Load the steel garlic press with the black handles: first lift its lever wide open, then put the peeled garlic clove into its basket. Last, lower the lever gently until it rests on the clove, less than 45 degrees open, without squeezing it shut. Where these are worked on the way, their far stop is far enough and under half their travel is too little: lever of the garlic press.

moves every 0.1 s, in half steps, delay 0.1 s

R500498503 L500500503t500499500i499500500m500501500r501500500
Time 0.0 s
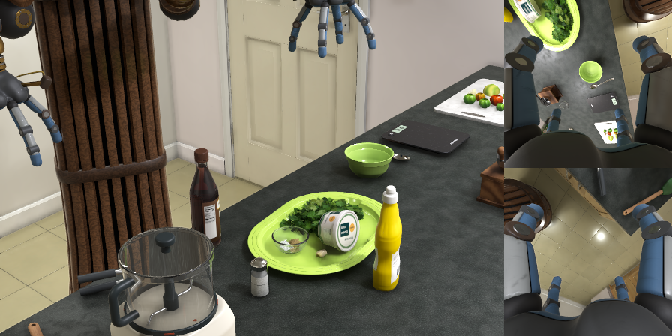C525 R367660626509599491429500430195t500390679i609500679m500609679r391500679e269620674 L553640745504599486405508529195t500610679i610500679m500390679r390500679e462581701

R499498504 L494500501t500494500i494500500m500506500r506500500
R494498508e495486503 L487500497500498500500t500488500i488500500m500512500r512500500
R486498512e483470512 L472502490499494502500t500489500i488500500m500512500r512500500
R476498514e476472517 L457504483499490502500t500491500i489500500m500511500r511500500
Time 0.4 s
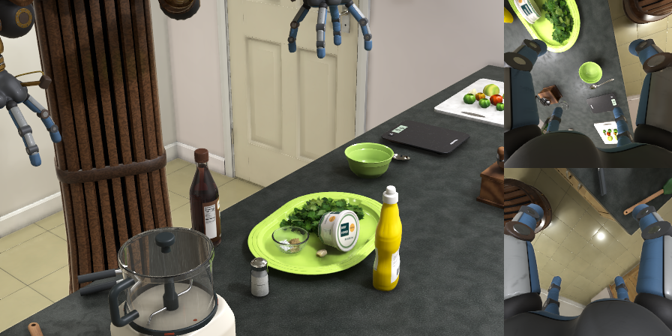C525 R365660627509599491429500430195t500390679i609500679m500609679r391500679e266616675 L549640744504599486404508527178t500599679i599500679m500401679r401500679e459582700

R469498519 L438504475500488503500t500494500i489500500m500511500r511500500
R460496521 L420504466499486504500t500495500i489500500m500511500r511500500
R453498526 L412506460499484504500t500495500i489500500m500511500r511500500e399528491
R445498530 L409508457499484504500t500493500i489500500m500511500r511500500e390522499
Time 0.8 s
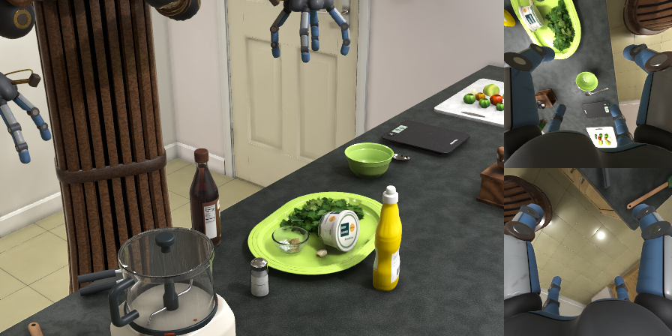C525 R358660630509599490429500430195t500390679i609500679m500609679r391500679e261615680 L535642737504599486402507518160t500592679i588500679m500412679r412500679e446586698

R442498533 L407508459501484506500t500492500i489500500m500511500r511500500e382494516
R443498536 L409508460499484507500t500491500i488500500m500512500r512500500e381496520
R447498534 L411510457498484506500t500491500i488500500m500512500r512500500e390524519
R455498528 L415516452499482504500t500491500i488500500m500512500r512500500e390514532
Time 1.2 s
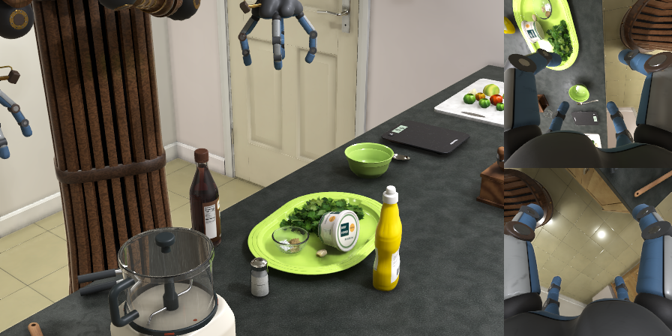C525 R343660638510599490429500430195t500390679i609500679m500609679r391500679e248617691 L512644726503599486400503503134t500581679i573500679m500427679r427500679e414589702

R465498521 L420518446499482507500t500491500i488500500m500512500r512500500e392500539
R472498519 L421520444499484507500t500491500i488500500m500512500r512500500e402518536
R480498515 L424524441499484504500t500491500i488500500m500512500r512500500e410546533
R487498510 L426526438499484504500t500489500i488500500m500512500r512500500e418554532
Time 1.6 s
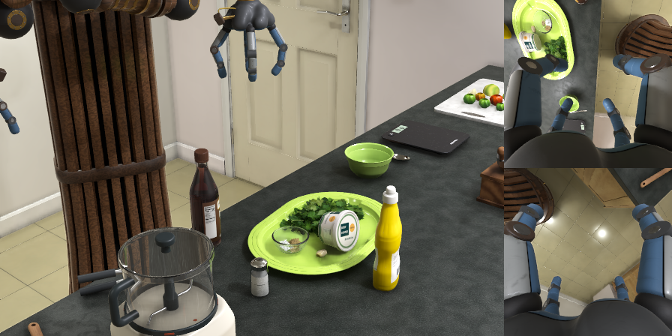C525 R337660641510599490429500430195t500390679i609500679m500609679r391500679e243618696 L496648715501599486400500491112t500571679i560500679m500440679r440500679e396591708

R494498508 L428528437498484506500t500488500i488500500m500512500r512500500e423536538
L428528437498482506500t500488500i487500500m500513500r513500500e426500551
L428528437496482505500t500487500i487500500m500513500r513500500e430502552
L428526437496484505500t500487500i487500500m500513500r513500500e441526542
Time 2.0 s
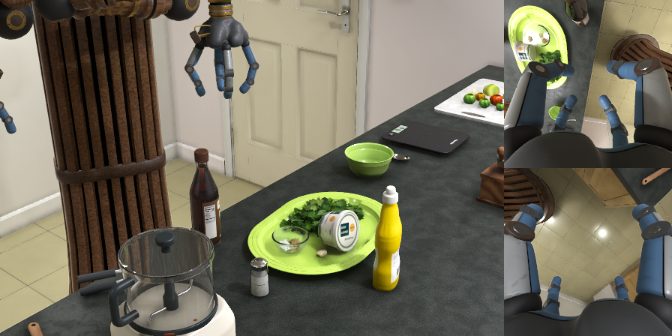C525 R335660642510599491429500430195t500390679i609500679m500609679r391500679e242618698 L476655698500599486403497476080t500555679i544500679m500456679r456500679e375598720

L428526437498484506500t500487500i494500500m500506500r506500500e448538535
L427528434498484506500t500487500i495500500m500505500r505500500e454534535
L429528435496484505500t500497499i497500499m500503499r503500499e460530534
L428526437496482505500t500495497i489500496m500511496r511500496e462528534
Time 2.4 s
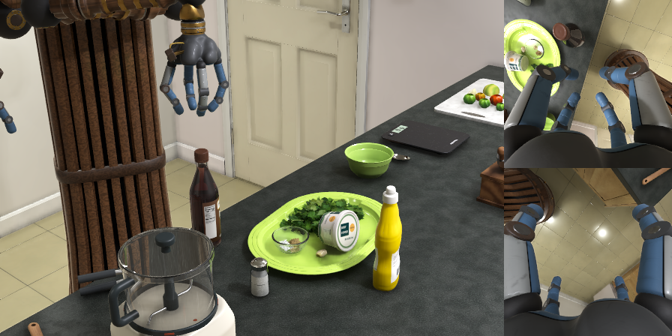C525 R335660642509599491429500430195t500390679i609500679m500609679r391500679e242618698 L462661685499599486407494465058t500541679i537500679m500463679r463500679e366604726

R502498504 L428526437498482506500t500496500i499500500m500501500r501500500e469526529
L428528437499484504500t500497501e474526526
L429528435496484505500t500498502e481524521
L430528434496482505500t500498499i498500499m500503499r503500499e483524517
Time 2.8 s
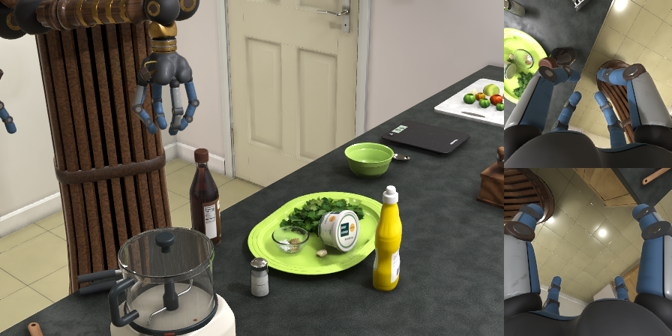C525 R335660642509599491429500430195t500390679i609500679m500609679r391500679e242618698 L445667670498599485412491452052t500538679i534500679m500466679r466500679e359610733

L435532435496482505500t500498500i501500500m500499500r499500500e487524513
L439536435496484505500t500498500e495522506
L443546436498484506500e500524497
L450552434498482506500e505532491
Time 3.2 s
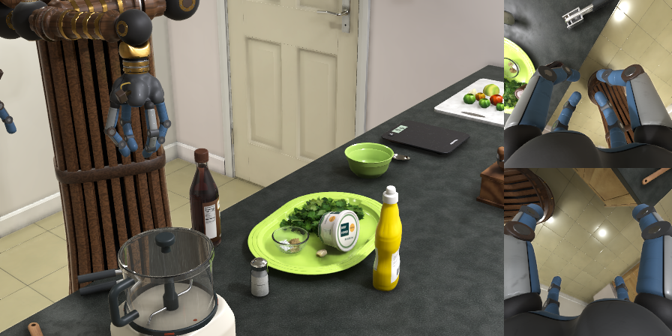C525 R335661642509599491429500430195t500390679i609500679m500609679r391500679e242618698 L428677653497599484421488440050t500535679i535500679m500465679r465500679e356616736

L456556434496482505500e511544486
L460566435496484505500e515554484
L461562433496484505500
L464564433496482505500
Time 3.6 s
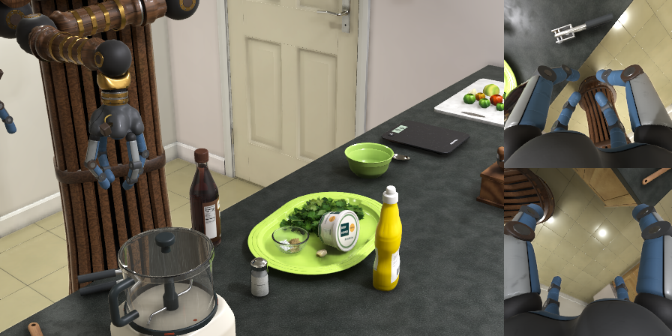C525 R335660642509599491429500430195t500390679i609500679m500609679r391500679e242617698 L417690637496599483431485430050t500535679i535500679m500465679r465500679e359625734

L465570436496482505500
L464564433496482505500
L465564436496484505500
L466562437496484505500
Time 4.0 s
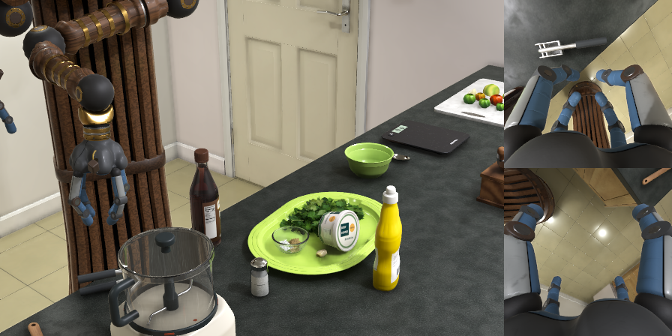C525 R335660642509599491429500430195t500390679i609500679m500609679r391500679e242618698 L408705623496598482441483421050t500535679i535500679m500465679r465500679e364632729

L471554443496486505500
L478544454496488505500e531516471
L484532469497492503500
L492516481496494502500
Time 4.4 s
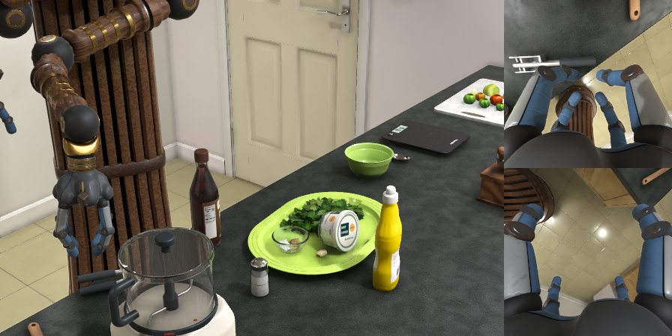C525 R335661642510599491429500430195t500390679i609500679m500609679r391500679e242619698 L402716612495598482449482416050t500535679i535500679m500465679r465500679e370636723

L498506490
hold
hold
hold
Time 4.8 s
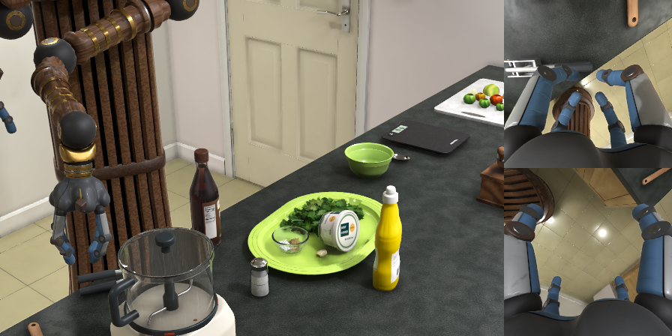C525 R335660642509599491429500430195t500390679i609500679m500609679r391500679e242618698 L401717610495598480451480415050t500535679i535500679m500465679r465500679e371637723

hold
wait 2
R504496508 L505496504
hold
hold
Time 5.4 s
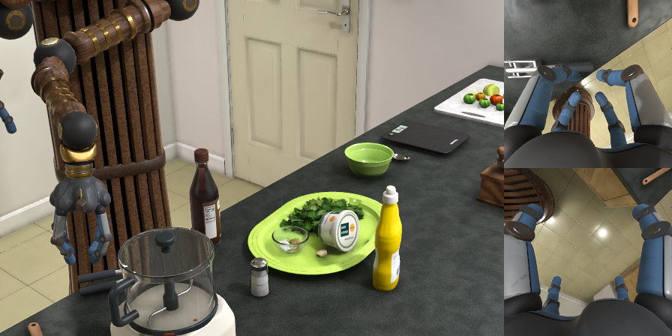C525 R336660642510599491429500430195t500390679i609500679m500609679r391500679e242618698 L401717610495598480451480415050t500535679i535500679m500465679r465500679e371637723

L502498504
hold
hold
L504500498
L506506492
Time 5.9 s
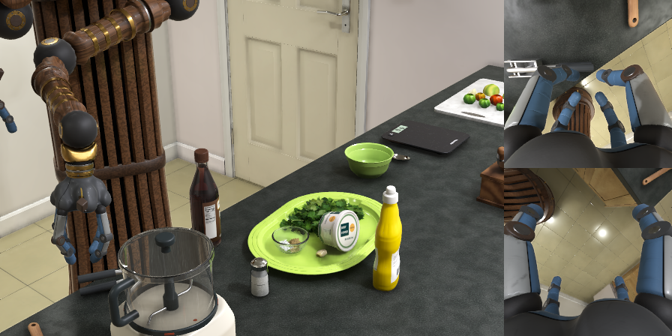C525 R336660642509599491429500430195t500390679i609500679m500609679r391500679e242618698 L401717610495598480451480415050t500535679i535500679m500465679r465500679e370637723

L511516483
L512524479502502501500
L513534480
L514542486
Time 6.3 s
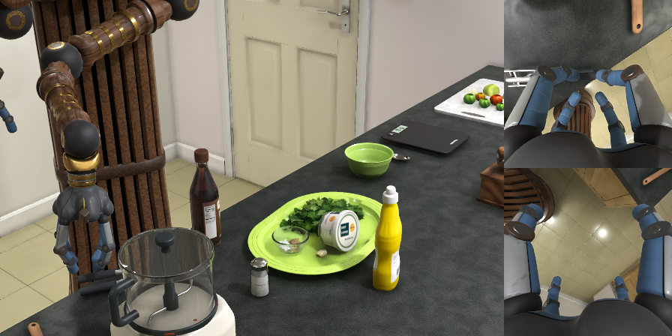C525 R336660642509599491429500430195t500390679i609500679m500609679r391500679e242618698 L404722606494598481450481415050t500535679i535500679m500465679r465500679e375639719

L513542493
L510536498e522516492
L507524501
L505512504
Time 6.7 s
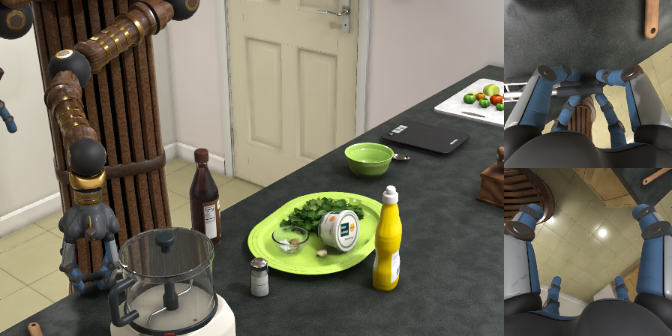C525 R336660642509599491429500430195t500390679i609500679m500609679r391500679e242618698 L406731603494598481450481416050t500535679i535500679m500465679r465500679e381644716

L503504503
L503500503
hold
hold
hold
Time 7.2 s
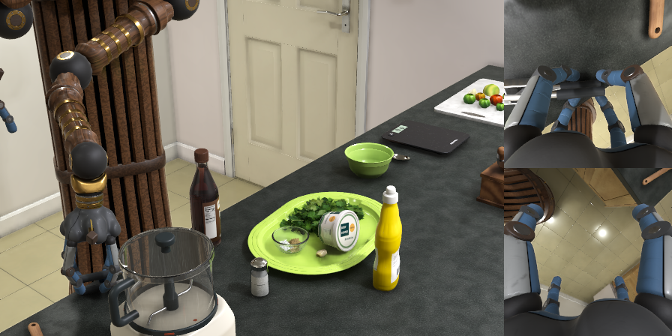C525 R336660642509599491429500430195t500390679i609500679m500609679r391500679e242618698 L406732603494598481450481416050t500535679i535500679m500465679r465500679e381644716

hold
hold
L499496504
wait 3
Lt500493501r505500500
hold
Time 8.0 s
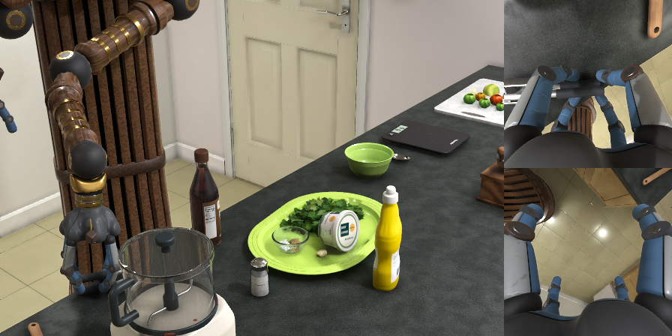C525 R336660642509599491429500430195t500390679i609500679m500609679r391500679e242618698 L406732604494598481450481416050t500535679i535500679m500465679r465500679e381644716

Lt500492500
Lt500492499r505500500
Lr505500500
Lr505500500
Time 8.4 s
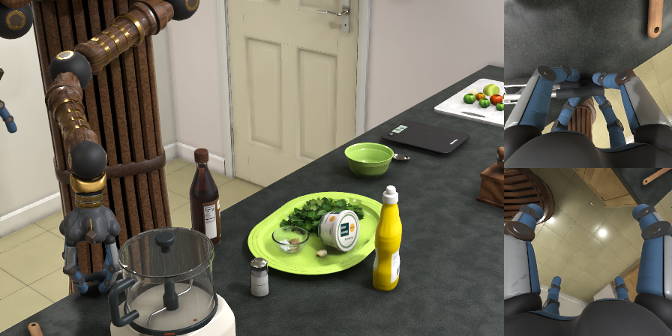C525 R336660642509599491429500430195t500390679i609500679m500609679r391500679e242618698 L406732604494598481450481416039t500523679i535500679m500465679r472500679e381644716

Lr505500500
Lr505500500
hold
Lr502500500
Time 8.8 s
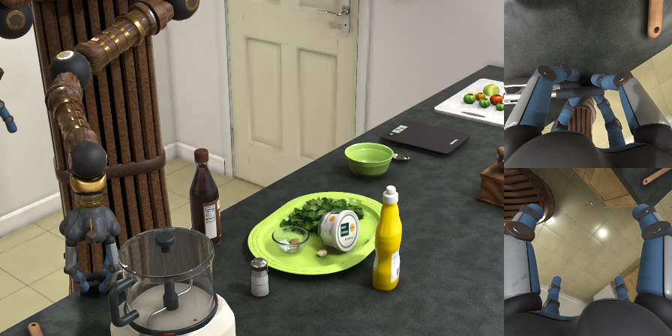C525 R336660642509599491429500430195t500390679i609500679m500609679r391500679e242618698 L406732604494598481450481416038t500522679i535500679m500465679r477500679e381644716

hold
hold
L503486503
L503470503
L506452505
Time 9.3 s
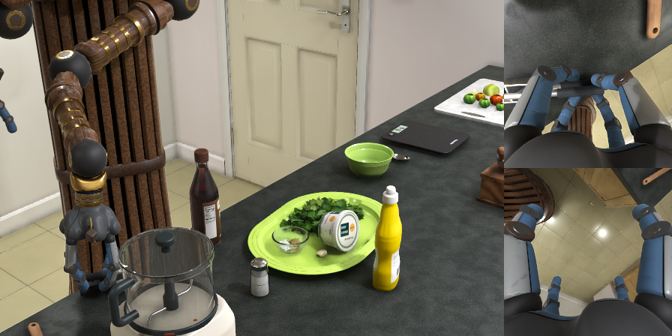C525 R336660642509599491429500430195t500390679i609500679m500609679r391500679e242618698 L406729603494598481450480416038t500522679i535500679m500465679r477500679e381643716

L509440508
L517434508r501500499e499464492
L521434509501500498500r501501499
L524436509503498490500r501501498
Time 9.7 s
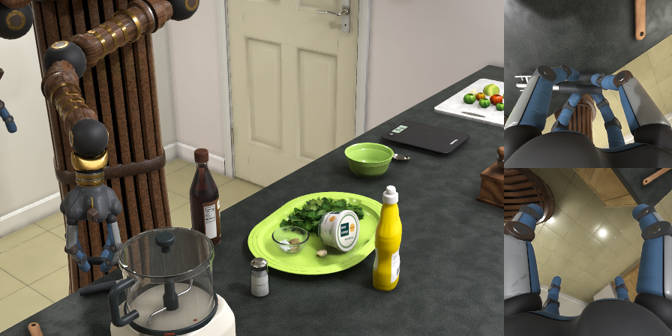C525 R336660642510599491429500430195t500390679i609500679m500609679r391500679e242618698 L409715604494598481450481416038t500522679i535500679m500465679r478500679e378636717

L528438510505496478500r501501499
L530438511508494471500
L530442514511494468500r501501500
L534450515508494468500r501500501
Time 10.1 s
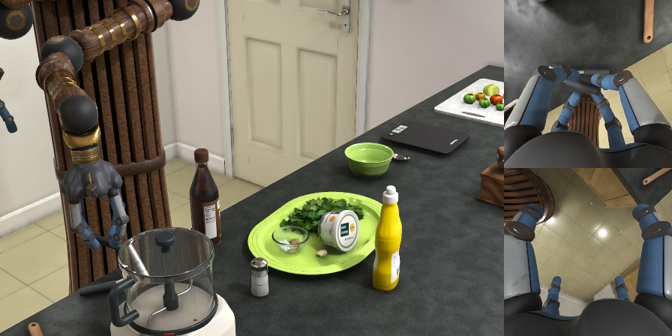C525 R336660642509599491429500430195t500390679i609500679m500609679r391500679e242618698 L415704606512598485451493413038t500522679i535500679m500465679r478500678e377634717

L536456513508496471500r502500501e512500492
L530468511508496478500e515498491
L519480508504496485500t500499499r502499500e514500488
L511492506
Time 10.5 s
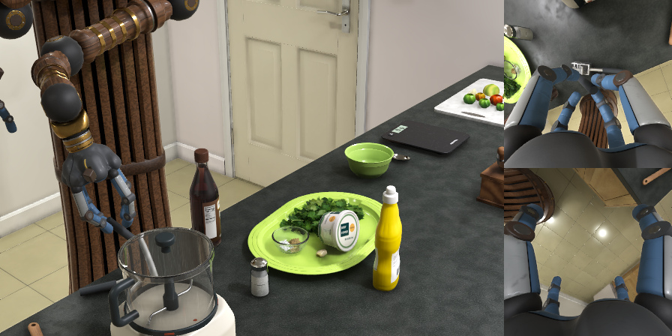C525 R336660642509599491429500430195t500390679i609500679m500609679r391500679e242618698 L422696608531595491454507412038t500522679i535500679m500465679r479500679e377634717

Lt500500499r500499499
Lt500501500r498500499
hold
Lt500500501r499501500
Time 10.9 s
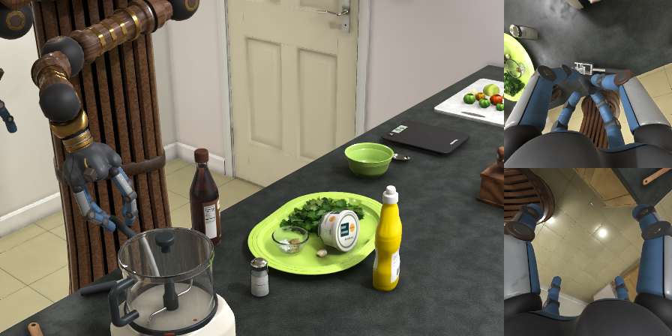C525 R336660642509599491429500430195t500390679i609500679m500609679r391500679e242618698 L423695608532594492454508411038t500522678i535500679m500465679r478499679e377634717

hold
hold
L502500504
hold
hold
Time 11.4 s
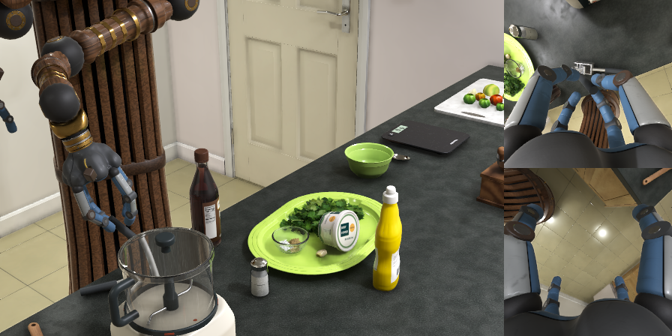C525 R336660642509599491429500430195t500390679i609500679m500609679r391500679e242618698 L423695608532594492454508412038t500522679i535500679m500465679r478500679e377634717

hold
L503496505t500499500i495500500m500505500r501500500
L508496506497500503500i489500500m500511500
L508494506499500504500i488500500m500512500
L508494506499500504500t500498499i499500499m500501499r502500499
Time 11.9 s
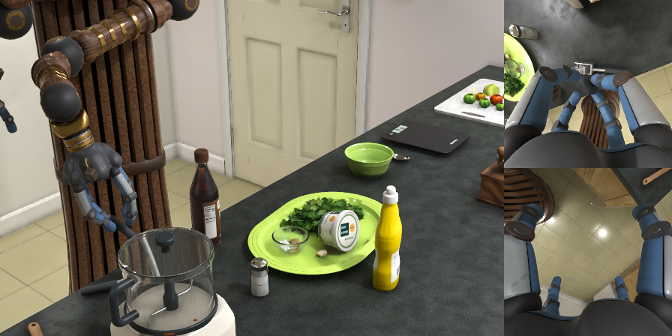C525 R336660642509599491429500430195t500390679i609500679m500609679r391500679e242618698 L424695609531595491454507411034t500522679i531500679m500469679r478500679e377634717

L509494505499500504500t500495497i497500497m500503497r507500497
L507496503499500504500t500493498r508500497
L505496504
Lt500499500i499500500m500501500r502500499
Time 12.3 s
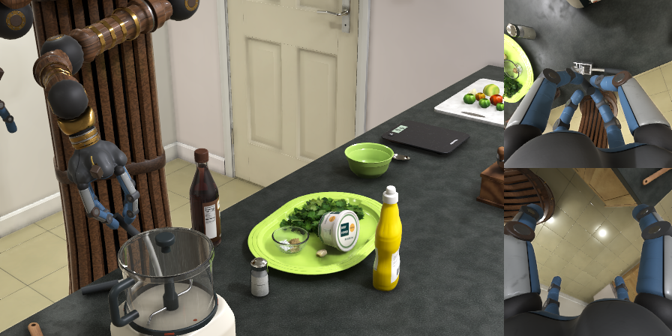C525 R336660642509599491429500430195t500390679i609500679m500609679r391500679e242618698 L425695609528596491454505411022t500517677i525500677m500475677r483500677e377633717

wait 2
Li499500500m500501500r501500500
Lt500500502i502500502m500498502r498500503
Lt500498501i499500502m500501502r500500502
L505496504499500502500t500497501r501500502
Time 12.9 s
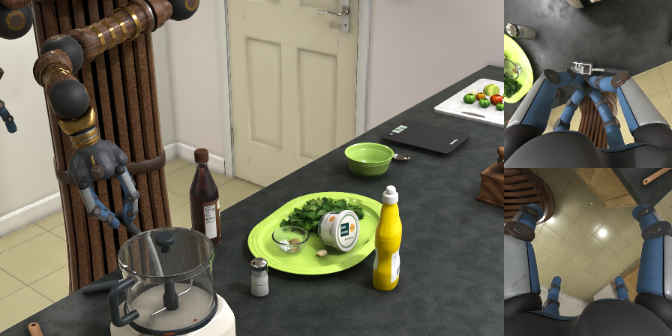C525 R336660642509599491429500430195t500390679i609500679m500609679r391500679e242618698 L425694609528596491454505411022t500517678i525500677m500475677r484500677e377633717

L512492507497500507500t500495500i496500500m500504500r504500500
L522488510496500515500t500495500i495500500m500505500r505500500
L538484513494500523500t500499500i495500500m500505500r506500500
L551482516491500531500t500501499i495500500m500500499r500500499
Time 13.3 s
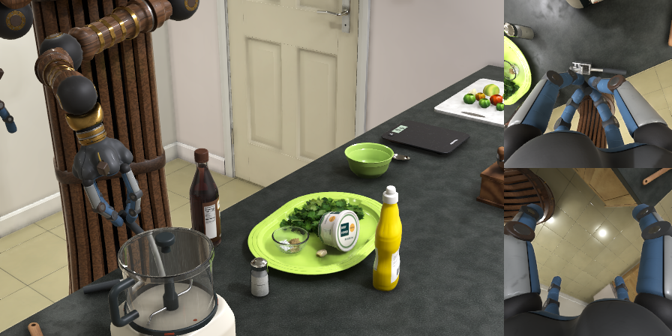C525 R336660642510599491429500430195t500390679i609500679m500609679r391500679e242618698 L427693610523597489454501411018t500514679i522500679m500477679r485500679e377631717

L559484519491500534500t500497499i499500500m500503499r503500499e527454476
L559488519492500535500t500493497i495500497m500506497r507500496
L557492518492500535500t500490496i491499495m500511495r512500494
L559496519491500534500t500490494i488499493m500514493r514500492
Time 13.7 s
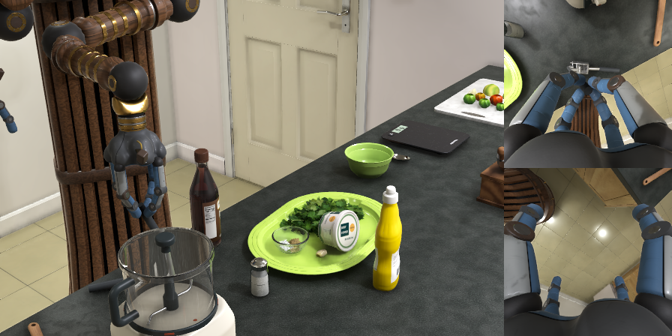C525 R336660642510599491429500430195t500390679i609500679m500609679r391500679e242619698 L438690613498598482455483412017t500514680i521500679m500477679r486500680e382622713

L559502519491500534500m500513494
L557508518492500535500
L557514518491500537500r512499493
L557520518491500537500t500490495m500511495e583488464
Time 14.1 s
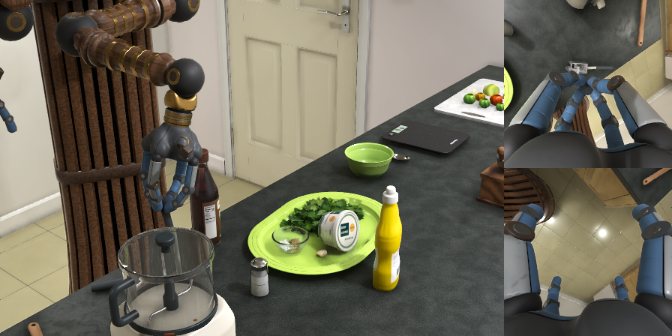C525 R336660642510599491429500430195t500390679i609500679m500609679r391500679e242619698 L451689616470592475463465414015t500513679i520502678m500479678r488501679e398615704

L555526518491500537500e590496465
L553526517491500537500t500492496i491498495m502510495r509499495e596508467
L553524517491500534500i489498495m503511495r510500495e598514471
L550524517491500534500i488498494m503513494r511501494e603518475
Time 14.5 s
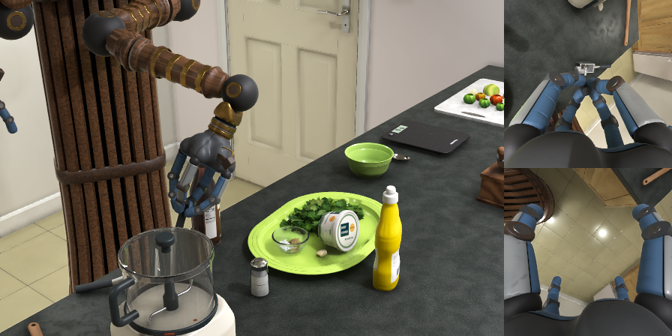C525 R336660642509599491429500430195t500390679i609500679m500609679r391500679e242618698 L462694619447579469475450417013t500511678i520501678m499478679r488500678e417615697

L549530519490500535500e603528480
L547532518490500535500e607536486
L543534514491500534500t500494497i490498495m503511495r509501496e604540492
L538534513492500529500i491498495m504509495r507501496e595544497
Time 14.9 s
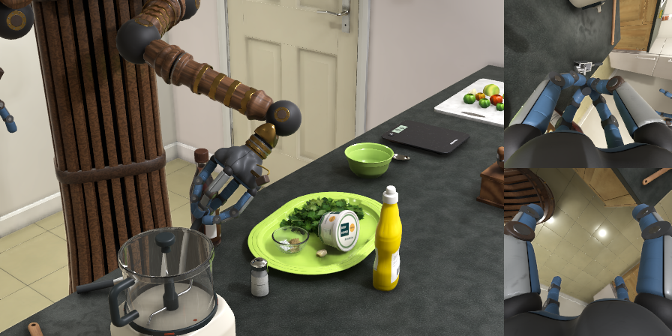C525 R336660642510599491429500430195t500390679i609500679m500609679r391500679e242618699 L470700621430562465487441421013t500511679i520501678m499479679r488500678e434620694

L528524510492500522500i492497496m504509496e570532502
L517516508496498515500t500495497
L506504505
L501502506499500502500
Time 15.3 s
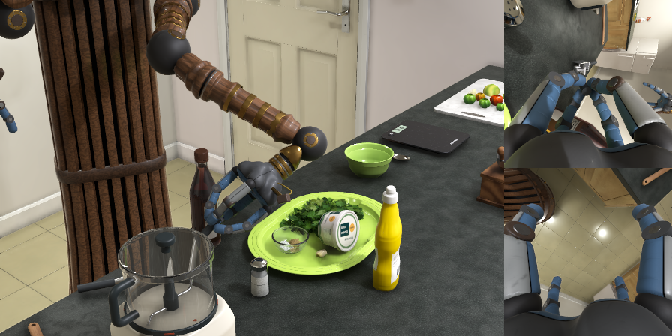C525 R336660642509599491429500430195t500390679i609500679m500609679r391500679e241618699 L477705623420547462499436423014t500512679i520501678m499478679r488500678e449626694

hold
hold
hold
Li491497495m505510495r506500497
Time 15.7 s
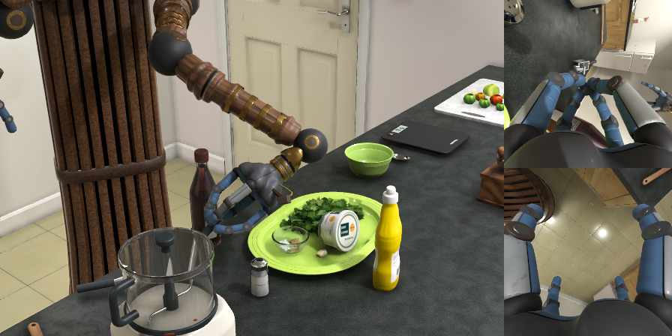C525 R335660642510599491429500430195t500390679i609500679m500609679r391500679e242618699 L476705623420547462499435424014t500512679i520501678m499478679r488500678e450626694

hold
L502500504
hold
hold
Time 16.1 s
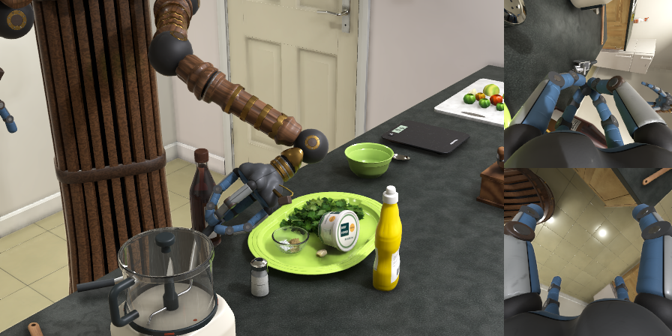C525 R336660642509599491429500430195t500390679i609500679m500609679r391500679e242618699 L476706623420547462499435424014t500512679i520501678m499478679r488500678e450627694

hold
Lt500497499i495498498m503505498r503500499
L500498503t500499500i499500500m500501500r501500500
L499496502501500498500t500501500i501500500m500499500r499500500
L499496502500500497500t500502500i502500500m500498500r498500500
L500494503500500497500t500502499i502500499m501498499r498500499
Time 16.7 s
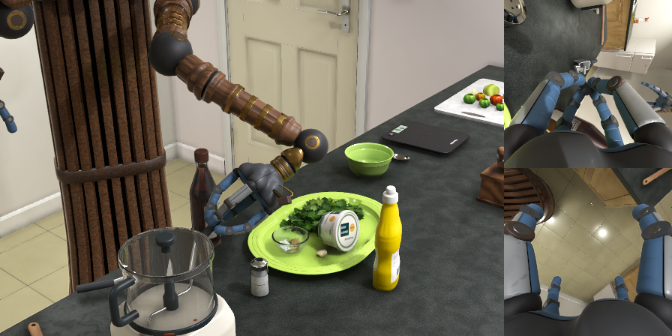C525 R336660642509599491429500430195t500390679i609500679m500609679r391500679e242618699 L476705623421547462498436423016t500513679i521501679m498477679r487500679e449626694

L502492504500500497500t500503499i503500499m501497499r497500499
L508488506t500511500i509500500m501492500r489500500
L514484508501500498500t500516500i514500500m501487500r484500500
L524480512503498497500t500518500i518499501m501483500r480500501e518480499
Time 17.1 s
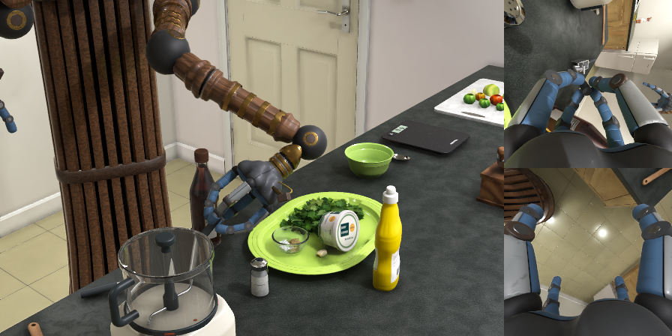C525 R336660642509599491429500430195t500390679i609500679m500609679r391500679e242618699 L477704623421549462497436423028t500520679i527501678m499472679r481500678e449625694

L533478514504496495500t500519500i519499501m500482500r480500501e523466500
L540480517506494492500t500519500i520500501m500481500r480500501e517470501
L546486519508492486500t500519500i520500500m500481500r480500500e504484498
L546494519514488483500t500518500i519500500m500481500r480500500e492488501
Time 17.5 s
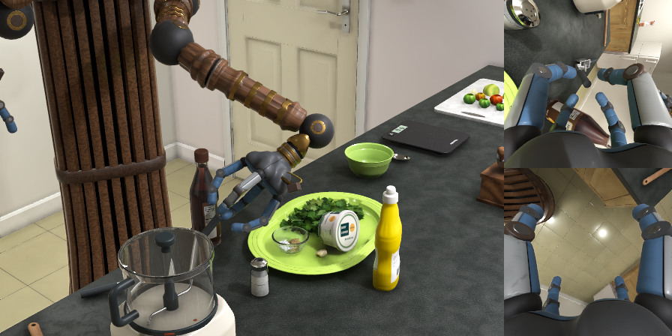C525 R336660642509599491429500430195t500390679i609500679m500609679r391500679e242618699 L485700626426554461497439421073t500544679i549500679m500451679r458500679e451618694

L545500518518484478500t500518500i519500500m500481500r481500500e483490499
L545504518517482475500t500518500i519500500m500481500r481500500
L545504518519480474500t500518500i519500500m500481500r481500500
L546504519520480475500t500515500i515500500m500485500r484500500
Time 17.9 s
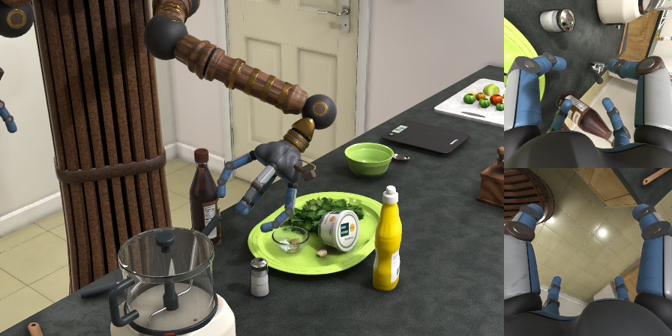C525 R336660642509599491429500430195t500390679i609500679m500609679r391500679e241618699 L494701629439568461498449414112t500564679i569500679m500432679r438500679e447616693

L547504518520480475500t500509500i508500500m500492500
L547502518520480475500i501500500m500498500
L547498518520480472500i498500500m500502500
L547496518520482472500i496500500m500503500
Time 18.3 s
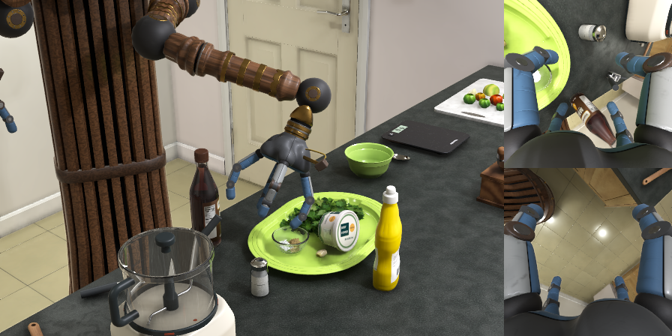C525 R336660642509599491429500430195t500390679i609500679m500609679r391500679e242618699 L505702632459584464504462407140t500578679i582500679m500418679r423500679e440616693

L545496518520482475500
L546496516520480475500
L546494516519480474500
L546496516520480472500
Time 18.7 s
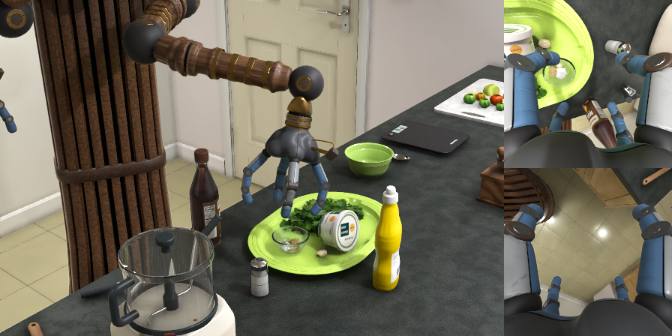C525 R336660642509599491429500430195t500390679i609500679m500609679r391500679e242618699 L517702636484595475513477404138t500578679i579500679m500421679r422500679e433621694

L546498516520480472500
L544502515520482475500
L544508515520482475500
L544516515519480474500
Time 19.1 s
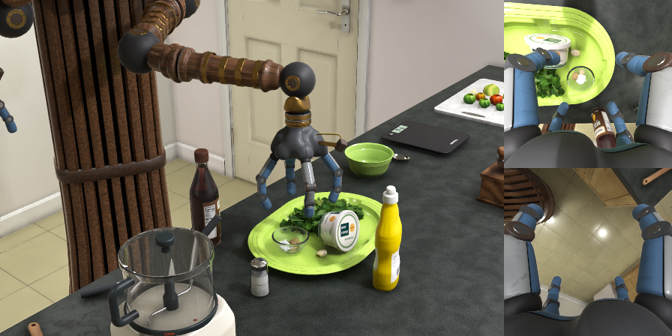C525 R336660642509599491429500430195t500390679i609500679m500609679r391500679e242618699 L528702640506599489524488404138t500578679i578500679m500421679r422500679e431628695

L541518515519480474500
L540522514519480474500
L540526514519480474500
L540526514520482475500
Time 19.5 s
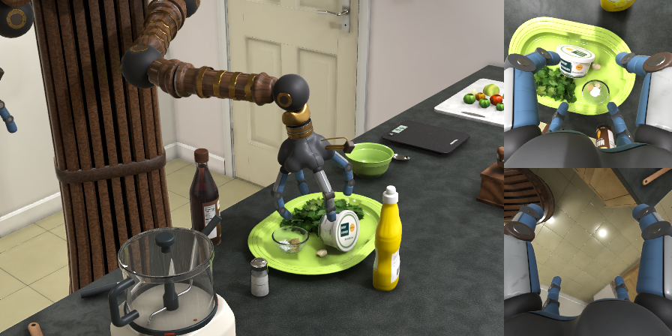C525 R336660642509599491429500430195t500390679i609500679m500609679r391500679e242618699 L538707643525597507538496407138t500578679i578500679m500421679r422500679e433639696

L540524514519484477500
L534522512513486480500
L527518511511488483500
L518510509507492488500
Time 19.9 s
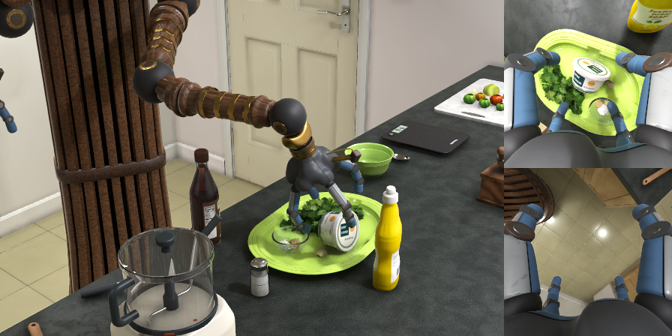C525 R336660642509599491429500430195t500390679i609500679m500609679r391500679e242618699 L546711645538590521548501412138t500578679i578500679m500421679r422500679e438646697

L511506506505496494500
L506502505503498497500e515498497
hold
hold
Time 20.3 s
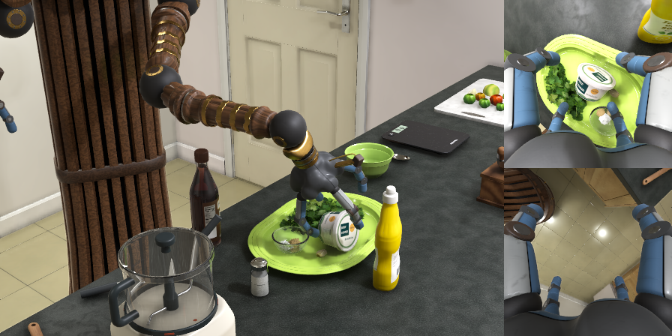C525 R336660642509599491429500430195t500390679i609500679m500609679r391500679e241618699 L549713646542586528552502414138t500578679i578500679m500421679r422500679e441649698

hold
hold
hold
L501504506499496502500
L500510510497494503500
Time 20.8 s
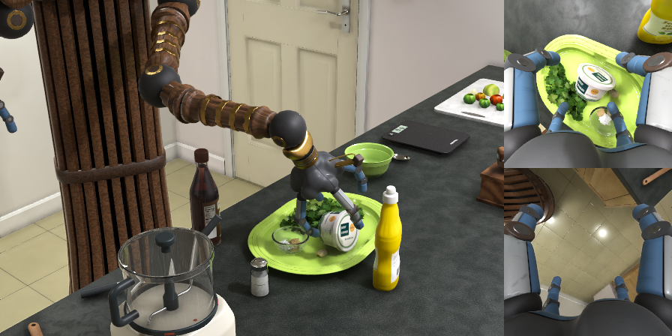C525 R336660642509599491429500430195t500390679i609500679m500609679r391500679e242618699 L549713646542586527552502414138t500578679i578500679m500421679r422500679e441649697

L503518515496492505500
L505526519496488505500
L506532521496488505500
L508532519496490505500
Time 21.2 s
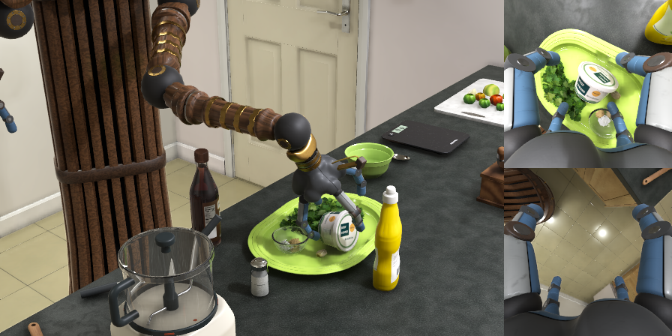C525 R336660642509599491429500430195t500390679i609500679m500609679r391500679e242618699 L549717649538588528557501418138t500578679i578500679m500421679r422500679e443650698

L511526519
L512524517
L512520514
L510516513
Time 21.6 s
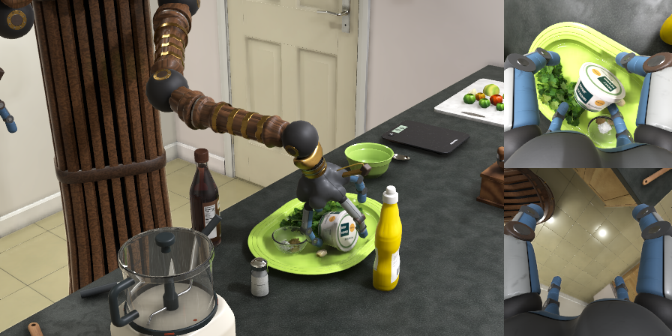C525 R336660642509599491429500430195t500390679i609500679m500609679r391500679e242618699 L551724652535589529561501421138t500578679i578500679m500421679r422500679e446653699

L508512509
L505508507
hold
hold
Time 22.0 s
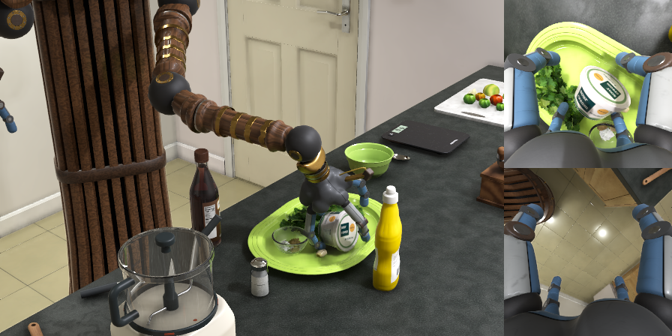C525 R336660642509599491429500430195t500390679i609500679m500609679r391500679e242618699 L552727654535589529561501421138t500578679i578500679m500421679r422500679e446654699

hold
hold
hold
L500498503e508492496
hold
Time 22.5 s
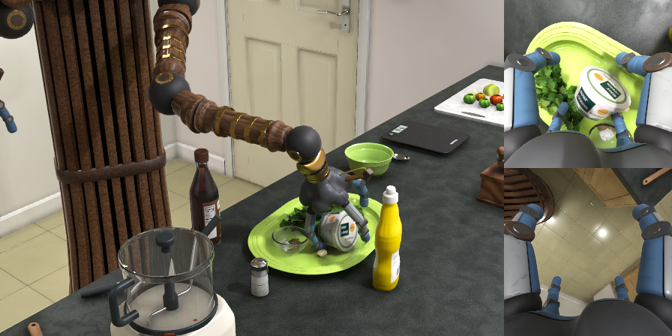C525 R336660642509599491429500430195t500390679i609500679m500609679r391500679e242618699 L552727654535589529561501421138t500578679i578500679m500421679r422500679e446654699

hold
hold
L500498500
L501498496
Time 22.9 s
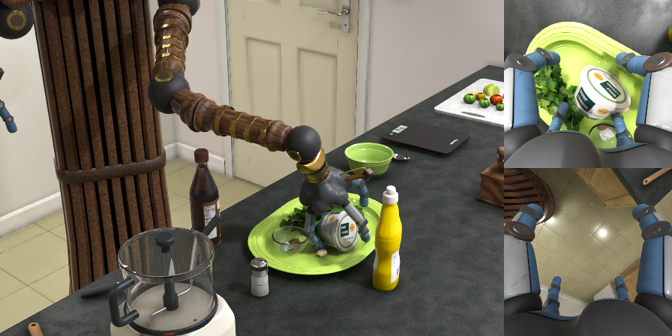C525 R336660642509599491429500430195t500390679i609500679m500609679r391500679e242618699 L552727654535589529561501421138t500578679i578500679m500421679r422500679e446653699

L503498490
L504500483
L503500480
L502500481
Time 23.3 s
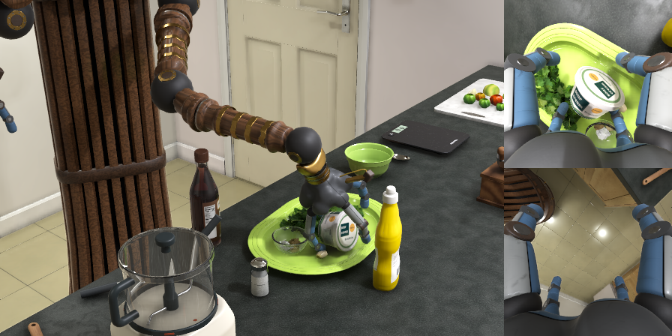C525 R336660642509599491429500430195t500390679i609500679m500609679r391500679e242618699 L552727650535589529561501421138t500578679i578500679m500421679r422500679e450652699

L500498487
L501498493
hold
hold
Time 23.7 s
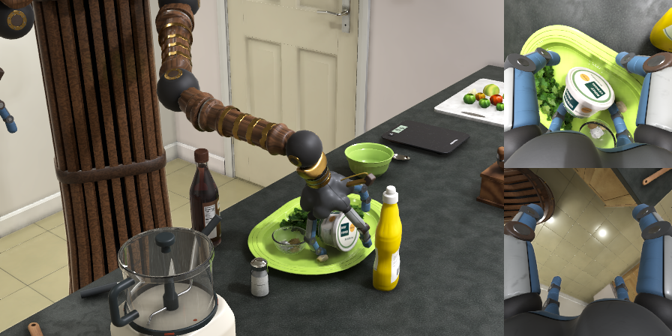C525 R336660642509599491429500430195t500390679i609500679m500609679r391500679e242618699 L552726646535589529561501421138t500578679i578500679m500421679r422500679e452652699

hold
L505500504
L509500502
L516500500
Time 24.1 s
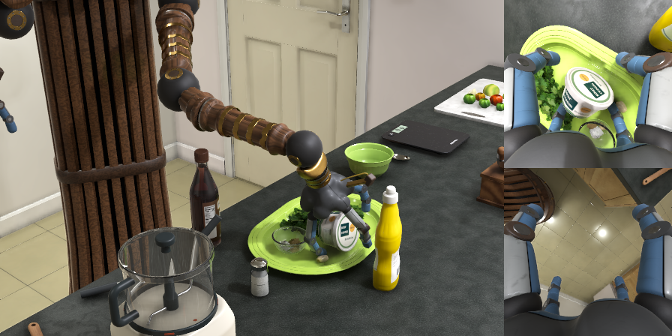C525 R336660642509599491429500430195t500390679i609500679m500609679r391500679e242618699 L553727646535589529561501421138t500578679i578500679m500421679r422500679e453652699

L520500498
L517500495
L508498491499500502500
L499498492e529508505
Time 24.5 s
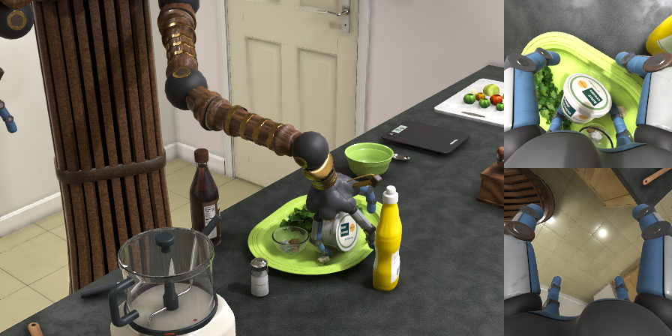C525 R336660642509599491429500430195t500390679i609500679m500609679r391500679e242618699 L556727645535589529561502421138t500578679i578500679m500421679r422500679e459651699

L489498494e518526509
L485502496
L488500498500502500500
hold
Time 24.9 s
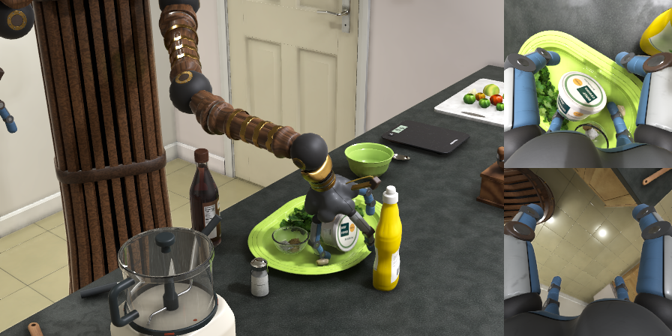C525 R336660642509599491429500430195t500390679i609500679m500609679r391500679e242618699 L554727643535589529561502421138t500578679i578500679m500421679r422500679e459654700

hold
hold
hold
hold
L502498504
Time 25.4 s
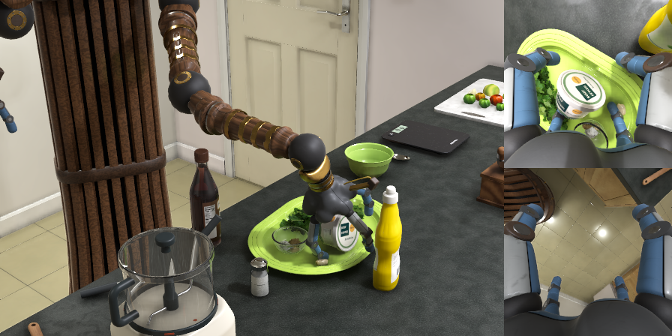C525 R336660642509599491429500430195t500390679i609500679m500609679r391500679e242618699 L553727642535589528560502420138t500578679i578500679m500421679r422500679e459654700

L503498505
hold
hold
hold
L492494509t500495500i495500500m500506500r505500500
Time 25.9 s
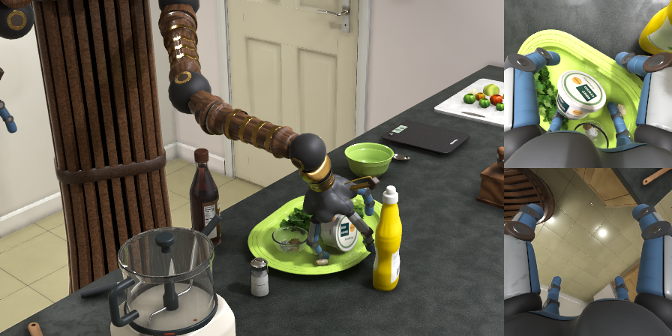C525 R336660642509599491429500430195t500390679i609500679m500609679r391500679e242618699 L554727643535589529560502420138t500578679i578500679m500421679r422500679e459654700

L482484516498500499500t500490500i489500500m500511500r511500500
L475466516494506498500t500489500i488500500m500512500r511500500
L473448511491514495500t500489500i488500500m500512500r512500500
L479434504488520493500t500489500i488500500m500512500r512500500
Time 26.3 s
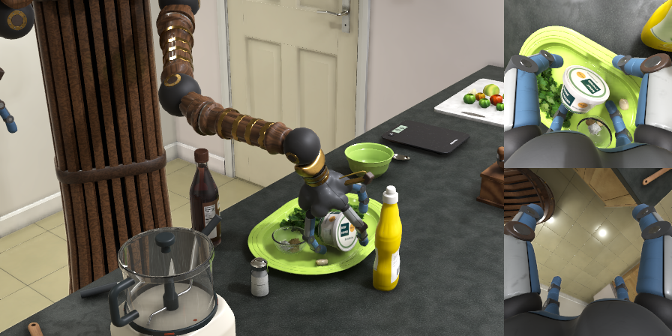C525 R336660642509599491429500430195t500390679i609500679m500609679r391500679e241618699 L550722645537590524558498418117t500568679i568500679m500431679r432500679e445656700

L488430498486522492500t500488500i488500500m500512500r512500500
L495444496488518493500t500488500i488500500m500512500r512500500e456492500
L498464496491512495500t500488500i487500500m500512500r513500500e473490499
L501482498t500488500i487500500m500512500r513500500
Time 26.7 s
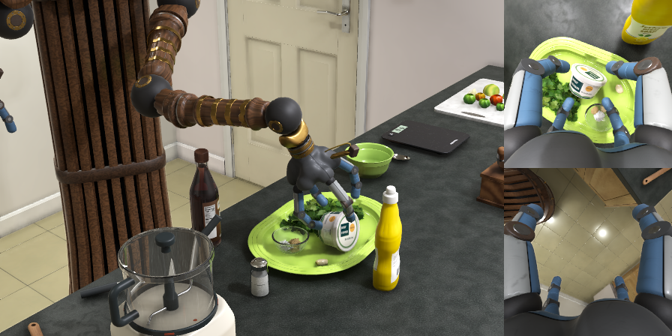C525 R335660642510599491429500430195t500390679i609500679m500609679r391500679e242618699 L547709643544589510546488412093t500556679i556500679m500443679r444500679e434656700

Lt500488500i487500500m500512500r513500500
Lt500489500i488500500m500512500r512500500
Lt500497499i494500498m500505498r506500498
L499498504t500490497i485500495m500515495r515500495
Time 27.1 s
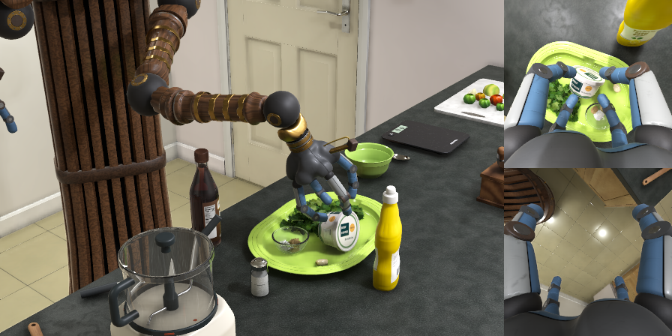C525 R336660642509599491429500430195t500390679i609500679m500609679r391500679e242618698 L547707643545589508543486411064t500541679i541500679m500457679r459500679e433655700

Lt500498500i498500500m500503500r502500500
Lt500494498i491500497m500508498r509500497e500486497
Lt500502502i504500503m500496503r496500503e495466491
Lm500498501e493452487
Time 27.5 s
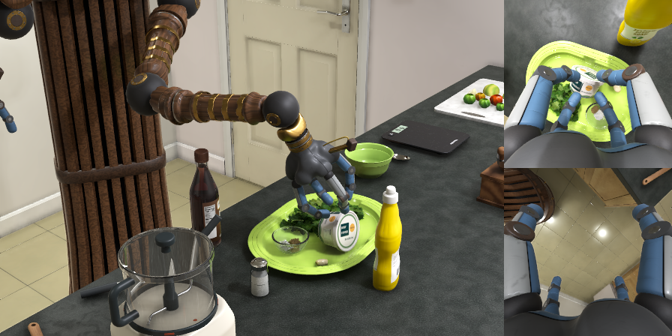C525 R336660642509599491429500430195t500390679i609500679m500609679r391500679e242618699 L547707643545589508543486411048t500535677i532500677m500466677r468500677e431651699

Li505500502r495500502e493444487
Le497444487
Lm500499501e502446488
Lr499500500e503444490
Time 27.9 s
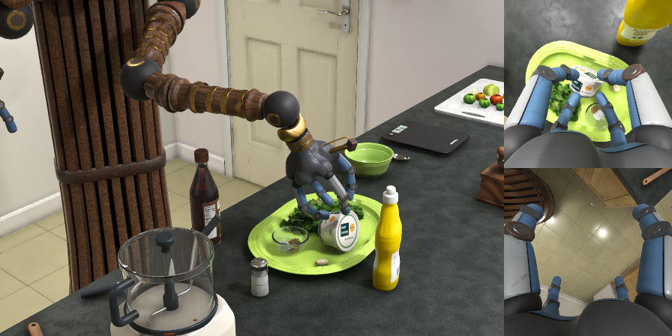C525 R336660642509599491429500430195t500390679i609500679m500609679r391500679e242618699 L547707643545589508543486411053t500537679i536500679m500464678r464500679e429639696

Le508444491
Le508448493
Le513450493
Le514450496
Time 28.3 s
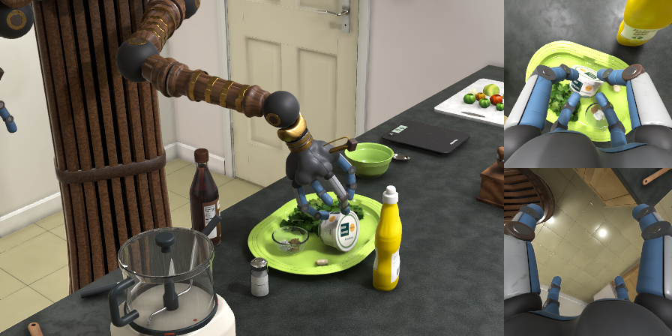C525 R336660642509599491429500430195t500390679i609500679m500609679r391500679e242619699 L547707643545589508543486411054t500537679i536500679m500463679r463500679e430626695

Le515452497
Re502504494 Le520452498
Le518462499
hold
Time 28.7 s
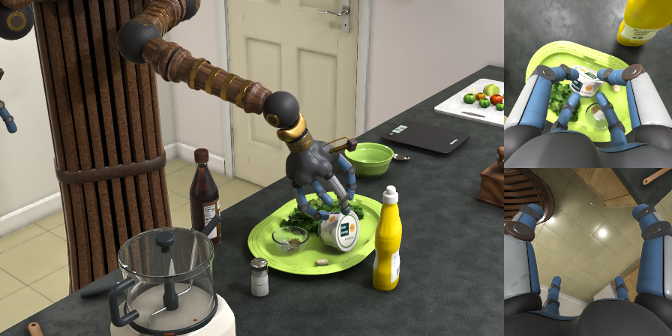C525 R336660642510599491429500430195t500390679i609500679m500609679r391500679e242619699 L547707643545589508543486411054t500537679i536500679m500463679r463500679e432617694

hold
hold
hold
L500500497498504499500
L495500491497506497500
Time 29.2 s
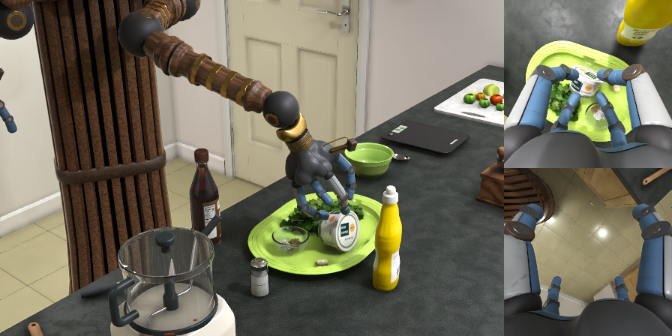C525 R336660642509599491429500430195t500390679i609500679m500609679r391500679e242619698 L547707643545589508543486411054t500537679i536500679m500463679r463500679e432614694

L489502481493510497500
L487504472490516497500
L480506461487522494500e482490503
L477510456483526492500e482482503
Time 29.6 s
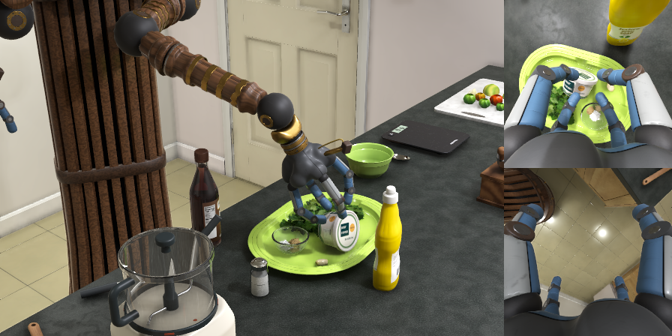C525 R336660642509599491429500430195t500390679i609500679m500609679r391500679e242619698 L545708638547588500536481409054t500537679i536500679m500463679r463500679e430614694

L480518458481528492500e490480502
L484528466481528492500
L491534480482526493500
L495538491485524496500
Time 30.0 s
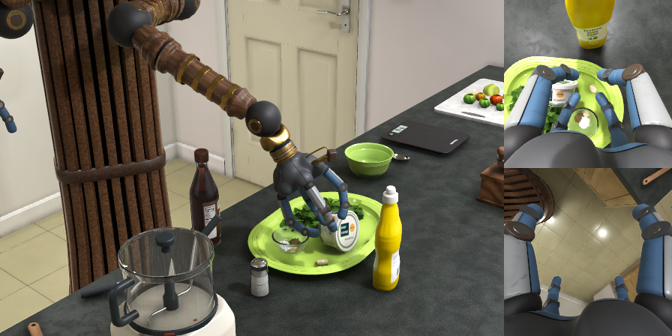C525 R336660642509599491429500430195t500390679i609500679m500609679r391500679e242619698 L540713626550583476512466407054t500537679i536500679m500463679r463500679e428606695

L498534496488520496500
L499528502490514497500
L499526507491510498500e518510497
R500498503 L501524508493510497500e492542494
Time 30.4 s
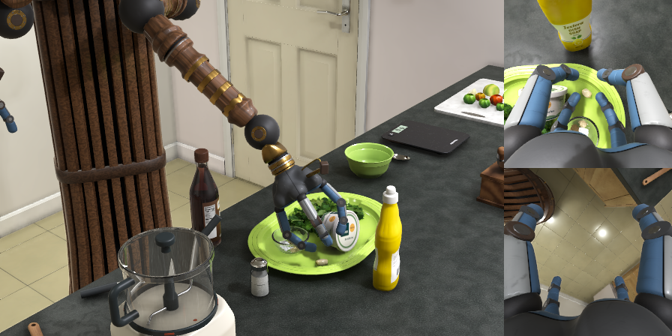C525 R336660642509599491429500430195t500390679i609500679m500609679r391500679e242619698 L539720624549579463500458409054t500537679i536500679m500463679r463500679e435601695

L501522506494510498500e481552495
L502512504496508499500e485546496
L500506503e493522499
L502502504498500499500e507508498
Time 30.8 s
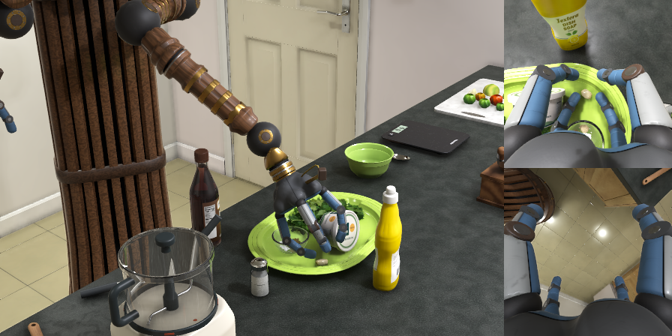C525 R335660642510599491429500430195t500390679i609500679m500609679r391500679e242619698 L539724625548577457493455411054t500537679i536500679m500463679r463500679e431609695

Le506502499
hold
L502500504
L502504504
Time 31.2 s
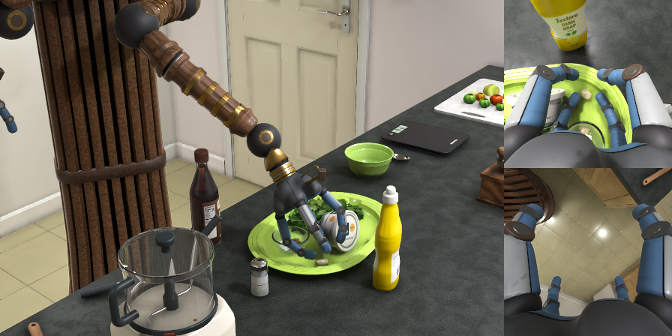C525 R336660642509599491429500430195t500390679i609500679m500609679r391500679e242619698 L539724625548576457493455411054t500537679i536500679m500463679r463500679e430609695

L502512507
L505520509
L507526508
L505526507
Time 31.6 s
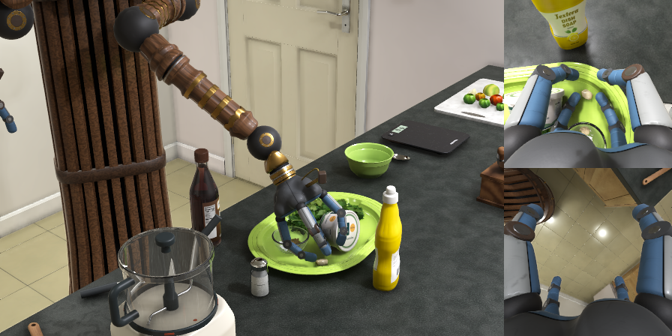C525 R336660642509599491429500430195t500390679i609500679m500609679r391500679e242619698 L540727625548577457493455411054t500537679i536500679m500463679r463500679e430612694

L502522504499500502500
L501516506
L501508506
hold
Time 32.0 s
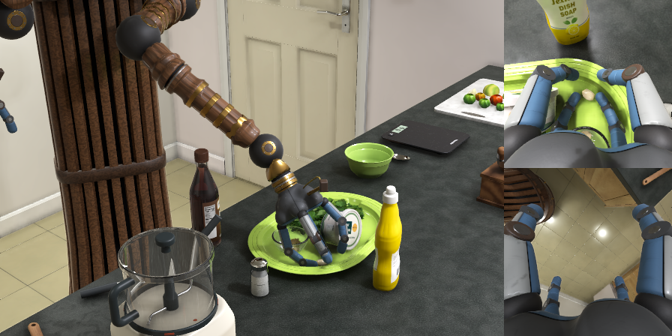C525 R336660642509599491429500430195t500390679i609500679m500609679r391500679e242619698 L540732625548577457493455411054t500537679i536500679m500464679r464500678e431617694

hold
hold
Lm499498500r498499501
hold
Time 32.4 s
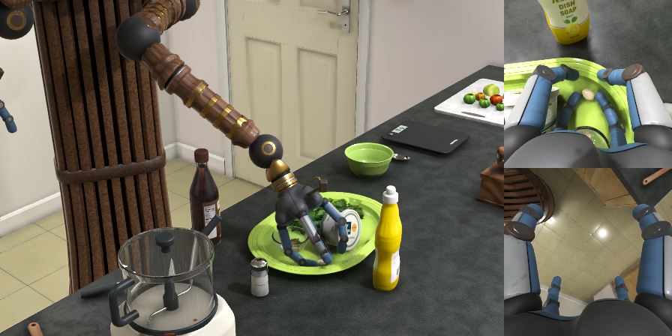C525 R336660642509599491429500430195t500390679i609500679m500609679r391500679e242619698 L540732626548577457493455411053t500537679i536500679m501464679r464500678e431617694

hold
hold
Lm498498501r497499502
hold
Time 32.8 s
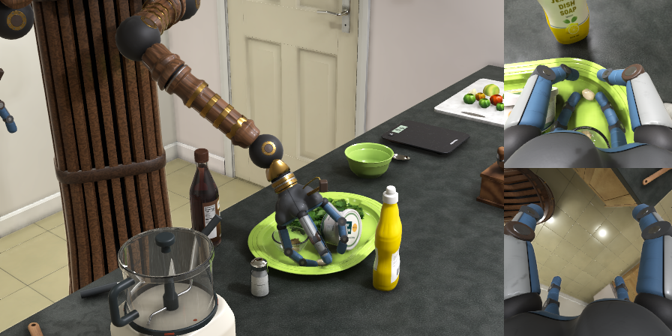C525 R336660642509599491429500430195t500390679i609500679m500609679r391500679e242619698 L540732626548577457493454411053t500537679i536500679m501464678r464500678e431617694

Lt500495500i497500500m499502501r502499501
L502502501t500490499i491500500m500508500r508500500
L502504501t500487500i488500500m500512500r512500500
L502504501t500488500i488500500m500512500r512500500
L500504503t500490500i488500500m499500500r499500500
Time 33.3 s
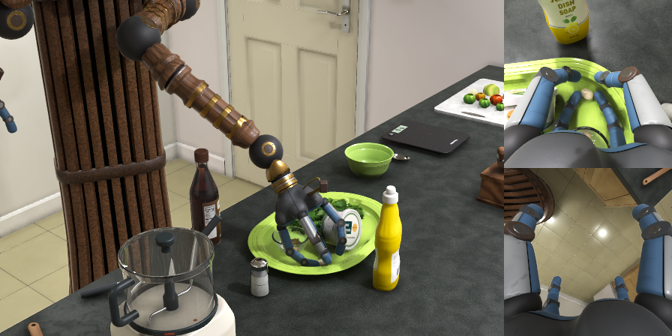C525 R336660642509599491429500430195t500390679i609500679m500609679r391500679e242619698 L540732625548577457493455411039t500528679i530500679m501469679r471500679e431617694

Lt500502499i501500499m498501498r500499498
hold
Lr501498499
L502500504
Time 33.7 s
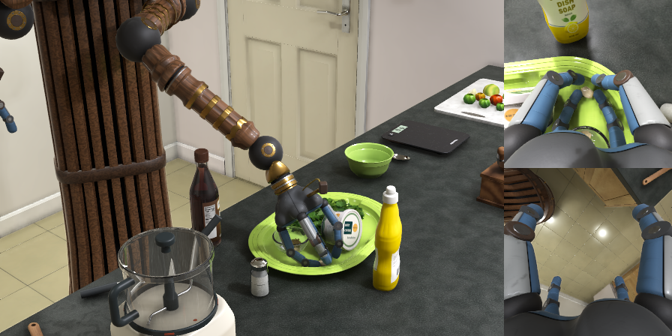C525 R336660642509599491429500430195t500390679i609500679m500609679r391500679e242619698 L540733625548577457493454411033t500524678i524500678m502472678r472502678e431618694

L502500504
hold
hold
hold
hold
L500502503
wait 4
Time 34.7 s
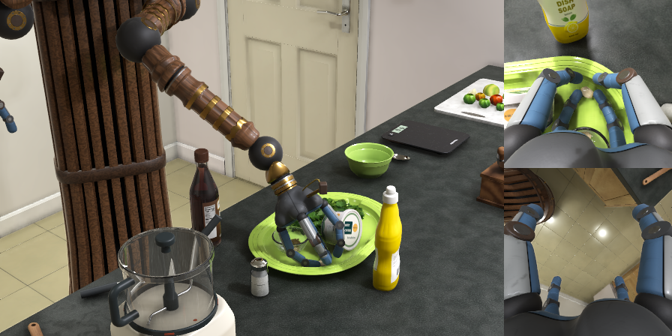C525 R336660642509599491429500430195t500390679i609500679m500609679r391500679e242619698 L540733625548577457493455411034t500526678i527500678m502472678r473502678e431618694

hold
L502500504
L502498504
L500496503
L500494503
L502488504
L502482504
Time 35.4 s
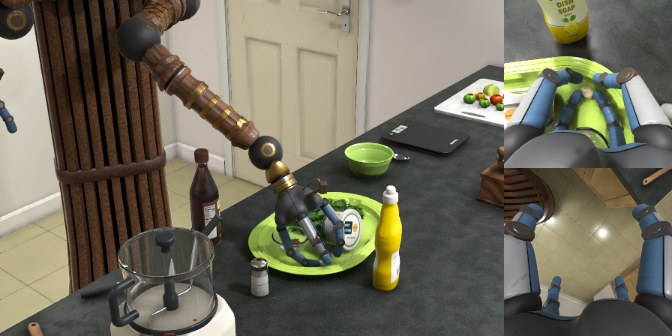C525 R336660642509599491429500430195t500390679i609500679m500609679r391500679e242619698 L540732625548577457493455411035t500526678i527500678m501472678r473501678e431617694

L500478503
L502478504
L501482506t500499501i499500501m500500501r500500501
L502488504t500496501i494500501m500506501r506500501
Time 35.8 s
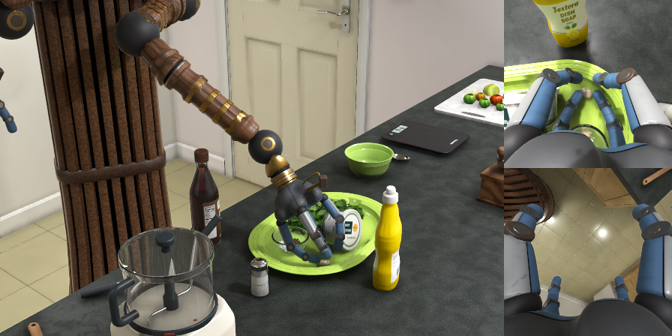C525 R336660642509599491429500430195t500390679i609500679m500609679r391500679e242619698 L540728625548577457493454411034t500526678i527500678m500472678r473500678e430613694

Li491500501m500510501r509500501
L500498503t500495500i495500500m500505500r505500500
Lt500495499i495500499m500506499r505500499
Lt500497499i497500498
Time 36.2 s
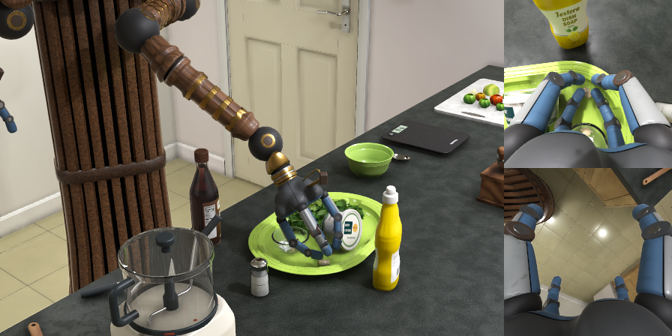C525 R336660642509599491429500430195t500390679i609500679m500609679r391500679e242619698 L540727625548577457493454411023t500521679i521500679m500479679r480500679e431612694

L502498504t500503500i503500500m500498500r497500500
L505500504500496500500t500510500i509500500m500491500r490500500
L509504502500492500500t500515500i515500500m500485500r485500500e514502498
L509510502t500512500i513500500m500487500r487500500e506514499
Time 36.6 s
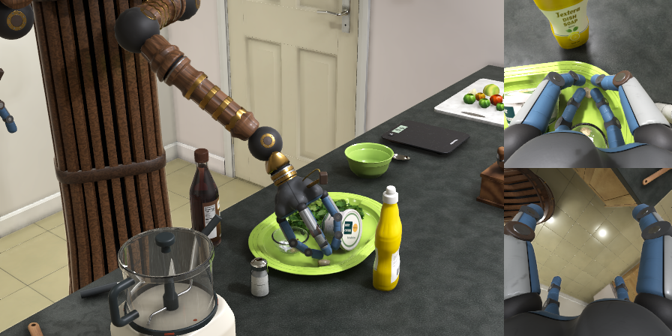C525 R336660642509599491429500430195t500390679i609500679m500609679r391500679e242619698 L540727625548577458494454411025t500523679i522500678m500478679r478500679e431611694

L503514505e501524498
L502514504i504500501e504524498
L500516503
L500512503
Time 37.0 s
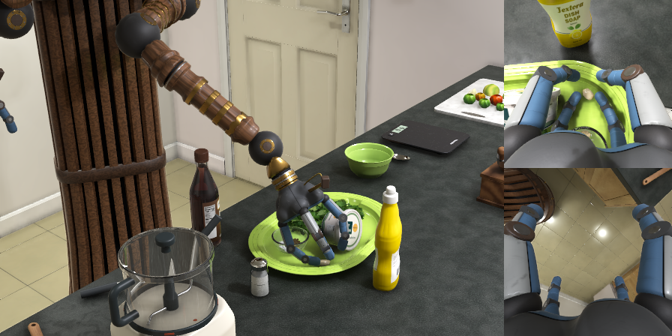C525 R336660642509599491429500430195t500390679i609500679m500609679r391500679e242619698 L541730625549577459496455411050t500535679i535500679m500466679r465500679e431616694

L501510506
hold
hold
Lr499500501
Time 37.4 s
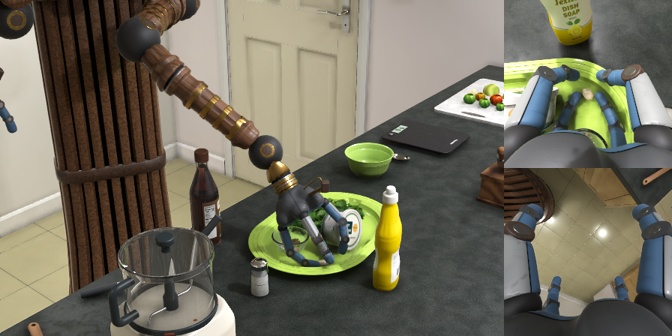C525 R336660642509599491429500430195t500390679i609500679m500609679r391500679e242619698 L541732625549577459496454411050t500535679i535500679m500465679r466500678e431618694

hold
Lt500498500i497500500m500502500r501500501
L503502503t500492500i491500500m500508500r507500501
L503504503t500488500i488500500m500511500r511500500
L503506503t500488500i487500500m500512500r512500500
Lt500488500i487500500m499513500r513500500
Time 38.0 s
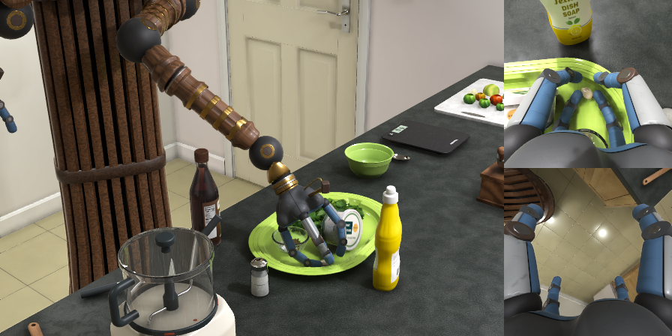C525 R336660642509599491429500430195t500390679i609500679m500609679r391500679e242619698 L541733625549577459496455411032t500524679i525500680m502473680r474501680e431618694

L502502504t500499500i497500499m498504499r504499499
L501502506t500499500i497500499m497505498r505498498
L497504507498502499500t500498500i497500499m497505498r505498498
L494502511498506496500
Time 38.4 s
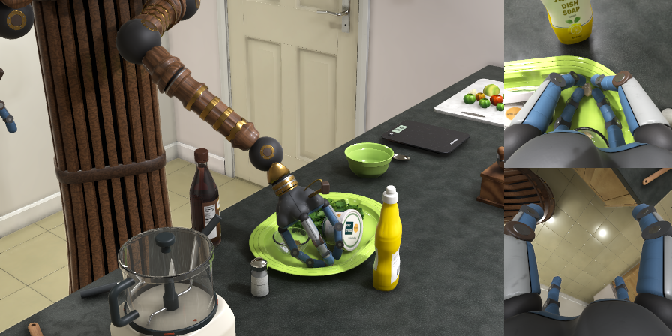C525 R336660642509599491429500430195t500390679i609500679m500609679r391500679e242619698 L541733625549577459496454411023t500521679i519500679m503478679r478502679e431619694

L493500512498510496500t500497499i497500499
L494500511495510496500
hold
hold
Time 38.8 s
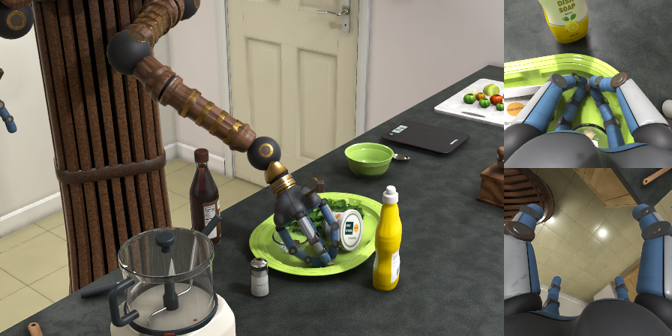C525 R336660642509599491429500430195t500390679i609500679m500609679r391500679e242619698 L539733627549574454489453412016t500517678i516500678m501482679r482501679e424626695

hold
L500500503
hold
hold
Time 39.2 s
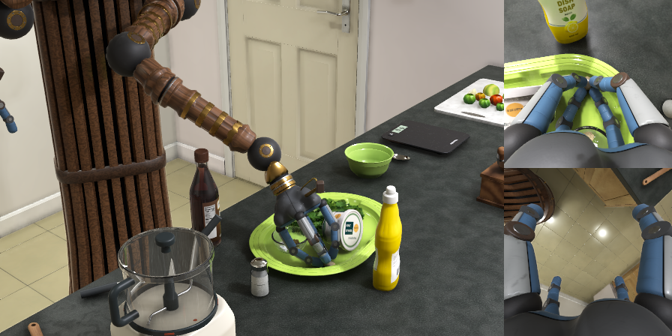C525 R336660642509599491429500430195t500390679i609500679m500609679r391500679e242619698 L540733626549574454489453413015t500517678i516500678m500482678r483500679e424627696

L499496504t500501501i501500501
Lt500501500i501500500r501500499
L500498503i500500501
Li499500500m500501500
Lt500499500
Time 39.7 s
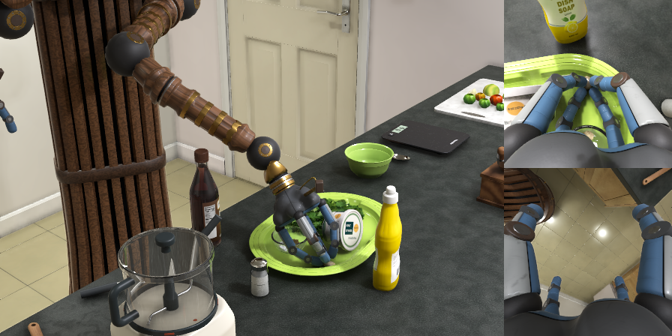C525 R336660642509599491429500430195t500390679i609500679m500609679r391500679e242619698 L539733627549574454489453413016t500518678i516500678m500482678r483500678e423627696

hold
hold
hold
hold
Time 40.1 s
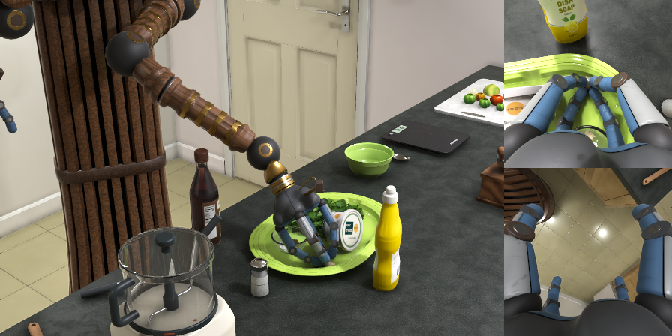C525 R336660642509599491429500430195t500390679i609500679m500609679r391500679e242619698 L539733627549574454489453413014t500517678i516500678m500483678r484500678e423627696

L500498503r501500500
L500496503
L502494504t500499500m500501500r500500501
L502494504t500500501i499500499r499500500
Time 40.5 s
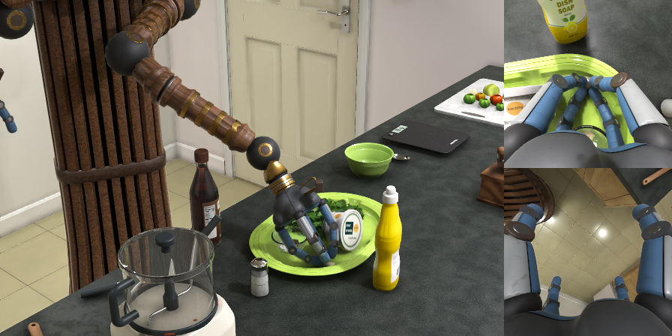C525 R336660642509599491429500430195t500390679i609500679m500609679r391500679e242619698 L539733626549574454489453413014t500517678i515500678m500483678r484500678e423626696

L500490503t500500501r499500500
L500488503t500499501i500500501r501500501
L502486504t500499499i500500501r501500500
L502488504t500499500i501500501r500500501
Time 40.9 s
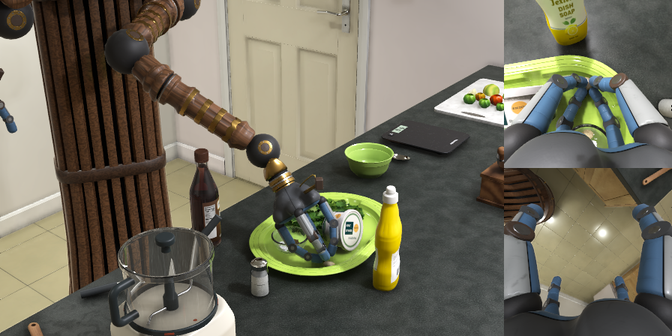C525 R336660642509599491429500430195t500390679i609500679m500609679r391500679e242619698 L539731626549574454489453413013t500517679i515500678m500484678r483500678e423625696

L500492503r501500500
hold
hold
hold
hold
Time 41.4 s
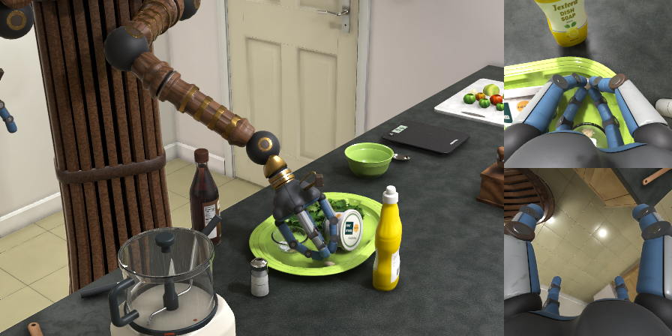C525 R336660642509599491429500430195t500390679i609500679m500609679r391500679e242619698 L539729626549574454489453413012t500516679i516500679m500484678r485500679e423624696

hold
L503500503
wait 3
L506498502r499500500
L511496496500502500500
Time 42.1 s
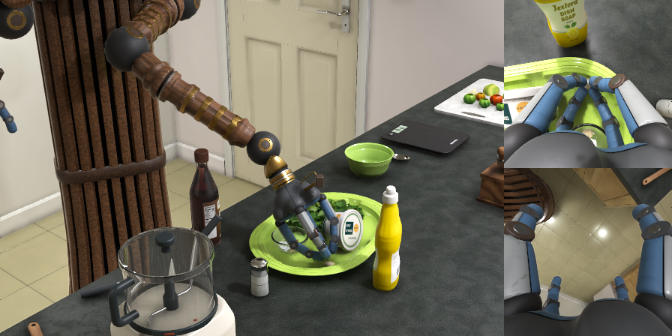C525 R336660642509599491429500430195t500390679i609500679m500609679r391500679e242619698 L540729626549574454489453413012t500516679i516500679m500484678r485500679e423624695

L516496493
L520498491499502502500
L515502494499502502500
L506508499500502500500
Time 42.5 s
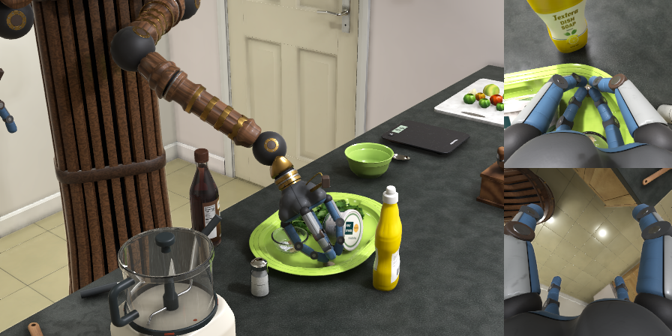C525 R336660642509599491429500430195t500390679i609500679m500609679r391500679e242619698 L543729624548574453488452413012t500516679i516500679m500484678r484500679e427623695

L499508507
L494506511
L492504514
L490502515
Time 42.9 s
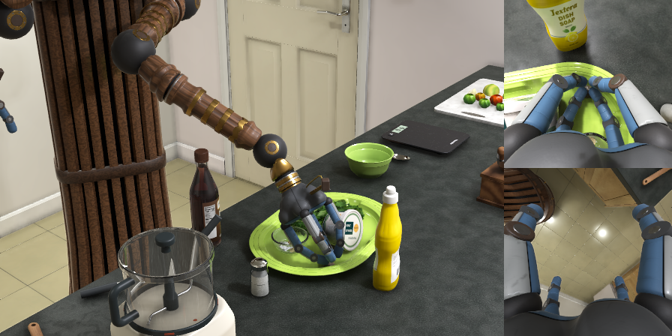C525 R336660642509599491429500430195t500390679i609500679m500609679r391500679e242619698 L542731625548574453488453413012t500516679i516500679m500484678r484500679e426626695

L492500514
L494500511
hold
hold
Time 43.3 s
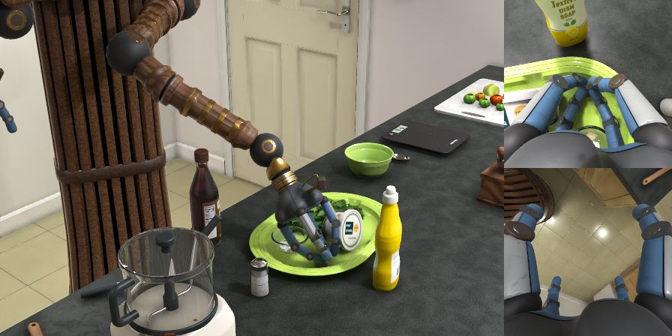C525 R336660642509599491429500430195t500390679i609500679m500609679r391500679e242619698 L540731627548574453488453413012t500516679i516500679m500484678r484500679e424626696

Lm500499501
hold
hold
Lm499499501
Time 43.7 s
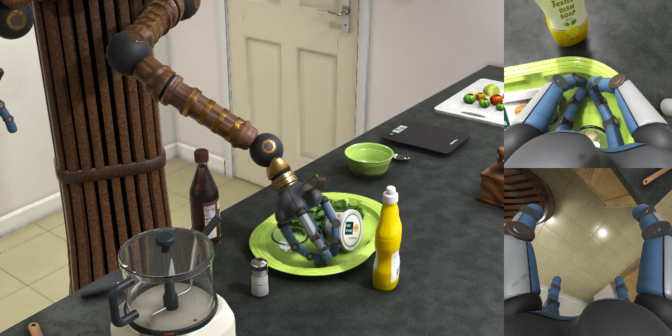C525 R336660642509599491429500430195t500390679i609500679m500609679r391500679e242619698 L540731627548574453488453413012t500516679i516500679m501484679r484500679e424626695

Lt500503500i503500500m499497501r498500500
L504498501t500508500i508500500m499490501r492500500
L507496498t500513500i514500500m499482500r487500500
L507496498t500514499i515500500m499477499r485500500
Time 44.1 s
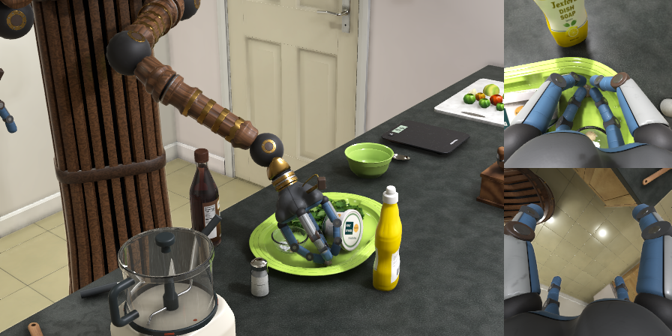C525 R336660642509599491429500430195t500390679i609500679m500609679r391500679e242619698 L541731626548574453487453413025t500523679i522500679m500478678r478500678e425626695

Lm499479499
Lt500505500m500491500
Lm500501501
Lm500506501
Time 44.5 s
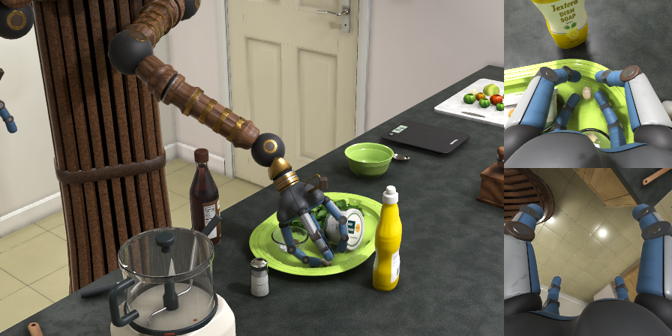C525 R336660642509599491429500430195t500390679i609500679m500609679r391500679e242619698 L541731626548574453488453413052t500533679i532500679m500461678r468500679e425626695

L502500501
hold
Lm500502500
hold
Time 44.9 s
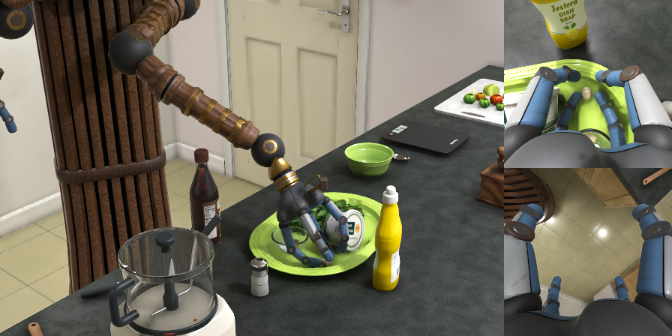C525 R336660642509599491429500430195t500390679i609500679m500609679r391500679e242619698 L541731626548574453488453413047t500533679i533500679m500466679r467500679e425626695

L503502505498498499500
L503506505
L505508504498498499500
L503506503
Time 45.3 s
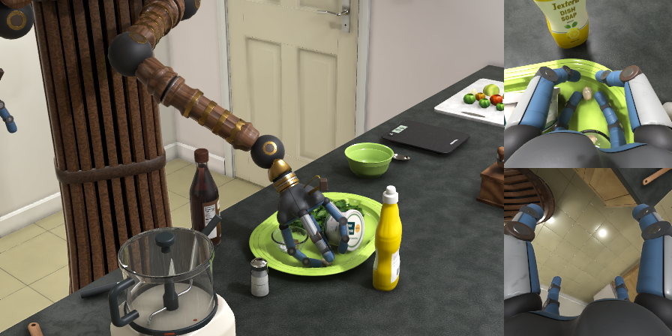C525 R336660642509599491429500430195t500390679i609500679m500609679r391500679e242619698 L542732626549574453488452413046t500533679i533500679m500467679r467500679e425627695

hold
hold
L502502504t500494500i495500500m500504501r504500501
L502504504t500489500i489500500m500510501r510499501
L503504503t500488500i488500500m500511500r511499500
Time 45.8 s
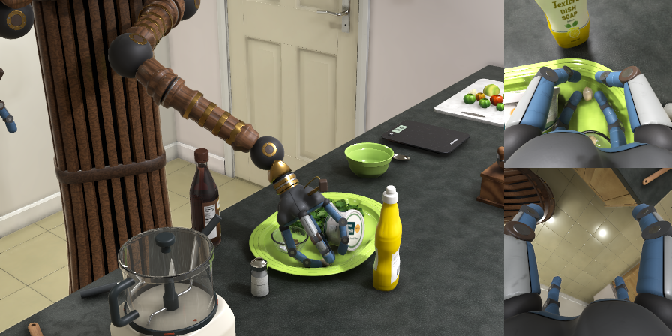C525 R336660642509599491429500430195t500390679i609500679m500609679r391500679e242619698 L542733626549573453488452413036t500528679i529500679m501472679r471501679e425628695

L503504503t500487500i488500500m499513500r512499500
Li490500500m499510499r502499499
L502500504t500502499i501500499m498502498r501498498
Lt500505499
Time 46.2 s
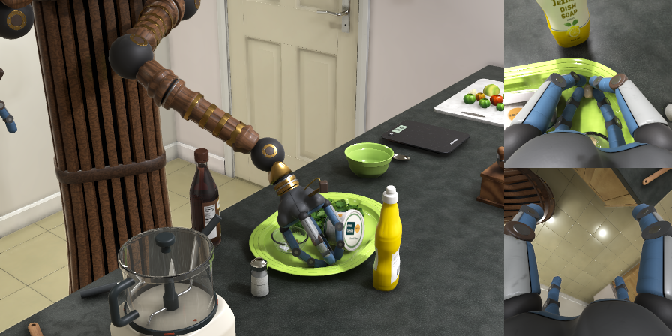C525 R336660642509599491429500430195t500390679i609500679m500609679r391500679e242619698 L542733626549573453488452413016t500516679i518500679m503480680r477503680e425628695

Li505500499
hold
hold
hold
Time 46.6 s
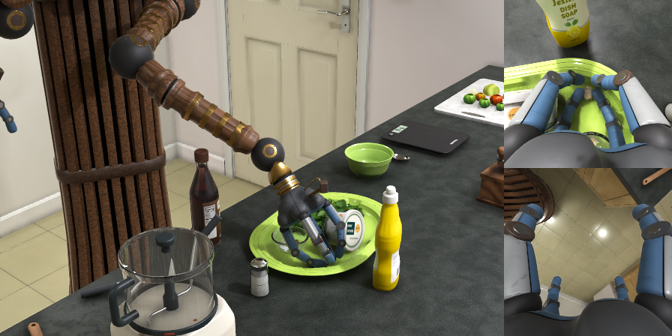C525 R336660642509599491429500430195t500390679i609500679m500609679r391500679e242619698 L542733626549573453488452413023t500521678i522500678m503478678r476502678e425629695

hold
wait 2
L500498503
L500496503
hold
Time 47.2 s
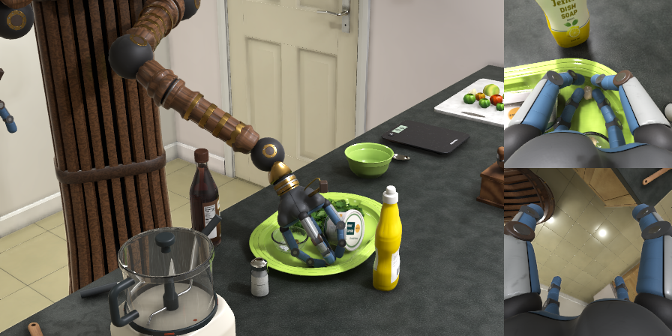C525 R336660642509599491429500430195t500390679i609500679m500609679r391500679e242619698 L542733626549573453488452413024t500521678i522500678m502478678r476501678e425628695

L502496504
L502496504
L500494503
L500494503
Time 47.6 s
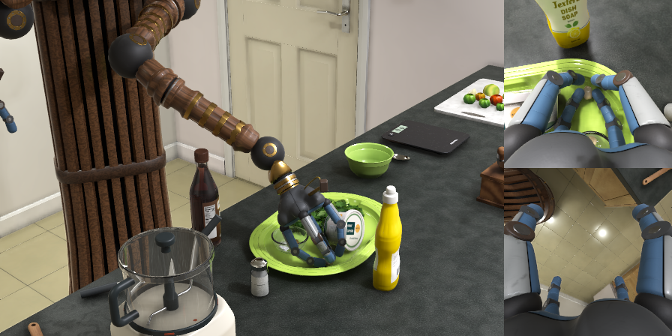C525 R336660642509599491429500430195t500390679i609500679m500609679r391500679e242619698 L542732626549573453488452413024t500521678i522500678m501478678r476501678e425628695

L502492504
L502490504
L502486501r501500500
L500484503
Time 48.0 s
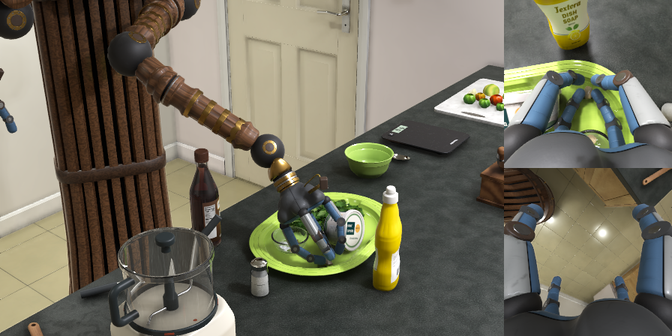C525 R336660642509599491429500430195t500390679i609500679m500609679r391500679e242619698 L542730626549573453488452413024t500521678i522500678m500478678r477500678e425626695

L502488504t500496501i496500501m500504501r503500501
Li491500501m500509501r508500501
Lt500496500i493500500m500504500r509500500
Lt500494500i494500500m500506500r505500500
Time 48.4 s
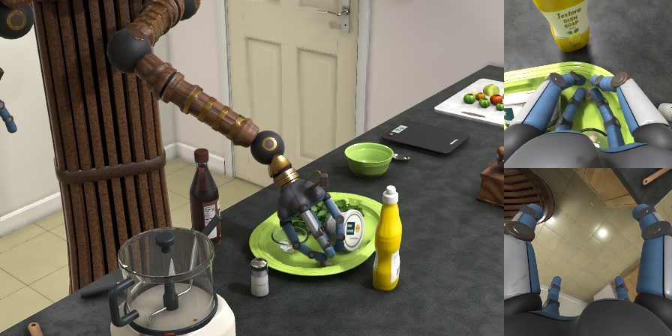C525 R336660642509599491429500430195t500390679i609500679m500609679r391500679e242619698 L542729626549573453488452413014t500518679i516500679m500484679r483500679e425625695

Lt500498499i497500499m500503499r502500499
Lt500499499i498500499m500503499
Lt500503500i503500500m500497500r498500500
L499502507498504499500t500508500i509500500m500491500r492500500
L495506509497506497500t500513501i515500501m500485501r487500501
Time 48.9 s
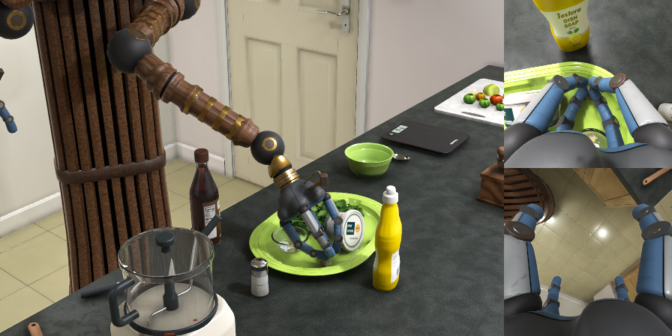C525 R336660642509599491429500430195t500390679i609500679m500609679r391500679e242619698 L542729626549573453488452413012t500516679i515500679m500485679r484500678e424626695

L497508507497504497500t500513500i514500500m500485500r486500500
L499508504i510500500
L500508503r494500500
L502508501
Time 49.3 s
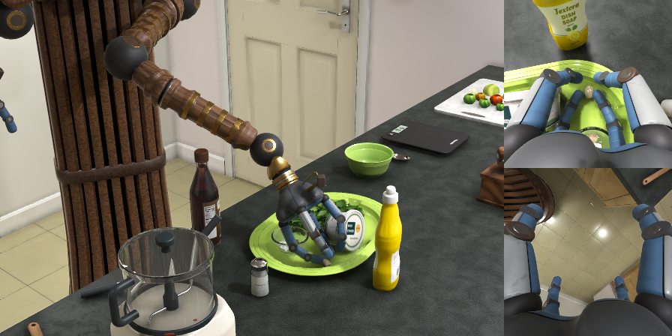C525 R336660642509599491429500430195t500390679i609500679m500609679r391500679e242619698 L541731627549572450485451414040t500530679i529500679m500470679r471500678e422630696

L503506503
L502502504
hold
hold
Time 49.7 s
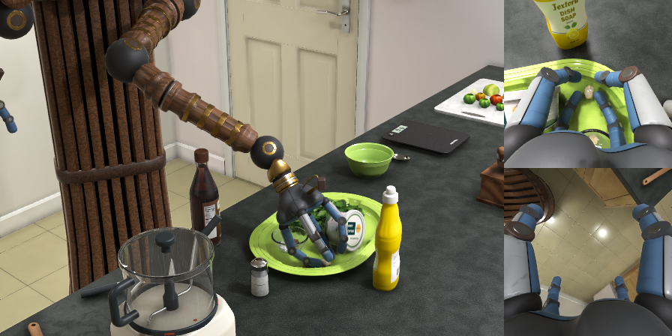C525 R336660642509599491429500430195t500390679i609500679m500609679r391500679e242619698 L541732626549572450485451414042t500531679i531500679m500469679r469500679e422631696

hold
L499502502500504500500t500495500i496500500m500505500r504500500
hold
L500502503500502500500i496500500r505500500
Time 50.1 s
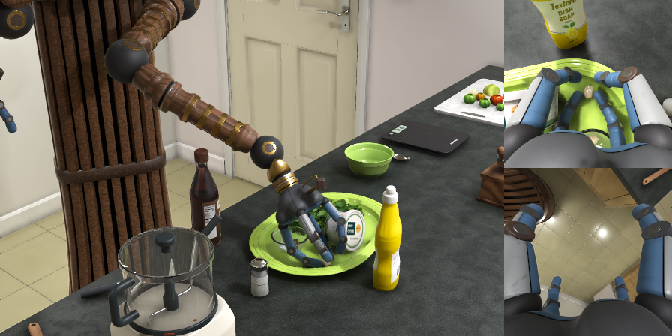C525 R336660642509599491429500430195t500390679i609500679m500609679r391500679e242619698 L541732626548572450484451414036t500527679i528500679m500472679r471500679e422632696

Lt500495500i495500500m500505500r505500500
L500498503i495500500m500505500r505500500
L500498503t500495500i495500500m500505500r505500500
Lt500495500i495500500m500505500r505500500
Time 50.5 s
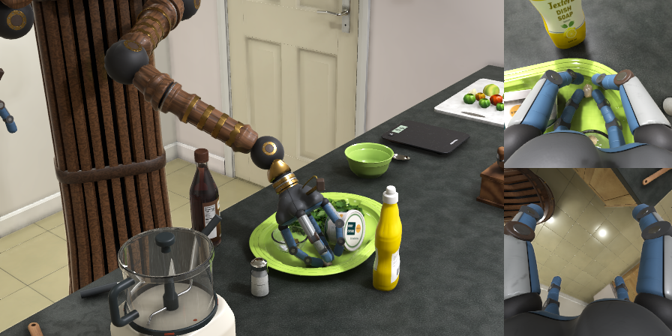C525 R336660642509599491429500430195t500390679i609500679m500609679r391500679e242619698 L541732626548572450483451414027t500523679i524500679m500476679r476500679e422632696

Lt500495500i495500500m500505500r500499500
Lt500495500i495500500m499506500r499500500
Lt500495500i495500500m499500499
Lt500495500i495500500m499499499
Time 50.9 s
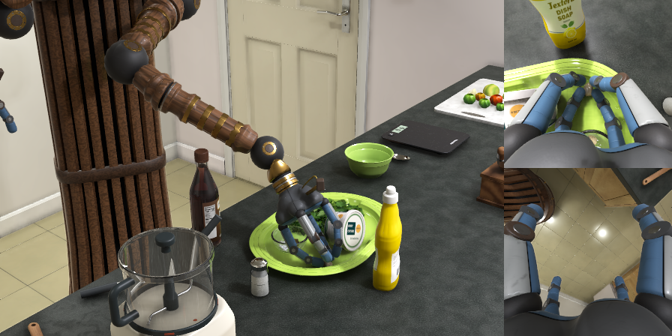C525 R336660642509599491429500430195t500390679i609500679m500609679r391500679e242619698 L541732626548572450483451414016t500516679i518500679m501481680r476501679e422632696

Lt500496500i494500500
Lt500500499i499500499m499504499r503499499
Li500500499m499504499
hold
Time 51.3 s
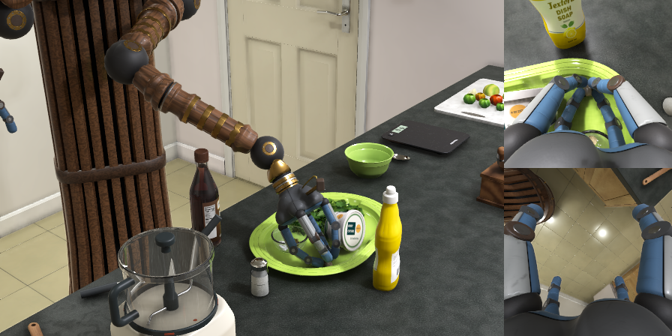C525 R336660642509599491429500430195t500390679i609500679m500609679r391500679e242619698 L541732626548572450483451414014t500514678i514500678m501480679r477501679e422632696

L500496503
L500494503
L502494504
L502492504
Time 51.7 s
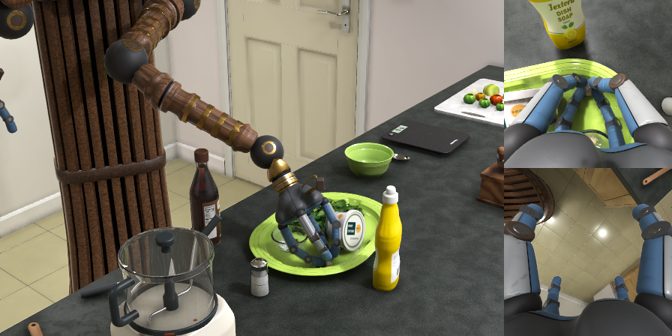C525 R336660642509599491429500430195t500390679i609500679m500609679r391500679e242619698 L541732626548572450483451414015t500514678i515500678m501480679r477501679e422632696

L502490504
L500486503
L500484503
L502488504
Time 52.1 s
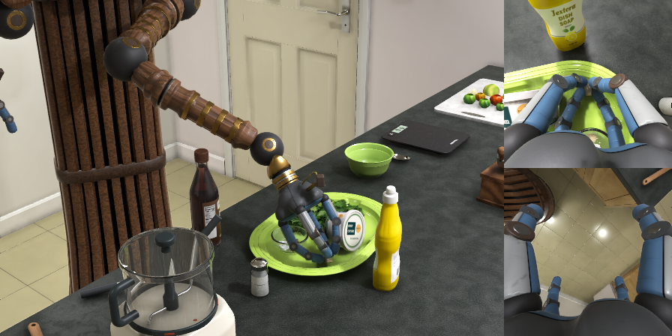C525 R336660642509599491429500430195t500390679i609500679m500609679r391500679e242619698 L541729626548572450483451414015t500514678i515500678m501480679r477501679e421629696

L502494504
hold
hold
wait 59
L500494503
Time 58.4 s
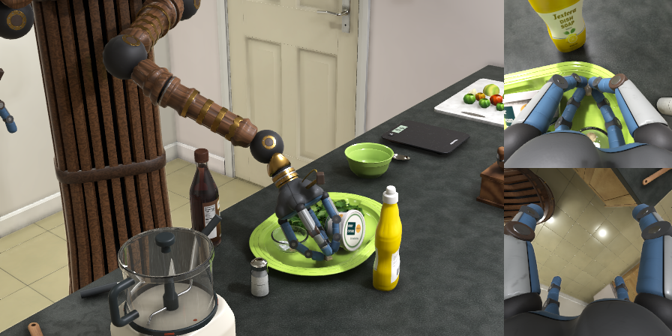C525 R336660642509599491429500430195t500390679i609500679m500609679r391500679e242619698 L541728626548572450483451414015t500514678i515500678m501480679r477501679e421629696

L500488500
L496476499500502500500
L491466498500506500500
L481456498502512501500
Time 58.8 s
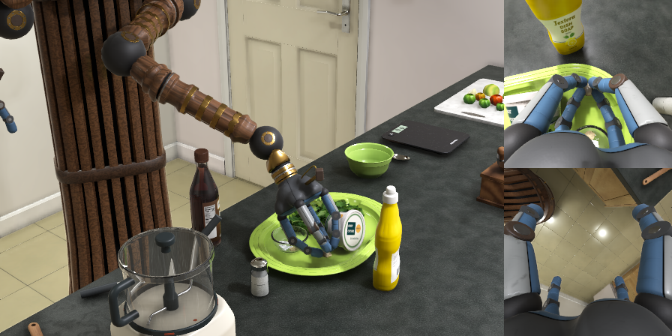C525 R336660642509599491429500430195t500390679i609500679m500609679r391500679e242619698 L539723625547572449482451415015t500514678i515500678m501480679r477501679e420626696

L473446496503516500500
L463440496503522500500
L457438496503528500500e481462505
L450434495506534499500e486458504
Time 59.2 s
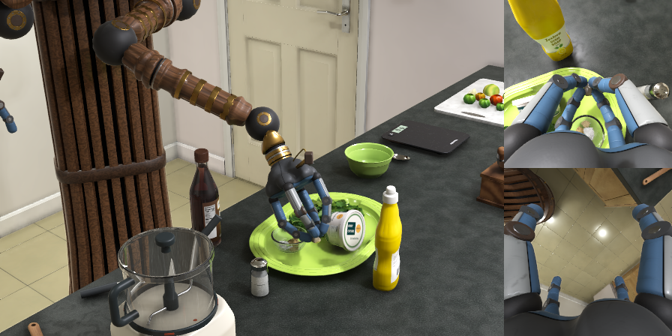C525 R336660642509599491429500430195t500390679i609500679m500609679r391500679e242619698 L532713624540573444470453417015t500514678i515500678m501480679r477501679e416620697

L450434495506536499500e485458506
L447434496506536499500
L447432493506536499500
L445438495506536499500
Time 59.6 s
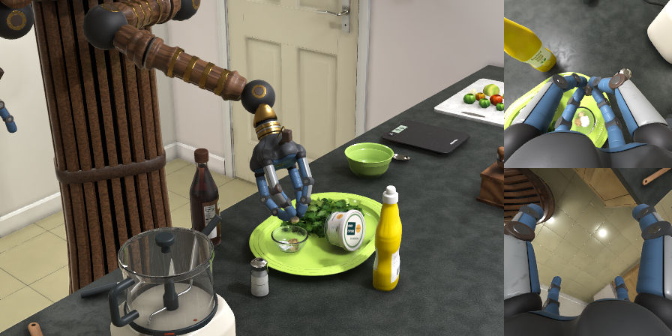C525 R336660642509599491429500430195t500390679i609500679m500609679r391500679e242619698 L520698622525575438448457426015t500514678i515500678m501480679r477501679e411610699

L443442495504536501500
L438452494504536501500e495466506
L434462493506536499500e495470506
L428472491506538499500
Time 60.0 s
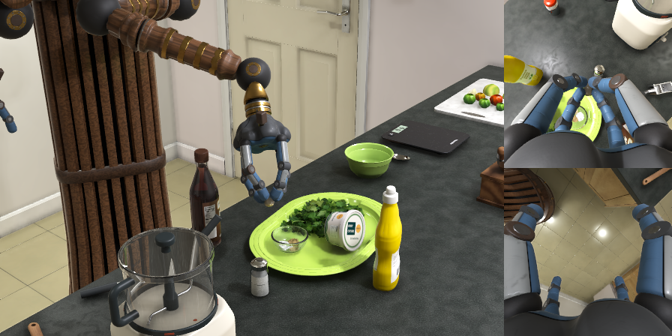C525 R336660642509599491429500430195t500390679i609500679m500609679r391500679e242619698 L506687620508577437430460442015t500514678i515500678m501480679r477501679e408602701

L424482490506538499500
L419490489504536501500
L416494489504536501500e487492507
L419494489506536499500
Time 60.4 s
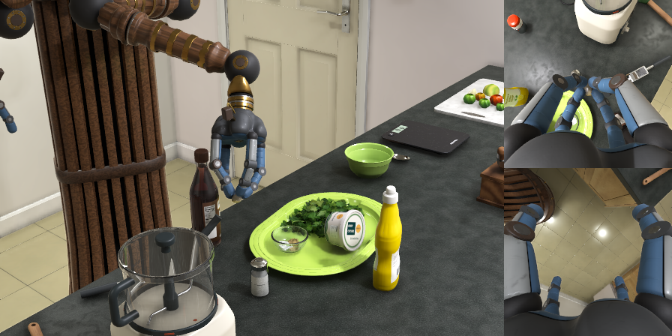C525 R336660642509599491429500430195t500390679i609500679m500609679r391500679e242619698 L485683617490580441414463465015t500514678i515500678m501480679r477501679e402598704

L421496490506536499500
L421506490504536501500
L426516489504536501500e498510499
L431528490506536499500
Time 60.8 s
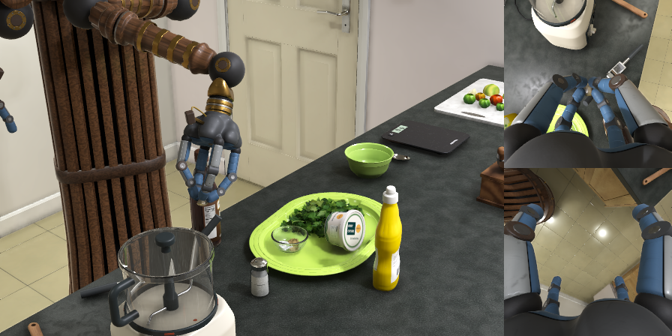C525 R336660642509599491429500430195t500390679i609500679m500609679r391500679e242619698 L466685614475582449407465488015t500514678i515500678m501480679r477501679e399599705

L435538491506536499500
L439550492504536501500
L442556492504536501500
L444560493506536499500e517542488
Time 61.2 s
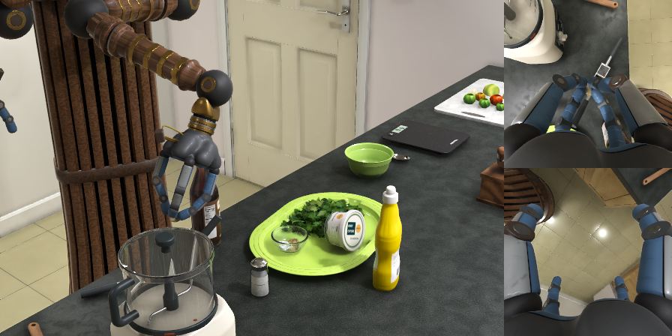C525 R336660642509599491429500430195t500390679i609500679m500609679r391500679e242619698 L453694612465584459407465509015t500514678i515500678m501480679r477501679e399604704

L444560493506534499500
L444556493504534501500
L447554493503532500500
L457546496503526500500
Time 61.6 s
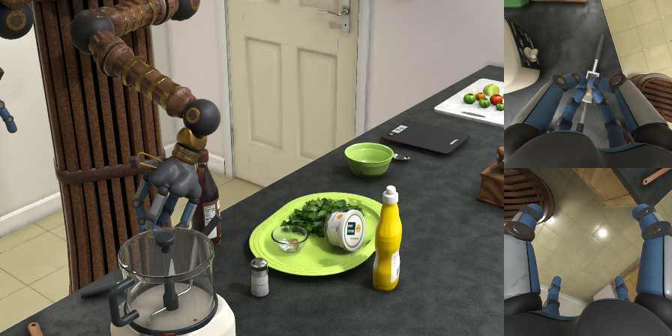C525 R336660642509599491429500430195t500390679i609500679m500609679r391500679e242619698 L440707611456586474412465532015t500514678i515500678m501480679r477501679e402614702

L466536498503522500500
L477524500500516500500
L487514500500508500500
L496504502500504500500
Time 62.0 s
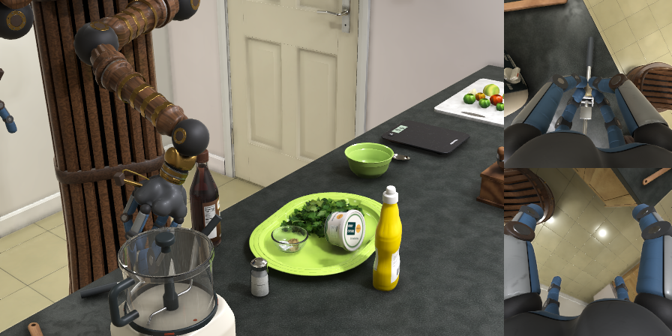C525 R336660642509599491429500430195t500390679i609500679m500609679r391500679e242619698 L433715610453587483418465545015t500514678i515500678m501480679r477501679e404622701

L499500504
hold
hold
hold
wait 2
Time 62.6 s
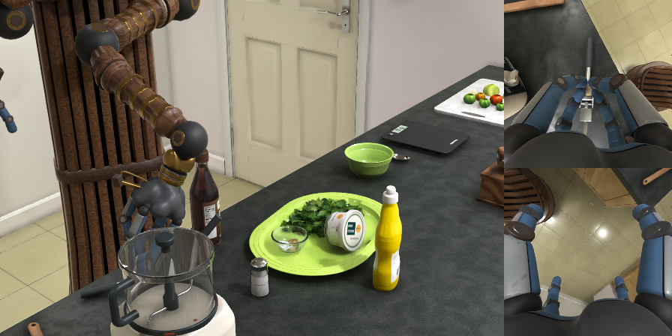C525 R336660642509599491429500430195t500390679i609500679m500609679r391500679e242619698 L432716610453587483418465545015t500514678i515500678m501480679r477501679e404622701

L502496501
hold
hold
L502498504
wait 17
L505504504e515500494
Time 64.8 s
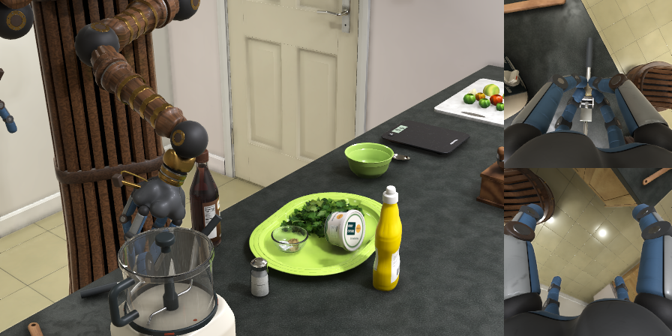C525 R336660642509599491429500430195t500390679i609500679m500609679r391500679e242619698 L432716610453587483418465545015t500514678i515500678m501480679r477501679e404622701

L509510505e519504492
L513518506e519516492
L512528507
L509526505
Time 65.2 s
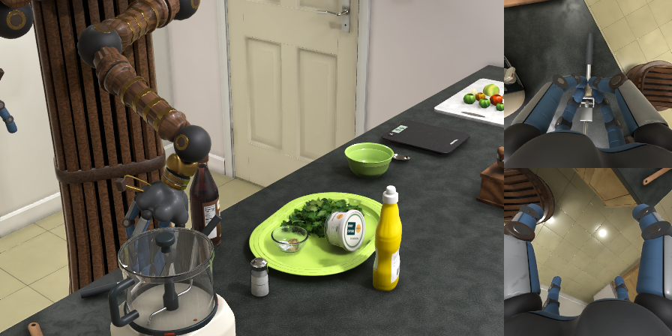C525 R336660642509599491429500430195t500390679i609500679m500609679r391500679e242618698 L434719610453587483418465546015t500514678i515500678m501480679r477501679e406623700

L505522504
L503516505
L502510504
hold
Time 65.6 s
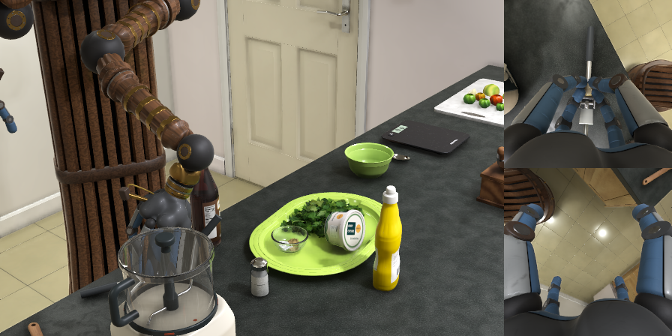C525 R336660642509599491429500430195t500390679i609500679m500609679r391500679e242619698 L435724610453587483418465545015t500514678i515500678m501480679r477501679e407627700

hold
hold
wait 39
Lr501499499
Lt500506501i506500500m499497499r498499499
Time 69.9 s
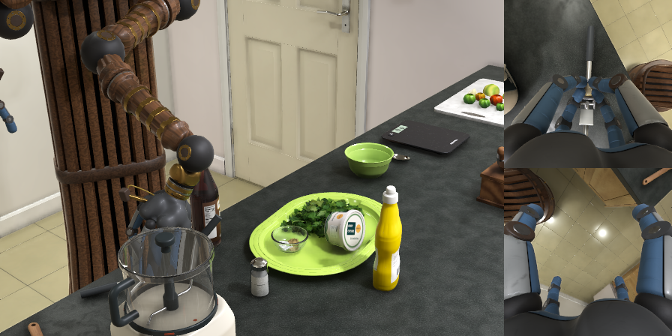C525 R336660642509599491429500430195t500390679i609500679m500609679r391500679e242619698 L435724610453587483418465545015t500514678i515500678m501480679r477501679e407627700

Lt500515501i515500501m499489500r491499500
Lt500518500i520500501m499485500r488499500
Lt500515500
Lm500491501r491499501
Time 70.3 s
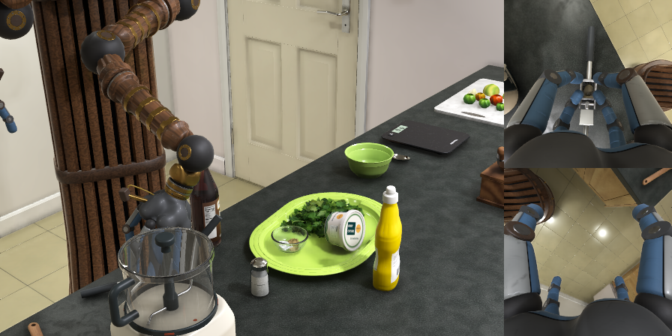C525 R336660642509599491429500430195t500390679i609500679m500609679r391500679e242619698 L435724610453587483418465545042t500532678i532500679m500470678r469501678e407627700

Li504500500m500492501r492499501
Lr492499502
Lt500501500m499493502
L502500504m499493502r493499503
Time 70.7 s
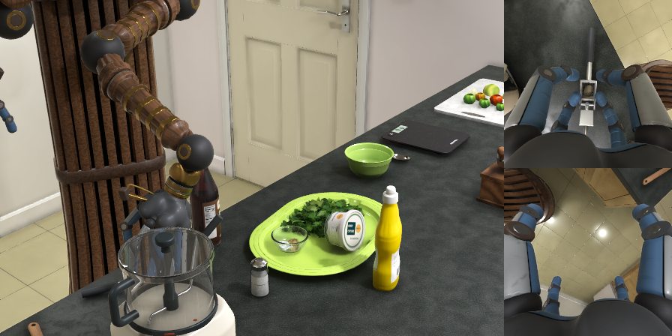C525 R336660642509599491429500430195t500390679i609500679m500609679r391500679e242619698 L435724610453587483418465546051t500535679i536500679m500464678r466500677e407627700

L502498504m499497501
L499494504m500502500r493499503
L501488506
L503478505499500502500r495499502
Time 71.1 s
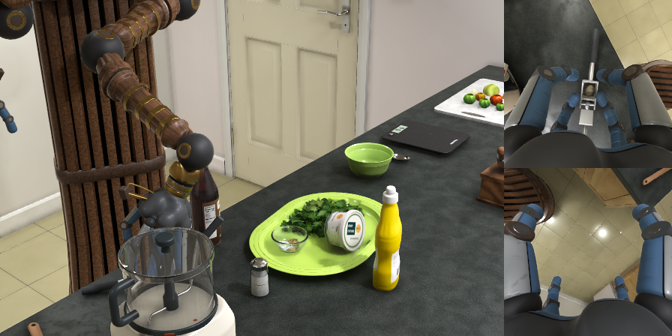C525 R336660642509599491429500430195t500390679i609500679m500609679r391500679e242619698 L435723610453587483418465545054t500536679i536500679m500462679r462500679e407626700

L506466505499500504500r501500500
L514450508498498506500r504500499
L522436510495498509500e515460494
L534426515493498512500r504500499
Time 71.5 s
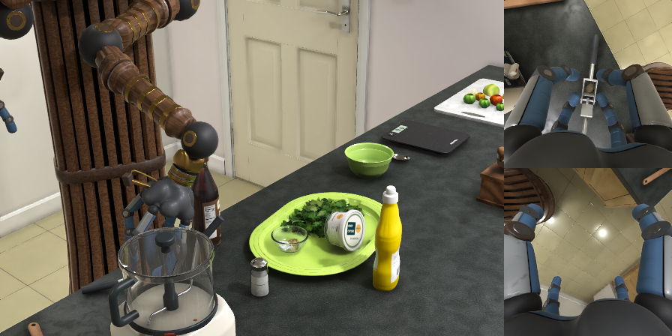C525 R336660642509599491429500430195t500390679i609500679m500609679r391500679e242619698 L437714611451585481419463545052t500536679i536500679m500464679r462500680e407622700

L549422519493496515500
L564426523493496518500
L574430526491496521500e564464485
L584438529491496521500e574466485
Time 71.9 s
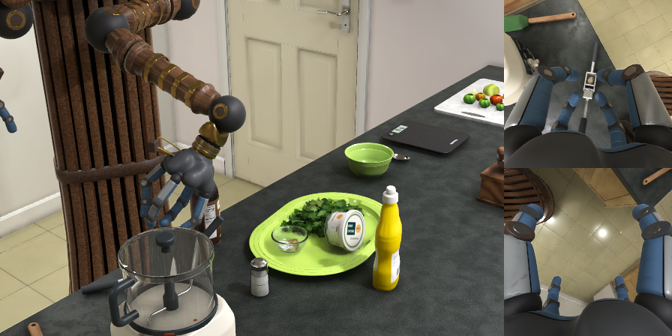C525 R336660642510599491429500430195t500390679i609500679m500609679r391500679e242619698 L450696615440576473423455545052t500536679i536500679m500464679r464500679e416609698

L589444533491498521500e581476486
L590448534491498521500e588484486
L589458533489496520500e588490489
L581480530489496520500e593494493
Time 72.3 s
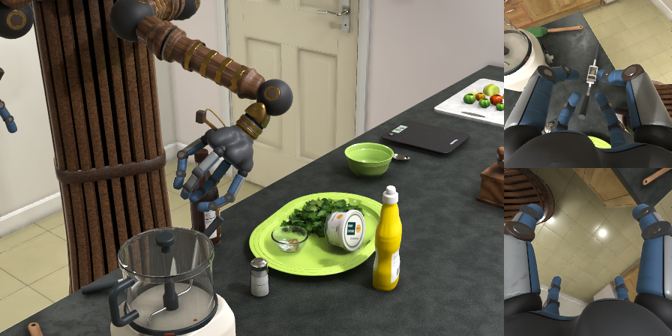C525 R336660642509599491429500430195t500390679i609500679m500609679r391500679e242618698 L467685621432565467428448547052t500536679i536500679m500464679r464500679e428605695

L571504526492496519500e599500495
L559532522492496519500e595520497
L549552519491496518500e581542498
L536562516493496515500
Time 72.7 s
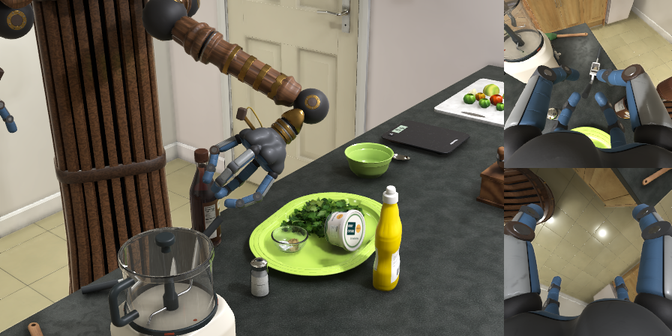C525 R336660642510599491429500430195t500390679i609500679m500609679r391500679e242619698 L483690626424550460435441549052t500536679i536500679m500464679r464500679e452607694

L524558512494498511500
L514544508494498508500
L509526508496498505500
L505510507
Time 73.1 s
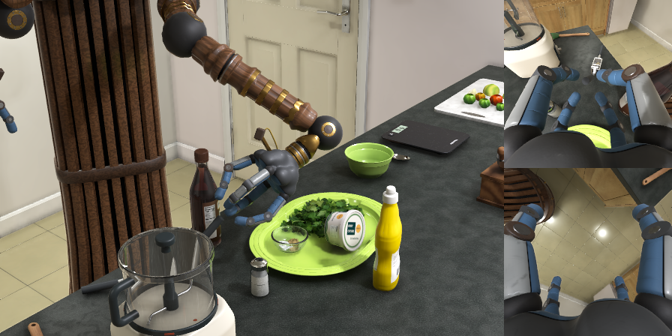C525 R336660642509599491429500430195t500390679i609500679m500609679r391500679e242619699 L486700627421544457439439550052t500536679i536500679m500464679r464500679e459616694

hold
hold
hold
L500502497500502500500
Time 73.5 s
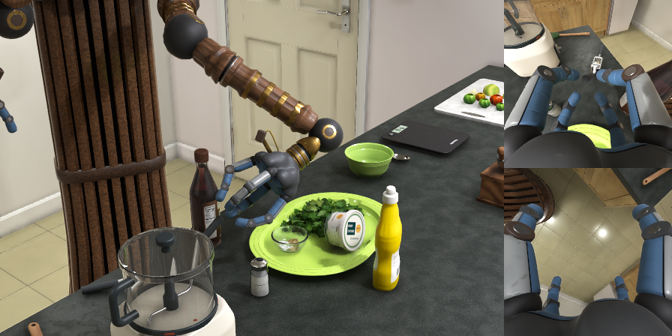C525 R336660642510599491429500430195t500390679i609500679m500609679r391500679e242619699 L486700627421544457439439550052t500536679i536500679m500464679r464500679e460617694

L495506491500506500500
L487512484501508498500
L478518482501508498500
L471522485500506500500e504520501
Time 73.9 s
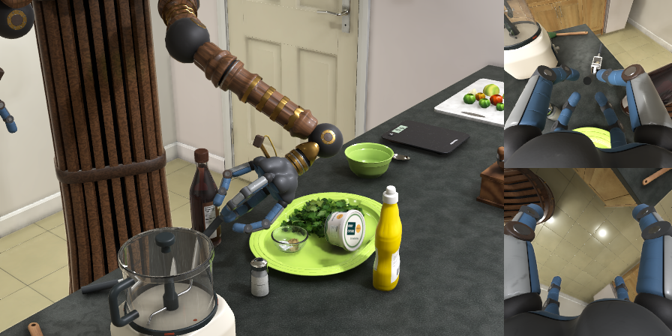C525 R336660642509599491429500430195t500390679i609500679m500609679r391500679e242619699 L483703624419545462441439553052t500536679i536500679m500464679r464500679e460620695

L470522489
L478516495
L487508500
hold
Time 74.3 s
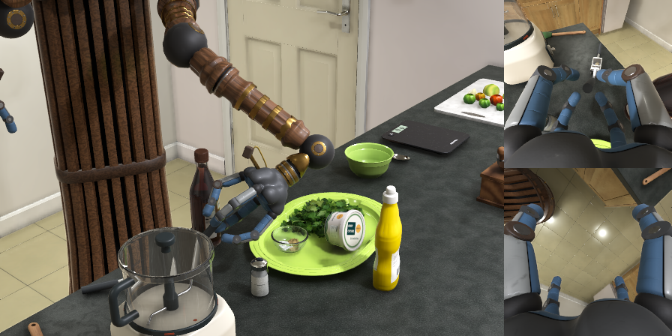C525 R336660642509599491429500430195t500390679i609500679m500609679r391500679e242618699 L478707621419544462442439553052t500536679i536500679m500464679r464500679e459622694

hold
hold
Lt500495500i495500500m500506500r506500500
hold
Li495500500m500506500r506500500
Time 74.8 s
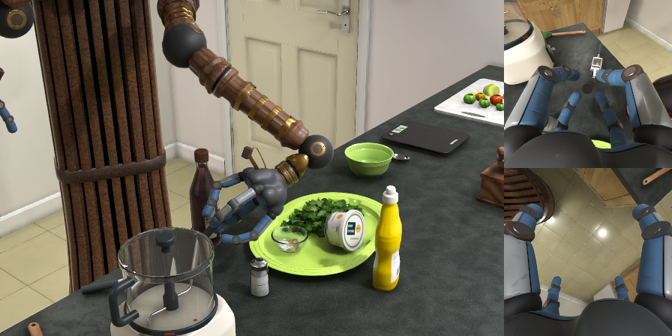C525 R336660642509599491429500430195t500390679i609500679m500609679r391500679e242618699 L478707621419544462442439553048t500534679i534500679m500466679r467500679e458622694

Lt500495500i494500500m500506500r506500500
Lt500495500i494500500m500506500r506500500
Li494500499m500506499r506500499
Lt500495500i494500499m500506499r506500499
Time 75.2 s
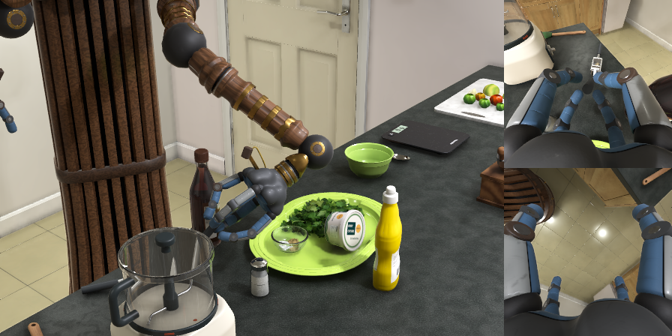C525 R336660642509599491429500430195t500390679i609500679m500609679r391500679e242618699 L478707621419544462442439553033t500527679i526500679m500474679r475500679e458622694

Lt500495500i495500500m500506500r506500500
Lt500495500i496500500m500505500
Lt500495500i495500500m500505500r505500500
Lt500495500i495500500m500506500r506500500
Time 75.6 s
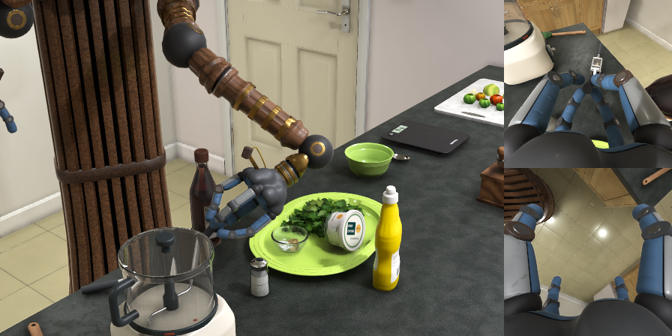C525 R336660642509599491429500430195t500390679i609500679m500609679r391500679e242618699 L478707621419544462442439553022t500521679i521500679m500480679r480500679e458622694

Lt500495500i495500500m500505500r506500500
Lt500500499i500500499m500506500r501500500
Lt500499499i497500499m500502499r503501498
Lt500495498i493500497m500506497r508501496
Lt500491497i488500495m500509495r512500494
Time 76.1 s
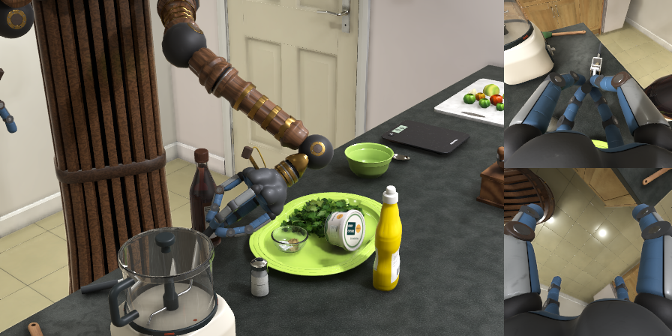C525 R336660642509599491429500430195t500390679i609500679m500609679r391500679e242618699 L478707621419544462442439553015t500519679i519500680m500484679r483500680e458622694

Lt500490495i486500492m500512493r515500492
hold
Li486501493
hold
L500498503
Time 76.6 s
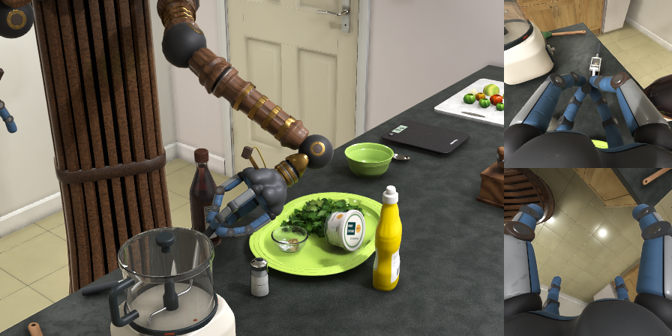C525 R336660642509599491429500430195t500390679i609500679m500609679r391500679e242618699 L478707621419545462442439553014t500518679i519499679m500485679r484500679e458622694

hold
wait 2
L496494502501500496500
L490484500502500488500
L478472498503502480500
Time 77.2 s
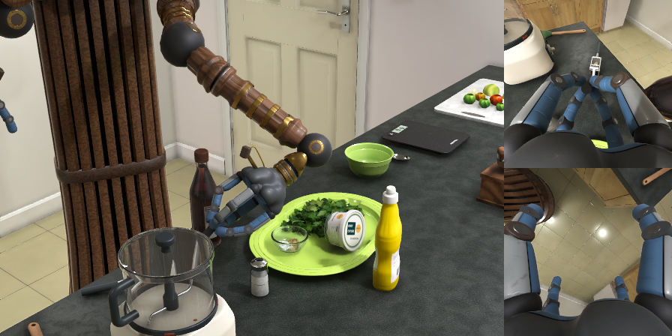C525 R336660642509599491429500430195t500390679i609500679m500609679r391500679e242618699 L477706621420547463440440553014t500518679i519500679m500485679r484500679e457621694

L467462496508502471500
L457456493508500465500
L452458492509500463500i487502493r513500493e398452508
L452462492509500463500
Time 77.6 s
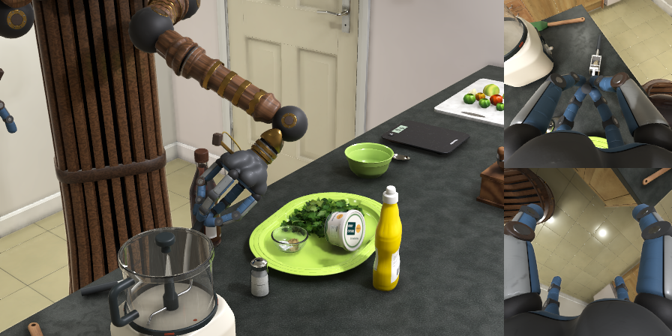C525 R335660642509599491429500430195t500390679i609500679m500609679r391500679e242619699 L469698619435568467426454550014t500518679i519500679m500485679r484500679e433609694

L453466491509500463500
L449470490509500463500
L446474490509502463500
L443478490509502463500e405502532
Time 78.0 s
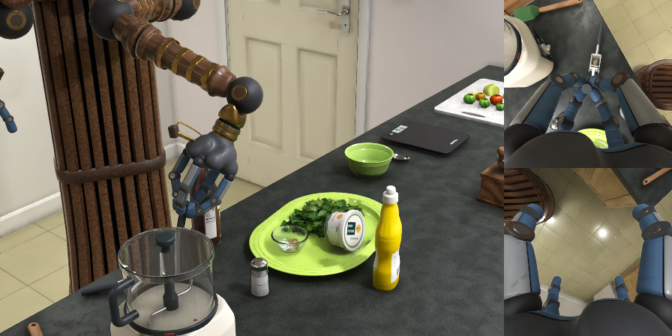C525 R336660642509599491429500430195t500390679i609500679m500609679r391500679e242619698 L458693617457586472416473548014t500518679i519500679m500485679r484499679e410604700

L442484489507500462500e412506532
L442488489507500462500
L442492489509500463500
L442496489509500463500
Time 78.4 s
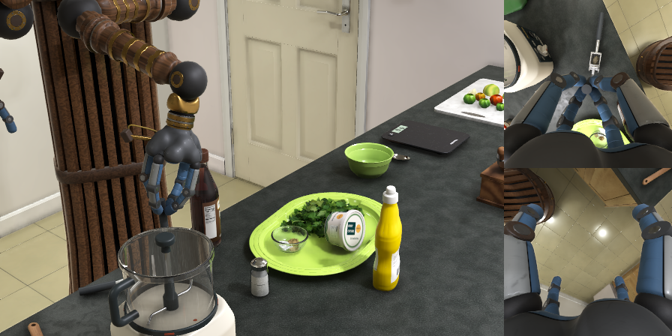C525 R336660642509599491429500430195t500390679i609500679m500609679r391500679e242619698 L447690614479595477412492547014t500518679i518500679m500485679r484499679e395605706

L442502489507500462500e439544531
L442506489506500464500e448546530
L443510490508500465500e462550526
L445516492508500465500t500493496i489502494m500510494r511501494e473558517
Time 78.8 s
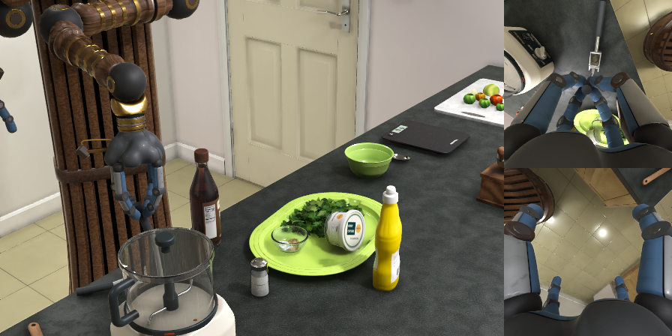C525 R336660642509599491429500430195t500390679i609500679m500609679r391500679e242618698 L434692611510598484413516547013t500518679i518500679m500485679r484499679e378616715

L449518490508500465500i488502494e482560516
L461518494505500471500t500491496i487502493m500511494r512501494e493550505
L474514497502500481500
L487506500502500491500
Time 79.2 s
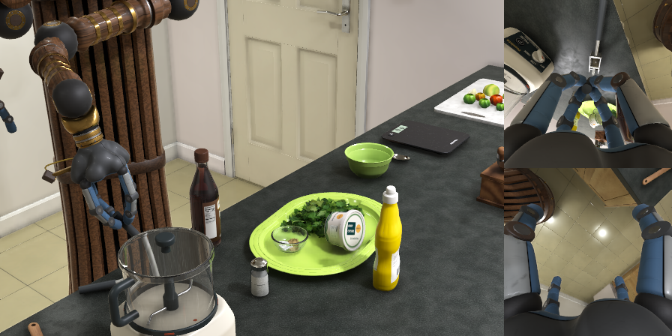C525 R336660642509599491429500430195t500390679i609500679m500609679r391500679e242618698 L426695609530595489418532548014t500518679i519500679m500485678r484500679e375625718

L497500503500502497500
L502498504
L502498504499500502500
hold
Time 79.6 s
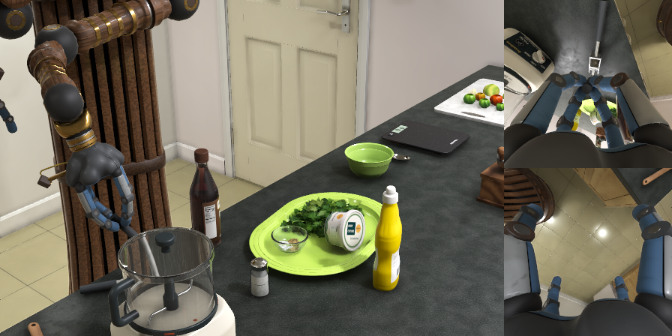C525 R336660642509599491429500430195t500390679i609500679m500609679r391500679e242618698 L425696609532594489419534549014t500518679i519500679m500485679r484499679e374627718

Lt500503500i502500500m500498500r498500500
hold
Lt500503500i502500500m500498500
Lt500504500i502500500m500498500r498500500
L501498506500500500500i502500500m500498500r498500500
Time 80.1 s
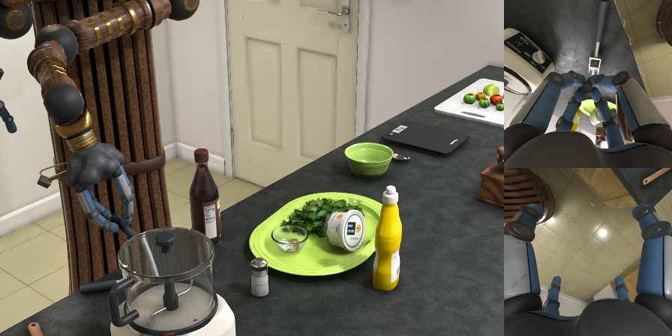C525 R336660642509599491429500430195t500390679i609500679m500609679r391500679e242618698 L425696609532594489419534549018t500521679i521500680m501483679r482499679e374627718

Lt500502500i500500499m500498500r498500500
Li499500500m500498500r498500500
Lt500499500m500498500r498500500
Li499500500m500498500r498500500
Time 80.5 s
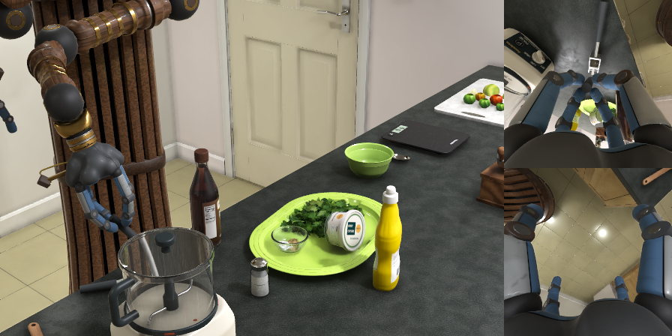C525 R336660642509599491429500430195t500390679i609500679m500609679r391500679e242618698 L424696609532594489419534549024t500524679i522500679m501481679r480499679e374627719

Lm500498500r498500500
Lm500498500r498500500
Lm500498500r498500500
Li499500499m500498500r498500500
L497502500499504504500i498500499m500498500r498500500
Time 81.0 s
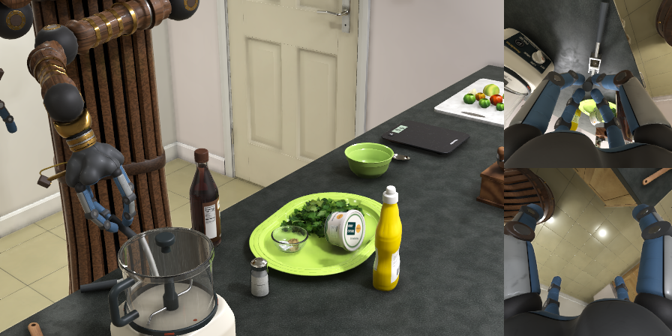C525 R336660642509599491429500430195t500390679i609500679m500609679r391500679e242618698 L424696609532594489419533549026t500523679i522500679m501478678r478499679e374627719

L491508495498510512500i497500499m500498500r498500500
L484518495497512520500i499500500m500498500r498500500
L475530496495510529500m500498500r498500500
L471540497494508536500i501500501m500498500r498500500e519484482
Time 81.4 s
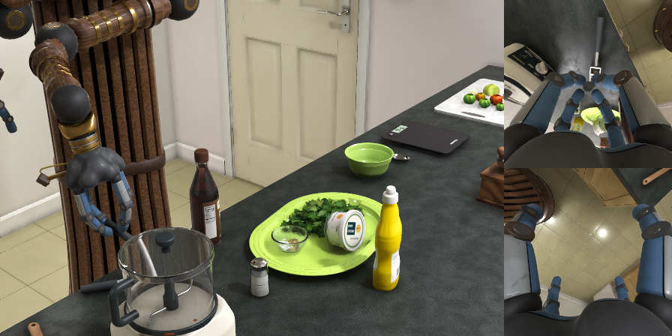C525 R336660642509599491429500430195t500390679i609500679m500609679r391500679e242618698 L420701607517597485419523554028t500523679i520500679m501476678r475499679e375625718

L474544497494508539500i501500500m500498500r498500500e525484482
L477544497494506536500m500498500r498500500e530490478
L480544497495506535500m500498500r498500500e537494473
L486540502496504527500m500498500r498500500
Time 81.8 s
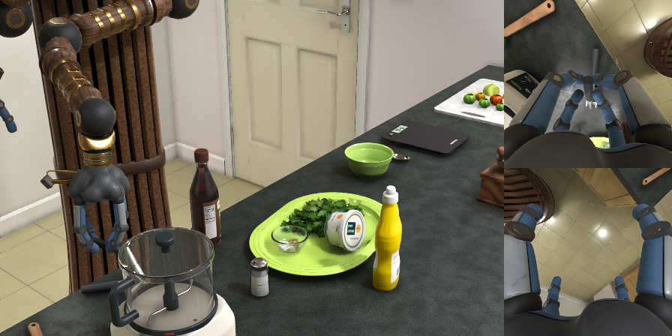C525 R336660642509599491429500430195t500390679i609500679m500609679r391500679e242618698 L413711606490598481419503558030t500523679i521500679m501474678r473500679e380621714

L490528502497502516500m500498500r498500500
R500494503 L494510501m500498500r498500500
L499506504499500502500i501500500m500498500r498500500
Lm500498500r498500500
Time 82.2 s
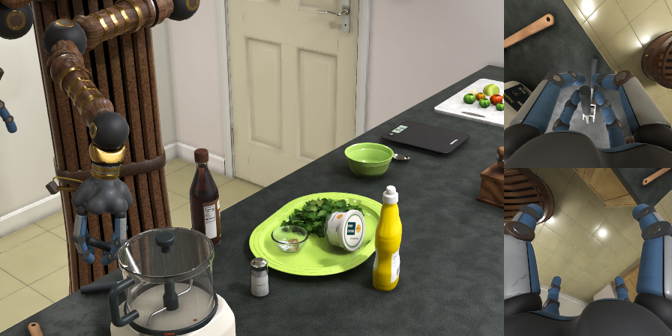C525 R336660642510599491429500430195t500390679i609500679m500609679r391500679e242618698 L411715605483596480419498559032t500523679i521500679m501471678r470500679e381622713

Lt500499500m499498500r498500500
Lm499497500r498500500
Lt500507500i508500500m500499501r500501500
Lt500513500i514500500m500494501r495500500
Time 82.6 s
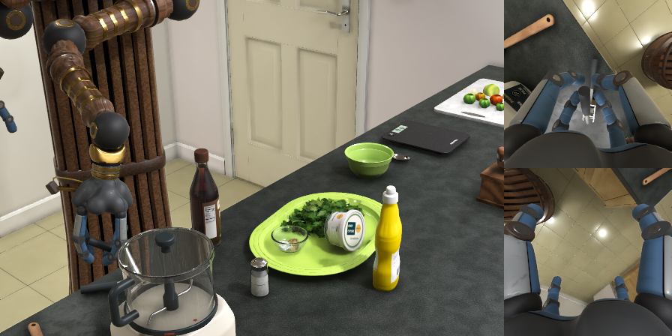C525 R336660642509599491429500430195t500390679i609500679m500609679r391500679e242618698 L411715606483596480419498559035t500524679i523500679m500469678r468500679e381622713

Lt500518500i518500500m500490501r490500500
Lt500518500i520500500m500485500r485500500
Lt500514500i515500500m500487500r487500500
hold
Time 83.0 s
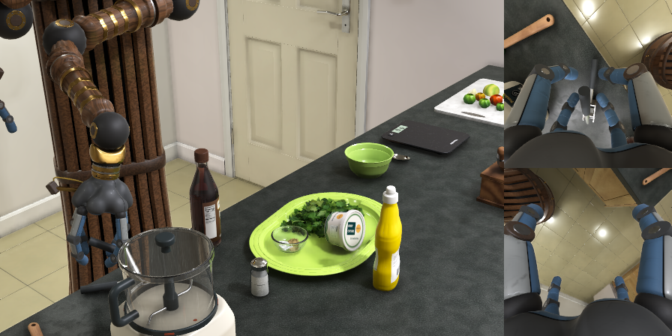C525 R336660642509599491429500430195t500390679i609500679m500609679r391500679e242618698 L411715606483596480419498559069t500545679i544500679m500456679r456500679e381622713

hold
hold
hold
L500500503
L500502503
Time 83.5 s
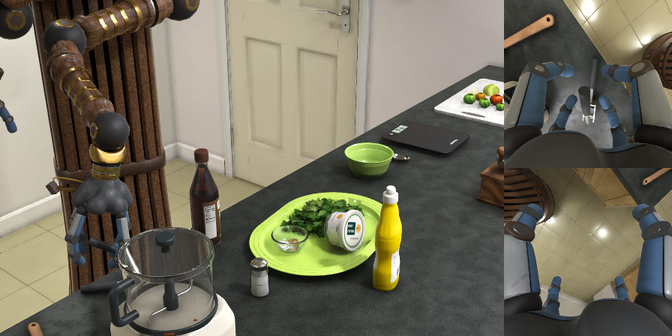C525 R336660642509599491429500430195t500390679i609500679m500609679r391500679e242618698 L411715605483596480419498559076t500548679i548500679m500452679r452500679e381622713

L500502503
L497498503
L495490503
L491478505
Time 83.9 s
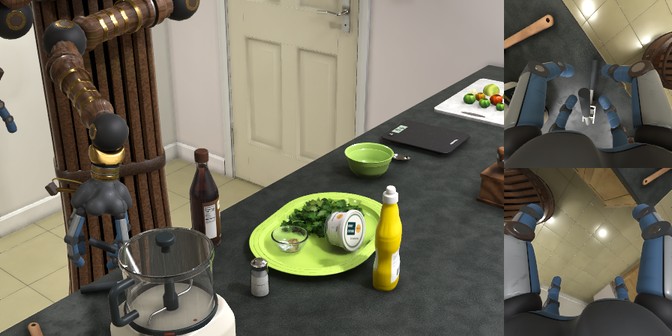C525 R336660642509599491429500430195t500390679i609500679m500609679r391500679e242618698 L410716605483596480419498559076t500548679i548500679m500452679r452500679e381623713

L489466507
L490452510
L490442515
L492432522e488460508
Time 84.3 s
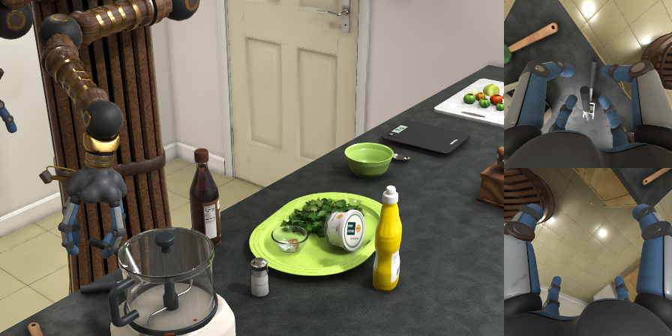C525 R336660642509599491429500430195t500390679i609500679m500609679r391500679e242618698 L407706607482596480419498559076t500548679i548500679m500452679r452500679e377618716

L500422528e487448513
L503422531
L506432531
L506446525
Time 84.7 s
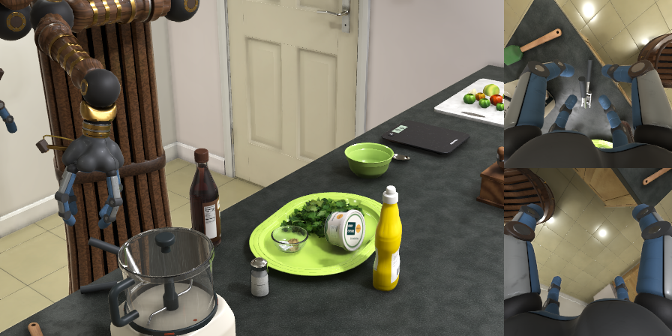C525 R336660642510599491429500430195t500390679i609500679m500609679r391500679e242619698 L407689613482596479419498559076t500548679i548500679m500452679r452500679e373607720

L506464518
L504480511
hold
L500496503
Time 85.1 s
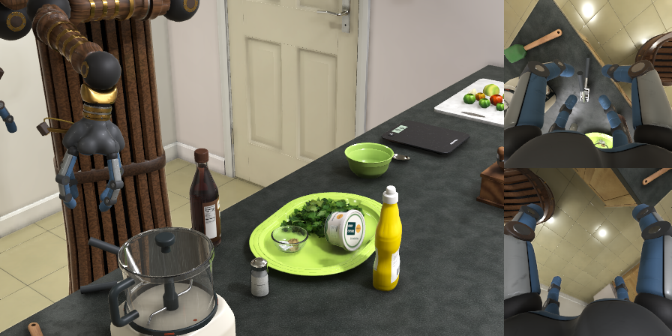C525 R336660642509599491429500430195t500390679i609500679m500609679r391500679e242619698 L408685615483596480419498559076t500548679i548500679m500452679r452500679e372604721

hold
L502498504
hold
hold
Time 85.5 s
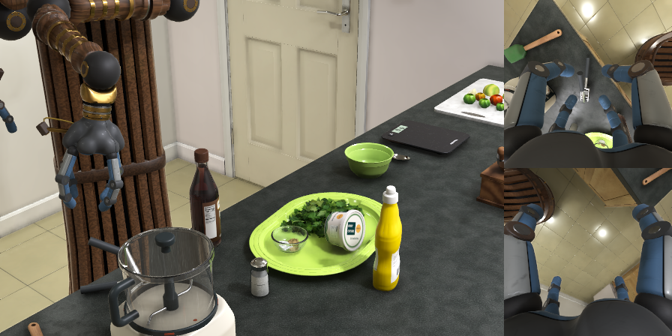C525 R336660642509599491429500430195t500390679i609500679m500609679r391500679e242619698 L408685615483596480419498559076t500548679i548500679m500452679r452500679e372604721

hold
hold
hold
hold
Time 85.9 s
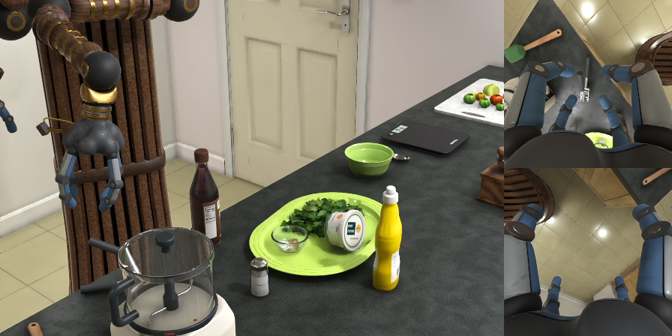C525 R336660642509599491429500430195t500390679i609500679m500609679r391500679e242619698 L408685615483596480419498559076t500548679i548500679m500452679r452500679e372604721

hold
hold
hold
hold
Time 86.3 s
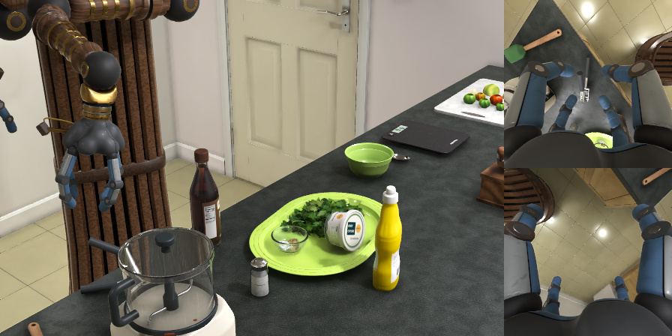C525 R336660642509599491429500430195t500390679i609500679m500609679r391500679e242619698 L408685615483596480419498559076t500548679i548500679m500452679r452500679e372604721

done
